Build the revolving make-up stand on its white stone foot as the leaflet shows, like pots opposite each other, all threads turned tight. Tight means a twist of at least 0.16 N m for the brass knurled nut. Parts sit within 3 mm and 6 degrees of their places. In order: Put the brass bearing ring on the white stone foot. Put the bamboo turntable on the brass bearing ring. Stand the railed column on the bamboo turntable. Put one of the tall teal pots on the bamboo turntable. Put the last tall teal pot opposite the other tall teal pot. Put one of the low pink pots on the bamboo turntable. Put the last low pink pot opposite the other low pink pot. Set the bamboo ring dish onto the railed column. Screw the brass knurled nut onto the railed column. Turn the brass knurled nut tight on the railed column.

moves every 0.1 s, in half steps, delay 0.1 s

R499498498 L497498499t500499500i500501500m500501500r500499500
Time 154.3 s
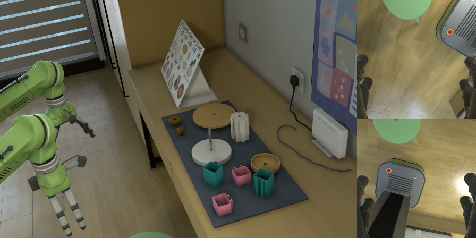C533 R407683441501600504551503414126t518426647i518574647m482574647r482426647e343643400 L389689525500600500425500434126t518574647i518426647m482426647r482574647e320644495

R512500493497504495500t500506500i500494500m500494500r500506500 L500498500t500494500i500506500m500506500r500494500
R533504485490510487500t500512500i500489500m500489500r500511500e508498505 L504496500499498498500t500488500i500512500m500512500r500488500
R560504472481518476500t500511500i500489500m500489500r500511500e514500508 L509492499t500489500i500512500m500512500r500488500
R586500461474526465500t500509499i500489499m500489499r500511499e520506514 L513490499499496498500t500491500i500511500m500511500r500489500
R608488455472530454500t500506500i500489500m500489500r500511500 L518488498496496498500t500494500i500511500m500511500r500489500
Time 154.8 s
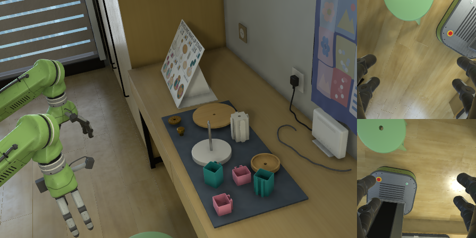C533 R417684436513599494542489410109t518438647i518562647m482562647r482438647e345643401 L391688525501600499426500433108t518562647i518438647m482438647r482562647e321643496

R623472453473532444500t500505500i500489500m500489500r500511500 L521486499495494496500t500495500i500511500m500511500r500489500
R628454457476530435500t500506500i500488500m500488500r500512500 L526482500494490494500t500495500i500511500m500511500r500489500
R626436465479526431500t500507500i500490500m500490500r500510500 L531480500493488493500t500493500i500504500m500504500r500496500
R619420476484520428500t500508500i500496500m500496500r500504500 L533476501492486491500t500492500i500504500m500504500r500496500
R611408490489514425500t500508500i500497500m500497500r500503500 L538474500491484489500t500491500i500503500m500503500r500497500
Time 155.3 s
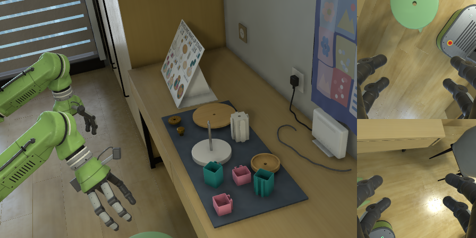C533 R451672425555576465501457410083t518448647i518546647m482546647r482454647e354646406 L398684525506600494431500427085t518553647i518451647m482451647r482549647e326641498

R603398503494506424500t500498500i500498500m500498500r500502500 L540472501490482487500t500499500i500509500m500509500r500491500
R595388517497498427500t500506500i500483498m500483498r500517498 L543470502491480485500t500488500i500526497m500526497r500474497
R583382532500490427500t500501500i500499500m500499500r500501500 L542472500491478485500t500499500i500500499m500500499r500500499
R570380546504482430500t500504500i500498500m500498500r500502500 L544470499490476483500t500499500i500494500m500494500r500506500
R557380559506474433500t500502500i500507501m500507501r500493501 L542470500490476483500
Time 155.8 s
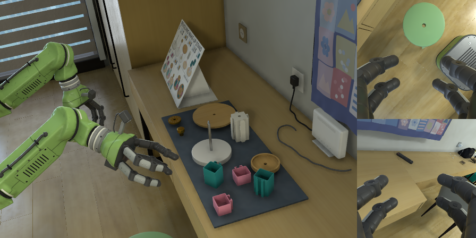C533 R478643429589527462473464411068t518454647i518538646m482538646r482462646e360648411 L410676525519597488446500416062t518543647i518465646m482465646r482535646e331639501

R547380572508466436500i500504500m500504500r500496500 L542472500490476480500
R533388588508456441500 L541472498490476480500
R518396599508448448500 L539472499493476481500
R504410610507438458500e507500500 L539472499495474480500e504512500
R493426619505430469500e513494499 L541474498495476480500
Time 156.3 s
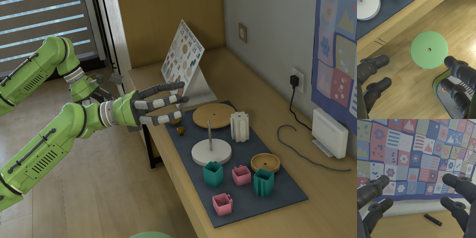C533 R488612452598480497494482402072t518456647i518544647m482544647r482456647e365649414 L423669525538591486466500406074t518545647i518455647m482455647r482545647e333638502

R485454603500438481500 L534476498496480482500
R483480569498454492500 L524482497497486488500
R484498547496464500500 L517488497499490491500
R485502537495468503500 L513488499499492491500
R485502537495470503500 L512488497499492491500
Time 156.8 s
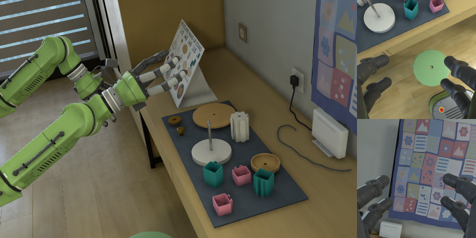C533 R486605475587471539535480408072t518456647i518544647m482544647r482456647e366644413 L431664525551586490481500402074t518545647i518455647m482455647r482545647e334640502

R485504533496474505500 L513488499499490491500
R484514524495478510500 L515490498499492494500
R486524516492480514500e495428491 L513490499499492494500
R487528513492480517500e498466492 L513490499500492493500
R488530512490482518500e501490495 L512490497500492493500
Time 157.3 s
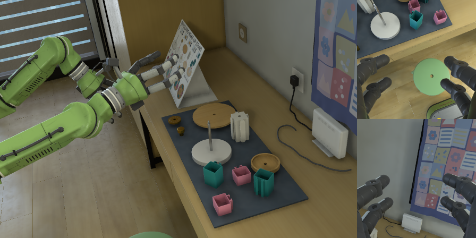C533 R482609482579481558555480419072t518456647i518544647m482544647r482456647e364622410 L435661525557582493489500401074t518545647i518455647m482455647r482545647e334640501

R489532509490484518500e502496496 L512490497499494494500
R490534504489484521500e504496495 L515488498500492493500
R490548487486488530500e499496491 L519486500500490493500
R491562470481494538500e495500489 L522484498499490491500
R492568456478498541500 L524482497501490490500
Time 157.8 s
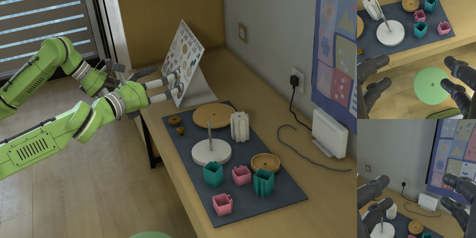C533 R479620483572504569569485429072t518456647i518544647m482544647r482456647e364621409 L440659525562578498497500400074t518545647i518455647m482455647r482545647e335641501

R492578430478506549500 L527482498501488490500
R493582401474518553500 L529478498501488490500
R494580379474530553500 L528480497501490490500
R492566371477536547500 L524484497500492493500
R487550375480538540500 L521486499500494493500
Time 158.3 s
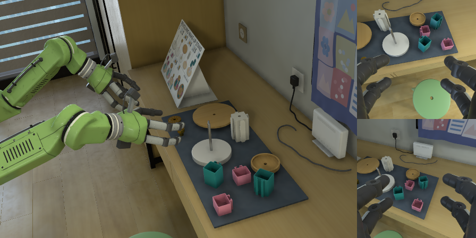C533 R478643459569549553561499421072t518456647i518544647m482544647r482456647e361622404 L448654525568573504506500400074t518545647i518455647m482455647r482545647e339641501

R486536385482536532500 L514488501501496495500
R486522408486532523500 L509490499501496497500
R487514433492524517500 L506492499
R492506465495514510500
Re514546503 L500498500499500498500
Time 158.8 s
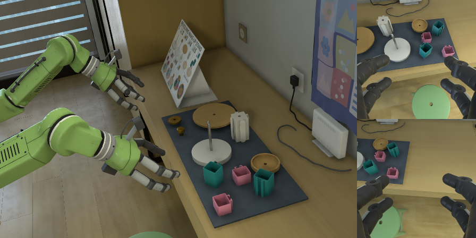C533 R475651433566570527538501407072t518456647i518544647m482544647r482456647e359624402 L452651525570571507510500400074t518545647i518455647m482455647r482545647e341641501

R498498501e511546503
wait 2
Re510548501
R496498500
Re508548502 L495498499
R496498500
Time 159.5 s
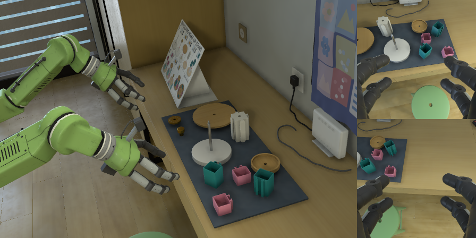C533 R474651432566571526537500407072t518456647i518544647m482544647r482456647e359623402 L452651525570571507510500400074t518545647i518455647m482455647r482545647e341641501

hold
R497498499
hold
R499502498 L499500498
R497510499e502518499 L499510498e502512499
R497524499e502534499 L497526499e502528499
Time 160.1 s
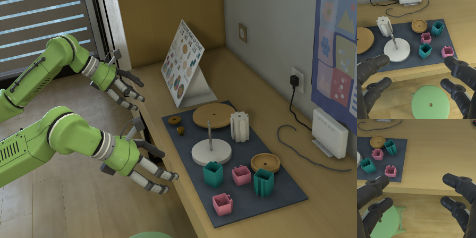C533 R474652432566571526537500407072t518456647i518544647m482544647r482456647e359624402 L452651525570571507510500400074t518545647i518455647m482455647r482545647e341641501

R497538499e502544499 L497540499e503542501
R500548500e500548500 L498546501e500548500
R500558500e500552500 L498556501e497550499
R497554499e500550500 L498554501e497550499
R497548499e499548498 L497548499e500548500
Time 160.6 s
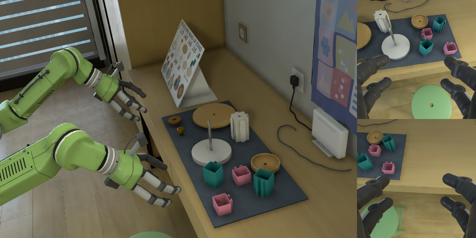C533 R474663433566571526537500407072t518456647i518544647m482544647r482456647e359635402 L452663525570571506510500400074t518545647i518455647m482455647r482545647e341652501

R497542499e500546500 L497542499e502546499
R497542499e500544500 L497542499e502544499
R497542499e500544500 L499542498e502544499
R497542499e500544500 L499542498e502544499
R499538498e502542499 L497538499e503542501
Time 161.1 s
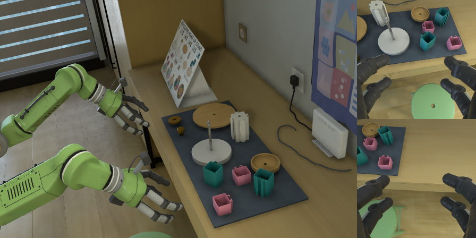C533 R474676432566571526537500407072t518456647i518544647m482544647r482456647e359647402 L452676525570571507510500400074t518545647i518455647m482455647r482545647e341664501

R500528500e503538501 L498526501e505538501
R497514499e503522501 L498514501e505522501
R497502499
hold
hold
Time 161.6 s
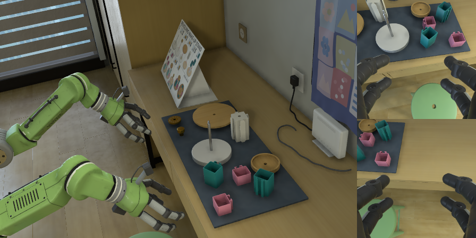C533 R474682432566571526537500407072t518456647i518544647m482544647r482456647e359655402 L452682525570571507510500400074t518545647i518455647m482455647r482545647e341671501

hold
L499500498
B500502499
B500506496
B500513492
B500519488
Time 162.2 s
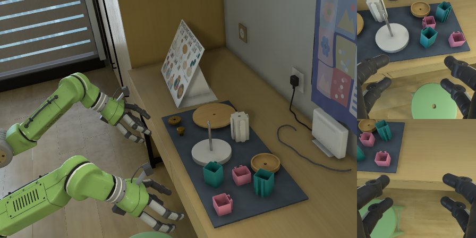C533 R474682432566571526536500407072t518456647i518544647m482544647r482456647e359655403 L452682525570571506509500400074t518545647i518455647m482455647r482545647e341671502

B500525485
B501531482
B501536478
B501541475
B501546472
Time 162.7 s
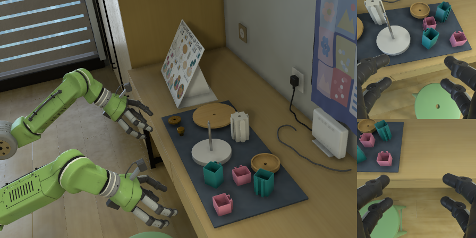C533 R470682436567571522531500405072t518456647i518544647m482544647r482456647e353655414 L454682530571571502503500400074t518545647i518455647m482455647r482545647e342671514

B501551469
B501555466
B502558465
B502561463
B502564461
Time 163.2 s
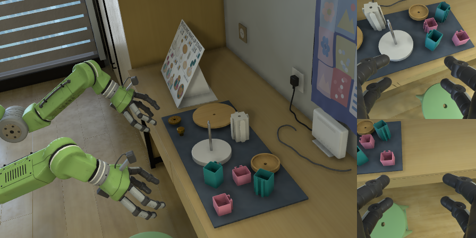C533 R463682445569571514519500402072t518456647i518544647m482544647r482456647e345655436 L458682540570571494491500400074t518545647i518455647m482455647r482545647e345671537

B502567459
B503568458
B503569458
B502569458
B502570457
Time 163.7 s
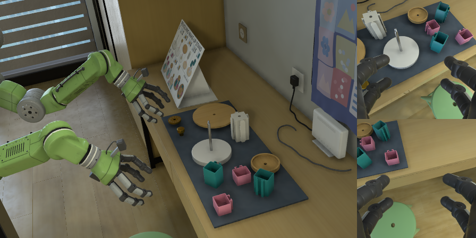C533 R456682457570571503504500400072t518456647i518544647m482544647r482456647e338655466 L466682551569571483476500403074t518545647i518455647m482455647r482545647e354671566

B503570457
R498498501 B503569458
B502566460
B502564461
B502562462
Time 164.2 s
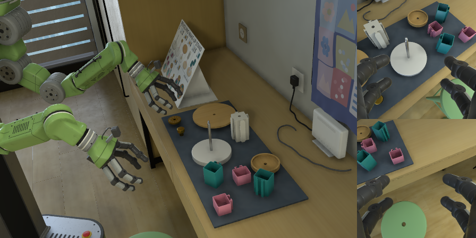C533 R451682471570571492488500401072t518456647i518544647m482544647r482456647e335655498 L475682562565571472461499408074t518545647i518455647m482455647r482545647e366671594

B502559464
B502556466
B501551468
B501547471
B501543474
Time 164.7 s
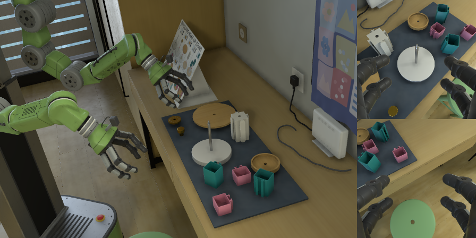C533 R448682482568571482475500403072t518456647i518544647m482544647r482456647e337655524 L484682570561571464450499414074t518545647i518455647m482455647r482545647e381671615

B501537477
B500532480
B500526484
B500520488
B500514492
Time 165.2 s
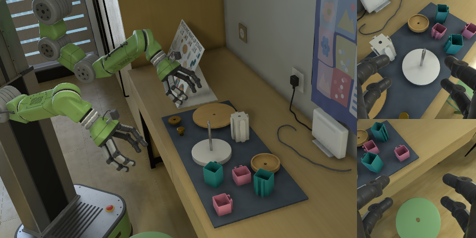C533 R447682490567571477467500405072t518456647i518544647m482544647r482456647e340655541 L490682574558571459443499418074t518545647i518455647m482455647r482545647e391671628

B500509495
B502505498
B508508500
B518517500
B528527500
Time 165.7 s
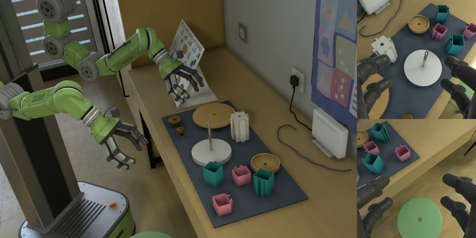C533 R448681491566571476466500406072t518456647i518544647m482544647r482456647e342655545 L492681575557571458441500419074t518545647i518455647m482455647r482545647e395671631

B535535500
B541541501
L505502504500500500500 B543543500
B542542500
B538538500
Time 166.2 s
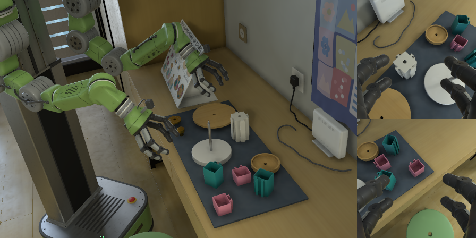C533 R475682500566571476466500406072t518456647i518544647m482544647r482456647e368655552 L519682583557571458441500419074t518545647i518455647m482455647r482545647e420671639

B533532500
B524523500
B513514500
hold
hold
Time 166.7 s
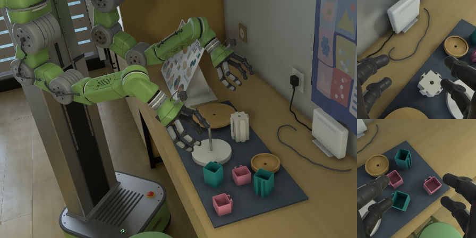C533 R496682506566571476466500406072t518456647i518544647m482544647r482456647e388655559 L540683590557571458441499419074t518545647i518455647m482455647r482545647e440671645

L492494498
hold
hold
hold
hold
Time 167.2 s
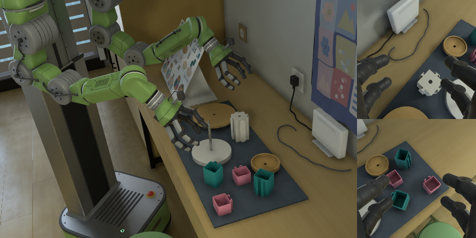C533 R494682505566571476466500406072t518456647i518544647m482544647r482456647e388655559 L539682589557571459441500419074t518545647i518455647m482455647r482545647e440671645

hold
hold
hold
R510506508500496500500e508510498 Le502498499
R520514521500492500500e512522497 Le502496499
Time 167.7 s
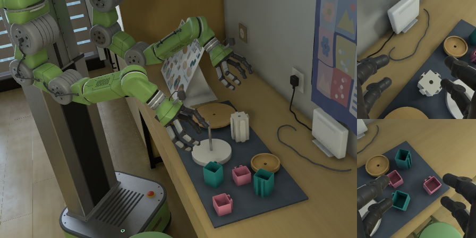C533 R495682506566571476466500406072t518456647i518544647m482544647r482456647e388655559 L539682590557571459441500419074t518545647i518455647m482455647r482545647e440671645

R515522544499486498500
R506530567499478498500
R489538589501466497500
R478542602500458496500
R471542607500450496500
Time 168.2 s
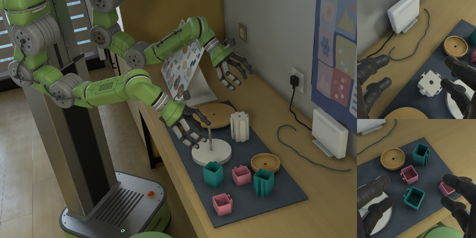C533 R497689520570570487483500402072t518456647i518544647m482544647r482456647e385660561 L539682589557571459441500419074t518545647i518455647m482455647r482545647e440671645

R469544606501444495500
R468544604502442496500
R466542605502440496500
R466542605504438495500
R467542607504436495500
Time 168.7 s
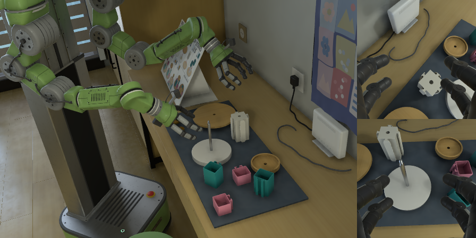C533 R489700549570568522531499405072t518456647i518544647m482544647r482456647e375664567 L539682590557571459441500419074t518545647i518455647m482455647r482545647e440671645

R467540607504436495500
R467540607505438497500
R464540606505440497500
R460538604505444497500
R452536602503448498500
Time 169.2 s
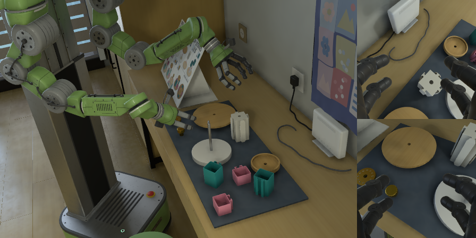C533 R480711578550564559577499436072t518456647i518544647m482544647r482456647e376667567 L539682590557571459441500419074t518545647i518455647m482455647r482545647e440671645

R446532599504454500500
R448530588504462500500
R461528573503472501500
R480526552503484501500
R498520532502492499500
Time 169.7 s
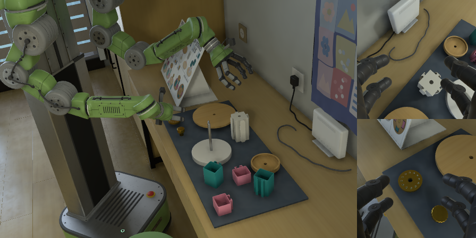C533 R468720603525562574595500468072t518456647i518544647m482544647r482456647e377670567 L539682590557571459441500419074t518545647i518455647m482455647r482545647e440671645

R502510515
hold
R497500499
hold
hold
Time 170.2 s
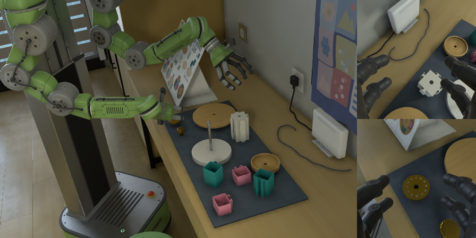C533 R468723607522561576596500472072t518456647i518544647m482544647r482456647e378671568 L539682590557571459441500419074t518545647i518455647m482455647r482545647e440671645

hold
hold
R499500498
hold
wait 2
R501508513t500503500i500496500m500496500r500504500
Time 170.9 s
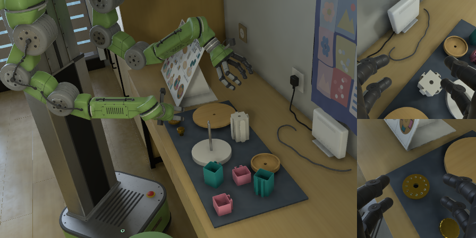C533 R468723607523561576596500472072t518456647i518544647m482544647r482456647e378671567 L539682590557571459441500419074t518545647i518455647m482455647r482545647e440671645

R504518526t500507499i500490499m500490499r500510499
R508526535t500501500i500499500m500499500r500501500
R510530539500500500500
R506528534
R504520526i500503500m500503500r500497500
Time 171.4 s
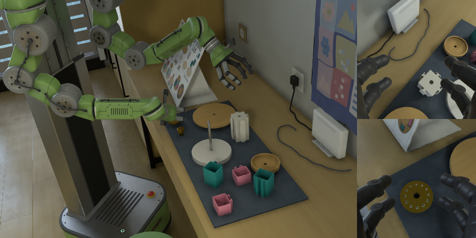C533 R470730615522562576596500472067t518458647i518541647m482541647r482459647e380672568 L539682590557571459441500419074t518545647i518455647m482455647r482545647e440671645

R502510515t500499500
hold
hold
hold
Rm500487500r500513500
hold
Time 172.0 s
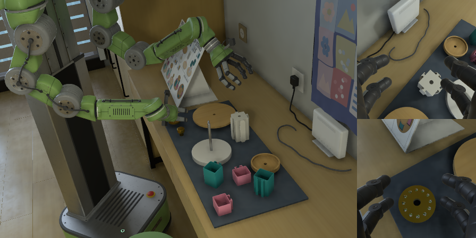C533 R470732617522562576596500472070t518457647i518543646m482543646r482457646e382673568 L539682590557571459441500419074t518545647i518455647m482455647r482545647e440671645

Rm500487500r500513500
Rm500490500r500510500
Rm500488500r500512500
Rm500487499r500513499
hold
Rm500488498
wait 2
R498484501
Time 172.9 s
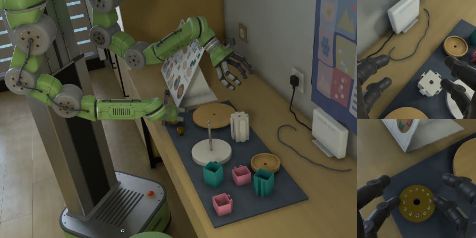C533 R470731617522562576596500472070t518457647i518543646m482532648r482468648e382673568 L539682590557571459441500419074t518545647i518455647m482455647r482545647e440671645

R500464500
R502434496500506500500
R503410489500514500500
R506388482500524500500
R512380474500534500500
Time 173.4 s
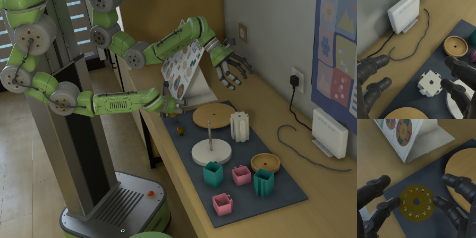C533 R471719616526562574594500467070t518457647i518543646m482532648r482468648e378670568 L539682590557571458441500419074t518545647i518455647m482455647r482545647e440671645

R527390453500542500500
R542410430502546499500
R553440411502550499500
R561464400500552500500
R562484394500552500500
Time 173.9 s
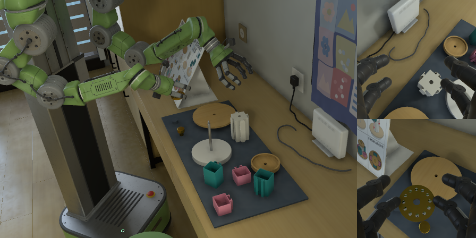C533 R480693601552561559575500434070t518457647i518543646m482532648r482468648e371663568 L539682590557571458441500419074t518545647i518455647m482455647r482545647e440671645

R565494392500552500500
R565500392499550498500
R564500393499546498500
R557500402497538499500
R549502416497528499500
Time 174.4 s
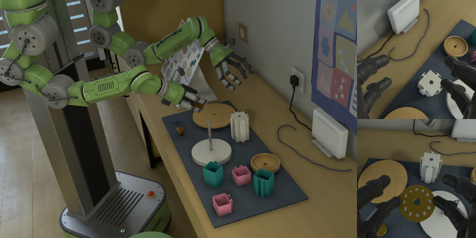C533 R498691571573561531539501408070t518457647i518543646m482532648r482468648e378663567 L539682590557571459441500419074t518545647i518455647m482455647r482545647e440671645

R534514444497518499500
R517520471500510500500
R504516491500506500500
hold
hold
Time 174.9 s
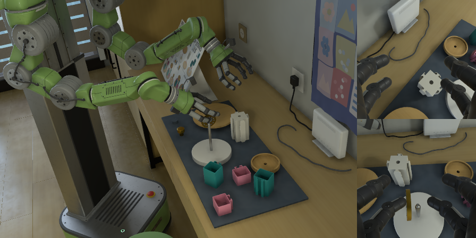C533 R507694558576562520524501403070t518457647i518543646m482522646r482478646e384663565 L539682589557571459441500419074t518545647i518455647m482455647r482545647e440671645

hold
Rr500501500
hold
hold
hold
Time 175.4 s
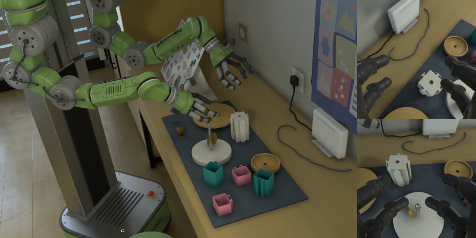C533 R507694558576562519524500403070t518457647i518543646m482520646r482480646e384663565 L539682590557571459441500419074t518545647i518455647m482455647r482545647e440671645

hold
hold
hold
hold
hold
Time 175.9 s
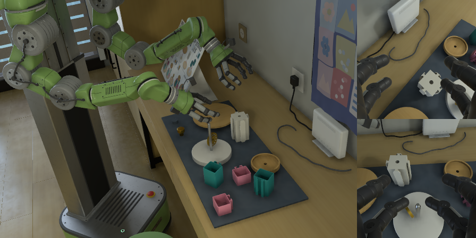C533 R506694558576562519524500403070t518457647i518543646m482520646r482481646e384663565 L539682590557571459441500419074t518545647i518455647m482455647r482545647e440671645

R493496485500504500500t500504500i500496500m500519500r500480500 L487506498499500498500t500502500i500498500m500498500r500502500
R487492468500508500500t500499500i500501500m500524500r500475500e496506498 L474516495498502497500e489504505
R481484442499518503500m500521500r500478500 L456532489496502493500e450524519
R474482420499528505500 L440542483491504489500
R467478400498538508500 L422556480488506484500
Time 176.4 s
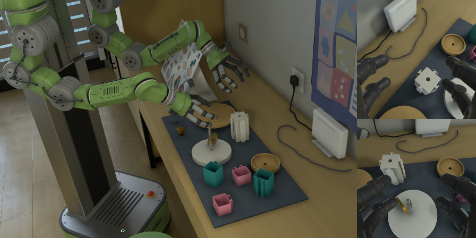C533 R505693551577562514517501401069t518457647i518542646m482540647r482460647e383664565 L534685588559569457441500419077t518547647i518454647m482454647r482546647e435674647

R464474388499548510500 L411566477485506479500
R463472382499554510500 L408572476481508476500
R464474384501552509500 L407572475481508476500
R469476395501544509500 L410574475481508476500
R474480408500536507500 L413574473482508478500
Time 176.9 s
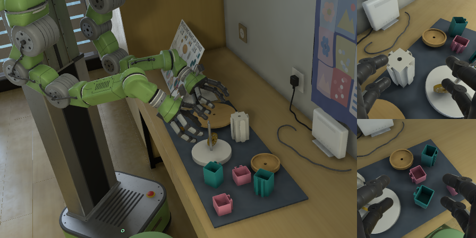C533 R495687521571568483476501403071t518456647i518544646m482543646r482456646e382660563 L512702582566551445436500423078t518547647i518453647m482453647r482547647e410682662

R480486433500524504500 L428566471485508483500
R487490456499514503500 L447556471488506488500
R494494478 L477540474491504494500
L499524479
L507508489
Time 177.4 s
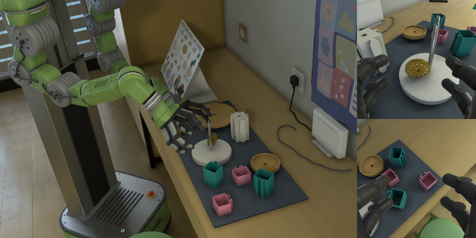C533 R491683504564571471458501409071t518456647i518544646m482543646r482456646e386658560 L497717574569535437432500426078t518547647i518453647m482453647r482547647e404684672

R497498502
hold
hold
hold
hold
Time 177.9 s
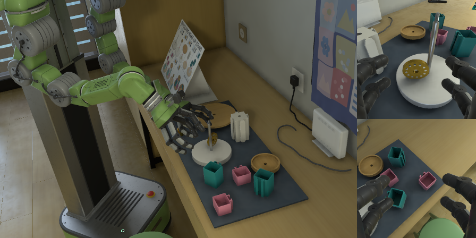C533 R491683504564571470458500409071t518456647i518544646m482543646r482456646e386658560 L498718573569534436432500427078t518547647i518453647m482453647r482547647e405685671

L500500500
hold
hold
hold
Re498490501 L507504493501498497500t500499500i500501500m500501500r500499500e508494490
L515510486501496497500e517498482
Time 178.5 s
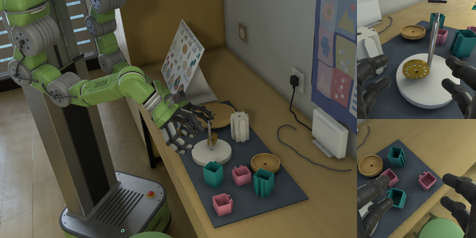C533 R491683504564571470458500409071t518456647i518544646m482543646r482456646e386658560 L498719573569534436432500426078t518547647i518453647m482453647r482547647e405685670

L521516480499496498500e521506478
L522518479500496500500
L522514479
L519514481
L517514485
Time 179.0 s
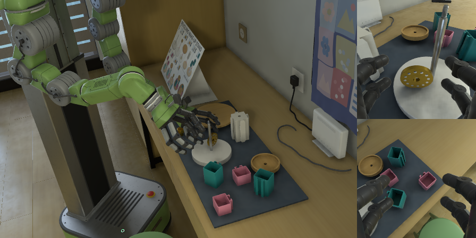C533 R491683504564571470458500409071t518456647i518544646m482543646r482456646e385657560 L505723567571534438434501424076t518546647i518454647m482454647r482546647e411686664

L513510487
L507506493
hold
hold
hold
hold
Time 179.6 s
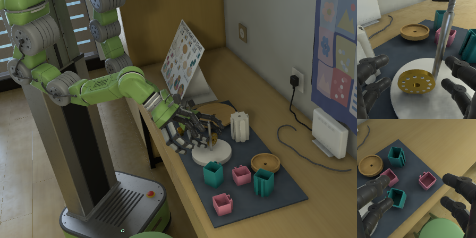C533 R491683504564571470458500409071t518456647i518544646m482543646r482456646e385657560 L507725565571534438434501424076t518546647i518454647m482454647r482546647e414687661

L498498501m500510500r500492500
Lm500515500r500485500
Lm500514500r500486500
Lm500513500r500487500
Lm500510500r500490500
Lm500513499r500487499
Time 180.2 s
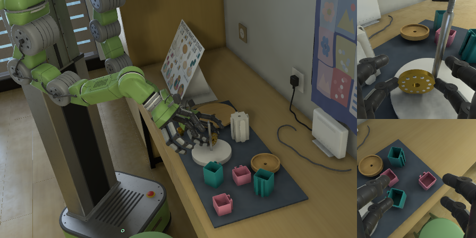C533 R491683504564571470458500409071t518456647i518544646m482543646r482456646e385657560 L507725565571534438434501424076t518546647i518454647m482468647r482533647e414687661

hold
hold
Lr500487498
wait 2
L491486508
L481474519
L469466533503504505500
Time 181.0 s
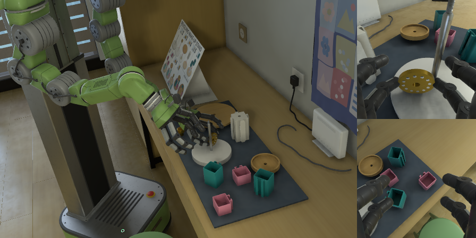C533 R491683504564571470458500409071t518456647i518544646m482543646r482456646e385657560 L506724565571534439434501424076t518546647i518454647m482469648r482532648e413687662

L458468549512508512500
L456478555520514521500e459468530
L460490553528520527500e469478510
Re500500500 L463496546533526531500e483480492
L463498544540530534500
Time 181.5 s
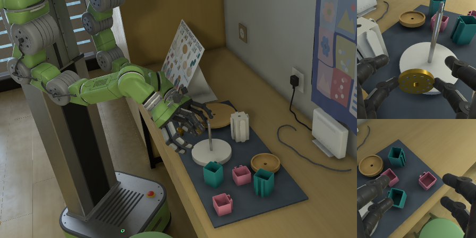C533 R491683505564571470458500409071t518456647i518544646m482543646r482456646e385656560 L496719578559552438428501431076t518546647i518454647m482469648r482532648e404680669

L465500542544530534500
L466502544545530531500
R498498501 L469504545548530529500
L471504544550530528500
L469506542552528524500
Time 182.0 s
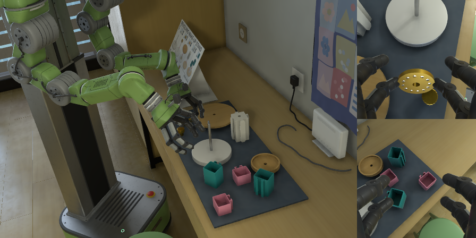C533 R491683504564571470458500409071t518456647i518544646m482543646r482456646e385657560 L486720590525585454411501454076t518546647i518454647m482468648r482532648e408676663

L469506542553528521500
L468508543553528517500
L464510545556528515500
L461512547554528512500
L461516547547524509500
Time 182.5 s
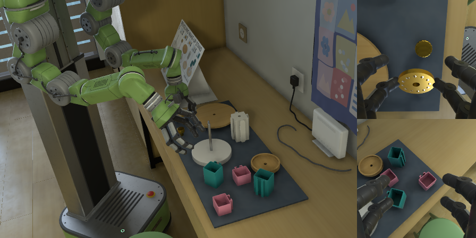C533 R491683504564571470458500409071t518456647i518544646m482543646r482456646e385657560 L476723602501600496402500479076t518546647i518454647m482469648r482532648e418671655

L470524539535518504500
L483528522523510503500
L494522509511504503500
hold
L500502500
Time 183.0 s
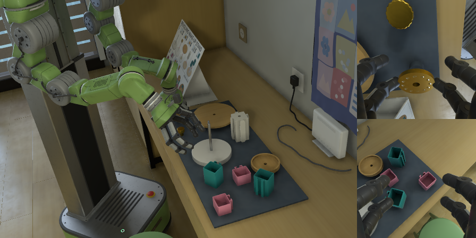C533 R491683504564571470458500409071t518456647i518544646m482543646r482456646e385657560 L470729611498597523400500493076t518546647i518454647m482468648r482532648e420670653

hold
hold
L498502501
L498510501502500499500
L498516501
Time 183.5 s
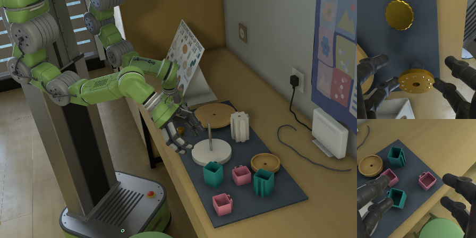C533 R491683504564571470458500409071t518456647i518544646m482543646r482456646e385657560 L470730611498597524400500493076t518546647i518454647m482468648r482532648e420670653

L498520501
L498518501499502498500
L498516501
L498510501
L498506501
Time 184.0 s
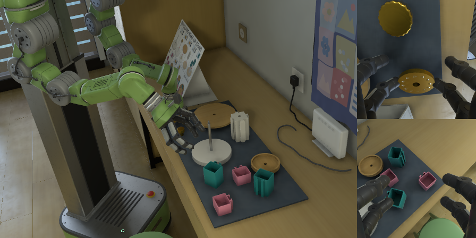C533 R491683504564571470458500409071t518456647i518544646m482543646r482456646e385657560 L470735611499597524400500494076t518546647i518454647m482468648r482532648e420672653

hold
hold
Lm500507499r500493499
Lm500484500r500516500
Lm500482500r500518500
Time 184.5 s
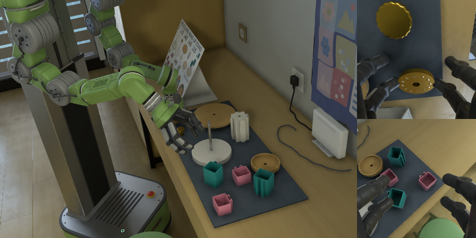C533 R491683504564571470458500409071t518456647i518544646m482543646r482456646e385657560 L470735611499597524400500494076t518546647i518454647m482468648r482532648e420672653

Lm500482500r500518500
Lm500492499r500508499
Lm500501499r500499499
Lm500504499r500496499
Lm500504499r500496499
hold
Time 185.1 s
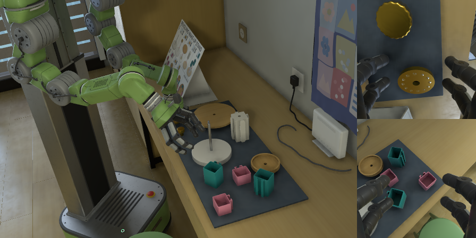C533 R491683504564571470458500409071t518456647i518544646m482543646r482456646e385657560 L470735611499597524400501494076t518546647i518454647m482454647r482546647e420672653

hold
hold
R496504516500496500500e493514504 L498484501
R490510534499490498500e483526510 L503468501
R482520558499480498500e469536519 L517448497496496500500
R476528580499470498500 L537436491490490499500
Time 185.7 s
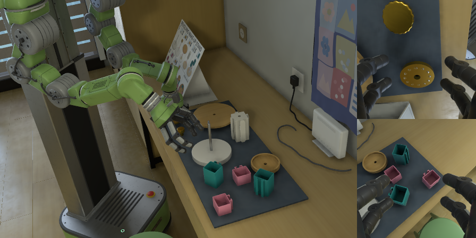C533 R490685509566570473463500407071t518456647i518544646m482543646r482456646e384659562 L471731611499597524400501494076t518546647i518454647m482456647r482545647e420672653

R472538599501458497500 L563430487479478496500
R469542610500448496500 L584428484468468494500
R469544615500440496500 L595430482459462490500
R469544615501434495500 L596434481456456485500
R470544617502430496500 L593436480455454480500
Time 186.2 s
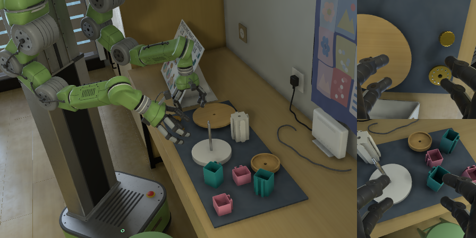C533 R482696538573568504506499400071t518456647i518544646m482543646r482456646e370665569 L491713606501600497405500468076t518546647i518454647m482456647r482545647e427666649

R469544615502428496500 L591440480455452476500
R469544615504426495500 L591442480456452471500
R470544617506426494500 L590442478459452467500
R472544615505428497500 L593438476464454464500
R472544615505430497500 L591440477468458463500
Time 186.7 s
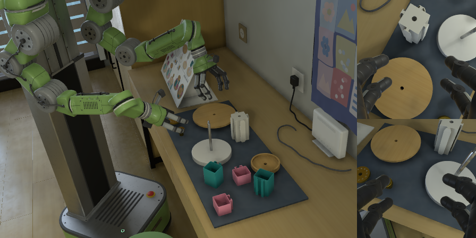C533 R474707570558565549565499424072t518456647i518544646m482544646r482456646e367668570 L517697599533588466428500430076t518546647i518454647m482456647r482545647e431668650

R473544617505436497500 L582446478476464468500
R474544614506442499500 L569454479482474474500
R478542605504454500500e524506493 L549466484489484481500e520510487
R484538589502466499500 L530478491495490489500
R493532565502478499500 L513490494
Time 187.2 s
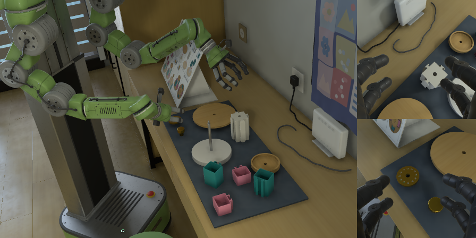C533 R467719600528562573594500465072t518456647i518544646m482544646r482456646e374671568 L537684594559572464448500415076t518546647i518454647m482456647r482545647e436670647

R501522539 L502496496498498497500
R503512520503496501500
hold
R500498500500500500500
hold
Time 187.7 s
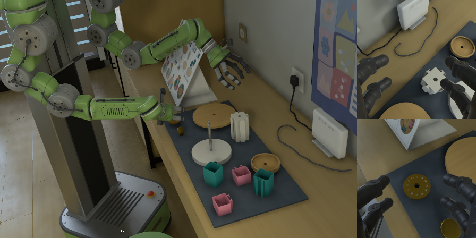C533 R467723607522561576596500472072t518456647i518544646m482544646r482456646e378672567 L538683593561571464449500414076t518546647i518454647m482456647r482545647e436671647

R499500503t500501500i500499500m500499500r500501500
R503508512
R505518523 L498498501
R508526533
R509530537
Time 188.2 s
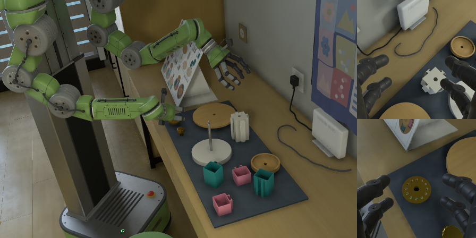C533 R468726611522562576596500472070t518457647i518543646m482543646r482457646e379673568 L538683593561571464449500414076t518546647i518454647m482456647r482545647e436671647

R509526534
R507522526
R502512515
hold
hold
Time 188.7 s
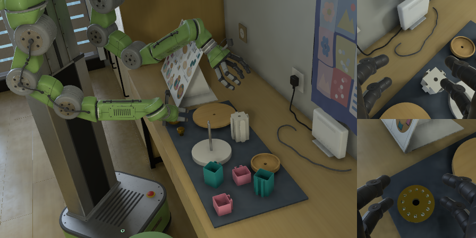C533 R471732617522562576596500472070t518457647i518543646m482543646r482457646e382675568 L538683593561571464449500414076t518546647i518454647m482456647r482545647e436671647

hold
Rm500492500r500509500
Rm500487500r500513500
Rm500487500r500513500
Rm500488500r500512500
Rm500488500r500512500
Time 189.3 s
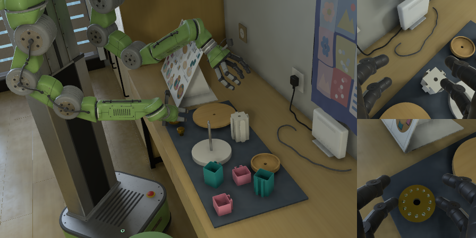C533 R471732617522562576596500472070t518457647i518543646m482534647r482466647e382675568 L538683593561571464449500414076t518546647i518454647m482456647r482545647e436671647

Rm500487499r500513499
Rm500488499
hold
hold
R498482501
R499462498
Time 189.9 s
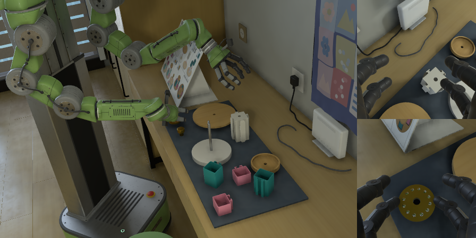C533 R471732617522562575596500472070t518457647i518543646m482532648r482468648e382675568 L538683593561571464449500414076t518546647i518454647m482456647r482545647e436671647

R501434495499506498500
R504410491499514498500
R507388484502524499500
R512380474502534499500
R525390452500542500500
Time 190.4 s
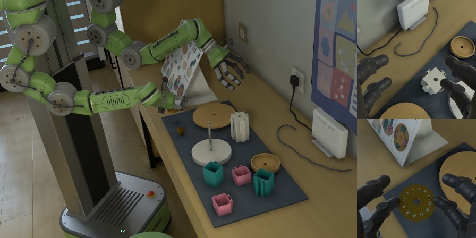C533 R472713615530562573593499462070t518457647i518543646m482532648r482468648e376670568 L538683593561571464449500414076t518546647i518454647m482456647r482545647e436671647

R540412431500546500500e484484500
R553440411502550499500e497502499 Le502500499
R559464398502552499500
R563482391500554500500
R563492391500552500500
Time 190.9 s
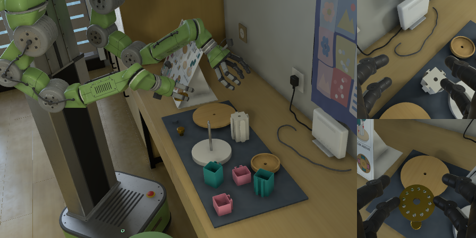C533 R484692595558561554568500427070t518457647i518543646m482532648r482467648e372667568 L538683593561571464449500414076t518546647i518454647m482456647r482545647e436671647

R563498391499550498500
R564500393499546498500
R559500401499538498500
R551502415497528499500
R532512445497518499500
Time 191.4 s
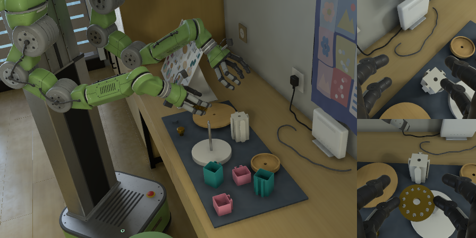C533 R501691566575561526532501405070t518457647i518543646m482532648r482468648e380666566 L538683593561570464449500414076t518546647i518454647m482456647r482545647e436671647

R516522472498510501500
R503516489500506500500
hold
R498500501
hold
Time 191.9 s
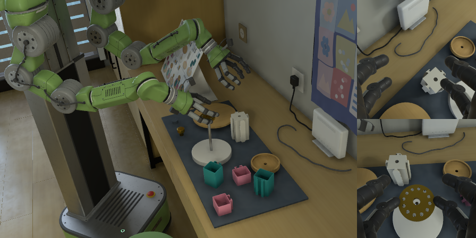C533 R506694557577561519523500403070t518457647i518543646m482532648r482468648e384667565 L538683593561570464449500414076t518546647i518454647m482456647r482545647e436671647

hold
hold
R498508501e500494500 Le497488502
R500516500
R500520500
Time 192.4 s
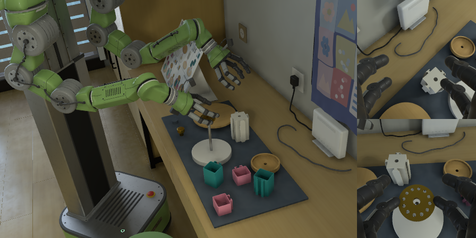C533 R506695558577561519524500403070t518457647i518543646m482532648r482468648e384667565 L538683593561571464449500414076t518546647i518454647m482456647r482545647e436670647

R497524499
R497520499
R497522499
R498530501
R498540501
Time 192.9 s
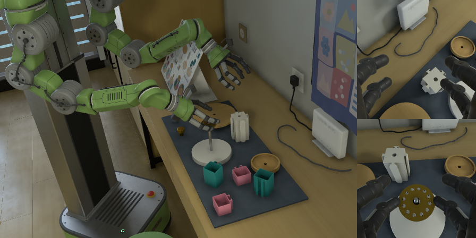C533 R506702557577561519524500403070t518457647i518543646m482532648r482467648e384668565 L538683593561571464449500414076t518546647i518454647m482456647r482545647e436669647

R497554499
R497562499
R497568499
R498568501
R497564499
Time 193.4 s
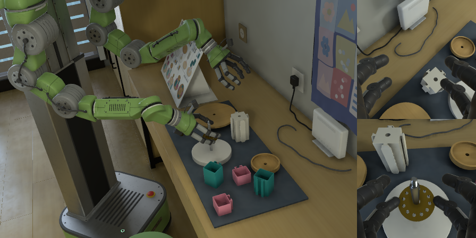C533 R506718557577561519524500403070t518457647i518543646m482532648r482467648e384672565 L538683593561571464449500414076t518546647i518454647m482456647r482545647e436669647

R497554499
R497538499
R498522501
R498510501
hold
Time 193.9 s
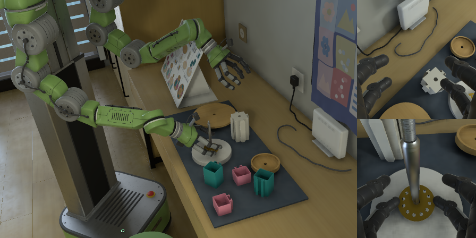C533 R506729557577561519524500403070t518457647i518543646m482532648r482467648e385675565 L538683593561571464449500414076t518546647i518454647m482456647r482545647e436669647

hold
Rm500516500r500485500
Rm500518500r500483500
Rm500518500r500482500
Rm500518499r500492500
Rm500513498r500502500
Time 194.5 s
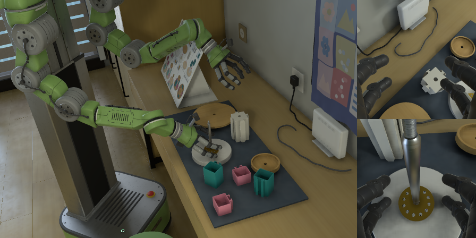C533 R506729557577561519523500403070t518457647i518543646m482548648r482451648e385675565 L538683593561571464449500414076t518546647i518454647m482456647r482545647e436669647

Rm500504499r500506500
Rm500492500r500509500
Rm500488501r500511499
Rm500490501r500504500
Rr500499500
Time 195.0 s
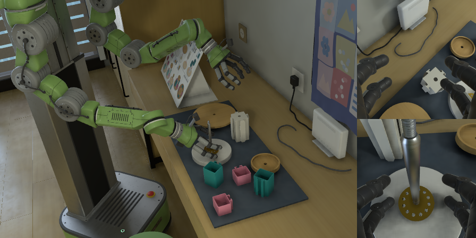C533 R506729557577561519523500403070t518457647i518543646m482548648r482460648e385675565 L538683593561571464449500414076t518546647i518454647m482456647r482545647e436669647

Rm500497500r500496500
Rm500499499
R496498500r500498499 L497500502500502500500t500498500i500503500m500502500r500497500
R487490498 L497506511501510502500t500493500i500505500m500505500r500495500
R476478496r500499499 L499514522502520503500t500491500i500505500
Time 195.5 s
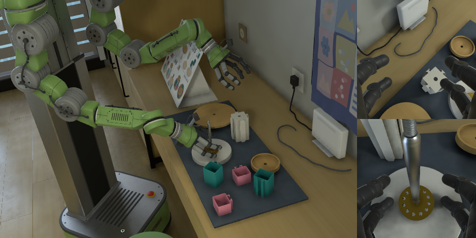C533 R506729557577561519523500403070t518457647i518543646m482544647r482457648e385675565 L538684594560571463448500415074t518545647i518455647m482456647r482544647e436669647

R466460495 L498526532503534505500t500496500i500505500m500505500r500495500
R463440497498498501500 L498532539505548504500t500496500i500505500m500505500r500496500
R471416502499496505500 L499534545506562506500t500497499r500496499
R481394507498496508500r500499500 L499534545507570507500t500489498i500513498m500513498r500487498
R489384516496494512500 L501532544508574505500t500498500i500503500m500503500r500497500
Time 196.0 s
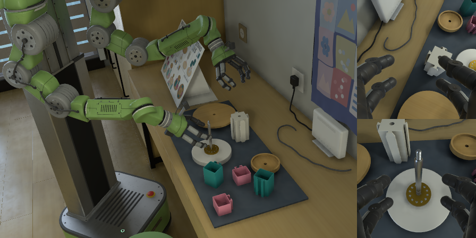C533 R498713557575563519525500403070t518457647i518543646m482544647r482456647e377672567 L537692603537575446418500443058t518536647i518462647m482463647r482537646e440669650

R493384527495492515500 L501532539509574504500t500502500i500499500m500498500r500502500
R494394551496492516500e525468499 L501528537511572503500i500495501r500506501
R488410576496492516500 L500528535511572503500m500496500
R484438597496490516500 L499528536510574501500
R481466610494490518500 L498528534511574498500e582466499
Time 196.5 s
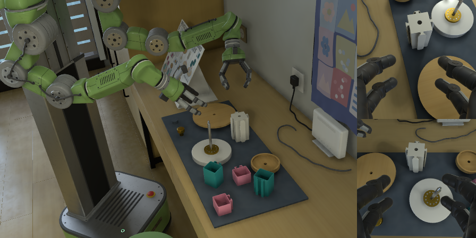C533 R495687570565573521531499405070t518457647i518543646m482544647r482456647e380663567 L537701613495581441400500508057t518537646i518464647m482464647r482536647e461661653

R479492616494490518500 L499528533511572495500
R479514616494490518500 L498530532511572495500
R483544602496492516500 L497534533510572494500
R484572585495492515500 L495538534510570494500
R488594557495492515500 L494540532507564493500
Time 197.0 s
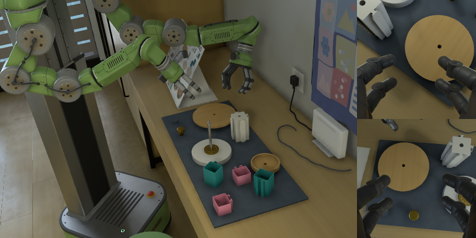C533 R491692598552583521538499408070t518457647i518543646m482544647r482456647e384659570 L536710623464586463428500569057t518537646i518464647m482463647r482537647e480653652

R494606532496492512500 L492540529505554492500
R497600518498494508500 L491538515504536495500
R498584513499496505500 L490530504502520496500
R502560508 L492516498
R504540502500498500500
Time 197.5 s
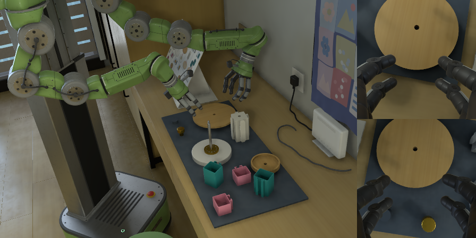C533 R490717606542588520543500410070t518457647i518543646m482544647r482456647e388664573 L534720628457588480457500590057t518537646i518464647m482463647r482537647e485654649

R501518502
L497498499502500499500
hold
hold
hold
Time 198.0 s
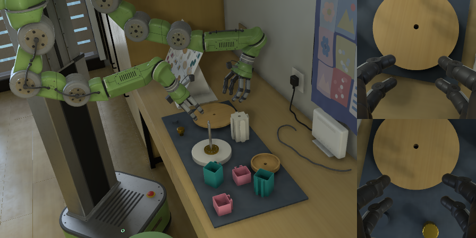C533 R491721607543588520544500410070t518457647i518543646m482544647r482456647e389666573 L534720628457588480457500590057t518537646i518464647m482463647r482537647e484655648

hold
R496498498 L497496499
L496496498
hold
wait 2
R503514501t500505500i500495500m500496499r500505500 L493512497
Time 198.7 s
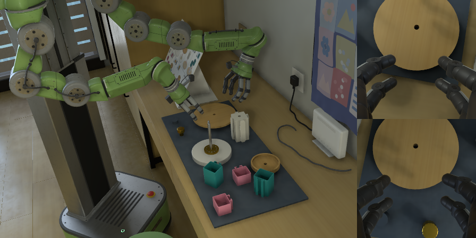C533 R490720607543588520544500410070t518457647i518543646m482544647r482456647e389666573 L534720627457588480457500590057t518537646i518464647m482463647r482537647e484655648

R507530503 L490530495
R508542505500502500500t500505500i500495500m500495500 L487544494
R508548505t500503500i500497500m500495500r500505500 L487548494499498498500
R508542505t500506499i500491499m500491499r500509499 L488542496
R505532504t500501500i500499500m500498500r500502500 L488534496
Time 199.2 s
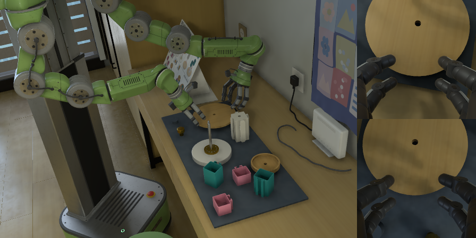C533 R493730608542589520543500410059t518463647i518538646m482538647r482462647e392668574 L532730626458588480456500590057t518537646i518464647m482463647r482537647e483659648

R501518502r500501500 L492516498
Rr500498500 L495504499
Rm500501500
hold
R500498500
R507498503 L491498496500502500500
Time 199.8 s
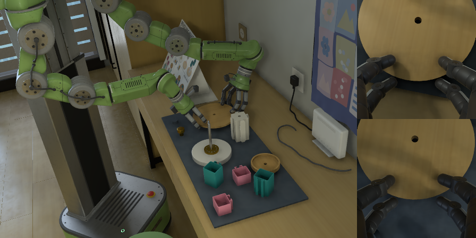C533 R493734608543588520543500410057t518464647i518537646m482536647r482464647e393669574 L531734626458588479456500590057t518537646i518464647m482463647r482537647e482661648

R510498505500498500500 L486498497
R504498502
R497498499 L497498499
L497498499
R500498500 L495498499
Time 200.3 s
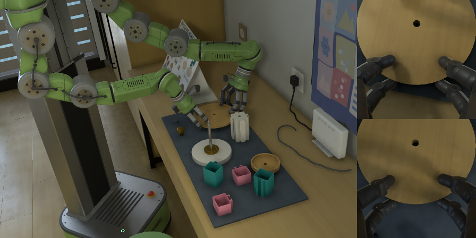C533 R495734609542588520544500410057t518464647i518537646m482536646r482464647e395669575 L530734625458588480457500590057t518537646i518463647m482463647r482537647e481662648

R501498502
hold
hold
hold
R493484497 L503484501
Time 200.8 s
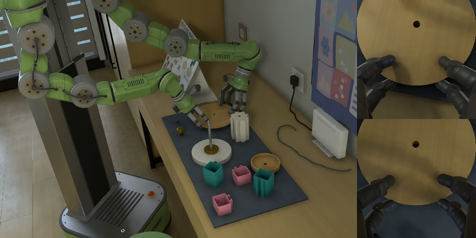C533 R495734609542588520544500410057t518464647i518537646m482536646r482464647e395669575 L529734625458588480457500590057t518537646i518463647m482463647r482537647e480663648

R489468493 L507468503
R482454490 L512452504
R479448489 L513446506
R482452490 L513450506
R486464492501502502500 L510462505501500502500
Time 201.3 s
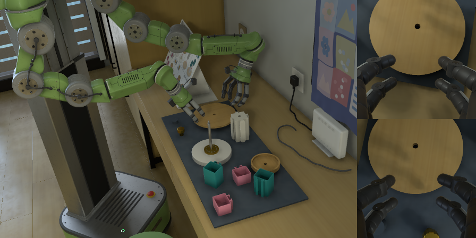C533 R492724607543588520544500410057t518464647i518537646m482536646r482464647e391667573 L533724627458588480457500590057t518537646i518463647m482463647r482537647e482658648

R492480495 L505478504
hold
L497498499
hold
R498502501 L496500498
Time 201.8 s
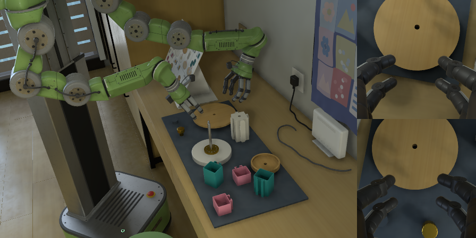C533 R491720606542588520543500410057t518464647i518537646m482536646r482464647e390665573 L534720627457588480457500590057t518537646i518463647m482463647r482537647e484655648

R499514503 L493512497
R503530505501498497500 L490528495
R506542506 L487542494
R508548505 L485546495499498498500
R508542505 L488542496
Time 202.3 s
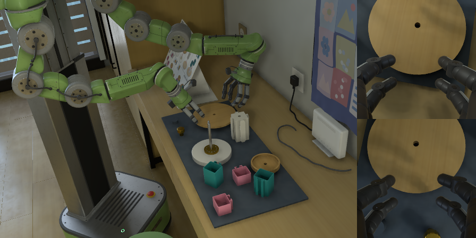C533 R492728608542588521544500410057t518464647i518537646m482536646r482464647e391667573 L532727626457588480457500590057t518537646i518463647m482463647r482537647e484657648

R505534504500500500500 L489534497
R501516502 L493516497
R500504500 L495504499
hold
hold
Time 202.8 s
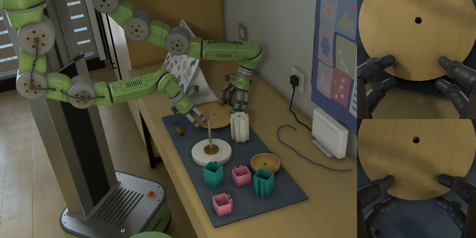C533 R494734608542588521544500410057t518464647i518537646m482536646r482464647e393669574 L531734626458588479456500590057t518537646i518463647m482463647r482537647e482661648

L496498500
R504498502 L489498497
R508498502 L486498497502502499500
hold
R499498498 L497498499500500500500
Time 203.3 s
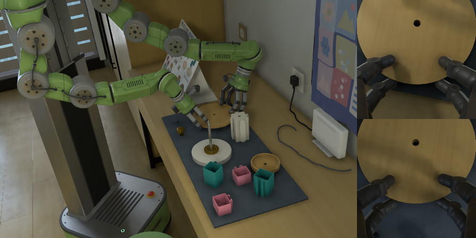C533 R495734609542588521544500410057t518464647i518537646m482536646r482464647e394669574 L529734625458589480457500590057t518537646i518463647m482463647r482537647e481662648

L497498499
R500498500 L495498499
R501498502
L495498499
hold
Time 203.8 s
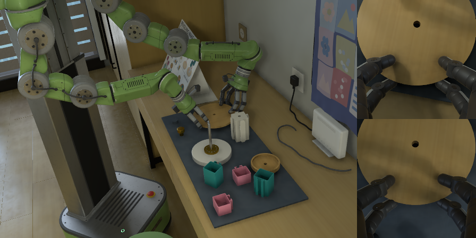C533 R495734609542588521544500410057t518464647i518537646m482536646r482464647e395669575 L529734625458589480457500590057t518537646i518463647m482463647r482537647e480662648

hold
hold
R493484497 L503484501
R488468496498502501500 L508468505
R483454492 L513452506
R480448491 L514446508
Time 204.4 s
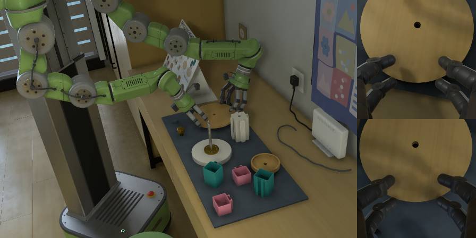C533 R494731608542588520543500410057t518464647i518537646m482536646r482464647e393668574 L530731626458589480457500590057t518537646i518463647m482463647r482537647e481661648

R481452493 L514450508
R485464495 L510464505
R492480495 L504480502
L500492500
R497498499
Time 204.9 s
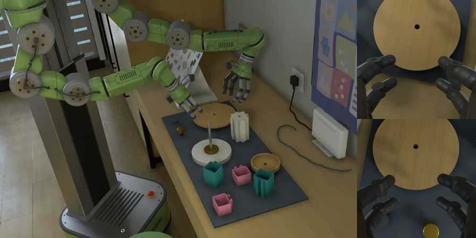C533 R491720607542588520543500410057t518464647i518537646m482536646r482464647e390665573 L534721627458589480457500590057t518537646i518463647m482463647r482537647e484655648

hold
R498502501 L495500499
R501514502 L492512498
R504530502 L491528496
R507542503 L488540496
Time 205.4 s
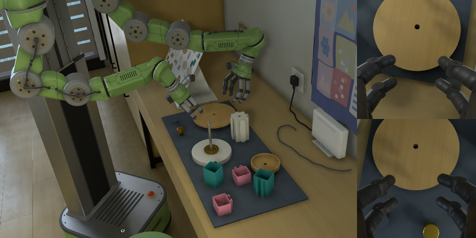C533 R491722607542589520543500410057t518464647i518537646m482536646r482464647e390666573 L533722627458588480457500590057t518537646i518463647m482463647r482537647e484655648

R509546504501498497500 L487546494500500500500
R508542505 L487542494
R504532502 L490532495
R501518502 L492516498
hold
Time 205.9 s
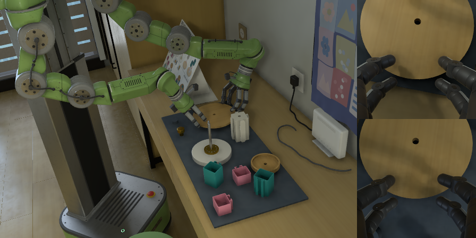C533 R493733608542588520544500410057t518464647i518537646m482536646r482464647e393669574 L531733626457588480457500590057t518537646i518463647m482463647r482537647e483660648

R497498499500500500500 L497498499
hold
hold
R500498500
R507498503 L491498496
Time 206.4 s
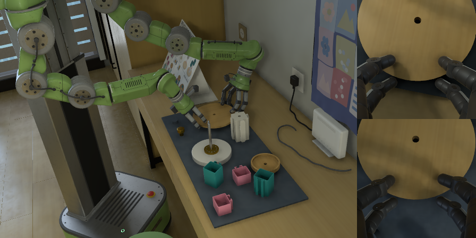C533 R493734608542588520543500410057t518464647i518537646m482536646r482464647e393669574 L531734626458588480457500590057t518537646i518463647m482463647r482537647e482660648

R509500504 L486498497
L492498498
R497498499
R497498499
R500498500 L495498499
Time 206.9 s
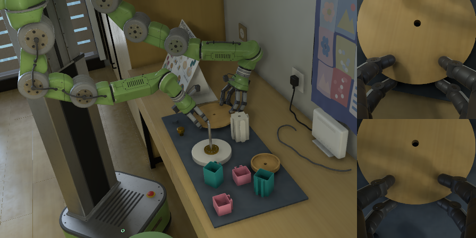C533 R495734609542588520543500410057t518464647i518537646m482536646r482464647e395669575 L530734625458588480457500590057t518537646i518463647m482463647r482537647e481661648

hold
R500498500 L495498499
hold
hold
hold
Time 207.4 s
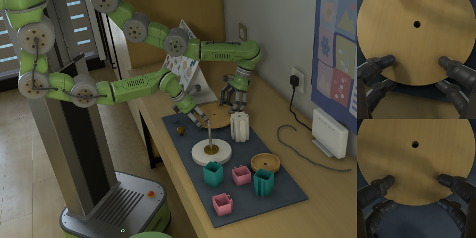C533 R495734609542588520543500410057t518464647i518537646m482536646r482464647e395669575 L529734625458588480457500590057t518537646i518463647m482463647r482537647e481662647

R493484497 L501484502
R487468494 L508468505
R481456493503502501500 L513452506
R479448492 L514446508
R480452491500500500500 L514450508
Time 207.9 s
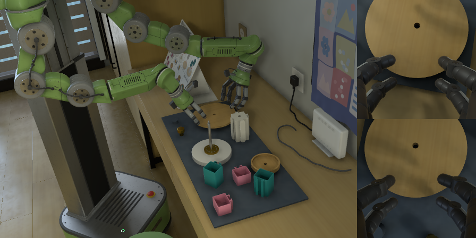C533 R493727608542588521543501410057t518464647i518537646m482536646r482464647e392667574 L532727626458588480457500590057t518537646i518463647m482463647r482537647e482659648

R486464492 L510462505
R492480495 L504478502
L500492500498500501500
hold
hold
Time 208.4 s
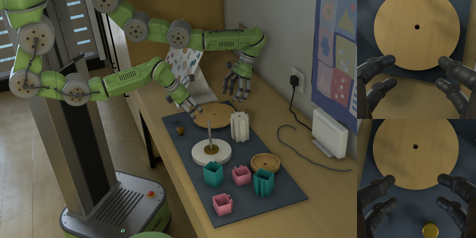C533 R491720607542588521543500410057t518464647i518537646m482536646r482464647e389665573 L534720627457588479457500590057t518537646i518463647m482463647r482537647e484654648

R501514502 L492512498502500499500
R505530504 L488528496
R506544506 L484544493
R508546505 L487548494
R507544503 L487542494
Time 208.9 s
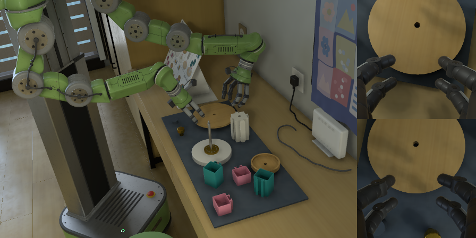C533 R492728608542588520543500410057t518464647i518537646m482536646r482464647e391667573 L532728627457588480457500590057t518537646i518463647m482463647r482537647e483657648

R507532503 L491530496
R501518502 L492518498
hold
hold
L497498499
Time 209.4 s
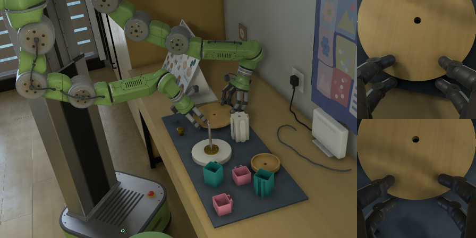C533 R493734608542588520543500410057t518464647i518537646m482536646r482464647e393669574 L531734626458588480457500590057t518537646i518463647m482463647r482537647e482660648

hold
R500498500 L497498499
R505498501498500501500 L491498496
R511498503 L487498494
L491498496
L497498499
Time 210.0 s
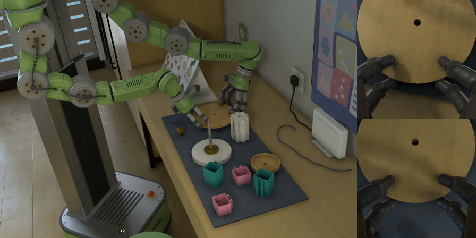C533 R495734609542589520543500410057t518464647i518537646m482536646r482464647e395668575 L530734625458588480457500590057t518537646i518463647m482463647r482537647e481661648

hold
L495498499
R500500500
hold
hold
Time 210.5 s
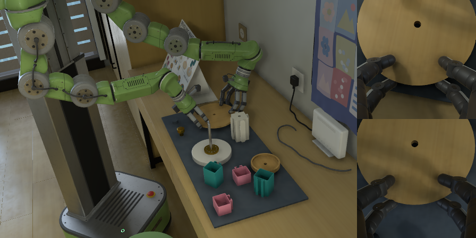C533 R495734609542589520543500410057t518464647i518537646m482536646r482464647e395668575 L529734625458588480457500590057t518537646i518463647m482463647r482537647e481661648

hold
R493484497 L501484502
R488468496 L507468503
R481452493501498497500 L513452506
R479448492 L514446508
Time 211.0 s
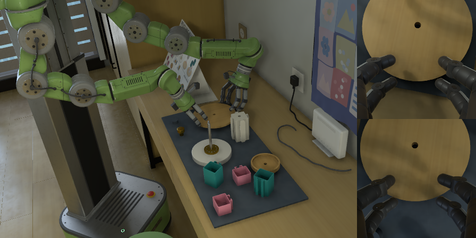C533 R494729608542588520543500410057t518464647i518537646m482536646r482464647e394668574 L531730626458588480457500590057t518537646i518463647m482463647r482537647e481660648

R480452491 L511450507
R485464495 L509462506
R491480496 L505478504
hold
R499498498
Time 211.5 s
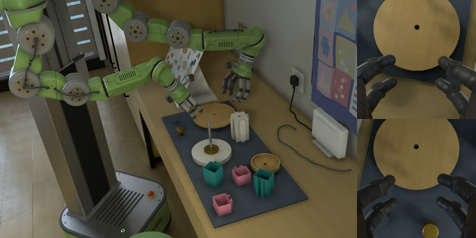C533 R490720607543588520544500410057t518464647i518537646m482536646r482464647e389665573 L534720627458588480457500590057t518537646i518463647m482463647r482537647e484654648

hold
R498502501 L496500498
R501514502 L493514497
R505530501500502500500 L490528495
R508542502 L487542494
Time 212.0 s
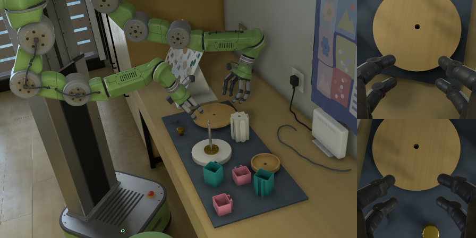C533 R491722607543588520544500410057t518464647i518537646m482536646r482464647e390665573 L533723627458588480457500590057t518537646i518463647m482463647r482537647e484654648

R510546505 L485548495
R508544505 L488542496502500499500
R504534502500500500500 L491532496
R501518502 L493516497
L495504499
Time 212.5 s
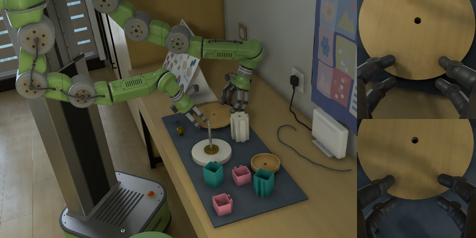C533 R494733608542589520543500410057t518464647i518537646m482536646r482464647e393668574 L531734626457588480457499590057t518537646i518463647m482463647r482537647e483659647

hold
hold
L495498499
R504498502502500499500 L489500497
R508498505 L486500497498500501500
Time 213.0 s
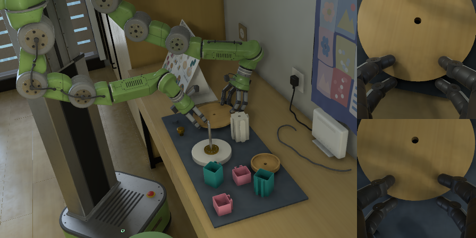C533 R494734608542588520543500410057t518464647i518537646m482536646r482464647e393668574 L530734626458588480457500590057t518537646i518463647m482463647r482537647e482660647

R503498501
L496498500500500500500
R497498499 L497498499
R500498500 L495498499
R501498502
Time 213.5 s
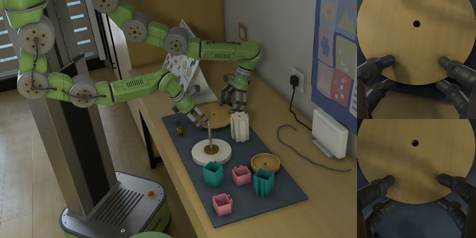C533 R495734609543588521543500410057t518464647i518537646m482536646r482464647e394668574 L529734625458588480457500590057t518537646i518463647m482463647r482537647e481661648

Li500501500
L496498498
hold
hold
hold
R493484497 L502484503
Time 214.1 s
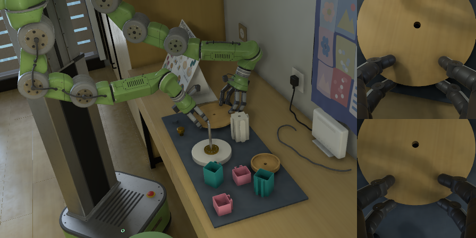C533 R495734609543588521543500410057t518464647i518537646m482536646r482464647e395668575 L529734625458588480457500590057t518537646i518464647m482463647r482537647e481661647

R487470494 L508468505
R483454492 L513454506
R479448489 L514446508
R482452490498498501500 L514450508
R487464494 L510462505i500499500
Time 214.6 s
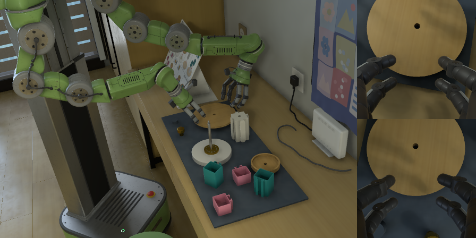C533 R492725607543588521543500410057t518464647i518537646m482536646r482464647e391666573 L532725627458588480457500590057t518537646i518464647m482463647r482537647e483656648

R493480497 L505478504
hold
L497498499
hold
hold
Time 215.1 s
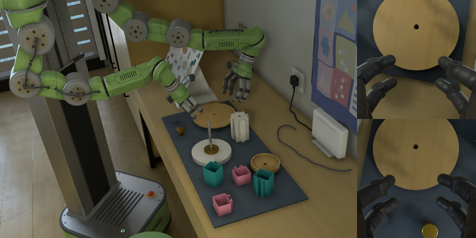C533 R491720607542588520544500410057t518464647i518537646m482536646r482464647e390665573 L534721628458588480457500590057t518537646i518463647m482463647r482537647e484653648

hold
R500512500 L493512497
R504528502 L491526496
R508540505 L488538496
R508544505502502499500 L487542494
R508542505 L486544492
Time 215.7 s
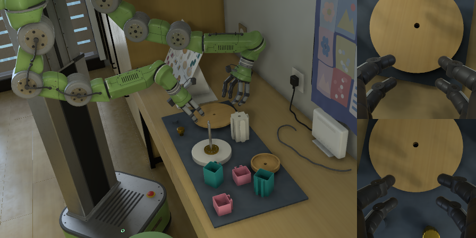C533 R492726607542589520544500410057t518464647i518537646m482536646r482464647e391666573 L533726627457588480457500590057t518537646i518463647m482463647r482537647e484656648

R508538505 L485536491501500497500
R510522505 L483520492
R510506505 L484506493
R505498504 L488498496
R501498502
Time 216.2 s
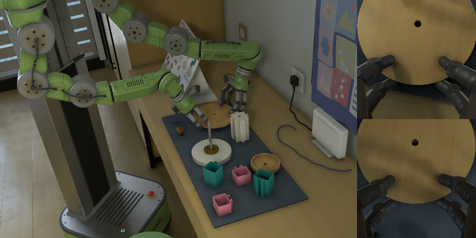C533 R495734609542588521543500410057t518464647i518537646m482536646r482464647e395668575 L529734625458589480457500590057t518537646i518463647m482463647r482537647e481661647

hold
hold
R500500500 L495498499
R504500502 L491498496
hold
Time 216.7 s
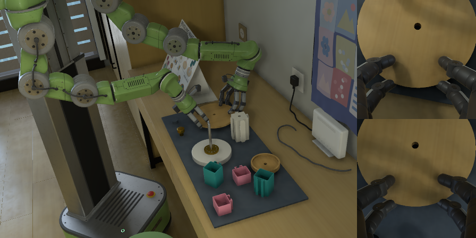C533 R496734609542588521543500410057t518464647i518537646m482537646r482463646e395668575 L528734625458589480457500590057t518537646i518463647m482463647r482537647e480661647

hold
Ri500499500 Lr500499500
Lm500501500r500498500
hold
R504498502m500499500 L493500497
R507496503 L490496495
R507482503i500499501 L490484495r500497500
R505464501r500502501 L490470495
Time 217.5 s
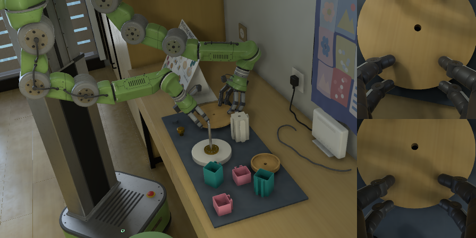C533 R496734609542589520543500410057t518464647i518537646m482537646r482462646e396668575 L528733624459589480457500590057t518537646i518463647m482463647r482538647e479662647

R505442490501494497500 L488450488498494501500r500496500
R505428474501488497500m500497500 L485436479499486503500m500502500
R505422455502480499500r500503500 L480430468499480503500r500495500
R508422441502476499500 L478430460499476503500
R509424434502472499500m500496501 L477430455499472503500
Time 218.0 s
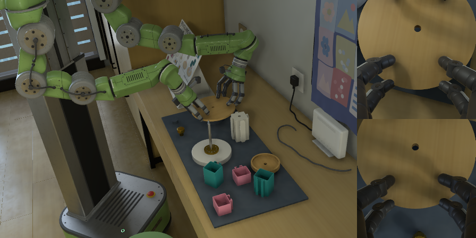C533 R496721603540589523550500414057t518464647i518537647m482539647r482462647e395664573 L526720621461589477450500586057t518537646i518463647m482463646r482538647e474657647

R509424434501472497500m500495501 L477432455498472504500m500503500r500495500
R510428435501472497500m500495500r500503500 L476434454498472504500r500495500
R509432438500472500500m500494499r500503499 L475440452497472502500r500494500
R509440438500472500500i500500499r500504499 L474446450497472502500
R509448438502472499500m500494499 L474454450498474504500m500504500
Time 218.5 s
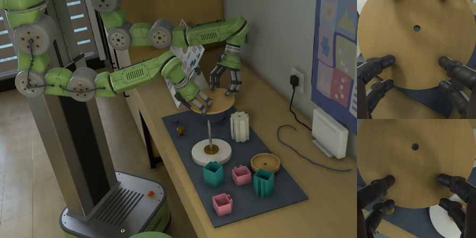C533 R497703585533589533570500429056t518464647i518536647m482538647r482463647e400658567 L522702610468589468429501571057t518537646i518463647m482462647r482538647e466650646

R509458438502472499500 L474462450498472504500
R510464440502472499500i500501500m500493499 L473468448498472501500r500494500
R510472440502472499500 L473474448498472501500
R508476441501472497500 L472478447497472502500m500505500
R509484443501472497500m500493500r500505500 L474486446497472502500
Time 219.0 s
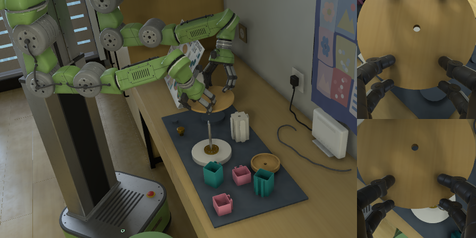C533 R499693568524588540586501449057t518464647i518536646m482538646r482462646e410650560 L517693598477589461414500551057t518537646i518463647m482462647r482537647e457648644

R510488444502472499500 L474490446498472501500r500494499
R512494446500472500500 L474494446498472501500m500505500
R510496447499472498500r500506500 L473496444497472499500r500493499
R510498447501472497500m500493499 L473498444497472499500m500506500
R509498450502472499500m500492499 L473498444496474500500
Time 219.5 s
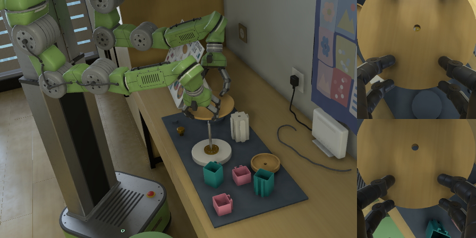C533 R502692552513589545596500472057t518464647i518536646m482537647r482463646e421644550 L511691585487589456404500528057t518537646i518463647m482462647r482537646e449650642

R508502455500474500500 L475502447497476502500
R506510464499478498500 L479510454498478501500
R505520481r500506500 L486518469497486499500
R502524496502494499500 L492522484
R499516505 L496514493r500493500
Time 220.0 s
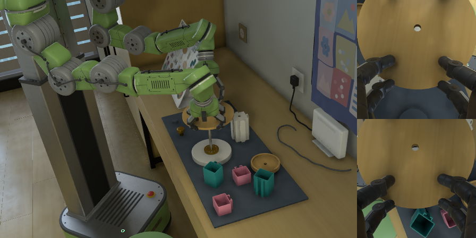C533 R504694540504588546600500491057t518464647i518536646m482537646r482463647e430639542 L506694574496589455400500508057t518537646i518463647m482463647r482537646e443653641

Lm500506499
Rr500507500
hold
R500502507r500507499 L499498494
R501510509 L499508494m500505499
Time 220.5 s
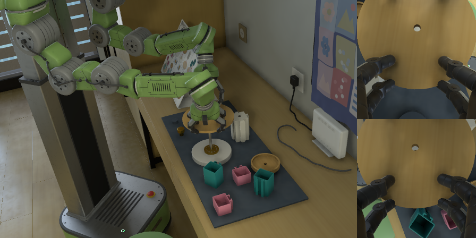C533 R504696539503588547600500492057t518464647i518536646m482536646r482463647e431640542 L506696574496589454400500508057t518537646i518463647m482464647r482536647e442654641

R499518510r500506499 L498516497
R499524510e501506502 L498522497e502522499
R499526510m500494500 L497524495r500494499
R499530510 L499528494
R500536507 L499532494
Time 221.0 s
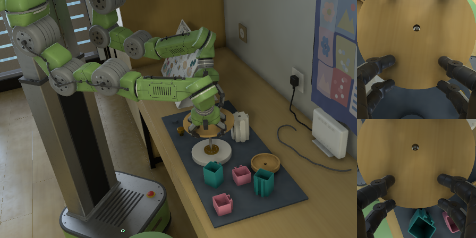C533 R504701540503588547600500492057t518464647i518536646m482536646r482464647e431642542 L506702574496589454400499508057t518537646i518463647m482463646r482536647e442658642

R498552508 L499548494
R499564510 L499562494m500506500
R499572510r500505499 L499570494
R501572509 L499570494
R500568507m500495500 L498566492
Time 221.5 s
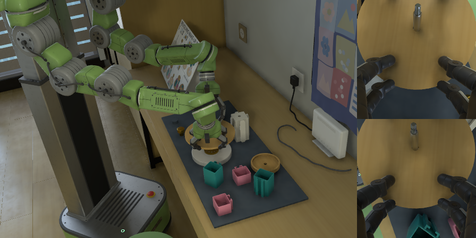C533 R504716540503588547600501493057t518464647i518536646m482536647r482464647e432648541 L506716574496589454400499508057t518537646i518463647m482463646r482536646e442663642

R500562507 L499558494r500495500
R499546510 L499542494
R499530510499500498500 L499526494r500496500
hold
R498504508 L498500492
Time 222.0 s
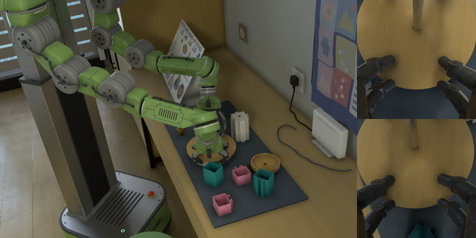C533 R504730540503588547600500493057t518464647i518536646m482536647r482463646e434652541 L506730574496589454400499508057t518537646i518463647m482463646r482536647e442668642

Rm500496500
Rr500506500 L500496493
hold
R498498501m500497499 L500496500r500497499
R497498495 L500496507
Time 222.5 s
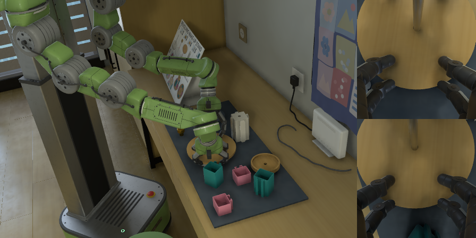C533 R504731539503589546600500493057t518464647i518536646m482536647r482463646e434653541 L506731574496589454400500508057t518537646i518463647m482464646r482536647e442668642

R496498490r500505500 L500496512m500505500r500497500
R497498488m500501500r500502500 L499498514m500502500r500501500
R498498492m500503501r500497500 Lm500497500r500503501
Rr500495500 Lm500495500
hold
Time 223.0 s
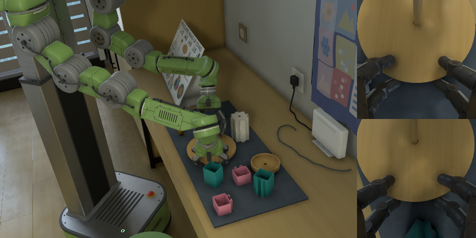C533 R504731537503588547600500493057t518464647i518536646m482535646r482467646e435652539 L506730577496588453400500508057t518537646i518463647m482467646r482535646e441668643

hold
Rm500501500 Lr500501500
hold
L499498503
R497496502 L499500503
hold
R497498502
hold
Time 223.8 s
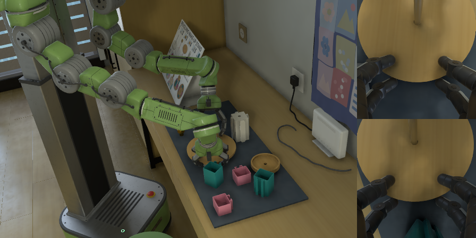C533 R504730537503588547600500492057t518464647i518536646m482536647r482464646e434652539 L506731577496588453400500508057t518537646i518463647m482464646r482536647e441668643

hold
R496484498t500495500i500505500m500506500r500494500 L499484505
R497464495t500489500i500511500m500511500r500489500 L501468509
R498440492502504499500t500484500i500516500m500516500r500484500e489496497 L503450512500496500500
R499420494504512500500t500487500i500514500m500513500r500487500e485494498 L507436519498492501500e497490507
R501400502511526498500 L522422531496480500500
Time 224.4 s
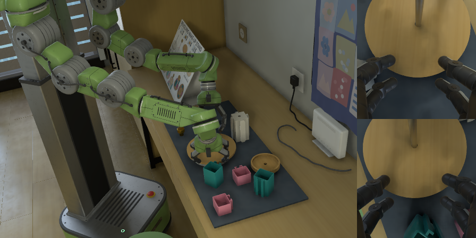C533 R504724536504588547600500491076t518454647i518545647m482546647r482455647e433651539 L507725579497588453400500507057t518537646i518463647m482464646r482536647e440666644

R508386514517540497500r500496500 L539418542492464498500
R520388537522552494500i500501500 L557426552489450497500
R534404559524558493500 L570438560486442497500
R547434581524564490500 L575446565485438495500
R559464597524566485500 L574452563487436494500
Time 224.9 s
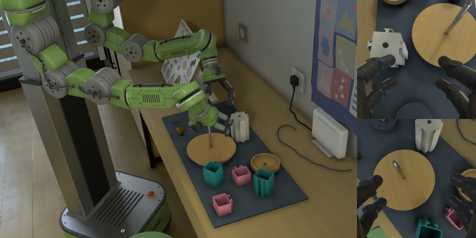C533 R509697543528580553589499454092t518446647i518554647m482553647r482446647e422649544 L520705590516584448404500471057t518537646i518463647m482464646r482536647e438663649

R563488607522568479500 L574452563488434491500
R563502607519568477500 L573454561488434488500
R561522603516564476500 L574452560490436487500
R558538596511558477500 L576452559492440486500
R541562571508548479500 L568456554495452489500
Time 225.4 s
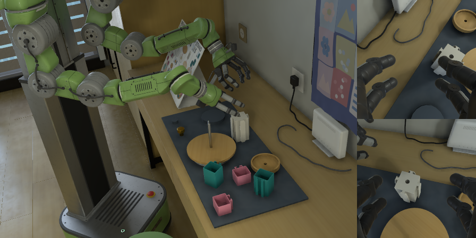C533 R527694569568564536547500412092t518446647i518554647m482554647r482446647e409661561 L541692607550576458437499423057t518537646i518463647m482464646r482536647e436662651

R523576542506536482500 L558462544498464492500
R507568519503522489500 L539472530499476494500
R500544507 L523480519501486495500
R497522502501504497500 L510490508
L501494502
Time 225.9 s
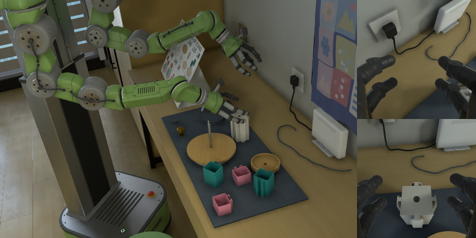C533 R534709579582555518521500402092t518446647i518554647m482554647r482446647e405669568 L555684618565571473462500407057t518537646i518463647m482464646r482536647e441660650

hold
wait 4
R499498498
hold
hold
R497500499 L499498498
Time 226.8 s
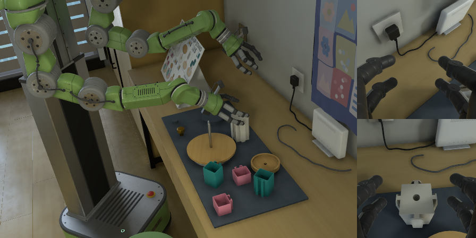C533 R534710579582554517520501402092t518446647i518554647m482554647r482446647e405669568 L556683619566571474463501407057t518537646i518463647m482464646r482536647e442660650

hold
R497508499t500506500i500495500m500496500r500505500
R497522499499500498500
R497538499r500505500
R497546499i500495500m500496500r500505500
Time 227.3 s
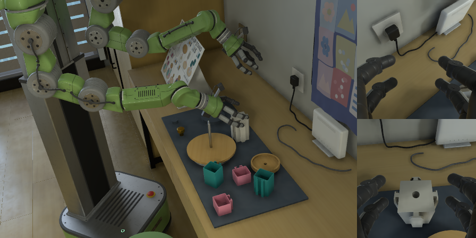C533 R534714579582554517520500402083t518451647i518550647m482551647r482450647e405670568 L556683618566571474463501407057t518537646i518463647m482464646r482536647e442660650

R498548501i500495500m500496500r500505500 L497498499
R498542501t500501500i500495500m500496500r500505500
R497526499t500502500i500495500m500496500r500505500
R496510500t500503500i500495500m500496500r500505500
Rt500503500i500495500m500496500r500505500
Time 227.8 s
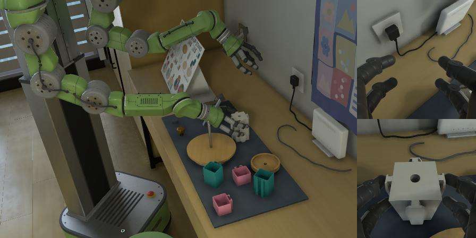C533 R534724579582554517520500402075t518453647i518544647m482546647r482456647e407673568 L556683618566571474463501407057t518537646i518463647m482464646r482536647e442660650

Rt500503500i500495500m500495500r500505500
Rt500504500i500495500m500495500r500505500
Rt500504500i500500499m500495500r500499500 L497498499
Rt500505500i500501500m500495500r500499500
Rt500505500i500501500m500500499
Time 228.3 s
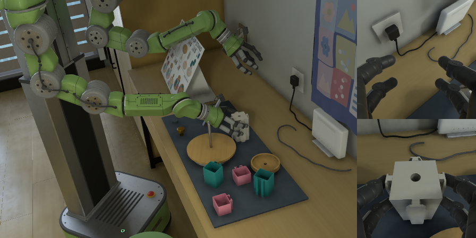C533 R534724579582554517520500402067t518458647i518541646m482541647r482459647e407673568 L556683618566571474463501407057t518537646i518463647m482464646r482536647e442660650

Rt500503499i500495500m500495499r500506499
Rt500510498i500483498m500484497r500517498
Rt500517497i500473495m500472495r500526495
Rt500520496i500471493m500470493r500528494
hold
R497498499i500473494m500472494
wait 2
R497486499
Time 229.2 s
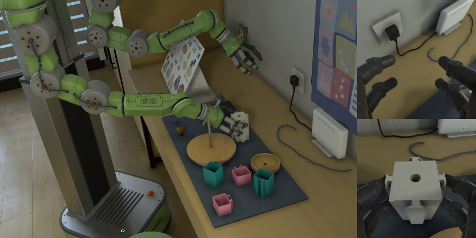C533 R534724579582554517520500402062t518461646i518539646m482539646r482460646e407673568 L556683618566571474463501407057t518537646i518463647m482464646r482536647e442660650

R497468499
R497442499
R495422499
R492400495500498500500
R490388492498496501500
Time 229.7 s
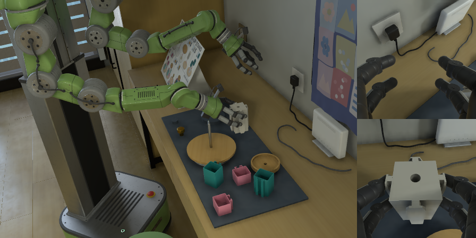C533 R533711579582554517520500402062t518461646i518538646m482539646r482460646e405670568 L556683618566571474463501407057t518537646i518463647m482464646r482536647e442660650

R484382486
R474386481500496500500e486480492
R453404465500494500500
R432428450500494500500
R416458439500494500500
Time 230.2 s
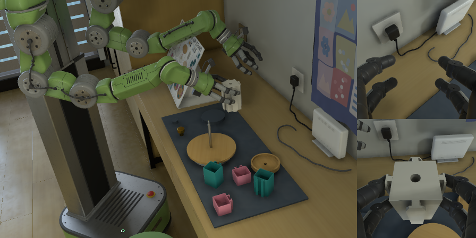C533 R525684573581555520524499403062t518461646i518538646m482538646r482460646e400665566 L556683618566571474463501407057t518537646i518463647m482464646r482536647e442660650

R410482433
R417496438500496500500
R432502450
R458510469
R480520486
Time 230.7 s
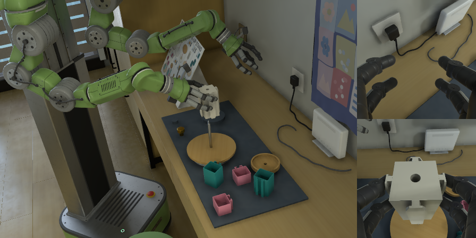C533 R505681558581554522527499404062t518461646i518538646m482538646r482460646e383665565 L556683618566571474463501407057t518537646i518463647m482464646r482536647e442660650

R492516495
hold
hold
hold
R498508501
R501518502501498502500
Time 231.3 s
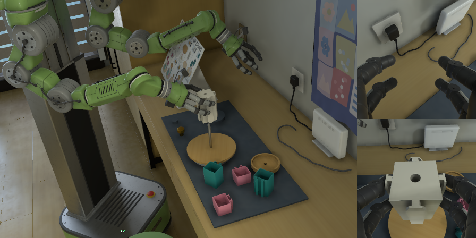C533 R504683557581554522527499404062t518461646i518538646m482538646r482460646e381666565 L556683618566571474463501407057t518537646i518463647m482464646r482536647e442660650

R500522500
R497522499
R497524499
R498526501
R498540501
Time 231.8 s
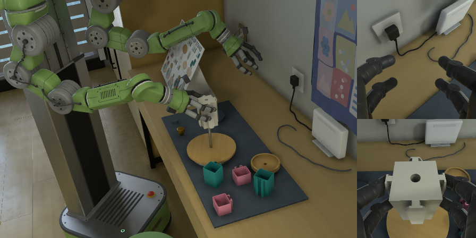C533 R504690557580555523528500404062t518461646i518538646m482538646r482460646e381668565 L556683618566571474463501407057t518537646i518463647m482464646r482536647e442660650

R498556501
R497568499
R497570499
R496570500
R497562502
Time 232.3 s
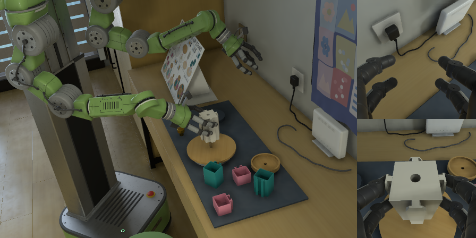C533 R504707557580555524528500404062t518461646i518538646m482538646r482460646e380672565 L556683618566571474463501407057t518537646i518463647m482464646r482536647e442660650

R498546501
R497526499
R497512499
hold
hold
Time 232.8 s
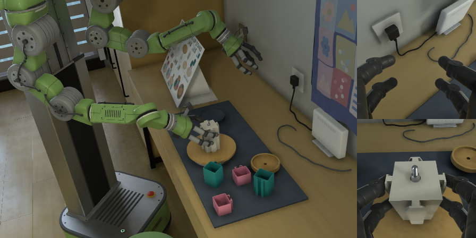C533 R504716557580555523528500404062t518461646i518538646m482539646r482460646e380675565 L556683618566571474463501407057t518537646i518463647m482464646r482536647e442660650

hold
Rt500510499i500486498m500486498r500514498
Rt500499500i500499500m500499500r500501500
Ri500501500m500501500r500499500
Rt500499500i500501500m500501500r500499500
Rt500499500i500502500m500502500r500498500
Rt500498500i500502500m500502500r500498500
Rt500491500i500509500m500509500r500491500
Rt500492500r500493500
Rt500495500
hold
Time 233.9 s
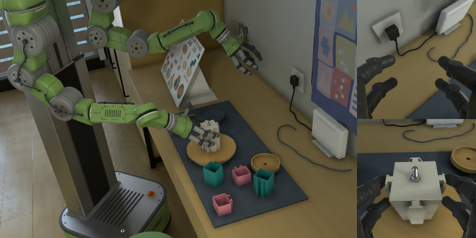C533 R504716557580555523528500404080t518451647i518547647m482547647r482452647e380675565 L556683618566571474463501407057t518537646i518463647m482464646r482536647e442660650

hold
hold
R492486498
R484472496
R476456491
R472450482
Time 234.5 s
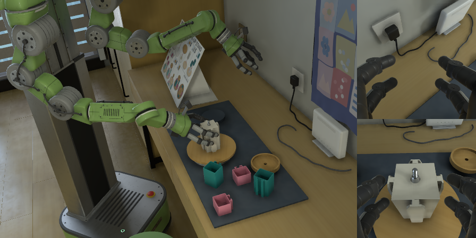C533 R503713556580555523528500404083t518450646i518550646m482550646r482451646e379674566 L556683618566571474463501407057t518537646i518463647m482464646r482536647e442660650

R475456452499490503500
R482472417497480507500
R495492393495466510500
R502510381493454516500
R505514382491452515500
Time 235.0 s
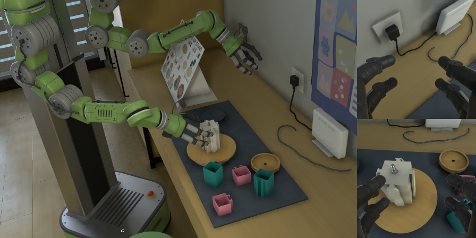C533 R497705541574559533541499409083t518450646i518550646m482550646r482451646e385671560 L555683618566571474463501407057t518537646i518463647m482464646r482536647e442660650

R504516392489454513500
R505520408491460512500
R508522420490470511500
R507526451491482505500
R507526484495492503500
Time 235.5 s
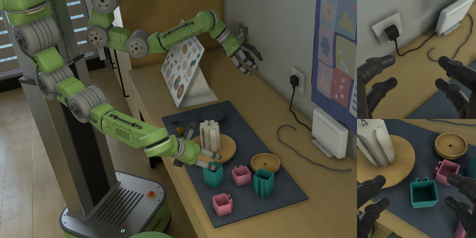C533 R499711514549569553573500432083t518450646i518550646m482550646r482451646e411659533 L556683618566571474463501407057t518537646i518463647m482464646r482536647e442660650

R505518504497498502500
hold
hold
hold
hold
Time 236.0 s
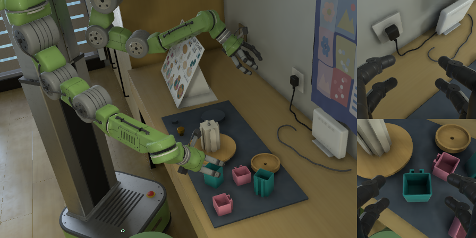C533 R500715513546571554576500435083t518450646i518550646m482550646r482451646e414657530 L556683618566571474463501407057t518537646i518463647m482464646r482536647e442660650

hold
hold
R499498503
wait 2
R501514506t500503500i500499500m500499500r500502500
R506528510t500507500i500495500m500495500r500506500
R510540513t500506500
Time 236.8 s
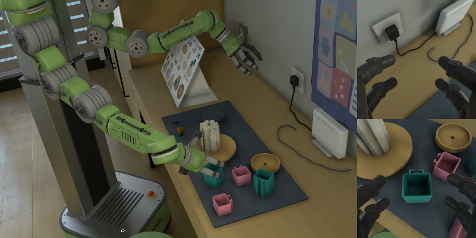C533 R501718514546571554576500435082t518452646i518549646m482549646r482451646e414658530 L556683618566571474463501407057t518537646i518463647m482464646r482536647e442660650

R511544514t500503500i500495500m500495500r500505500
R509540515i500495500m500495500r500505500
R507530512t500501500i500495500m500495500r500505500
R502516508t500504500i500495500m500495500r500505500
R499504503499500498500t500505500i500495500m500495500r500505500
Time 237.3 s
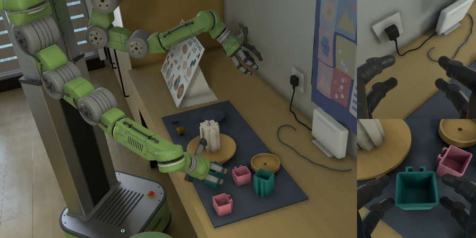C533 R504728517546571554576500435069t518457647i518542646m482542646r482459646e418660530 L556683618566571474463501407057t518537646i518463647m482464646r482536647e442660650

Rt500505500i500495500m500495500r500505500
R497498499500500500500t500505500i500495500m500495500r500505500
Rt500505500i500495500m500495500r500505500
R498498501t500505500i500495500m500495500r500505500
Rt500505500i500495500m500495500r500505500
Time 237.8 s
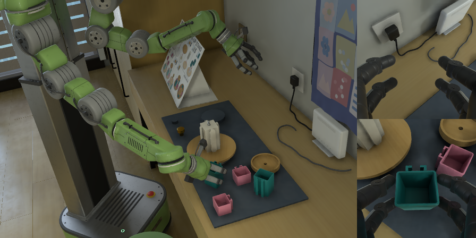C533 R503728517546571554576500435054t518465647i518535646m482535646r482466646e418660530 L556683618566571474463501407057t518537646i518463647m482464646r482536647e442660650

Rt500505500i500495500m500495500r500505500
Rt500505500i500500501m500501500r500499500
Rt500508499i500488498m500488498r500512498
Rt500516496i500475493m500475493r500525493
Rt500523492i500464486m500464487r500534487
Ri500466487
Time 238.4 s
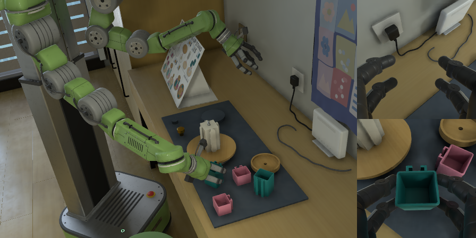C533 R504728517546571554576500435047t518469647i518532647m482532647r482469646e418660530 L556683618566571474463501407057t518537646i518463647m482464646r482536647e442660650

Rm500467488r500533488
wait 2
R498482501
R498462501
R496434505500504500500
R494410509500512500500
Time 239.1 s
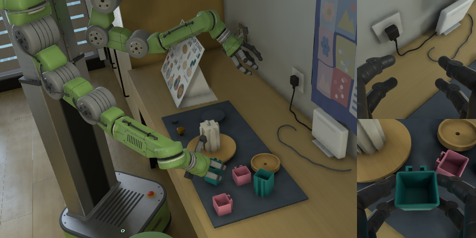C533 R504723517547571553576500434046t518470646i518531646m482531646r482470646e417660531 L556683618566571474463501407057t518537646i518463647m482464646r482536647e442660650

R492386517500522500500
R488378526502530499500
R480388552502536499500
R471410579503538501500
R462444603503538501500
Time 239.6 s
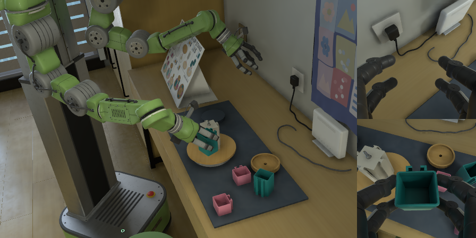C533 R501694524559571539556499417046t518470646i518531646m482531646r482470646e404658544 L556683618566571474463501407057t518537646i518463647m482464646r482536647e442660650

R459474614502536499500e408530587 Le502498499
R459492609502530499500
R462498596502524499500
R474510565502514499500
R486522534503506501500
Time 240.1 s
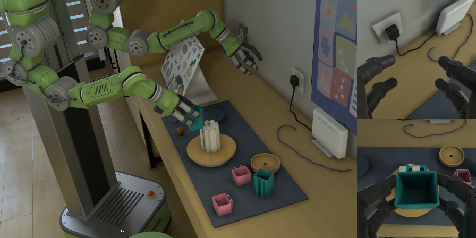C533 R491689551568570521530499405046t518470646i518531646m482531646r482470646e381664564 L556683618566571474463501407057t518537646i518463647m482464646r482536647e442660650

R496518512
hold
R497500499
hold
hold
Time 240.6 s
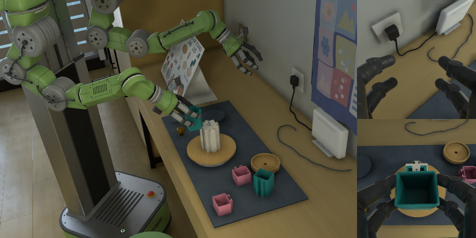C533 R490692553568571520529500404046t518470646i518531646m482531646r482470646e377665566 L556683618566571474463501407057t518537646i518463647m482464646r482536647e442660650

hold
R498500501
R498504501499502498500
R498508501
R496508500
R497508499
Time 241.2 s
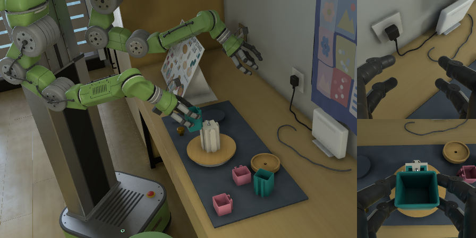C533 R490693553568570520528500404046t518470646i518531646m482531646r482470646e376665567 L556683618566571474463501407057t518537646i518463647m482464646r482536647e442660650

R498508501
R498508501
R498508501
R497508499
R497508499
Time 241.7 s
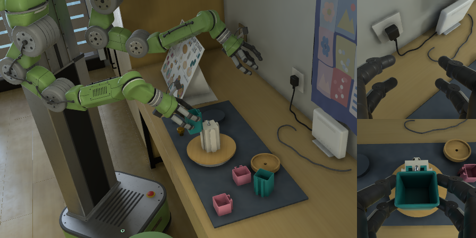C533 R490696553568570520528500404046t518470646i518531646m482531646r482470646e376666567 L556683618566571474463501407057t518537646i518463647m482464646r482536647e442660650

hold
R498502501
hold
hold
hold
R497510499e498492501 Le498488501
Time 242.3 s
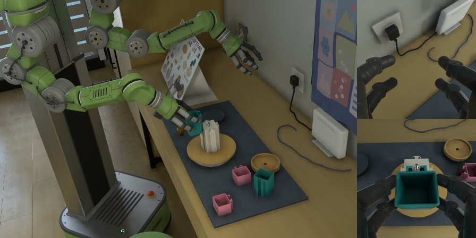C533 R490697553568570520528500404046t518470646i518531646m482531646r482470646e376666567 L556683618566571474463501407057t518537646i518463647m482464646r482536647e442660650

R497524499e497496502
R497540499e497506502
R497554499
R497558499
R497556499
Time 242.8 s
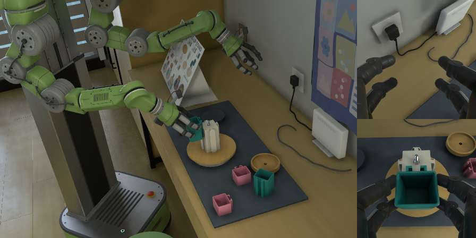C533 R490706553568570520528500404046t518470646i518531646m482531646r482470646e375667567 L556683618566571474463501407057t518537646i518463647m482464646r482536647e442659650

R498552501
R498544501
R497532499
R496520500
hold
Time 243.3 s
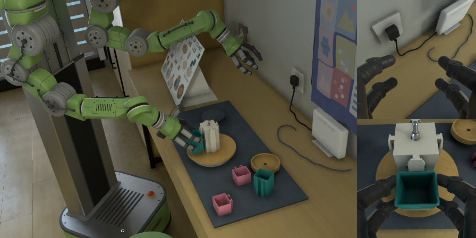C533 R490719553568570520528500404046t518470646i518531646m482531646r482470646e375671567 L556683618566571474463501407057t518537646i518463647m482464646r482536647e442659650

R498502501
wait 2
Rt500517495i500474492m500474492r500525492
Rt500506498i500491498m500491498r500509498
Rt500499500i500501500m500501500r500499500
Rt500499500i500501500m500501500r500499500
Rt500499500i500502500m500502500r500499500
Rt500498500i500502500m500502500r500498500
Rt500494500i500505500m500505500r500494500
Rt500492500i500508500m500508500r500491500
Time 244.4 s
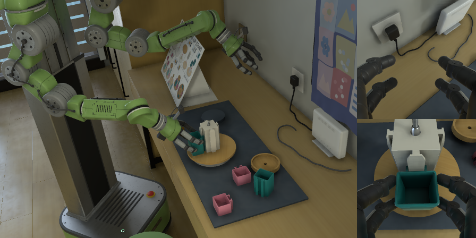C533 R490720553568570520528500404052t518467646i518534646m482534646r482467646e375671567 L556683618566571474463501407057t518537646i518463647m482464646r482536647e442659650

Ri500506500m500506500r500493500
hold
hold
hold
R492484498t500497500i500503500m500503500r500497500 L487498487
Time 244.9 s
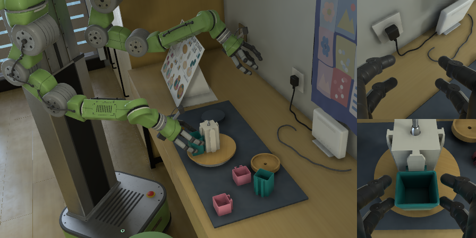C533 R490720553568570520528500404066t518459646i518541646m482541646r482459646e375671567 L556683618566571474463501407057t518537646i518463647m482464646r482536647e442659650

R487466494t500494500i500506500m500506500r500494500 L477498470500504500500
R488446484498500501500 L459498445498510501500
R496436467498498504500 L445496426497514499500
R517442436498494508500 L438498418499518498500
R533456405498488513500 L442500421500518500500
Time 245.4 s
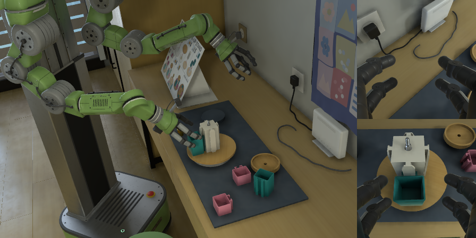C533 R489708548567572519529499404077t518453646i518546646m482546646r482454646e375668567 L546683605564570469456500410057t518537646i518463647m482464646r482536647e437659649

R532470384495484515500 L458500439498512501500
R517484375493484519500 L473500460498506501500
R507490374491484520500 L484500482
R501490375490482518500 L492498495
R498494374488482519500
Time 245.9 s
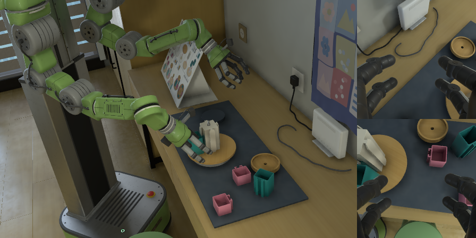C533 R494703516552582525543500410077t518453646i518547646m482547646r482454646e398660549 L538683593561570464449500414057t518537646i518463647m482464646r482536647e433660649

R497498373488482519500
R493502373487484517500
R485508380488486515500
R472522405488488512500
R464534433490492511500
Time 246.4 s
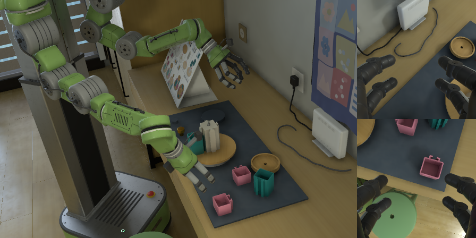C533 R491705483534591525557501418077t518453646i518547646m482547646r482454646e415646525 L538683593561570464449500414057t518537646i518463647m482464646r482536647e433660649

R465536465493496507500
R473526486495498503500
R485514498
R496504500497500499500
hold
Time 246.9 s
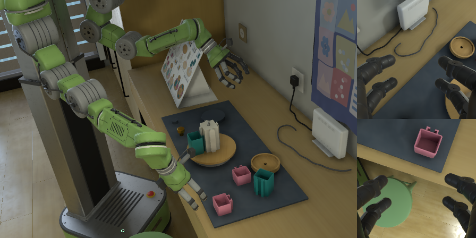C533 R484712476530593523560500420077t518453646i518547646m482547646r482454646e415646519 L538683593561570464449500414057t518537646i518463647m482464646r482536647e432660649

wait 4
L498500504
hold
hold
L499498503
hold
B503500505
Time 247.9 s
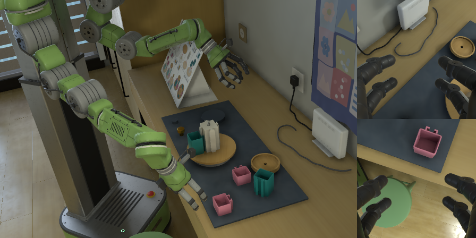C533 R485712476530593522560500420077t518453646i518547646m482547646r482454646e415646520 L538683593561570464449500414057t518537646i518463647m482464646r482536647e432660649

B512500518
B525501536
B536502552
B541502560
B541502560
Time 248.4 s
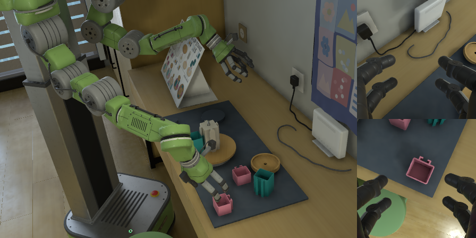C533 R505712483528593525568499426077t518453646i518547646m482547646r482454646e433646519 L547682605565570470458500409057t518537646i518463647m482464646r482536647e438660650

B536502553
B526502539
B513501520
hold
hold
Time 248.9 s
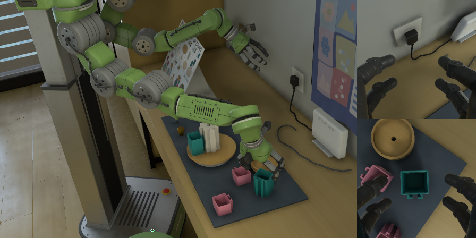C533 R543713500522593529579500438077t518453646i518547646m482547646r482454646e463646524 L564684627568571481473499404057t518537646i518463647m482464646r482536647e447660653

hold
hold
hold
hold
hold
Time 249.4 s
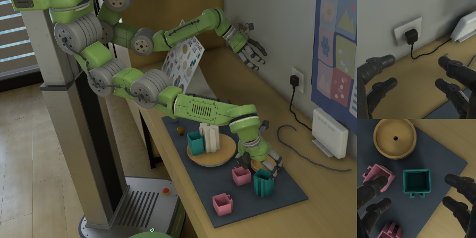C533 R542713499523593529579500438077t518453646i518547646m482547646r482454646e464646524 L563683627568570481473500404057t518537646i518463647m482464646r482536647e447660653

hold
hold
R500514504t500502500i500499500m500498500r500502500
R502532508t500506500i500495500m500494500r500506500
R504544510500498500500
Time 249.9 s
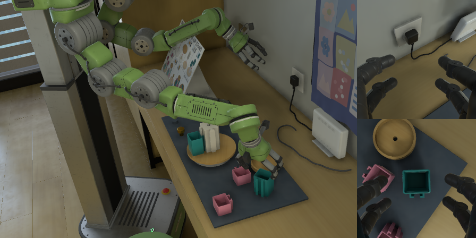C533 R542713500523593529579500438077t518454646i518547646m482546646r482454646e464647524 L563683627568570481473500404057t518537646i518463647m482464646r482536647e447660653

R505548509t500505500i500495500m500495500r500506500
R504544510t500505500i500495500m500495500r500505500
R502532508t500505500i500495500m500495500r500505500
R500516504t500505500i500495500m500495500r500505500
R499504503t500505500i500495500m500495500r500505500
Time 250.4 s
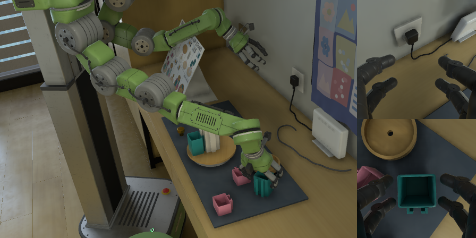C533 R544725502522593530579500439061t518462646i518539646m482539646r482462646e466650524 L563683627568570481473500404057t518537646i518463647m482464646r482536647e447660653

Rt500505500i500495500m500495500r500505500
Rt500505500i500495500m500495500r500505500
Rt500505500i500495500m500495500r500505500
Rt500499500i500495500m500500501r500505500
Rt500508498i500488498m500488498r500511498
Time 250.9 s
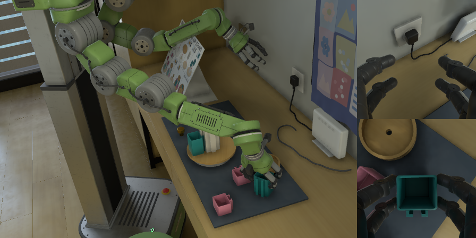C533 R544726502523593529579500439050t518468647i518534647m482533646r482468646e466650524 L563683627568570481473500404057t518537646i518463647m482464646r482536647e447660653

Rt500517495i500476493m500475493r500523493
Rt500525492i500467488m500465487r500533488
Rm500467488
hold
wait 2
R497482502
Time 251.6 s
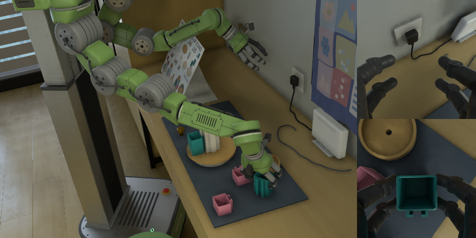C533 R544726502523593529579500439046t518470646i518531646m482531646r482470646e466650524 L563683627568570481473500404057t518537646i518463647m482464646r482536647e447660653

R497464502
R496438505500504500500
R493416511500508500500
R491394520502514499500
R486384530503520501500
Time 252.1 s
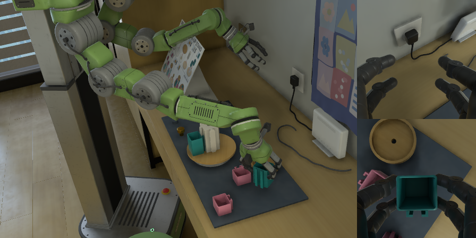C533 R543714502524593528577499437046t518470646i518531646m482531646r482470646e463648526 L563683627568570481473500404057t518537646i518463647m482464646r482536647e447660653

R475392551501524502500
R466412575501528502500
R456438597501530502500e439514565 Le502498499
R451460612502530503500
R448482618504530502500
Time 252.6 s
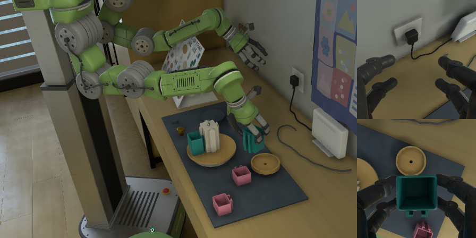C533 R537689518531593522560499420046t518470646i518531646m482531646r482470646e450645539 L563683627568570481473500404057t518537646i518463647m482464646r482536647e447660653

R448492618503530501500
R447500617501530502500
R449500616502526503500
R454502605504520502500
R462504587503514501500
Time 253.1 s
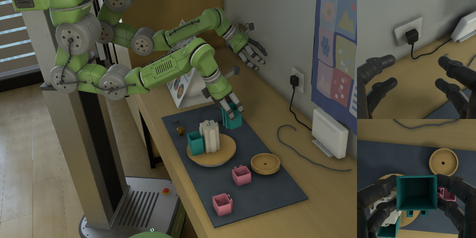C533 R523687548535593513536499407046t518470646i518531646m482531646r482470646e430654555 L563683627568570481473500404057t518537646i518463647m482464646r482536647e447660653

R473514556501510502500
R486520527
R495514510
R497506502503500501500
hold
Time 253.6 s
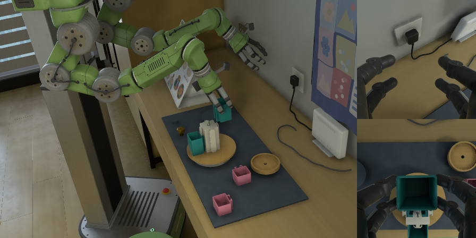C533 R518690561536593510529500404046t518470646i518531646m482531646r482470646e423657559 L563683627568570481473500404057t518537646i518463647m482464646r482536647e447660653

hold
hold
R498502501
R498506501497500499500e503512501 Le502498499
R498508501e503516501 Le500496500
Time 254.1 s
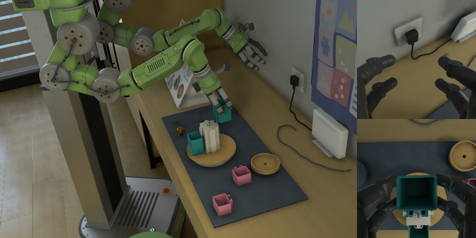C533 R518691561535593511529501404046t518470646i518531646m482531646r482470646e423658559 L563683627568570481473500404057t518537646i518463647m482464646r482536647e447660653

R498508501
R498508501
R497510499
R497508499
R497508499
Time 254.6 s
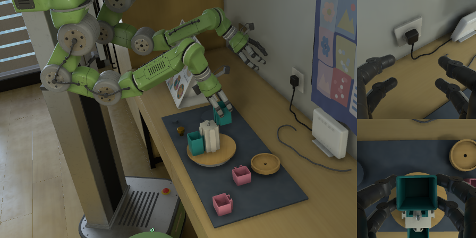C533 R518693561536593510529500404046t518470646i518531646m482531646r482470646e423660559 L563683627568570481473500404057t518537646i518463647m482464646r482536647e447659653

R498508501
R498508501
hold
hold
hold
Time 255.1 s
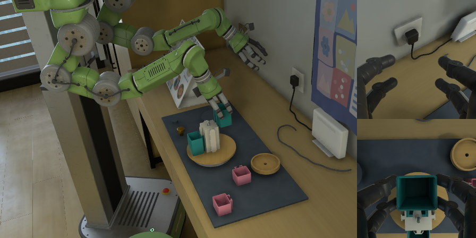C533 R518695562536593510529500404046t518470646i518531646m482531646r482470646e422661559 L563683627568570481473500404057t518537646i518463647m482464646r482536647e447659653

R499510498 Le497488502
R499524498
R498540501
R498552501
R498556501
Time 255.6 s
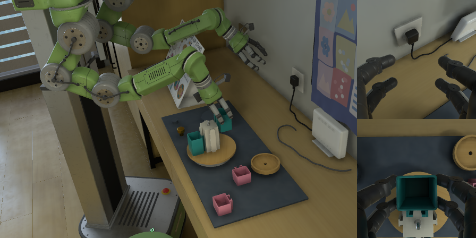C533 R518702562535593510529500404046t518470646i518531646m482531646r482470646e421662559 L563683627568570481473500404057t518537646i518463647m482464646r482536647e447658653

R497558499
R497552499
R497544499
R498530501
R497520499
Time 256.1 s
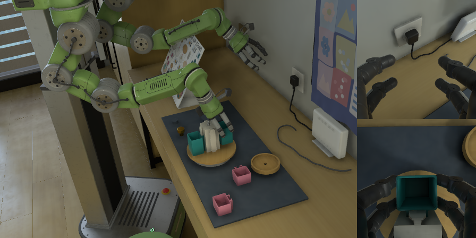C533 R518716561535593510529500404046t518470646i518531646m482531646r482470646e419667559 L563683627568570481473500404057t518537646i518463647m482464646r482536647e447658653

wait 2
R498498501
hold
Rt500517495i500475493m500475492r500525492
Rt500506499i500491499m500491499r500509499
Rt500499500i500501500m500501500r500499500
Rt500499500i500501500m500501500r500499500
Rt500498500i500501500m500501500r500498500
Rt500498500i500502500m500501500r500498500
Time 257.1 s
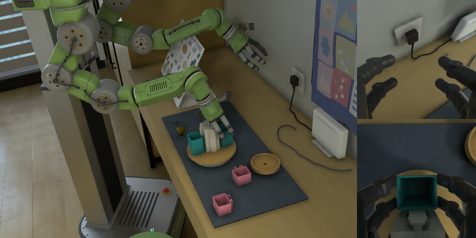C533 R518718561536593510529500404051t518467646i518534647m482534647r482467646e419668559 L563683627568570481473500404057t518537646i518463647m482464646r482536647e447658653

Rt500494500i500505500m500505500r500494500
Rt500492500i500508500m500508500r500492500
Rt500494500i500506500m500506500
Rr500496500
hold
hold
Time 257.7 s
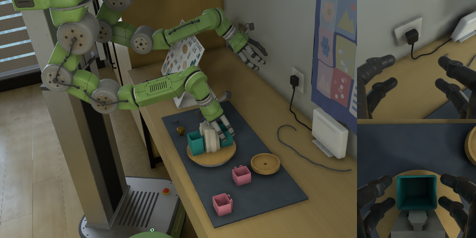C533 R518718561536593510529500404065t518460646i518541647m482540647r482459646e419668559 L563683627568570481473500404057t518537646i518463647m482464646r482536647e447658653

R496482500t500494500i500505500m500506500r500495500
R493464497t500493500i500506500m500507500r500494500
R497440488
R504426476t500498500
R520420448m500501500
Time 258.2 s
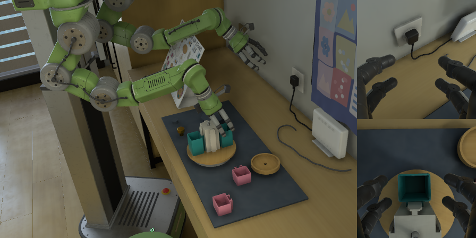C533 R517708560536593510529499404077t518453646i518546647m482546647r482454646e419666559 L563683627568570481473500404057t518537646i518463647m482464646r482536647e447658653

R531428420
R520448394
R503470379
R490484372
R484490371
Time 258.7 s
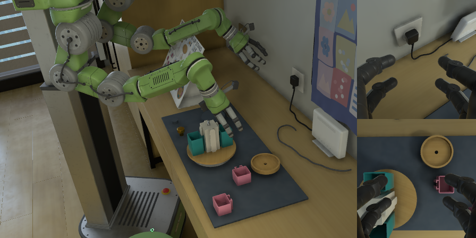C533 R522695534536593511529500404077t518453646i518546647m482547647r482454646e429659554 L563683627568570481473500404057t518537646i518463647m482464646r482536647e447658653

R480498372
R478504373
R472514374
R466526380
R458550397499502498500
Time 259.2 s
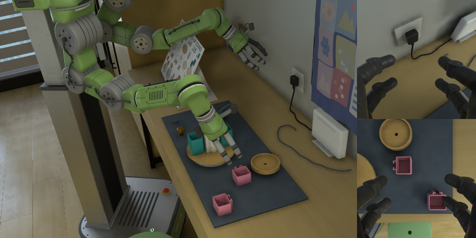C533 R516696500536593511529500404077t518453646i518546647m482547647r482454646e435656541 L563683627568570481473500404057t518537646i518463647m482464646r482536647e447658653

R452572422
R454584451
R464584475497502499500
R481568493
R497546502498502501500
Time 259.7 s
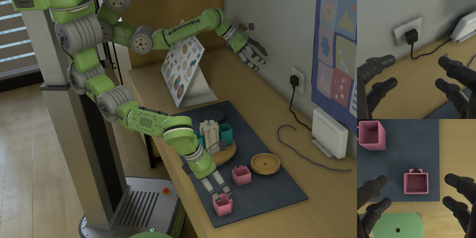C533 R505716484536592511528501404077t518453646i518547647m482547647r482454646e432662535 L563683627568570481473500404057t518537646i518463647m482464646r482536647e447658653

R502522503
hold
hold
hold
R500514504t500505500i500495500m500495500r500505500
R501532506
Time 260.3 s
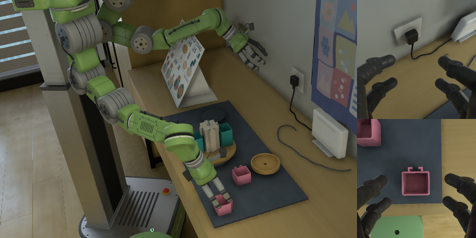C533 R506720484536593511528500404077t518453646i518547647m482547647r482454646e432664535 L563683627568570481473500404057t518537646i518463647m482464646r482536647e447658653

R504544507t500505500i500495500m500495500r500505500
R508546505497500499500t500505500i500495500m500495500r500505500
R507542503t500505500i500495500m500495500r500505500
R505534504t500505500i500495500m500495500r500505500
R502518503t500505500i500495500m500495500r500505500
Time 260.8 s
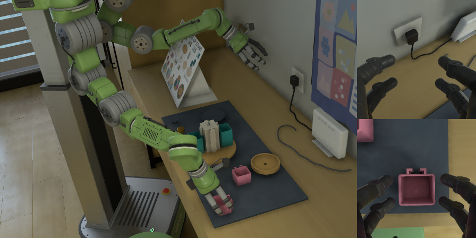C533 R507731485536593510528500404063t518461646i518540647m482540647r482460646e432668535 L563683627568570481473500404057t518537646i518463647m482464646r482536647e447658653

Rt500505500i500495500m500495500r500505500
Rt500505500i500495500m500495500r500505500
Rt500505500i500495500m500495500r500505500
Rt500505500i500495500m500495500r500505500
Rt500499500i500500499m500499500r500501500
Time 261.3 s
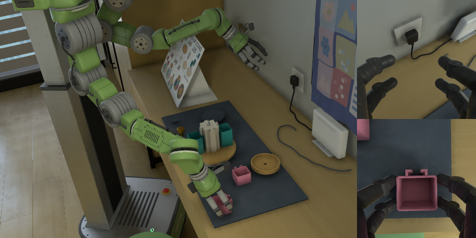C533 R508734485536593510528499404050t518468647i518533647m482533647r482467647e433669535 L563683627568570481473500404057t518537646i518463647m482464646r482536647e447658653

Rt500508498i500487497m500487497r500512497
Rt500517495i500475493m500475493r500525493
Rt500525492i500466488m500466488r500534488
hold
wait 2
R498484501
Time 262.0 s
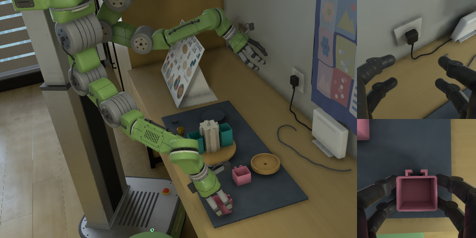C533 R508734485536593510528499404046t518470646i518531646m482531646r482470646e433669535 L563683627568570481473500404057t518537646i518463647m482464646r482536647e447658653

R499468505
R499450522500490500500
R499440545500478500500
R501438567500458500500
R502442581502440499500
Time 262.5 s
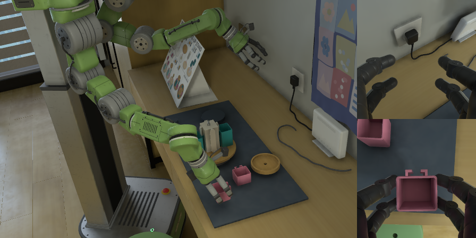C533 R508723492535593513538499408046t518470646i518531646m482531646r482470646e431666538 L563683627568570481473500404057t518537646i518463647m482464646r482536647e447658653

R502448581503432501500
R503456578501430502500
R503460573501428502500
R502462572503428501500
R503460573503428501500
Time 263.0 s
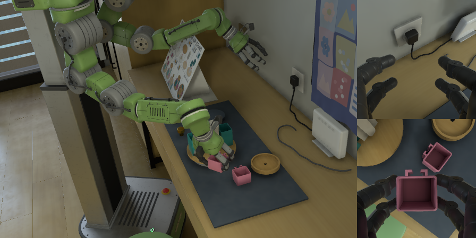C533 R508710513521593530585499447046t518470646i518531646m482531646r482470646e434660540 L563683627568570481473500404057t518537646i518463647m482464646r482536647e447658653

R504460575501428502500
R503458578501430502500
R503458582503432501500
R503460582503440501500
R502466576500450500500e520476521
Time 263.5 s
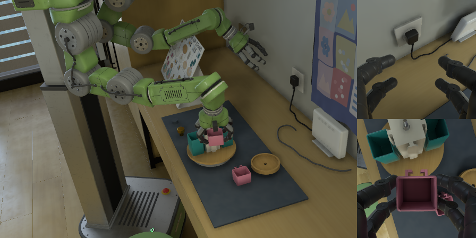C533 R509700533498593537600499507046t518470646i518531646m482531646r482470646e441652543 L563683627568570481473500404057t518537646i518463647m482464646r482536647e447658653

R500482554500466500500
R500498531503482501500
R498504513
R498502504
hold
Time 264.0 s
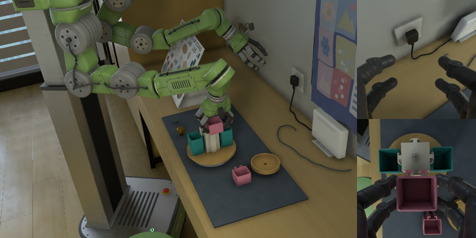C533 R509698543490593536596499528046t518470646i518531646m482531646r482470646e443649547 L563683627568570481473500404057t518537646i518463647m482464646r482536647e447658653

hold
R498500501
R498504501500498500500
R498506501
R498508501500498500500
R497510502
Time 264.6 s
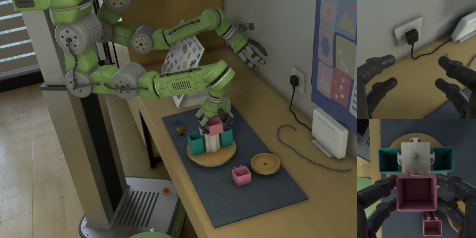C533 R509698543490593536596499529046t518470646i518531646m482531646r482470646e444649547 L563683627568570481473500404057t518537646i518463647m482464646r482536647e447658653

R497510502
R498508501
R498508501
R498508501
R498510501
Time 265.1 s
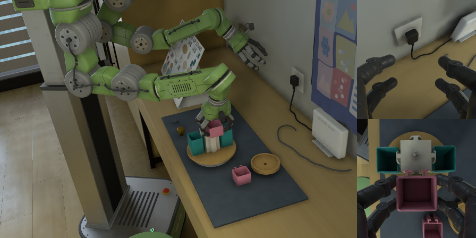C533 R509701543490593536596499529046t518470646i518531646m482531646r482470646e444651547 L563683627568570481473500404057t518537646i518463647m482464646r482536647e447658653

R498508501
hold
hold
hold
R497510499
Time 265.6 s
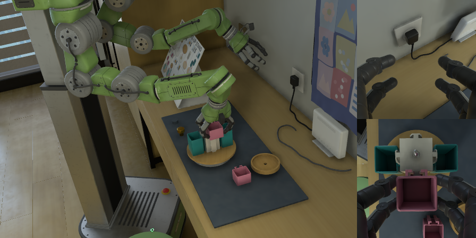C533 R509703543490593536596499529046t518470646i518531646m482531646r482470646e443653547 L563683627568570481473500404057t518537646i518463647m482464646r482536647e447658653

R497524499
R500540500
R500550500
R497558499
R497558499
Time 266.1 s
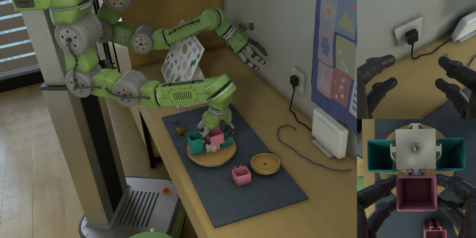C533 R509711543489592537596500529046t518470646i518531646m482531646r482470646e444658547 L563683627568570481473500404057t518537646i518463647m482464646r482536647e447658653

R498552501
R498544501
R498532501
R498518501
R498506501
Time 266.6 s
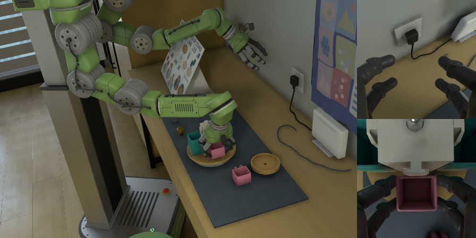C533 R509724543489592537596500529046t518470646i518531646m482531646r482470646e443665547 L563683627568570481473500404057t518537646i518463647m482464646r482536647e447658653

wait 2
Rt500512497i500483496m500483496r500517496
Rt501500500i500499500m500499500r500501500
R497500499t500499500i500501500m500501500r500499500
Rt500498500i500501500m500501500r500499500
Rt500498500i500501500m500501500r500499500
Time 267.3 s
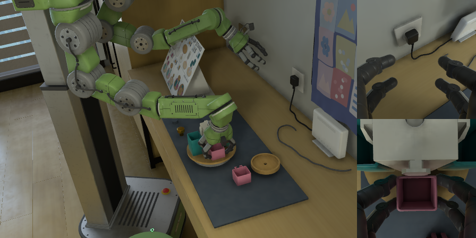C533 R509725543490593536596499529049t519468646i518533646m482533647r482468646e443665547 L563683627568570481473500404057t518537646i518463647m482464646r482536647e447658653

Rt500498500i500502500m500502500r500498500
Rt500492500i500508500m500508500r500491500
hold
Ri500505500m500505500r500494500
Rm500502500
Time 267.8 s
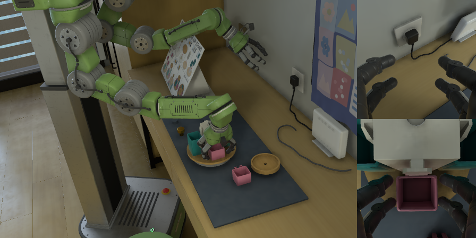C533 R509726543490593536596499529064t519460646i518540646m482540647r482460646e443666547 L563683627568570481473500404057t518537646i518463647m482464646r482536647e447658653

hold
hold
R499486498t500495500i500505500m500505500r500494500
R501470495t500494500i500506500m500506500
R508456486
R516452472498500501500
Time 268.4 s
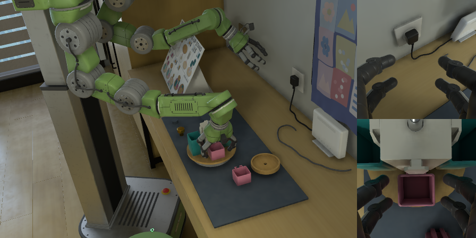C533 R509722542490593536596499529074t519455646i518545646m482545647r482455647e443664547 L563683627568570481473500404057t518537646i518463647m482464646r482536647e447658653

R533458447495500499500
R548470426489502497500r500499500
R558482415486502497500
R562492413484502496500
R554504427485502495500
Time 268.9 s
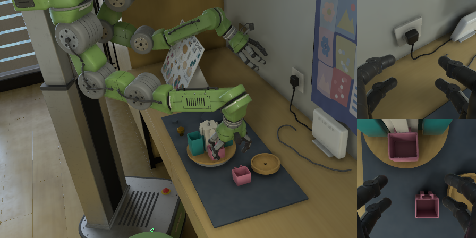C533 R521714525491595529596500528077t519453646i518546646m482546647r482453646e455656540 L563683627568570481473500404057t518537646i518463647m482464646r482536647e447658653

R541516444490502495500
R520524471493502497500
R505524492
R498516504
R498506504
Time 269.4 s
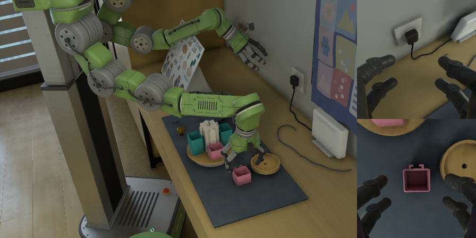C533 R529719515493597524596501527077t519453646i518547646m482546647r482453646e464655534 L563683627568570481473500404057t518537646i518463647m482464646r482536647e447658653

hold
hold
R497514502499500498500t500505500i500494500m500495500r500505500
R498530504
R497544507t500505500m500495500r500505500
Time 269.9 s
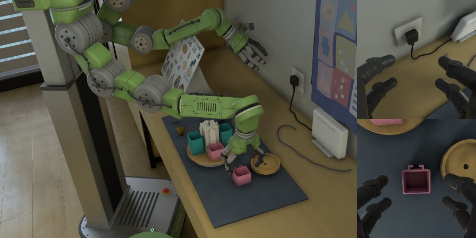C533 R528721515493597523596500527073t519456646i518544646m482545647r482455646e463656534 L563683627568570481473500404057t518537646i518463647m482464646r482536647e447658653

R497548507499500498500t500505500i500495500m500495500r500505500
R495546508t500505500i500495500m500495500r500505500
R497534507t500505500i500495500m500495500r500505500
R498518504t500505500i500495500m500495500r500505500
Rt500505500i500495500m500495500r500505500
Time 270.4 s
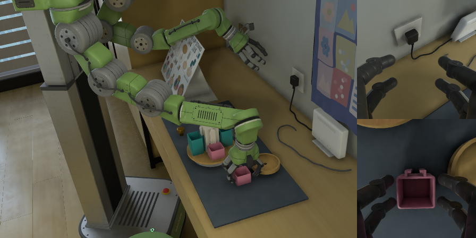C533 R528733517494597523596500527058t519463646i518537646m482538647r482462646e463661535 L563683627568570481473500404057t518537646i518463647m482464646r482536647e447658653

Rt500505500i500495500m500495500r500505500
Rt500504500i500495500m500495500r500505500
Rt500501500i500495500m500495500r500505500
Rt500499500i500501500m500499500r500501500
Rt500509498i500488497m500488497r500512497
Rt500518495i500476493m500475493r500525493
Rt500525492i500466488m500466488r500534488
hold
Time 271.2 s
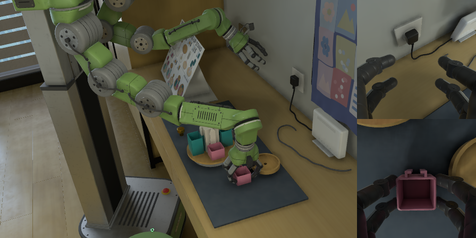C533 R528733517494597523596500527046t519469646i518531646m482531646r482469646e463661535 L563683627568570481473500404057t518537646i518463647m482464646r482536647e447658653

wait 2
R498482501
R498462501500498500500
R498436504500484500500
R495418508500466500500
R494410513500448500500
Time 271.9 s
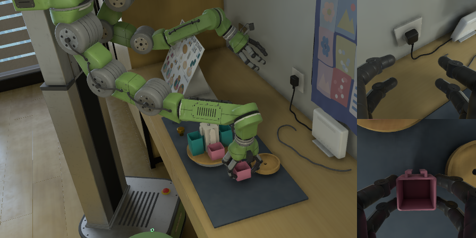C533 R528726517493597523595499532046t519469646i518531646m482531646r482469646e462659535 L563683627568570481473500404057t518537646i518463647m482464646r482536647e447658653

R493412516501432502500
R495416515499426503500
R493424516499426503500
R489434523501424502500
R486440530501424502500
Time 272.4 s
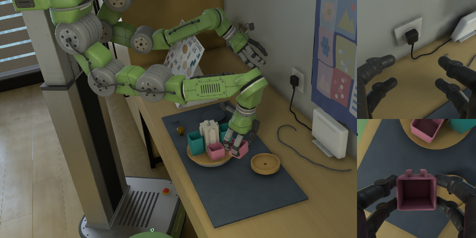C533 R527703520482597514562500579046t519469646i518531646m482531646r482469646e466648539 L563683627568570481473500404057t518537646i518463647m482464646r482536647e447658653

R481448538499424503500
R478456544499424503500
R476468550501426502500
R475474551501426502500e470476539 Le502502499
R471482553499424503500
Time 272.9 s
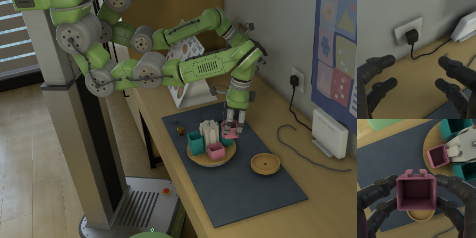C533 R522691530477597499497500600046t519469646i518531646m482531646r482469646e462642548 L563683627568570481473500404057t518537646i518463647m482464646r482536647e447658653

R471488555499424503500
R471494555501426502500
R471494555501428502500
R469498557499426503500
R470500558499426503500
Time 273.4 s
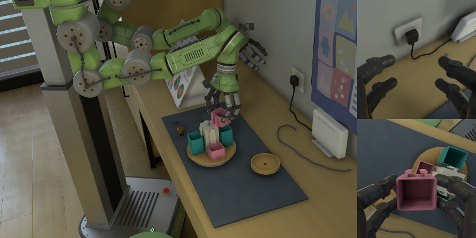C533 R515688544483597484434500575046t519469646i518531646m482531646r482469646e450643558 L563683627568570481473500404057t518537646i518463647m482464646r482536647e447658653

R468500559500428500500
R465502561500428500500
R462506565501426502500
R464510567501428502500
R466522563501436502500
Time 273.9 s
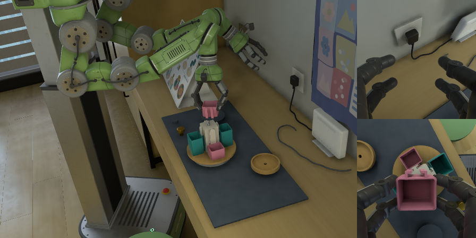C533 R507688560497597476401501516046t519469646i518531646m482531646r482469646e436652564 L563683627568570481473500404057t518537646i518463647m482464646r482536647e447658653

R471534555501446502500
R480538536501462502500
R489532516501478502500
R496518505501490502500
R498506501
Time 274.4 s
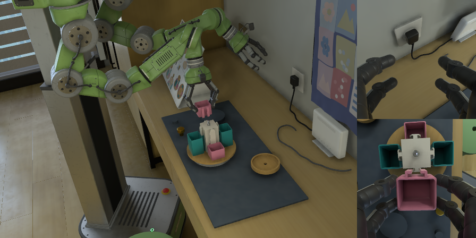C533 R501696572506597477404500472046t519469646i518531646m482531646r482469646e428663565 L563683627568570481473500404057t518537646i518463647m482464646r482536647e447658653

hold
hold
hold
R496502498
R496506498499500498500
R496508498
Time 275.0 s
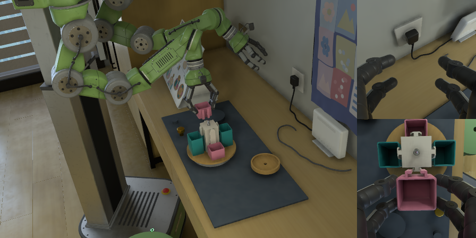C533 R501698572506597477404499471046t519469646i518531646m482531646r482469646e428664565 L563683627568570481473500404057t518537646i518463647m482464646r482536647e447658653

R496508498
R497510499
R499508498
R497508499
R497508499
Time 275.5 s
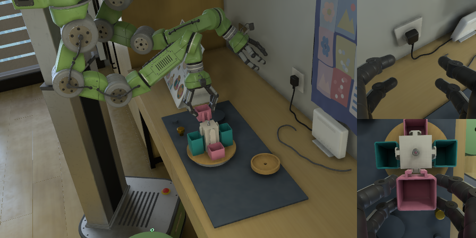C533 R501700571507597477404500471046t519469646i518531646m482531646r482469646e427667565 L563683627568570481473500404057t518537646i518463647m482464646r482536647e447658653

R498508501
R498508501
hold
hold
hold
R497512499
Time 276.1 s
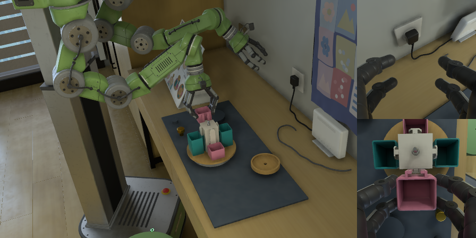C533 R501702572507597477404500471046t519469646i518531646m482531646r482469646e427668565 L563683627568570481473500404057t518537646i518463647m482464646r482536647e447658653

R499524498
R499540498e493514500
R498552501e488510496
R497560499e488514496
R497558499
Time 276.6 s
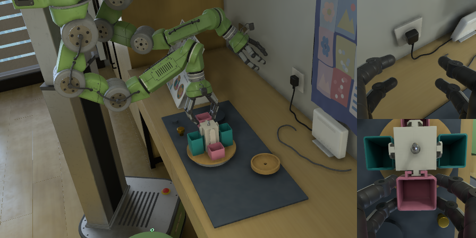C533 R501711572506597477404499471046t519469646i518531646m482531646r482469646e426671565 L563683627568570481473500404057t518537646i518463647m482464646r482536647e447658653

R497552499
R498544501
R497532499
R497518499
R498508501
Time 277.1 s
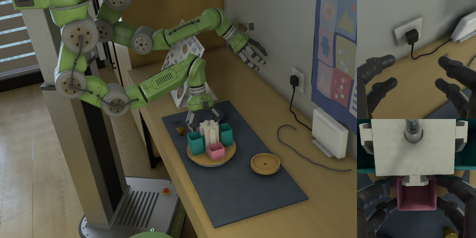C533 R501724571506597477404499471046t519469646i518531646m482531646r482469646e424676564 L563683627568570481473500404057t518537646i518463647m482464646r482536647e447658653

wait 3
Rt500517496i500475493m500475493r500525493
Rt500506499i500491499m500491499r500509499
Rt500499500i500501500m500501500r500499500
Rt500499500i500501500m500501500r500499500
Rt500498500i500502500m500502500r500499500
Rt500498500i500502500m500502500r500498500
Rt500495500i500505500m500506500r500494500
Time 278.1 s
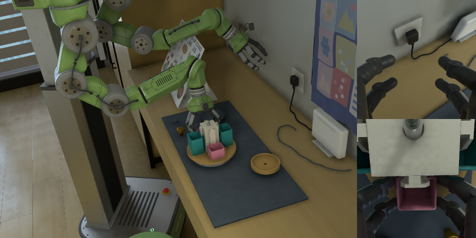C533 R501725572507597477404500471051t519467646i518534646m482534647r482467646e423676564 L563683627568570481473500404057t518537646i518463647m482464646r482536647e447658653

Rt500493500i500507500m500508500r500492500
Rm500506500
hold
Rr500499500
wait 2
R497482502 Lt500506500i500494500m500494500r500506500
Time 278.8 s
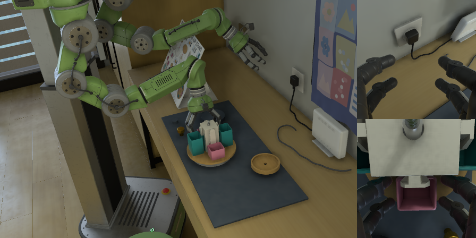C533 R501725572507597477404500471065t519459646i518540646m482541647r482459646e423676564 L563683627568570481473500404057t518537646i518463647m482464646r482536647e447658653

R497464507 Lt500511500i500489500m500488500r500511500
R506444506500510500500 Lt500516500i500484500m500483500r500516500
R517428501498526501500 Lt500517500i500482500m500481500r500518500
R528422492498548501500 Lt500515500i500481500m500481500r500519500
R537426487500564500500 Lt500513500
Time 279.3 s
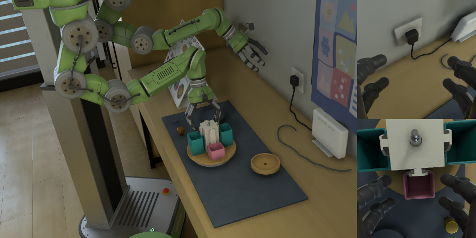C533 R502714572505597476402500480065t519459646i518541646m482541647r482459646e427671565 L563683627568570481473500404088t518552646i518448647m482448647r482551647e447658653

R539434483500572500500
R538440481500576500500 Lt500504500
R535446481500576500500
R532450480502574499500
R530454480502574499500
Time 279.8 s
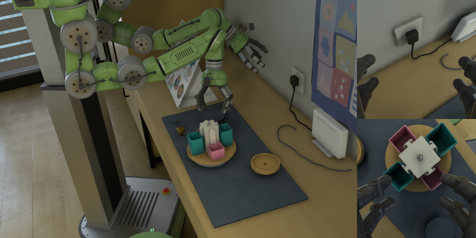C533 R512697568489597478410500544065t519459646i518541646m482541647r482459646e444650567 L563683627568570481473500404114t518565647i518435647m482435647r482564647e447658653

R530458477501574497500e551446488
R531462474501574497500e548464482
R529468471501574497500
R528470469501576497500e539470476
R527472467501576497500e535476474 Le502504499
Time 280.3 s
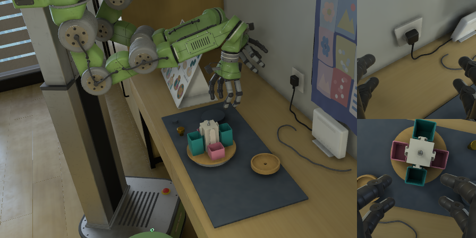C533 R521686562479597490458500591065t519459646i518541646m482541647r482459646e457635563 L563683627568570481473500404114t518565647i518435647m482435647r482564647e447657653

R527476464501574497500e533480473
R526478463499574498500e529486471 L498498497
R524482462500574500500e526490470 L496502486500502500500
R523484460500574500500e521490469 L494508471500504500500
R522486459500574500500e518494468 L489516448500508500500
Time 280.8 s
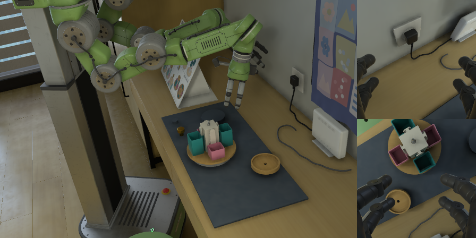C533 R528680553478597506527500596065t519459646i518541646m482541647r482459646e465630555 L563684626568570480473500404114t518565647i518435647m482435647r482564647e447658653

R522488459500574500500 L486522427500512500500
R522490459503574501500 L481528408500518500500
R521490457503574501500 L479530393500522500500
R519496458503574501500e503492482 L479534389500526500500e520534479
R519496458504574500500 L479534389499530498500
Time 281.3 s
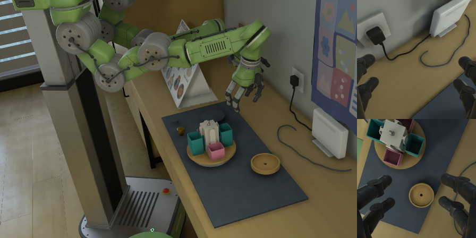C533 R535677542486597520582500557065t519459646i518541646m482541647r482459646e469626547 L559690605565571472461500408114t518565647i518435647m482435647r482564647e448661650

R518496456507574500500 L481534388499532498500
R518496456509574499500 L479536389498532501500
R518498456509574499500 L479534389498534501500
R516500457511572498500 L482534389500534500500
R516498457511572495500 L482534389499532498500
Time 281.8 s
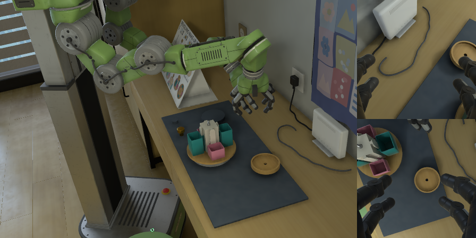C533 R541677531503595530600500491065t519459646i518541646m482541647r482459646e467626539 L554700574555571455437500423114t518565647i518435647m482435647r482564647e454665642

R517498455512572493500 L480536390497530499500
R517500455513572490500 L480536390498526501500
R514500454513572490500 L484536393498524501500
R514500454513572487500 L486536405497520499500
R515502451511572484500 L489536425499516498500
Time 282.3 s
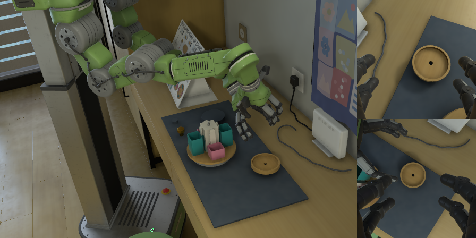C533 R547677518530590531572500431065t519459646i518541646m482541647r482459646e460630534 L549710544541571443419500441114t518565647i518435647m482435647r482564647e464664629

R512504451507572481500 L496534455
R505504450506572480500 L502528480
R490510452503570477500 L502516496498502501500
R473516456500570477500
R454520472498564478500 L499498505
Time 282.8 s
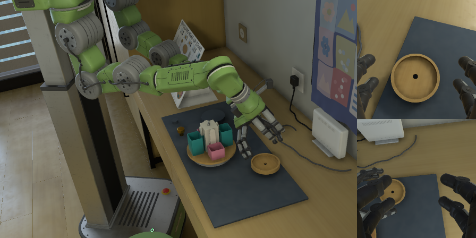C533 R550679503558581508513500401065t519459646i518541646m482541647r482459646e447640538 L549719532537571440415500448114t518565647i518435647m482435647r482564647e469663622

R444518490497554480500
R450516498496540486500
R465512500496524490500
R482508502498512497500
R495504503
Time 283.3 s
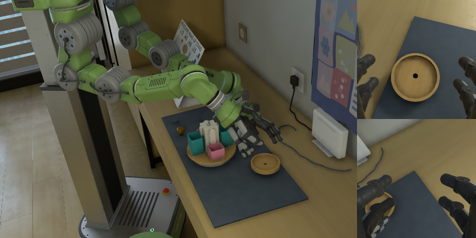C533 R538683498567571479470500405065t519459646i518541646m482541647r482459646e430652548 L548719532537571440415500448114t518565647i518435647m482435647r482564647e469663622

hold
hold
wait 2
R498498504
R498498504 L499498503
hold
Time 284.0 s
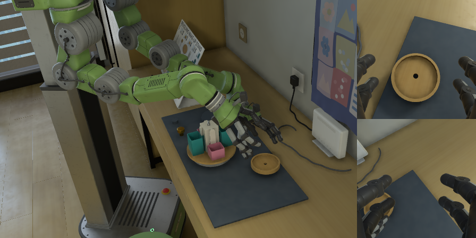C533 R538683498567571477468500405065t519459646i518541646m482541647r482459646e429653549 L549719532537571440415500448114t518565647i518435647m482435647r482564647e469663622

hold
hold
L502512496t500499500i500501500m500501500r500500499
L506528491499500498500
L509538488t500499500
L509544485
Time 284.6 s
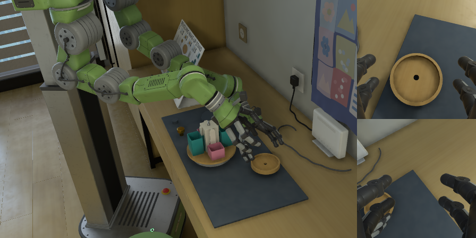C533 R538683498567571477468500405065t519459646i518541646m482541647r482459646e429653549 L550723531537571440415500448112t518565646i518436647m482436647r482564646e470663621

L508540486
L505530490
L501516495
hold
hold
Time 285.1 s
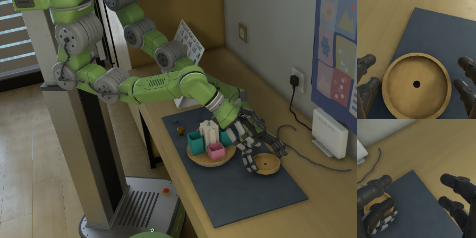C533 R538683498567571477468500405065t519459646i518541646m482541647r482459646e429653549 L552731527537570440415500448112t518564646i518436647m482436647r482564646e475662616

hold
Lm500507500r500492500
Lm500512501r500487502
Lm500512501r500487501
Lm500511500r500488500
Lm500511500r500488500
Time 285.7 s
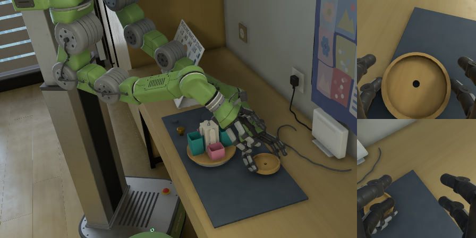C533 R538683498567571477468500405065t519459646i518541646m482541647r482459646e429653549 L552731528537570440415500448112t518564647i518436647m482444647r482556647e475662616

Lm500513500r500484500
Lr500482501
hold
hold
L498480504m500514501r500485500
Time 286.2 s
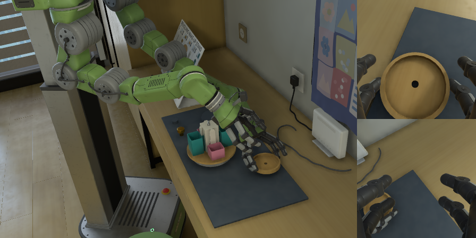C533 R538683498567571477468500405065t519459646i518541646m482541647r482459646e429653549 L552731528537570440415500448112t518564647i518436647m482444646r482553647e475662616

L498460504
L496432505
L491408505500502500500
L485388509500506500500
L476378515500510500500
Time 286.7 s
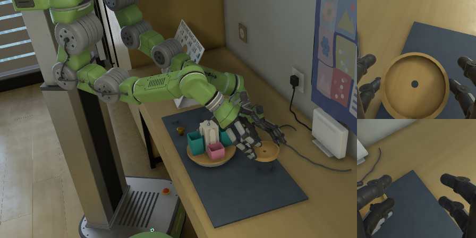C533 R538683498567571478468500405065t519459646i518541646m482541647r482459646e429653549 L550715528537570439414500449112t518564647i518436647m482443646r482553647e472660619

L454386528500512500500
L432406542501512502500
L410438555501512502500
L395464562500512500500
L385486565500514500500
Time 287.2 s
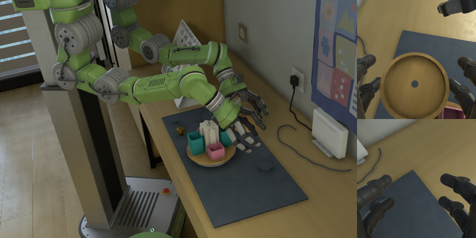C533 R538683498567571478468500405065t519459646i518541646m482541647r482459646e429653549 L534692539531570436410501457112t518564647i518436647m482443646r482553647e461659629

L387496564499512503500
L398502560499510503500e429516564
Re502502499 L414504550501508502500e440522555
Re502498499 L443514533501506502500e463524535
L470520516e483516518
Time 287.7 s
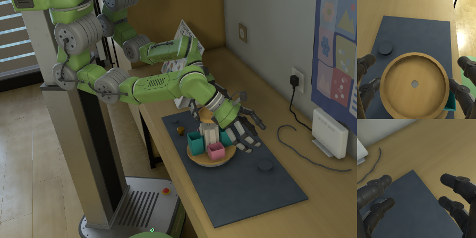C533 R538683498567571478468500405065t519459646i518541646m482541647r482459646e429653549 L507691554526570433406501465112t518564647i518436647m482443646r482553647e440664648

L490516506e494508506
L497506502
hold
hold
L497508502
L497518502
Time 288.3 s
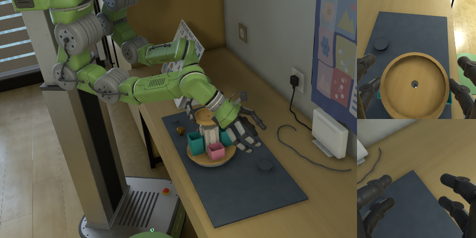C533 R538683498567571477468500405065t519459646i518541646m482541647r482459646e430653549 L505694555525570433406500466112t518564647i518436647m482443646r482553647e437666650

L497524502
L498524501
L498524501
L498520501
hold
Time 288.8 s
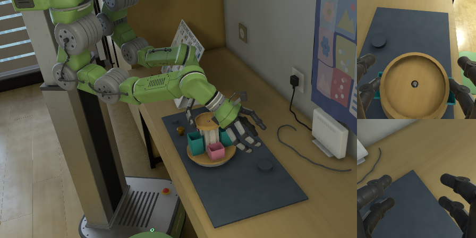C533 R538683498567571477468500405065t519459646i518541646m482541647r482459646e430653549 L505700555524570433406500466112t518564647i518436647m482443646r482553647e437668651

L498502501
hold
hold
Lm500493500r500508500
Lr500509500
Lm500492500r500511499
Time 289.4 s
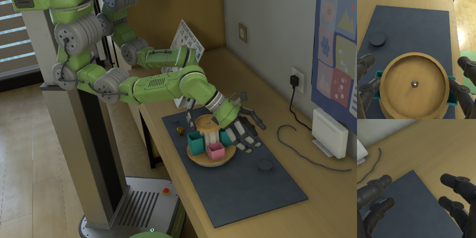C533 R538683498567571477468500405065t519459646i518541646m482541647r482459646e429653549 L505702555524570433406500466112t518564647i518436647m482442647r482553647e437669651

Lm500493499r500509499
Lm500498500r500505500
Lr500501500
Lm500502500
hold
Lm500501500
hold
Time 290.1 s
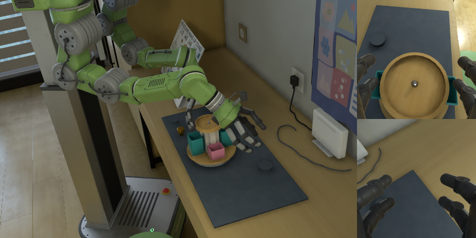C533 R538683498567571477468500405065t519459646i518541646m482541647r482459646e430653549 L505702555524570433406500466112t518564646i518436647m482436646r482564647e437669651

hold
hold
hold
L498500501
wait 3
L497486507
L496472512
L493456516
L491448520
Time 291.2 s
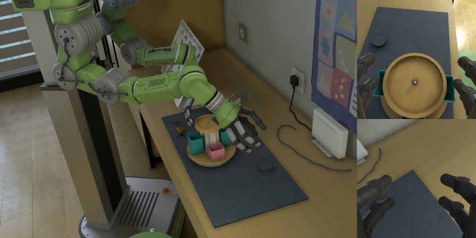C533 R538683498567571477468500405065t519459646i518541646m482541647r482459646e430653549 L505698556525570433406500466112t518564646i518436647m482436646r482564647e436668652

L493454519
L494468513
L497482507
L498494504
hold
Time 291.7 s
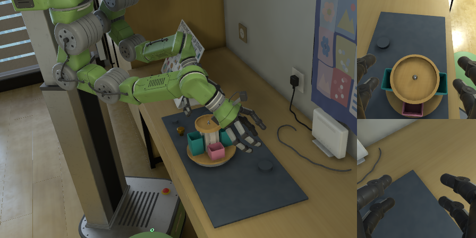C533 R538683498567571477468500405065t519459646i518541646m482541647r482459646e430653549 L503689559525570433406500466112t518564646i518436647m482436646r482564647e435665653

hold
L490506511504502502500t500497500i500502500m500503500r500497500
L480516524509504504500t500492500i500508500m500509500r500492500
Re500498500 L467526541520506506500t500488500i500511500m500513500r500488500e488508512
L454538559531508509500t500490500i500511500m500513500r500488500e489508509
L444548569546514514500t500493500i500511500m500513500r500488500e497502502
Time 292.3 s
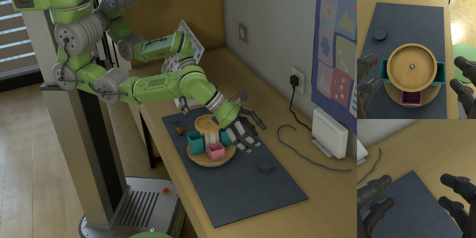C533 R538683498567571477468500405065t519459646i518541646m482541647r482459646e429653549 L499693564521576438405500468098t518557647i518443647m482443646r482557647e433665655

L435558577558516518500t500496500i500511500m500513500r500488500e507498493
L434560580564518517500t500496500i500511500m500513500r500488500e508496490
Re500506500 L436562579562518514500t500494500i500511500m500512500r500488500e506498491
L443560568553514510500t500492500i500512500m500512500r500488500e501500497
L453558557540510508500t500491500i500512500m500505500r500490500e497504502
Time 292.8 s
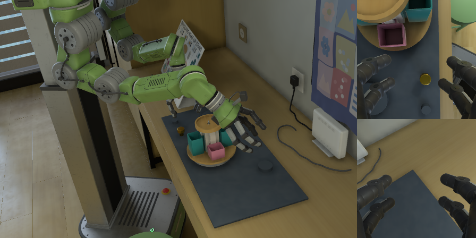C533 R538683498567571477468500405065t519459646i518541646m482541647r482459646e430653549 L483708585504598480402501482073t518548647i518459647m482462646r482539647e432666655

L471550534525506506500t500491500i500505500m500505500r500495500e498504501
L488540515511504503500t500488500i500505500m500503500r500496500
L497520502504502500500t500499500
Lt500496499i500512498m500510498r500489498
Lt500497500i500502500m500501500r500499500
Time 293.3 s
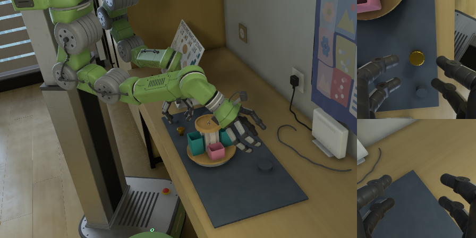C533 R538683498567571477468500405065t519459646i518541646m482541647r482459646e430653549 L477720594500600500401500487048t518534647i518469647m482470646r482530647e432667656

hold
L498502501t500496501i500499501m500499501r500502501
L498516501t500495500i500505500m500504500r500496500
L498530501t500495500r500495500
L498542501498498501500t500495500i500506500m500505500r500495500
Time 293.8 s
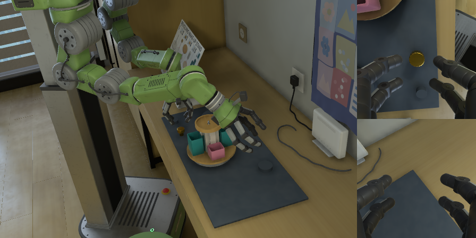C533 R538683498567571477468500405065t519459646i518541646m482541647r482459646e430653549 L476721593500600500401500487039t518529647i518474647m482473646r482527647e432668656

L498550501t500495500i500505500m500504500r500495500
L498546501500500500500t500495500i500505500m500504500r500495500
L498534501t500495500i500505500m500504500r500495500
L498518501t500495500i500505500m500504500r500495500
L498506501t500495500i500505500m500504500r500495500
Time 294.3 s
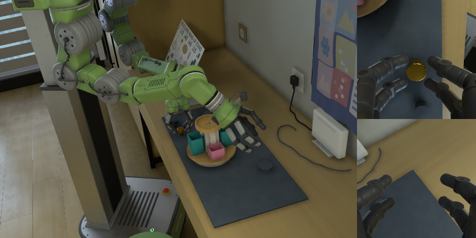C533 R538683498567571477468500405065t519459646i518541646m482541647r482459646e430653549 L476733593500600500401500487023t518521647i518482647m482480646r482519647e432672656

Lt500495500i500505500m500504500r500495500
Lt500495500i500505500m500504500r500495500
Lt500495500i500505500m500504500r500495500
Lt500495500i500506500m500504500r500495500
Lt500495500i500501500m500504501r500495500
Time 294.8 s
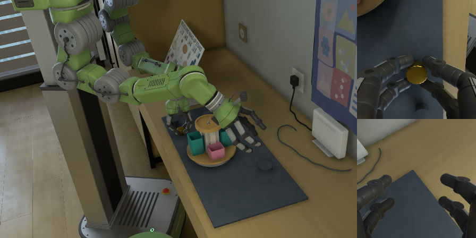C533 R538683498567571477468500405065t519459646i518541646m482541647r482459646e430653549 L476734593500600500401500487009t518514647i518488647m482485646r482512647e432672656

Lt500499500m500504500r500500499
Lt500501500m500505500r500501500
Lt500496498i500507497m500504498r500495498
Lt500490496i500514494m500511495r500486495
Lt500485494i500520491m500517492r500479491
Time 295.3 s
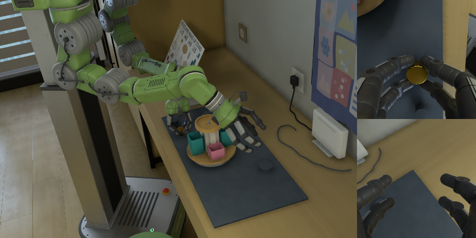C533 R538683498567571477468500405065t519459646i518541646m482541647r482459646e430653549 L476734593500600500401500487006t519512647i518489647m482490647r482511647e432672656

Lt500486494i500521490m500518491r500479490
hold
L498496501
L498484501
L498466501500498500500
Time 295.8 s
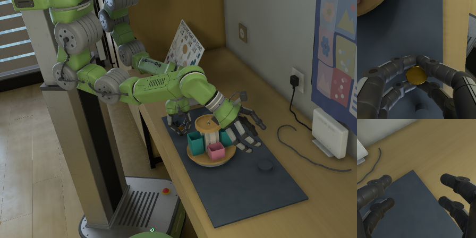C533 R538683498567571477468500405065t519459646i518541646m482541647r482459646e430653549 L476733593500600500401500487000t520505645i518493646m482494645r482507646e432672656

L502438499500494500500
L504414495500488500500
L505394492500478500500e513462483
L509382488501466502500
L520382476501458502500e533460454
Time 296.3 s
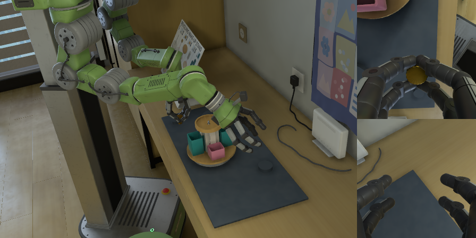C533 R538683498567571477468500405065t519459646i518541646m482541647r482459646e430653549 L477715592500600499403500477000t520506645i518493646m482494645r482507646e433665655

Re502508499 L534392460503454501500e546464437
L554418434502452499500
L565446415500450500500e568456409
R498500501 L572474407500452500500
L574488406499456498500
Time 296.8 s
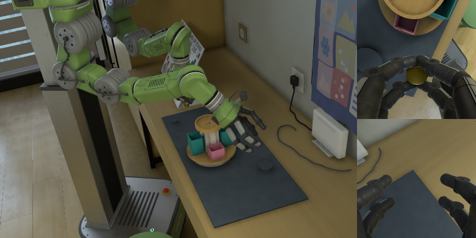C533 R538683498567571477468500405065t519459646i518541646m482541647r482459646e430654549 L488692579499600500420500440000t520506645i518494646m482494645r482507646e445654637

L567494414499466498500
L557498428496474498500
L536510455496484498500
L516518481496492498500
L504514495
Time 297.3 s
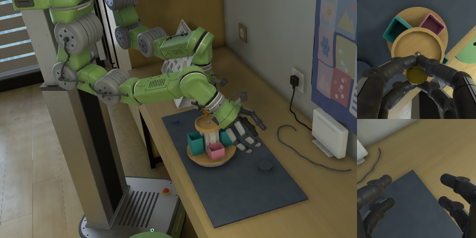C533 R538684498567571477468500405065t519459646i518541646m482541647r482459646e429654549 L504691558498600501441500419000t520506645i518494646m482494645r482507646e460647618

hold
hold
L498500501499500498500
hold
hold
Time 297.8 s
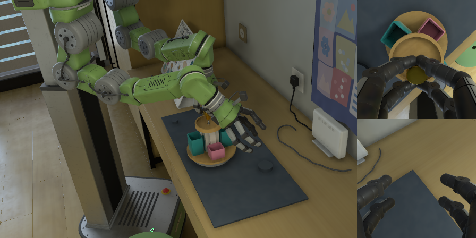C533 R538683498567571477468500405065t519459646i518541646m482541647r482459646e430654549 L505693557500600500442499419000t520506645i518494646m482494645r482507646e460649617

L498500504
L498502504
L498506504
Re502502499 L499510503e500496500
L498510501e500496500
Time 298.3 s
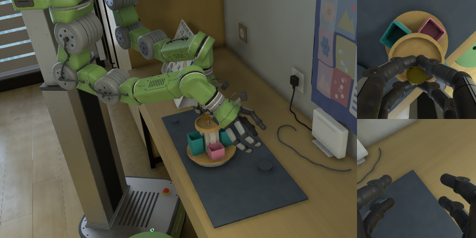C533 R538683498567571477468500405065t519459646i518541646m482541647r482459646e430654549 L505695557500600500442500419000t520506645i518494646m482494645r482507646e460650618

L498508501e500498500
Re502502499 L497510502e499498503
Re502504499 L498508504e499496503
Re502506499 L498508504e500498500
hold
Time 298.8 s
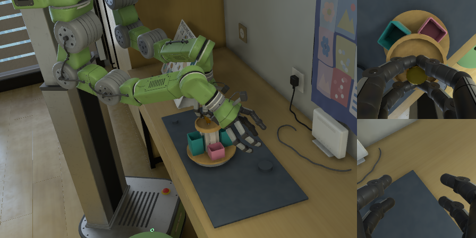C533 R538683498567571477468500405065t519459646i518541646m482541647r482459646e430655549 L505697557500600500442500419000t520506645i518494646m482494645r482507646e460649618

hold
hold
L498500501500530500500
Re502494499 L498500501500564500500
L498500501500590500500
L498500501500606500500
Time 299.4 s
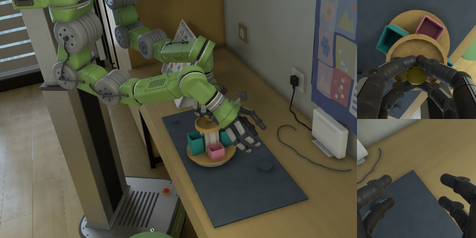C533 R538683498567571477468500405065t519459646i518541646m482541647r482459646e430655549 L505698557500600500425500434000t520505645i518493646m482494645r482506646e460649618

L498500501499612498500
Re502498499 L497500502499614498500e502526496
L497500502500614500500
L498500501500614500500
L499500503500614500500
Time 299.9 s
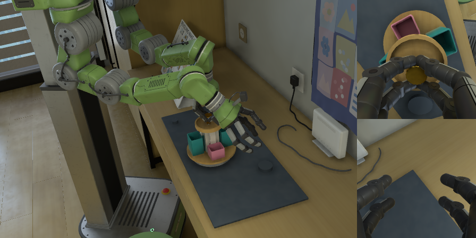C533 R538684498567571477468500405065t519459646i518541646m482541647r482459646e430654549 L505698557500600500404500528000t520505645i518493646m482494645r482506646e460655617

L498500504500616500500
L497500502500614500500e503504498
L498500504500614500500
Re502500499 L498500504500614500500e502498499
L498500504500614500500
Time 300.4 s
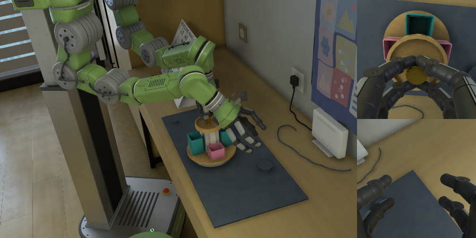C533 R538683498567571477468500405065t519459646i518541646m482541647r482459646e429654549 L505698557500600500478500598000t520505645i518493646m482494645r482506646e461657617

L498500504500614500500
L498500504500614500500
L498500504500614500500
L498500504500614500500
L499500503500614500500
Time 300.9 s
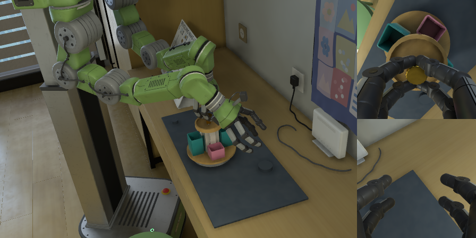C533 R538683498567571477468500405065t519459646i518541646m482541647r482459646e429654549 L505698557500600500574501567000t520505645i518493646m482494645r482506646e461660616

L499500503499614498500
L498500504499614498500
L499500503500614500500
L499500503500614500500
L499500503499614498500
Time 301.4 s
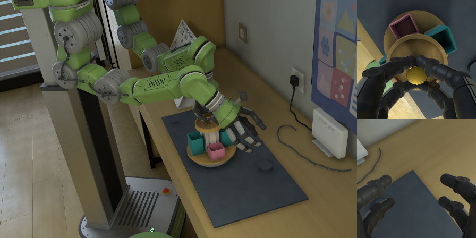C533 R538683498567571477468500405065t519459646i518541646m482541647r482459646e430654549 L505698557500600500595500469000t520505645i518493646m482494645r482506646e462663615

L499500503499614498500
L499500503500612500500
L499500503500598500500
L499500503500578500500
L499500503500546500500
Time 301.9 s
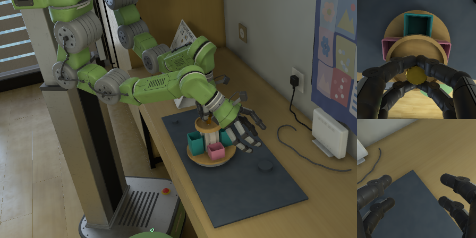C533 R538683498567571477468500405065t519459646i518541646m482541647r482459646e430654549 L505698557500600500524500403000t520505645i518493646m482494645r482506646e462663615

hold
hold
hold
L499500503500496500500t499492496i500517492m500513494r500484492
L499500503500494500500t499500499i500506497m500503498r500495497
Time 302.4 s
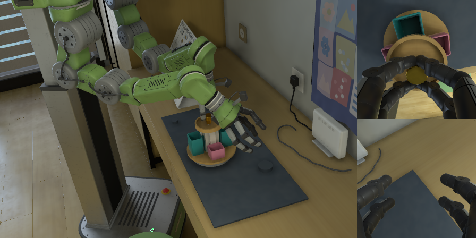C533 R538683498567571477468500405065t519459646i518541646m482541647r482459646e430654549 L505698557500600500504500400000t520505645i518493646m482494645r482506646e462663615

L498500501500488500500t499510501i500493500m500492501r500507500
L498500501500478500500t499513502i500488501m500488502r500512501
L498500501500458500500t499513502i500487501m500487502r500513501
L499500503500434500500i500488501m500489502r500512501
L498498504499412498500t500502500i500496500m500496500r500504500
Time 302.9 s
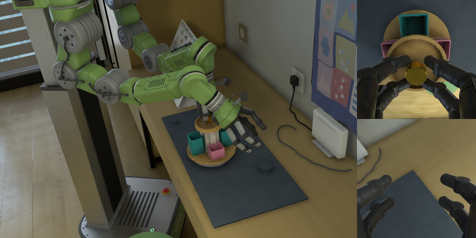C533 R538683498567571477468500405065t519459646i518541646m482541647r482459646e430654549 L505698557499600500527500404020t519519647i518483647m482483646r482517646e462663615

L498498504499396498500t500499500i500499500m500500499r500500501
L499498503500388500500i500502500m500502500r500498500
L499498503500386500500
L498498501500386500500
L498498501500388500500
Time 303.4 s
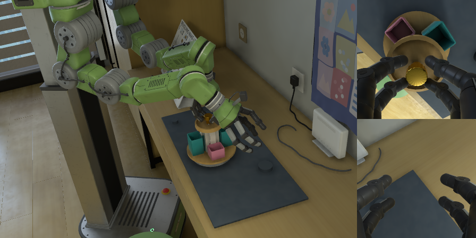C533 R538683498567571477468500405065t519459646i518541646m482541647r482459646e430654549 L505698557500600500595500470022t519518647i518481647m482481647r482519647e461658617

L498498501500388500500
L499498503500388500500
L498498504500388500500
L498500504500386500500
L498498501500386500500
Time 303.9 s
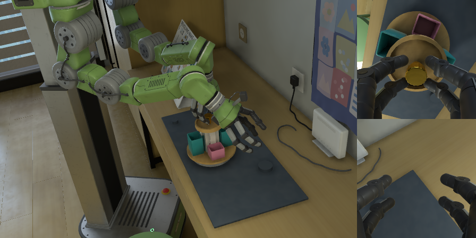C533 R538683498567571477468500405065t519459646i518541646m482541647r482459646e430654549 L505698557500600500574500567021t519518647i518481647m482481647r482519646e460652618

L498498501500388500500
L499498503500388500500
L499498503500388500500
L499498503500388500500
L498498501499388498500
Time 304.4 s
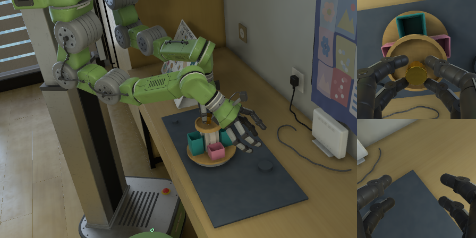C533 R538683498567571477468500405065t519459646i518541646m482541647r482459646e430654549 L505698557500600500479499598021t519518647i518481647m482481647r482519646e460646619

L499498503499386498500e499490503
L498498504498386501500
Re502498499 L498498504498386501500e502502499
L498498501500388500500
L498500501500386500500
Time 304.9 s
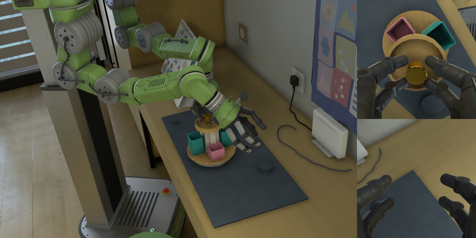C533 R538684498567571478468500405065t519459646i518541646m482541647r482459646e430654549 L505698557499600500405500530021t519518647i518481647m482481647r482519646e459643619

L498498501500388500500
L499498503500402500500
L499498503500424500500
L498498504500456500500
hold
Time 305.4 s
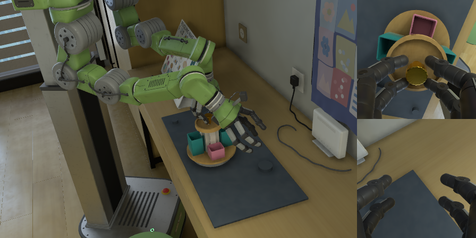C533 R538683498567571477468500405065t519459646i518541646m482541647r482459646e429654549 L505698557499600500415499447021t519518647i518481647m482481647r482519646e459638619

hold
L498500501
Lt500497500i500503500m500503500r500497500
Lt500495500i500505500m500506500r500495500
Lt500495500i500505500
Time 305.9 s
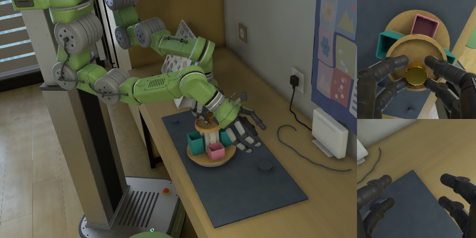C533 R538683498567571477468500405065t519459646i518541646m482541647r482459646e430654549 L505698557500600500417499445019t519517647i518482647m482483647r482518646e459638619

Lt500495500i500505500m500506500r500495500
Lt500495500i500505500m500506500r500495500
Lt500495500i500505500m500506500r500495500
Lt500499500i500503500m500501500r500495500
Li500500499m500500499r500498500
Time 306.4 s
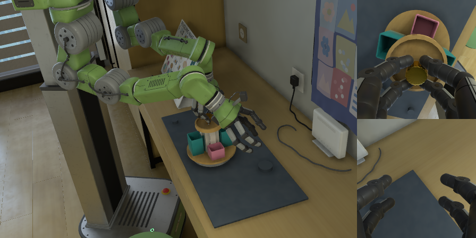C533 R538683498567571477468500405065t519459646i518541646m482541647r482459646e430654549 L505698557500600500416499445006t519511647i518488647m482489648r482511647e459638619

Lt500493497i500508496m500510496r500493497
Lt500488495i500516493m500517492r500486493
L499498503500504500500t500485493i500521490m500522489r500481490
Re502498499 L499498503500530500500e502516499
L498496501499562498500t499488494i500519491m500518491
L497496502499590498500
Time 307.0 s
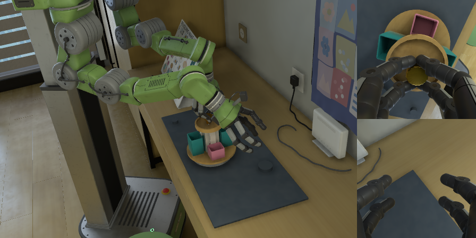C533 R538683498567571477468500405065t519459646i518541646m482541647r482459646e429654549 L505699557499600500412499453000t520505645i518492645m482495645r482507645e459639619

L498496501500606500500
L498496501500614500500
L497496502500616500500
L497496502500616500500
L497496502500616500500
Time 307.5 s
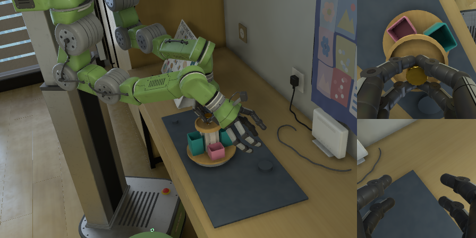C533 R538683498567571477468500405065t519459646i518541646m482541647r482459646e429653549 L505699557500600500410500544000t520505645i518492646m482495645r482507645e459644619

Re502498499 L497496502498616501500e505524497
L497498502498614501500
L498498504500614500500
L498496504500616500500
L498496504500616500500
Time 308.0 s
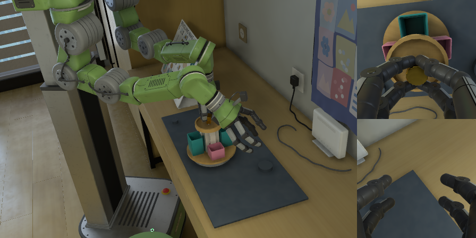C533 R538683498567571477468500405065t519459646i518541646m482541647r482459646e429653549 L505699557500600500496500600000t520505645i518492646m482495645r482507645e460650618

L498498504500616500500
L498498504499616498500
Re502498499 L498498504499614498500e506526494
L498498504500614500500
L499498503500616500500
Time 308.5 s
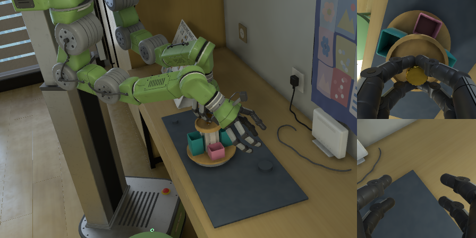C533 R538683498567571477468500405065t519459646i518541646m482541647r482459646e429653549 L505699557500600499586500552000t520505645i518492645m482495645r482507645e460655618

L499498503500616500500
L499496503499614498500e503504498
Re502506499 L499498503499614498500e500496500
L499498503500616500500
L499498503500616500500e503500498
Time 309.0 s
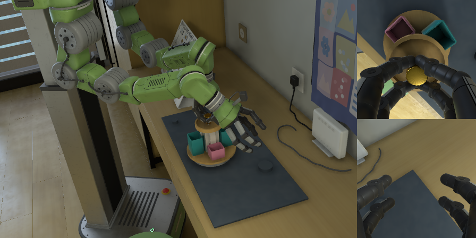C533 R538683498567571477468500405065t519459646i518541646m482541647r482459646e429653549 L505699557500600500587500450000t520505645i518492645m482495645r482507645e461658617

L499498503499612498500
L499498503499598498500
L499498503500578500500
L499496503500546500500
hold
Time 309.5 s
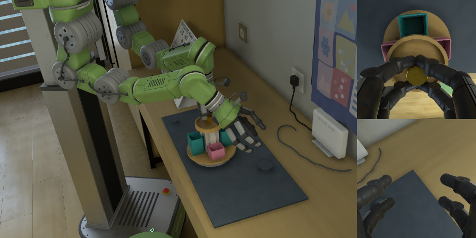C533 R538683498567571477468500405065t519459646i518541646m482541647r482459646e429653549 L505699557500600500511500401000t520505645i518492645m482495645r482507645e461660616

Lt498491496i500516492m500515492r500485493
L498498501500500500500t498490495i500518491m500517491r500483492
Lt498494497i500512495m500511495r500489495
Li500513495
Lt499493497i500513494m500512494r500488495
L499498503498498501500t499498498i500508496m500507496r500493497
L499498503498496501500t499507500i500498499m500495499r500503499
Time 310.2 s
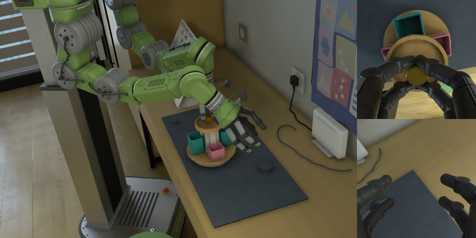C533 R538683498567571477468500405065t519459646i518541646m482541647r482459646e429653549 L505699557500600500504500400000t520505645i518492646m482495646r482507645e461660616

L498498501500490500500t499513501i500491501m500488501r500510501
L500498500500480500500t499513502i500489501m500486501r500511501
L498498501500458500500t498511502i500489501m500487502r500512502
L499498503500436500500t499504501i500494501m500494501r500505501
L498498504500414500500t499500500i500499500m500499500
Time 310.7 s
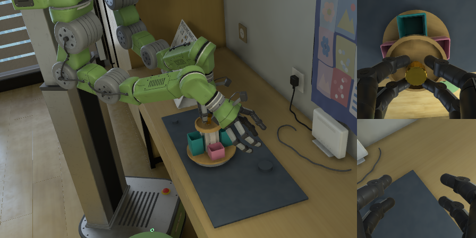C533 R538683498567571477468500405065t519459646i518541646m482541647r482459646e429653549 L505699557499600500522500402020t519519647i518482646m482482646r482518646e461659616

L499498503500396500500m500501500r500499500
L498500504500388500500
L499498503500386500500
L498498501500386500500
L498498501500386500500
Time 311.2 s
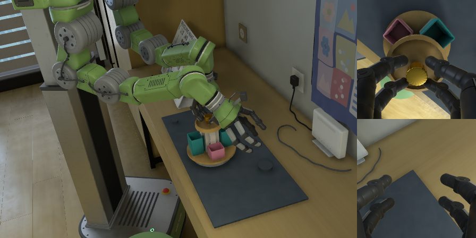C533 R538683498567571477468500405065t519459646i518541646m482541647r482459646e429653549 L505699557500600499591500459022t518519647i518481646m482481647r482519647e460654618

L499498503500388500500
L499498503501388502500
L498500504501388502500
L499498503500388500500
L498498501500386500500
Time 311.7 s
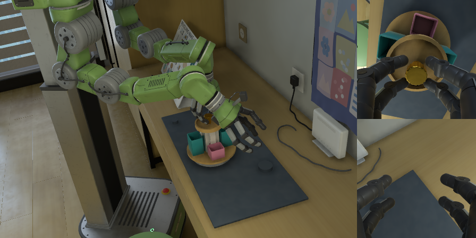C533 R538683498567571477468500405065t519459646i518541646m482541647r482459646e429653549 L505699557499600500581500559022t518519647i518481646m482481647r482519647e460648619

L498498501500386500500
L498498501500386500500
Re502498499 L498498501500388500500e500498500
L499498503500388500500
Re502498499 L498498504500388500500e500504500
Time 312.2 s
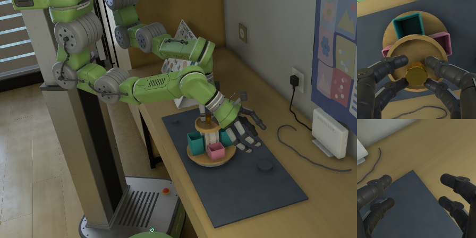C533 R538683498567571477468500405065t519459646i518541646m482541647r482459646e429653549 L505699557500600500488500599022t518519647i518481646m482481647r482519647e459643619

L499498503500386500500e502504499
L498500504500386500500e502504499
L499498503500386500500e502500499
L498498501500386500500e502498499
Re502506499 L498498501500386500500e502498499
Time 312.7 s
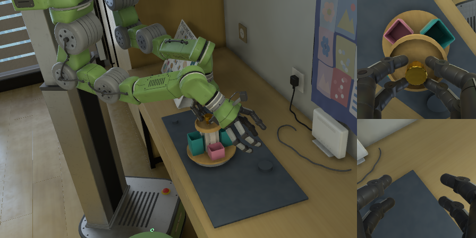C533 R538683498567571477468500405065t519459646i518541646m482541647r482459646e429653549 L505699557500600500408500539022t518519647i518481646m482481647r482519647e459644619

L498498504500390500500
Re502502499 L498500504500404500500e500502500
L499498503500424500500
Re502498499 L498498501500456500500e502506499
L498498501499484498500
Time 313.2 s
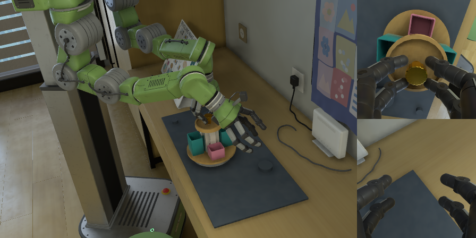C533 R538683498567571477468500405065t519459646i518541646m482541647r482459646e429653549 L505699557499600500413499451022t518519647i518481646m482481647r482519647e459643619

hold
L499498503500500500500
L499498503
Lt500497500i500502500m500503500r500497500
Lt500495500i500505500m500505500r500495500
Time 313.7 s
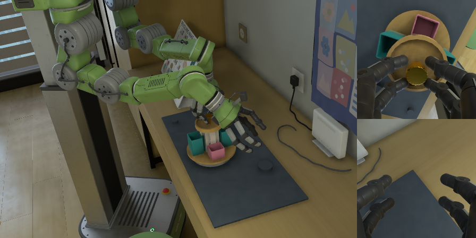C533 R538683498567571477468500405065t519459646i518541646m482541647r482459646e429653549 L505699557500600500417500444022t518519647i518481646m482481647r482519647e459644619

hold
Lt500495500i500505500m500505500r500495500
Lt500495500i500505500m500505500r500495500
Lt500495500i500505500m500505500r500495500
Lt500501500i500505500m500505500r500495500
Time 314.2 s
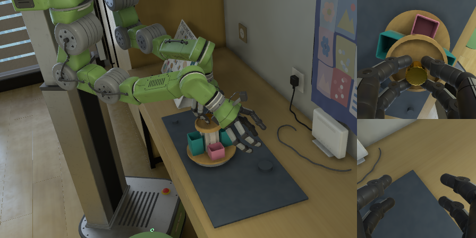C533 R538683498567571477468500405065t519459646i518541646m482541647r482459646e429653549 L505699557500600500417500445010t518513647i518487647m482487647r482513647e459644619

Li500500499m500506500r500499500
Li500499500m500506500
Lt500498499i500503499m500503499r500497499
Lt500492497i500511496m500509495r500489495
Lt500487495i500518492m500516491r500482492
L498498501500506500500t500487495i500518492m500517491r500482492
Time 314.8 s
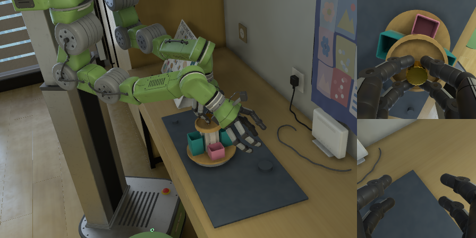C533 R538683498567571477468500405065t519459646i518541646m482541647r482459646e429653549 L505699557500600500417500445005t518511646i518490646m482492647r482509646e459644619

L498498501500532500500t500491496i500513494m500513494r500487494
L498496501500560500500
L498496501500588500500
L498498501499606498500t499492497i500514494m500514494r500486494
L498498501497614499500t499491496i500516493m500516492r500484493
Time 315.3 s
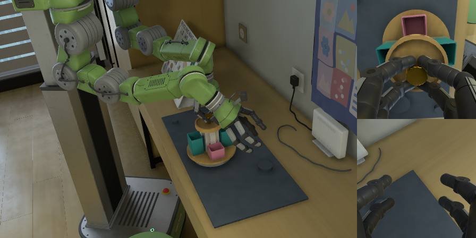C533 R538683498567571477468500405065t519459646i518541646m482541647r482459646e429653549 L505699557500600500400500492001t519508645i518492646m482493646r482508646e459645619

Re502498499 L497496502498616501500t499490495i500518491m500517491r500482491e505524497
L498498501500616500500t499489495i500519491m500519490r500481491
L498498501500616500500
L497498502500614500500
L497498502500616500500
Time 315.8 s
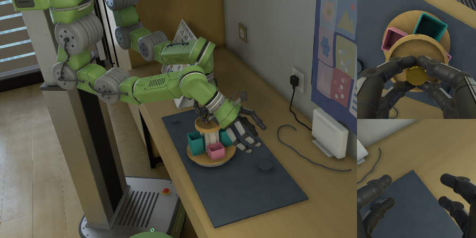C533 R538683498567571477468500405065t519459646i518541646m482541647r482459646e429653549 L505699557500600500445500584000t519507645i518492646m482494646r482507646e460651618

Re502498499 L497498502500616500500e504524495
Re502508499 L498498504500616500500e504514495
L498498504500616500500
L498498504500614500500
L498498504500614500500
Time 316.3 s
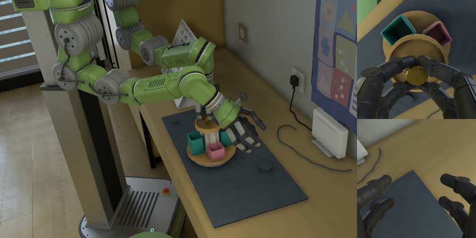C533 R538683498567571477468500405065t519459646i518541646m482541647r482459646e429654549 L505699557500600500547500588000t519507645i518492646m482494646r482506646e460655617

L498498504499616498500
L498498504499616498500e503506498
L498498504500616500500e502498499
L499498503500616500500e503496498
L499498503500616500500
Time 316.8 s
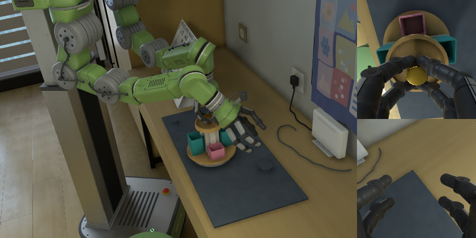C533 R538683498567571477468500405065t519459646i518541646m482541647r482459646e429653549 L505699557500600500600500501000t519507645i518492646m482494646r482507646e461658617

Re502502499 L499498503499614498500e500498500
L499498503499614498500
L499498503500616500500
L499498503500614500500
L499498503498598501500
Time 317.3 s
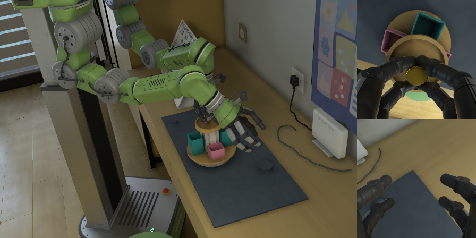C533 R538683498567571477468500405065t519459646i518541646m482541647r482459646e429654549 L505699557500600500549500413000t519507645i518492646m482494646r482506646e461659616

L499498503498578501500
L499498503500546500500
hold
L498498501499502498500t499491496i500516492m500515492r500484492
Lt499493497i500514494m500512494r500487494
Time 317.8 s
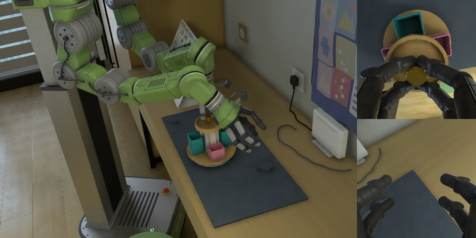C533 R538683498567571477468500405065t519459646i518541646m482541647r482459646e429654549 L505699557500600500504500400000t519507645i518492646m482494646r482506646e461661616

Lm500513494
Lt499492496i500515493m500514493r500486493
L499498503500498500500t499496498i500510496m500508496r500492496
L499498503500496500500t499505500i500499499m500497499r500503499
L501498502500490500500t499510501i500491500m500489500r500511500
L500498500498480501500t499511501i500489501m500487501r500512501
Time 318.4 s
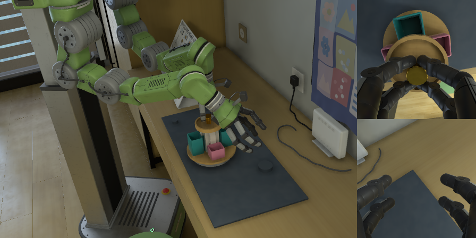C533 R538683498567571477468500405065t519459646i518541646m482541647r482459646e430654549 L505699557500600500505500400001t520508645i518491646m482493646r482507646e461661616

L499498503500458500500t499510501i500489501m500487501r500512501
L498500504500436500500t500504501i500494501r500506501
L497498502500412500500t499500500i500499500m500498500r500501500
L498498501500396500500t500498500m500501500
L498498501500388500500m500502500
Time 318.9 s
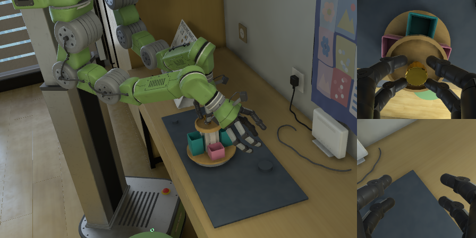C533 R538683498567571477468500405065t519459646i518541646m482541647r482459646e429654549 L505699557500600500551500414024t518520647i518480647m482479646r482520647e461659617

L498500504500386500500m500502500r500499500
L499498503500386500500
L499498503498386501500
L499498503500386500500
L499498503500386500500
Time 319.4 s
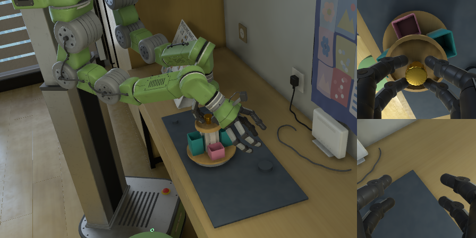C533 R538683498567571477468500405065t519459646i518541646m482541647r482459646e429654549 L505699557500600500600500501021t518518647i518481647m482481646r482519646e460653618

L498498501500386500500
L497500502500386500500
L497498502500388500500
L499498503500388500500
L499498503500386500500
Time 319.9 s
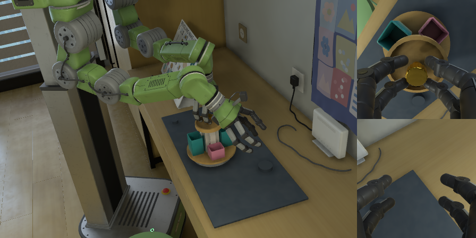C533 R538683498567571477468500405065t519459646i518541646m482541647r482459646e429654549 L505699557500600500548500588021t518518647i518481647m482482646r482519646e459647619

L499498503500386500500e501488502
L498498501498386501500
L498498501500386500500e500498500
L499498503500386500500e502504499
L499498503500386500500
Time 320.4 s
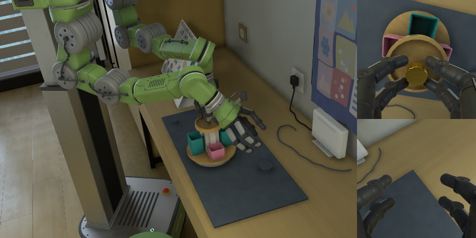C533 R538683498567571477468500405065t519459646i518541646m482541647r482459646e430654549 L505699557500600500447500585021t518518647i518481647m482482646r482519646e459643619

L499498503500386500500
L497500502500386500500
L497498502500388500500
L499498503500390500500
L499498503500402500500
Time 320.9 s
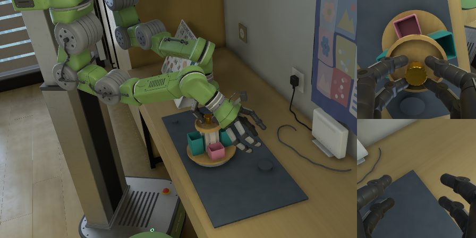C533 R538683498567571477468500405065t519459646i518541646m482541647r482459646e430654549 L505699557499600500400499496021t518518647i518481647m482482646r482519646e459639619

L499498503500422500500
L498498501499456498500
L498500501500484500500
hold
Le502546499
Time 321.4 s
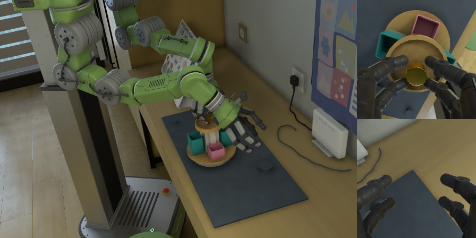C533 R538683498567571477468500405065t519459646i518541646m482541647r482459646e430654549 L505699557499600500418499442021t518518647i518481647m482482646r482519646e459637619

L498498504
hold
Lt500497500i500503500m500502500r500498500
Lt500495500i500505500m500504500r500495500
Lt500495500i500505500m500504500
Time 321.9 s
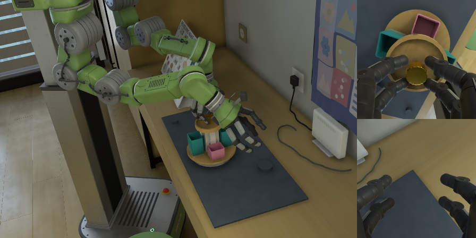C533 R538683498567571477468500405065t519459646i518541646m482541647r482459646e430654549 L505699557499600500418499443020t518518647i518481647m482482646r482518646e459637619

Lt500495500i500505500m500504500r500495500
Lt500495500i500505500m500505500r500495500
Lt500495500i500505500r500495500
Lt500501500i500502500m500505500r500495500
Li500500499m500505500r500495500
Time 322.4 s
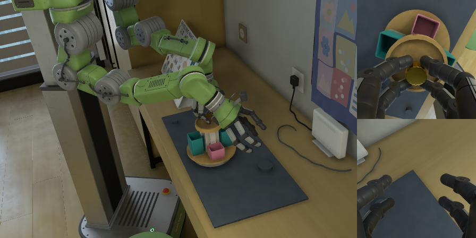C533 R538683498567571477468500405065t519459646i518541646m482541647r482459646e430654549 L505699557499600500418499443007t518511647i518488647m482488647r482511647e459637619

Lt500494497i500508496m500506497r500494497
Lt500488495i500514494m500511494r500489494
L498498501499504498500t500487495i500515494m500511494r500488493
L498498501499530498500r500490495
L498498501500562500500m500509496r500490496
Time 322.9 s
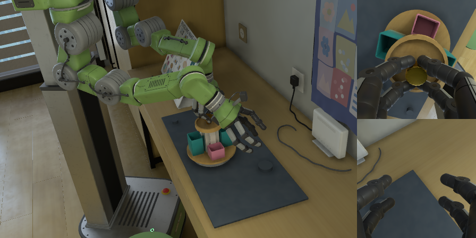C533 R538683498567571477468500405065t519459646i518541646m482541647r482459646e430654549 L505699557500600500416500446001t519507645i518490646m482493645r482507645e459637620

L498498501500590500500t499493497
L499498503500606500500t499492497i500514494m500510496r500489495
L499498503500614500500t499491496i500516493m500512495r500487494
L498498501500616500500t499490495i500518491m500514493r500485492
L498498501500616500500t499489494i500519491m500515492r500484492
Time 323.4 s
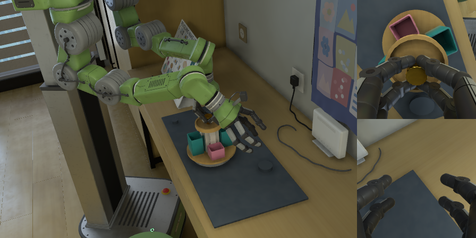C533 R538683498567571477468500405065t519459646i518541646m482541647r482459646e430654549 L505699557500600500405500532000t520506645i518491646m482493645r482507645e459640619

L497498502500616500500i500519491
L497498502498616501500t499489495
L497498502498618501500
L498498504499616498500
L497498502499616498500
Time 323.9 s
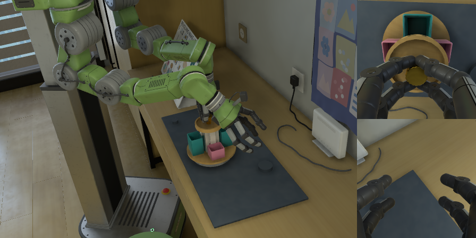C533 R538683498567571477468500405065t519459646i518541646m482541647r482459646e430654549 L505699557500600500483500599000t520505645i518492646m482494644r482507645e459645619

L497498502500616500500
L498498504500616500500
L498498504500616500500
L498498504500616500500
L498498504500616500500
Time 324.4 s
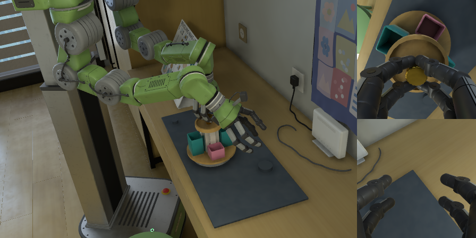C533 R538683498567571477468500405065t519459646i518541646m482541647r482459646e430654549 L505699557499600500578501562000t520505645i518492646m482494644r482507645e460650619

L498498504499616498500
L498498504499616498500
L499498503500616500500
L499498503500616500500
L499498503499616498500
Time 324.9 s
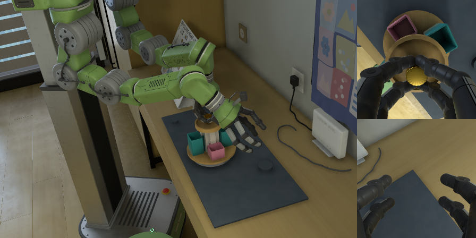C533 R538683498567571477468500405065t519459646i518541646m482541647r482459646e430654549 L505699557499600500592501460000t520505645i518492646m482494644r482507645e460655617

L499498503499616498500
L499498503500614500500
L499498503500598500500
L499498503500578500500
L499498503498546501500
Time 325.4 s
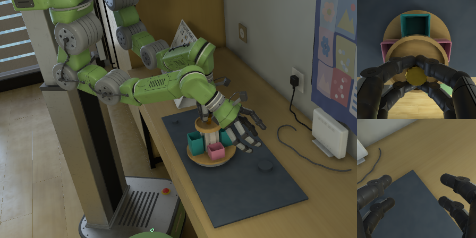C533 R538683498567571477468500405065t519459646i518541646m482541647r482459646e430654549 L505699557500600500518500402000t520505645i518492646m482494644r482507645e461659616

Lt498492496i500516493m500512495r500486494
L499498503500502500500t498491495i500518491m500514493r500484492
Lt499494497i500513495m500509496r500489495
hold
L499498503500498500500t499498499i500507497m500504498r500494497
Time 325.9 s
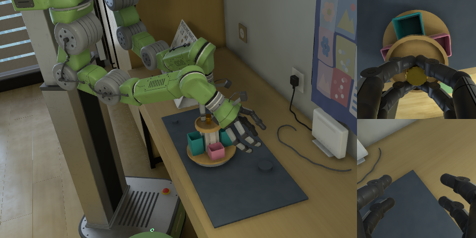C533 R538683498567571477468500405065t519459646i518541646m482541647r482459646e430654549 L505699557500600500504500400000t520505645i518492646m482494645r482507645e461660616

L499498503500496500500t499507501i500498500m500495501r500504500
L499498503500490500500t499513501i500491500m500489501r500510501
L498498501500480500500t499513502i500489501m500487502r500511502
L498498501500458500500t499511501i500490501m500488502r500511502
L498500501500434500500t499504501i500495501m500494501r500506501
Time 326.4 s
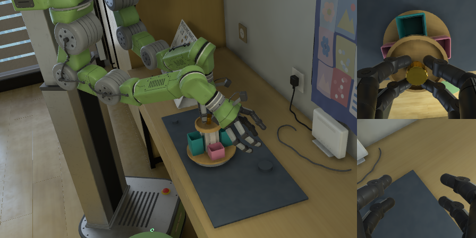C533 R538683498567571477468500405065t519459646i518541646m482541647r482459646e430654549 L505699557500600500516500401018t519517647i518484646m482484646r482516647e461660616

L499498503500410500500t499500500i500499500m500499500r500501500
L499498503500394500500t500498500
L498498504500388500500
L497498502500386500500
L498500501500384500500
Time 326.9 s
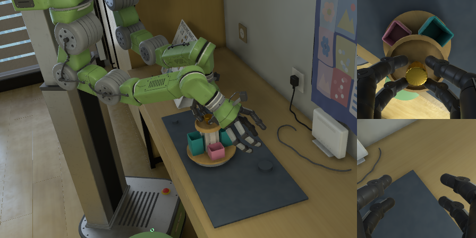C533 R538683498567571477468500405065t519459646i518541646m482541647r482459646e430654549 L505699557499600500588501452021t519519647i518481647m482481647r482519647e461655617

L499500503500384500500
L499498503500386500500
L499498503500386500500
L498498501500384500500
L498498501500384500500
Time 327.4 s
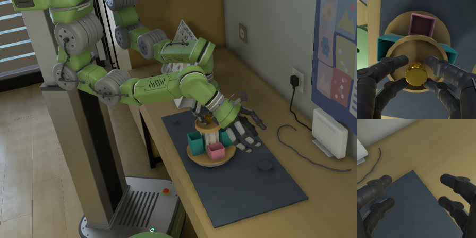C533 R538683498567571477468500405065t519459646i518541646m482541647r482459646e430654549 L505699557500600500585500553021t519518647i518481647m482481647r482519647e460649619

L499498503500386500500
L498498504500386500500
L498498504500384500500e500488500
L498498501500384500500e502498499
L498498501500384500500e503500498
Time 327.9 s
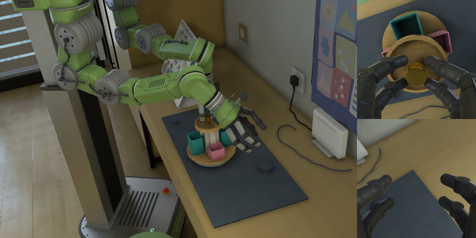C533 R538683498567571477468500405065t519459646i518541646m482541647r482459646e430654549 L505699557500600500494500600021t519518647i518481647m482481647r482519647e459644619

L499498503500386500500e502500499
L499500503500386500500e502500499
L499500503500384500500e502500499
L499498503500384500500e502500499
L498498504500384500500e500502500
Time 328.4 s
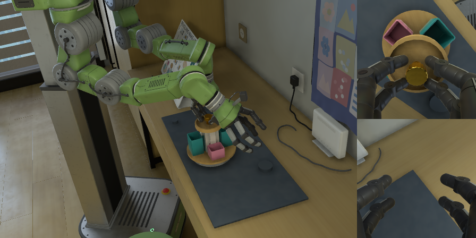C533 R538683498567571477468500405065t519459646i518541646m482541647r482459646e430654549 L505699557500600500410500543021t519518647i518481647m482481647r482519647e459644619

L497498502500384500500e500500500
L498498501500388500500e500500500
L498498501500402500500e502500499
L499498503500420500500
L499498503499454498500
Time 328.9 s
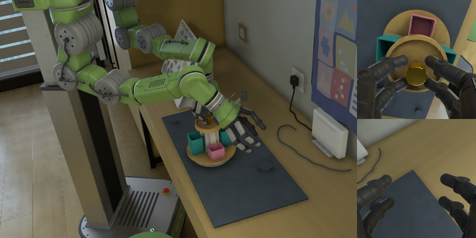C533 R538683498567571477468500405065t519459646i518541646m482541647r482459646e430655549 L505699557499600500414499449021t519518647i518481647m482481647r482519647e459644619

hold
L497500502500498500500
hold
hold
Lt500496500i500503500m500503500r500496500
Lt500494500i500505500m500505500r500494500
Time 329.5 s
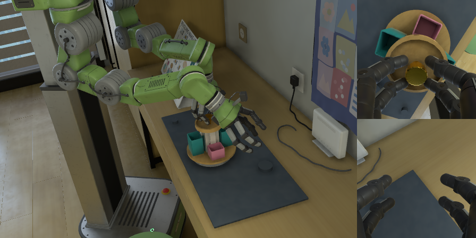C533 R538683498567571477468500405065t519459646i518541646m482541647r482459646e430654549 L505699557500600500422500437021t519518647i518481647m482481647r482519647e459643619

Lt500494500i500505500m500505500
Lt500494500i500505500m500505500r500494500
Lt500494500i500505500m500505500r500494500
Lt500497500i500505500m500505500r500494500
Lt500500499i500503500m500505500r500497500
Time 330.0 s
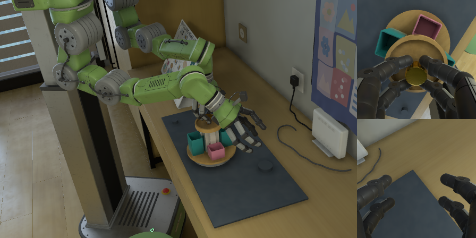C533 R538683498567571477468500405065t519459646i518541646m482541647r482459646e430654549 L505699557500600500422500437007t519510647i518487647m482488647r482511647e459643619

Lt500495498i500506498m500505498r500494497
Lt500489495i500512494m500512494r500487493
Lt500488495i500514493m500513493r500485492
L499498503500506500500
L499496503500530500500i500513494m500511495
L499496503500558500500r500488495
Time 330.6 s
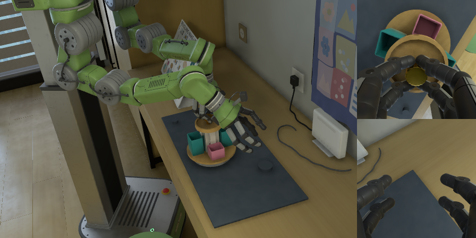C533 R538683498567571477468500405065t519459646i518541646m482541647r482459646e430654549 L505699557500600500419500441000t520506645i518490646m482492645r482507645e459643619

L498496501499584498500
L498496501499600498500t499492496i500514494m500511495r500487494
L498498501500608500500t499491496i500515493m500513494r500485493
L498498501500610500500t499489495i500517492m500515493r500483492
L499496503498610501500i500518491m500516492r500482491
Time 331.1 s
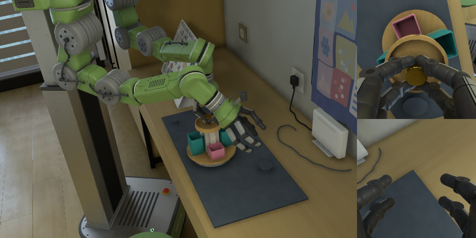C533 R538683498567571477468500405065t519459646i518541646m482541647r482459646e430654549 L505699557500600500402500521000t520505645i518491646m482493645r482507645e459646619

L498496501498610501500
L498498501500610500500t498490495
L498498501500608500500
L498498501500608500500
L497498502499610498500
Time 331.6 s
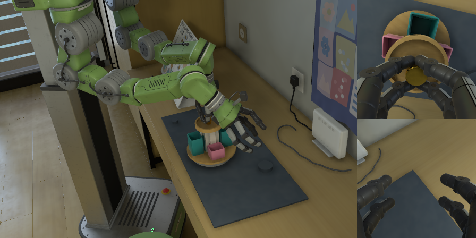C533 R538683498567571477468500405065t519459646i518541646m482541647r482459646e430654549 L505699557499600500466500594000t520504645i518491646m482493645r482506645e460651618

L497498502499610498500
L497498502500610500500
L497498502500610500500
L498500504500610500500
L498500504500610500500
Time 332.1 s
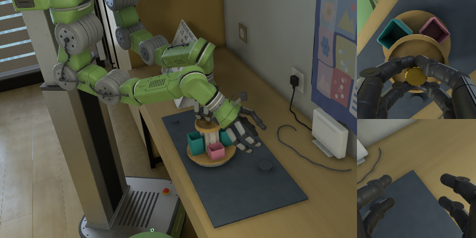C533 R538683498567571477468500405065t519459646i518541646m482541647r482459646e430654549 L505700557500600500562500578000t520504645i518491645m482493645r482506645e460655618

L498502504500606500500
L498502504500594500500
L498504504500578500500
L498504504500566500500
L498506504500558500500
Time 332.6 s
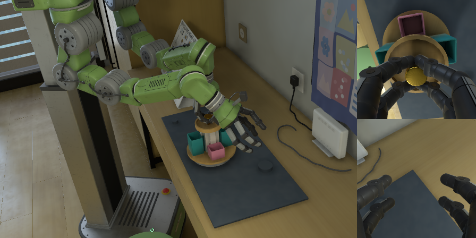C533 R538683498567571477468500405065t519459646i518541646m482541647r482459646e430654549 L505700557500600500600500504000t520504645i518491645m482494645r482506645e461659617

L498506504500556500500e502504499
L498504504500556500500
Re502500499 L499504503500556500500e498498501
L499504503500556500500
L499504503500558500500
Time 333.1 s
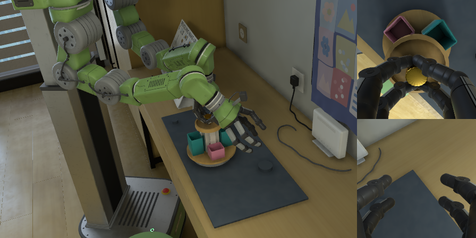C533 R538683498567571477468500405065t519459646i518541646m482541647r482459646e430654549 L505700557499600500589500454000t520501644i518490646m482496644r482507645e461659617

L500504504500554500500
L500502504500534500500i500520491m500512494r500481491
hold
Li500521491r500480490
Lt498494497
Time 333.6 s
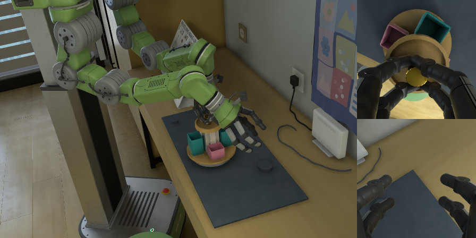C533 R538683498567571477468500405065t519459646i518541646m482541647r482459646e430654549 L505700557499600500570500429000t521499643i518489646m482499643r482508646e461660616

L499502503500498500500r500479490
L499502503502482499500
L500502504502466499500
L500502504500458500500
L500504504500458500500m500512494
L499504503500472500500
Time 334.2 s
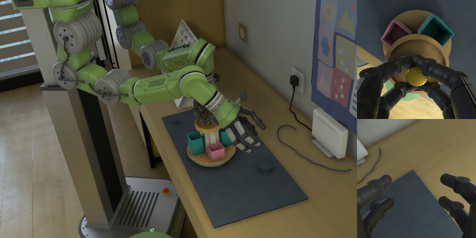C533 R538683498567571477468500405065t519459646i518541646m482541647r482459646e430654549 L505700557500600500583500444000t521501644i518491646m482496644r482507646e461659617

hold
hold
L499504503500496500500
L498500501500500500500
hold
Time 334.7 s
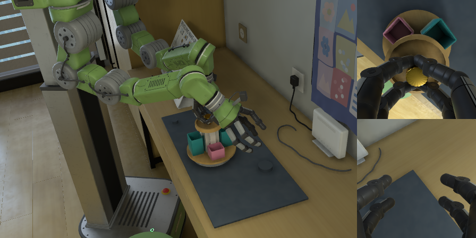C533 R538683498567571477468500405065t519459646i518541646m482541647r482459646e430654549 L505700557500600500589500454000t520502645i518492646m482495644r482506646e461659617

hold
hold
L498498501500500500500
hold
hold
Li500518491r500482490
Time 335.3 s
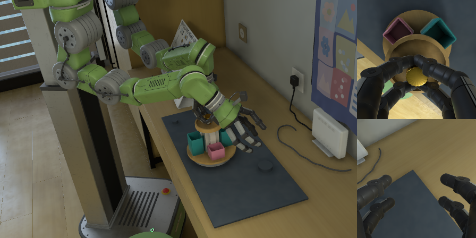C533 R538683498567571477468500405065t519459646i518541646m482541647r482459646e430654549 L505700557500600500588500452000t521502645i518492646m482495644r482506646e461659617

L498498501500500500500t498492495i500517491m500513493r500483490
hold
Lt498493495m500512493
Li500516491r500484490
Lt498493495
Lt499495496i500513493m500509495r500487492
Lt499505499i500502497m500498499r500498497
Lt499517502i500488501m500485503r500513501
Lt498522503i500482502m500479504r500519502
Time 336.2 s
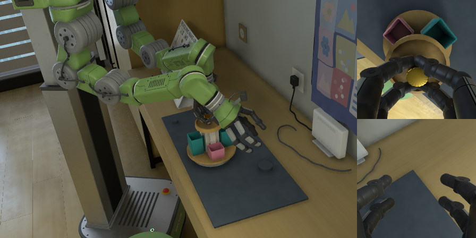C533 R538683498567571477468500405065t519459646i518541646m482541647r482459646e430654549 L504700557500600500588500452000t521503643i518492645m482495643r482507645e461659617

Lt499520503m500480504r500519502
Lt499509502m500490502r500510501
Lt499501500i500498500m500498500r500502500
Lt499497500i500501500m500502500r500498500
Li500502500
Lt500498500i500502500m500502500r500498500
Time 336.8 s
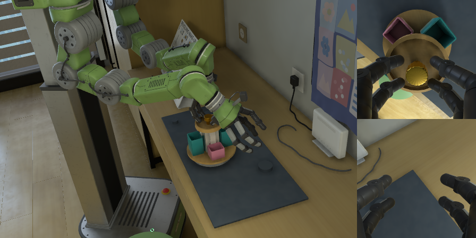C533 R538683498567571477468500405065t519459646i518541646m482541647r482459646e430654549 L505700557500600500588500452032t518524646i518476647m482476646r482524647e461659617

Li500502500
L499494503500496500500t500499500m500501500r500499500
L500480504500492500500r500499500
L499462505t500499501i500501500m500501500r500499500
L495438510m500501500r500499500
L485426518
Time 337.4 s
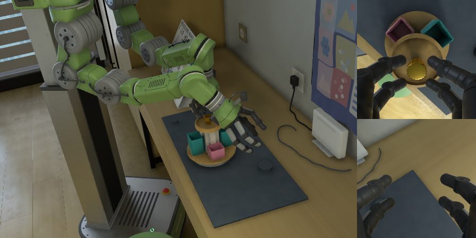C533 R538683498567571477468500405065t519459646i518541646m482541647r482459646e430654549 L505694557500600500589500455028t518522647i518478647m482478646r482522647e461656617

L475424532t500499500
L470436539500500500500
L473454533
L485474521
Re502502499 L494490509e495474508
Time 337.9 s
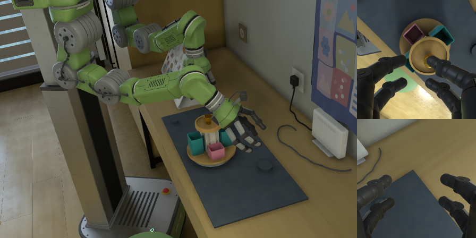C533 R538683498567571478468500405065t519459646i518541646m482541647r482459646e430654549 L499678565501600499589499455026t518521647i518479647m482479646r482521647e456645623

hold
hold
hold
hold
L498498504
L498498504
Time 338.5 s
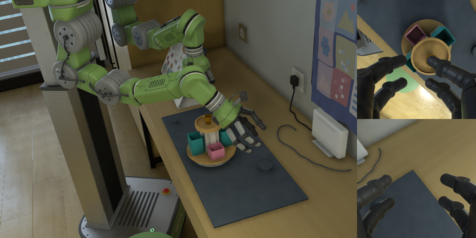C533 R538683498567571477468500405065t519459646i518541646m482541647r482459646e430655549 L499678565500600500589500455026t518521647i518479647m482479646r482521647e456641624

L498498504
hold
hold
hold
hold
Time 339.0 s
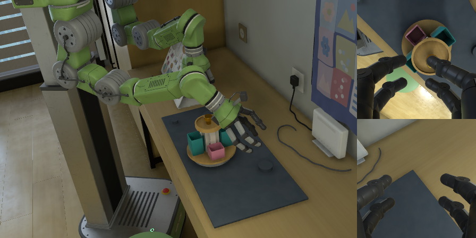C533 R538683498567571477468500405065t519459646i518541646m482541647r482459646e430655549 L498678565500600500589500455026t518521647i518479647m482479646r482521647e456641624

hold
hold
hold
hold
hold
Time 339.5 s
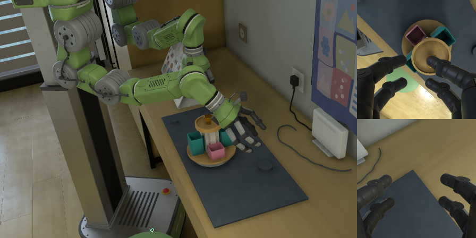C533 R538683498567571477468500405065t519459646i518541646m482541647r482459646e430655549 L498678565500600500589500455026t518521647i518479647m482479646r482521647e456641624

done
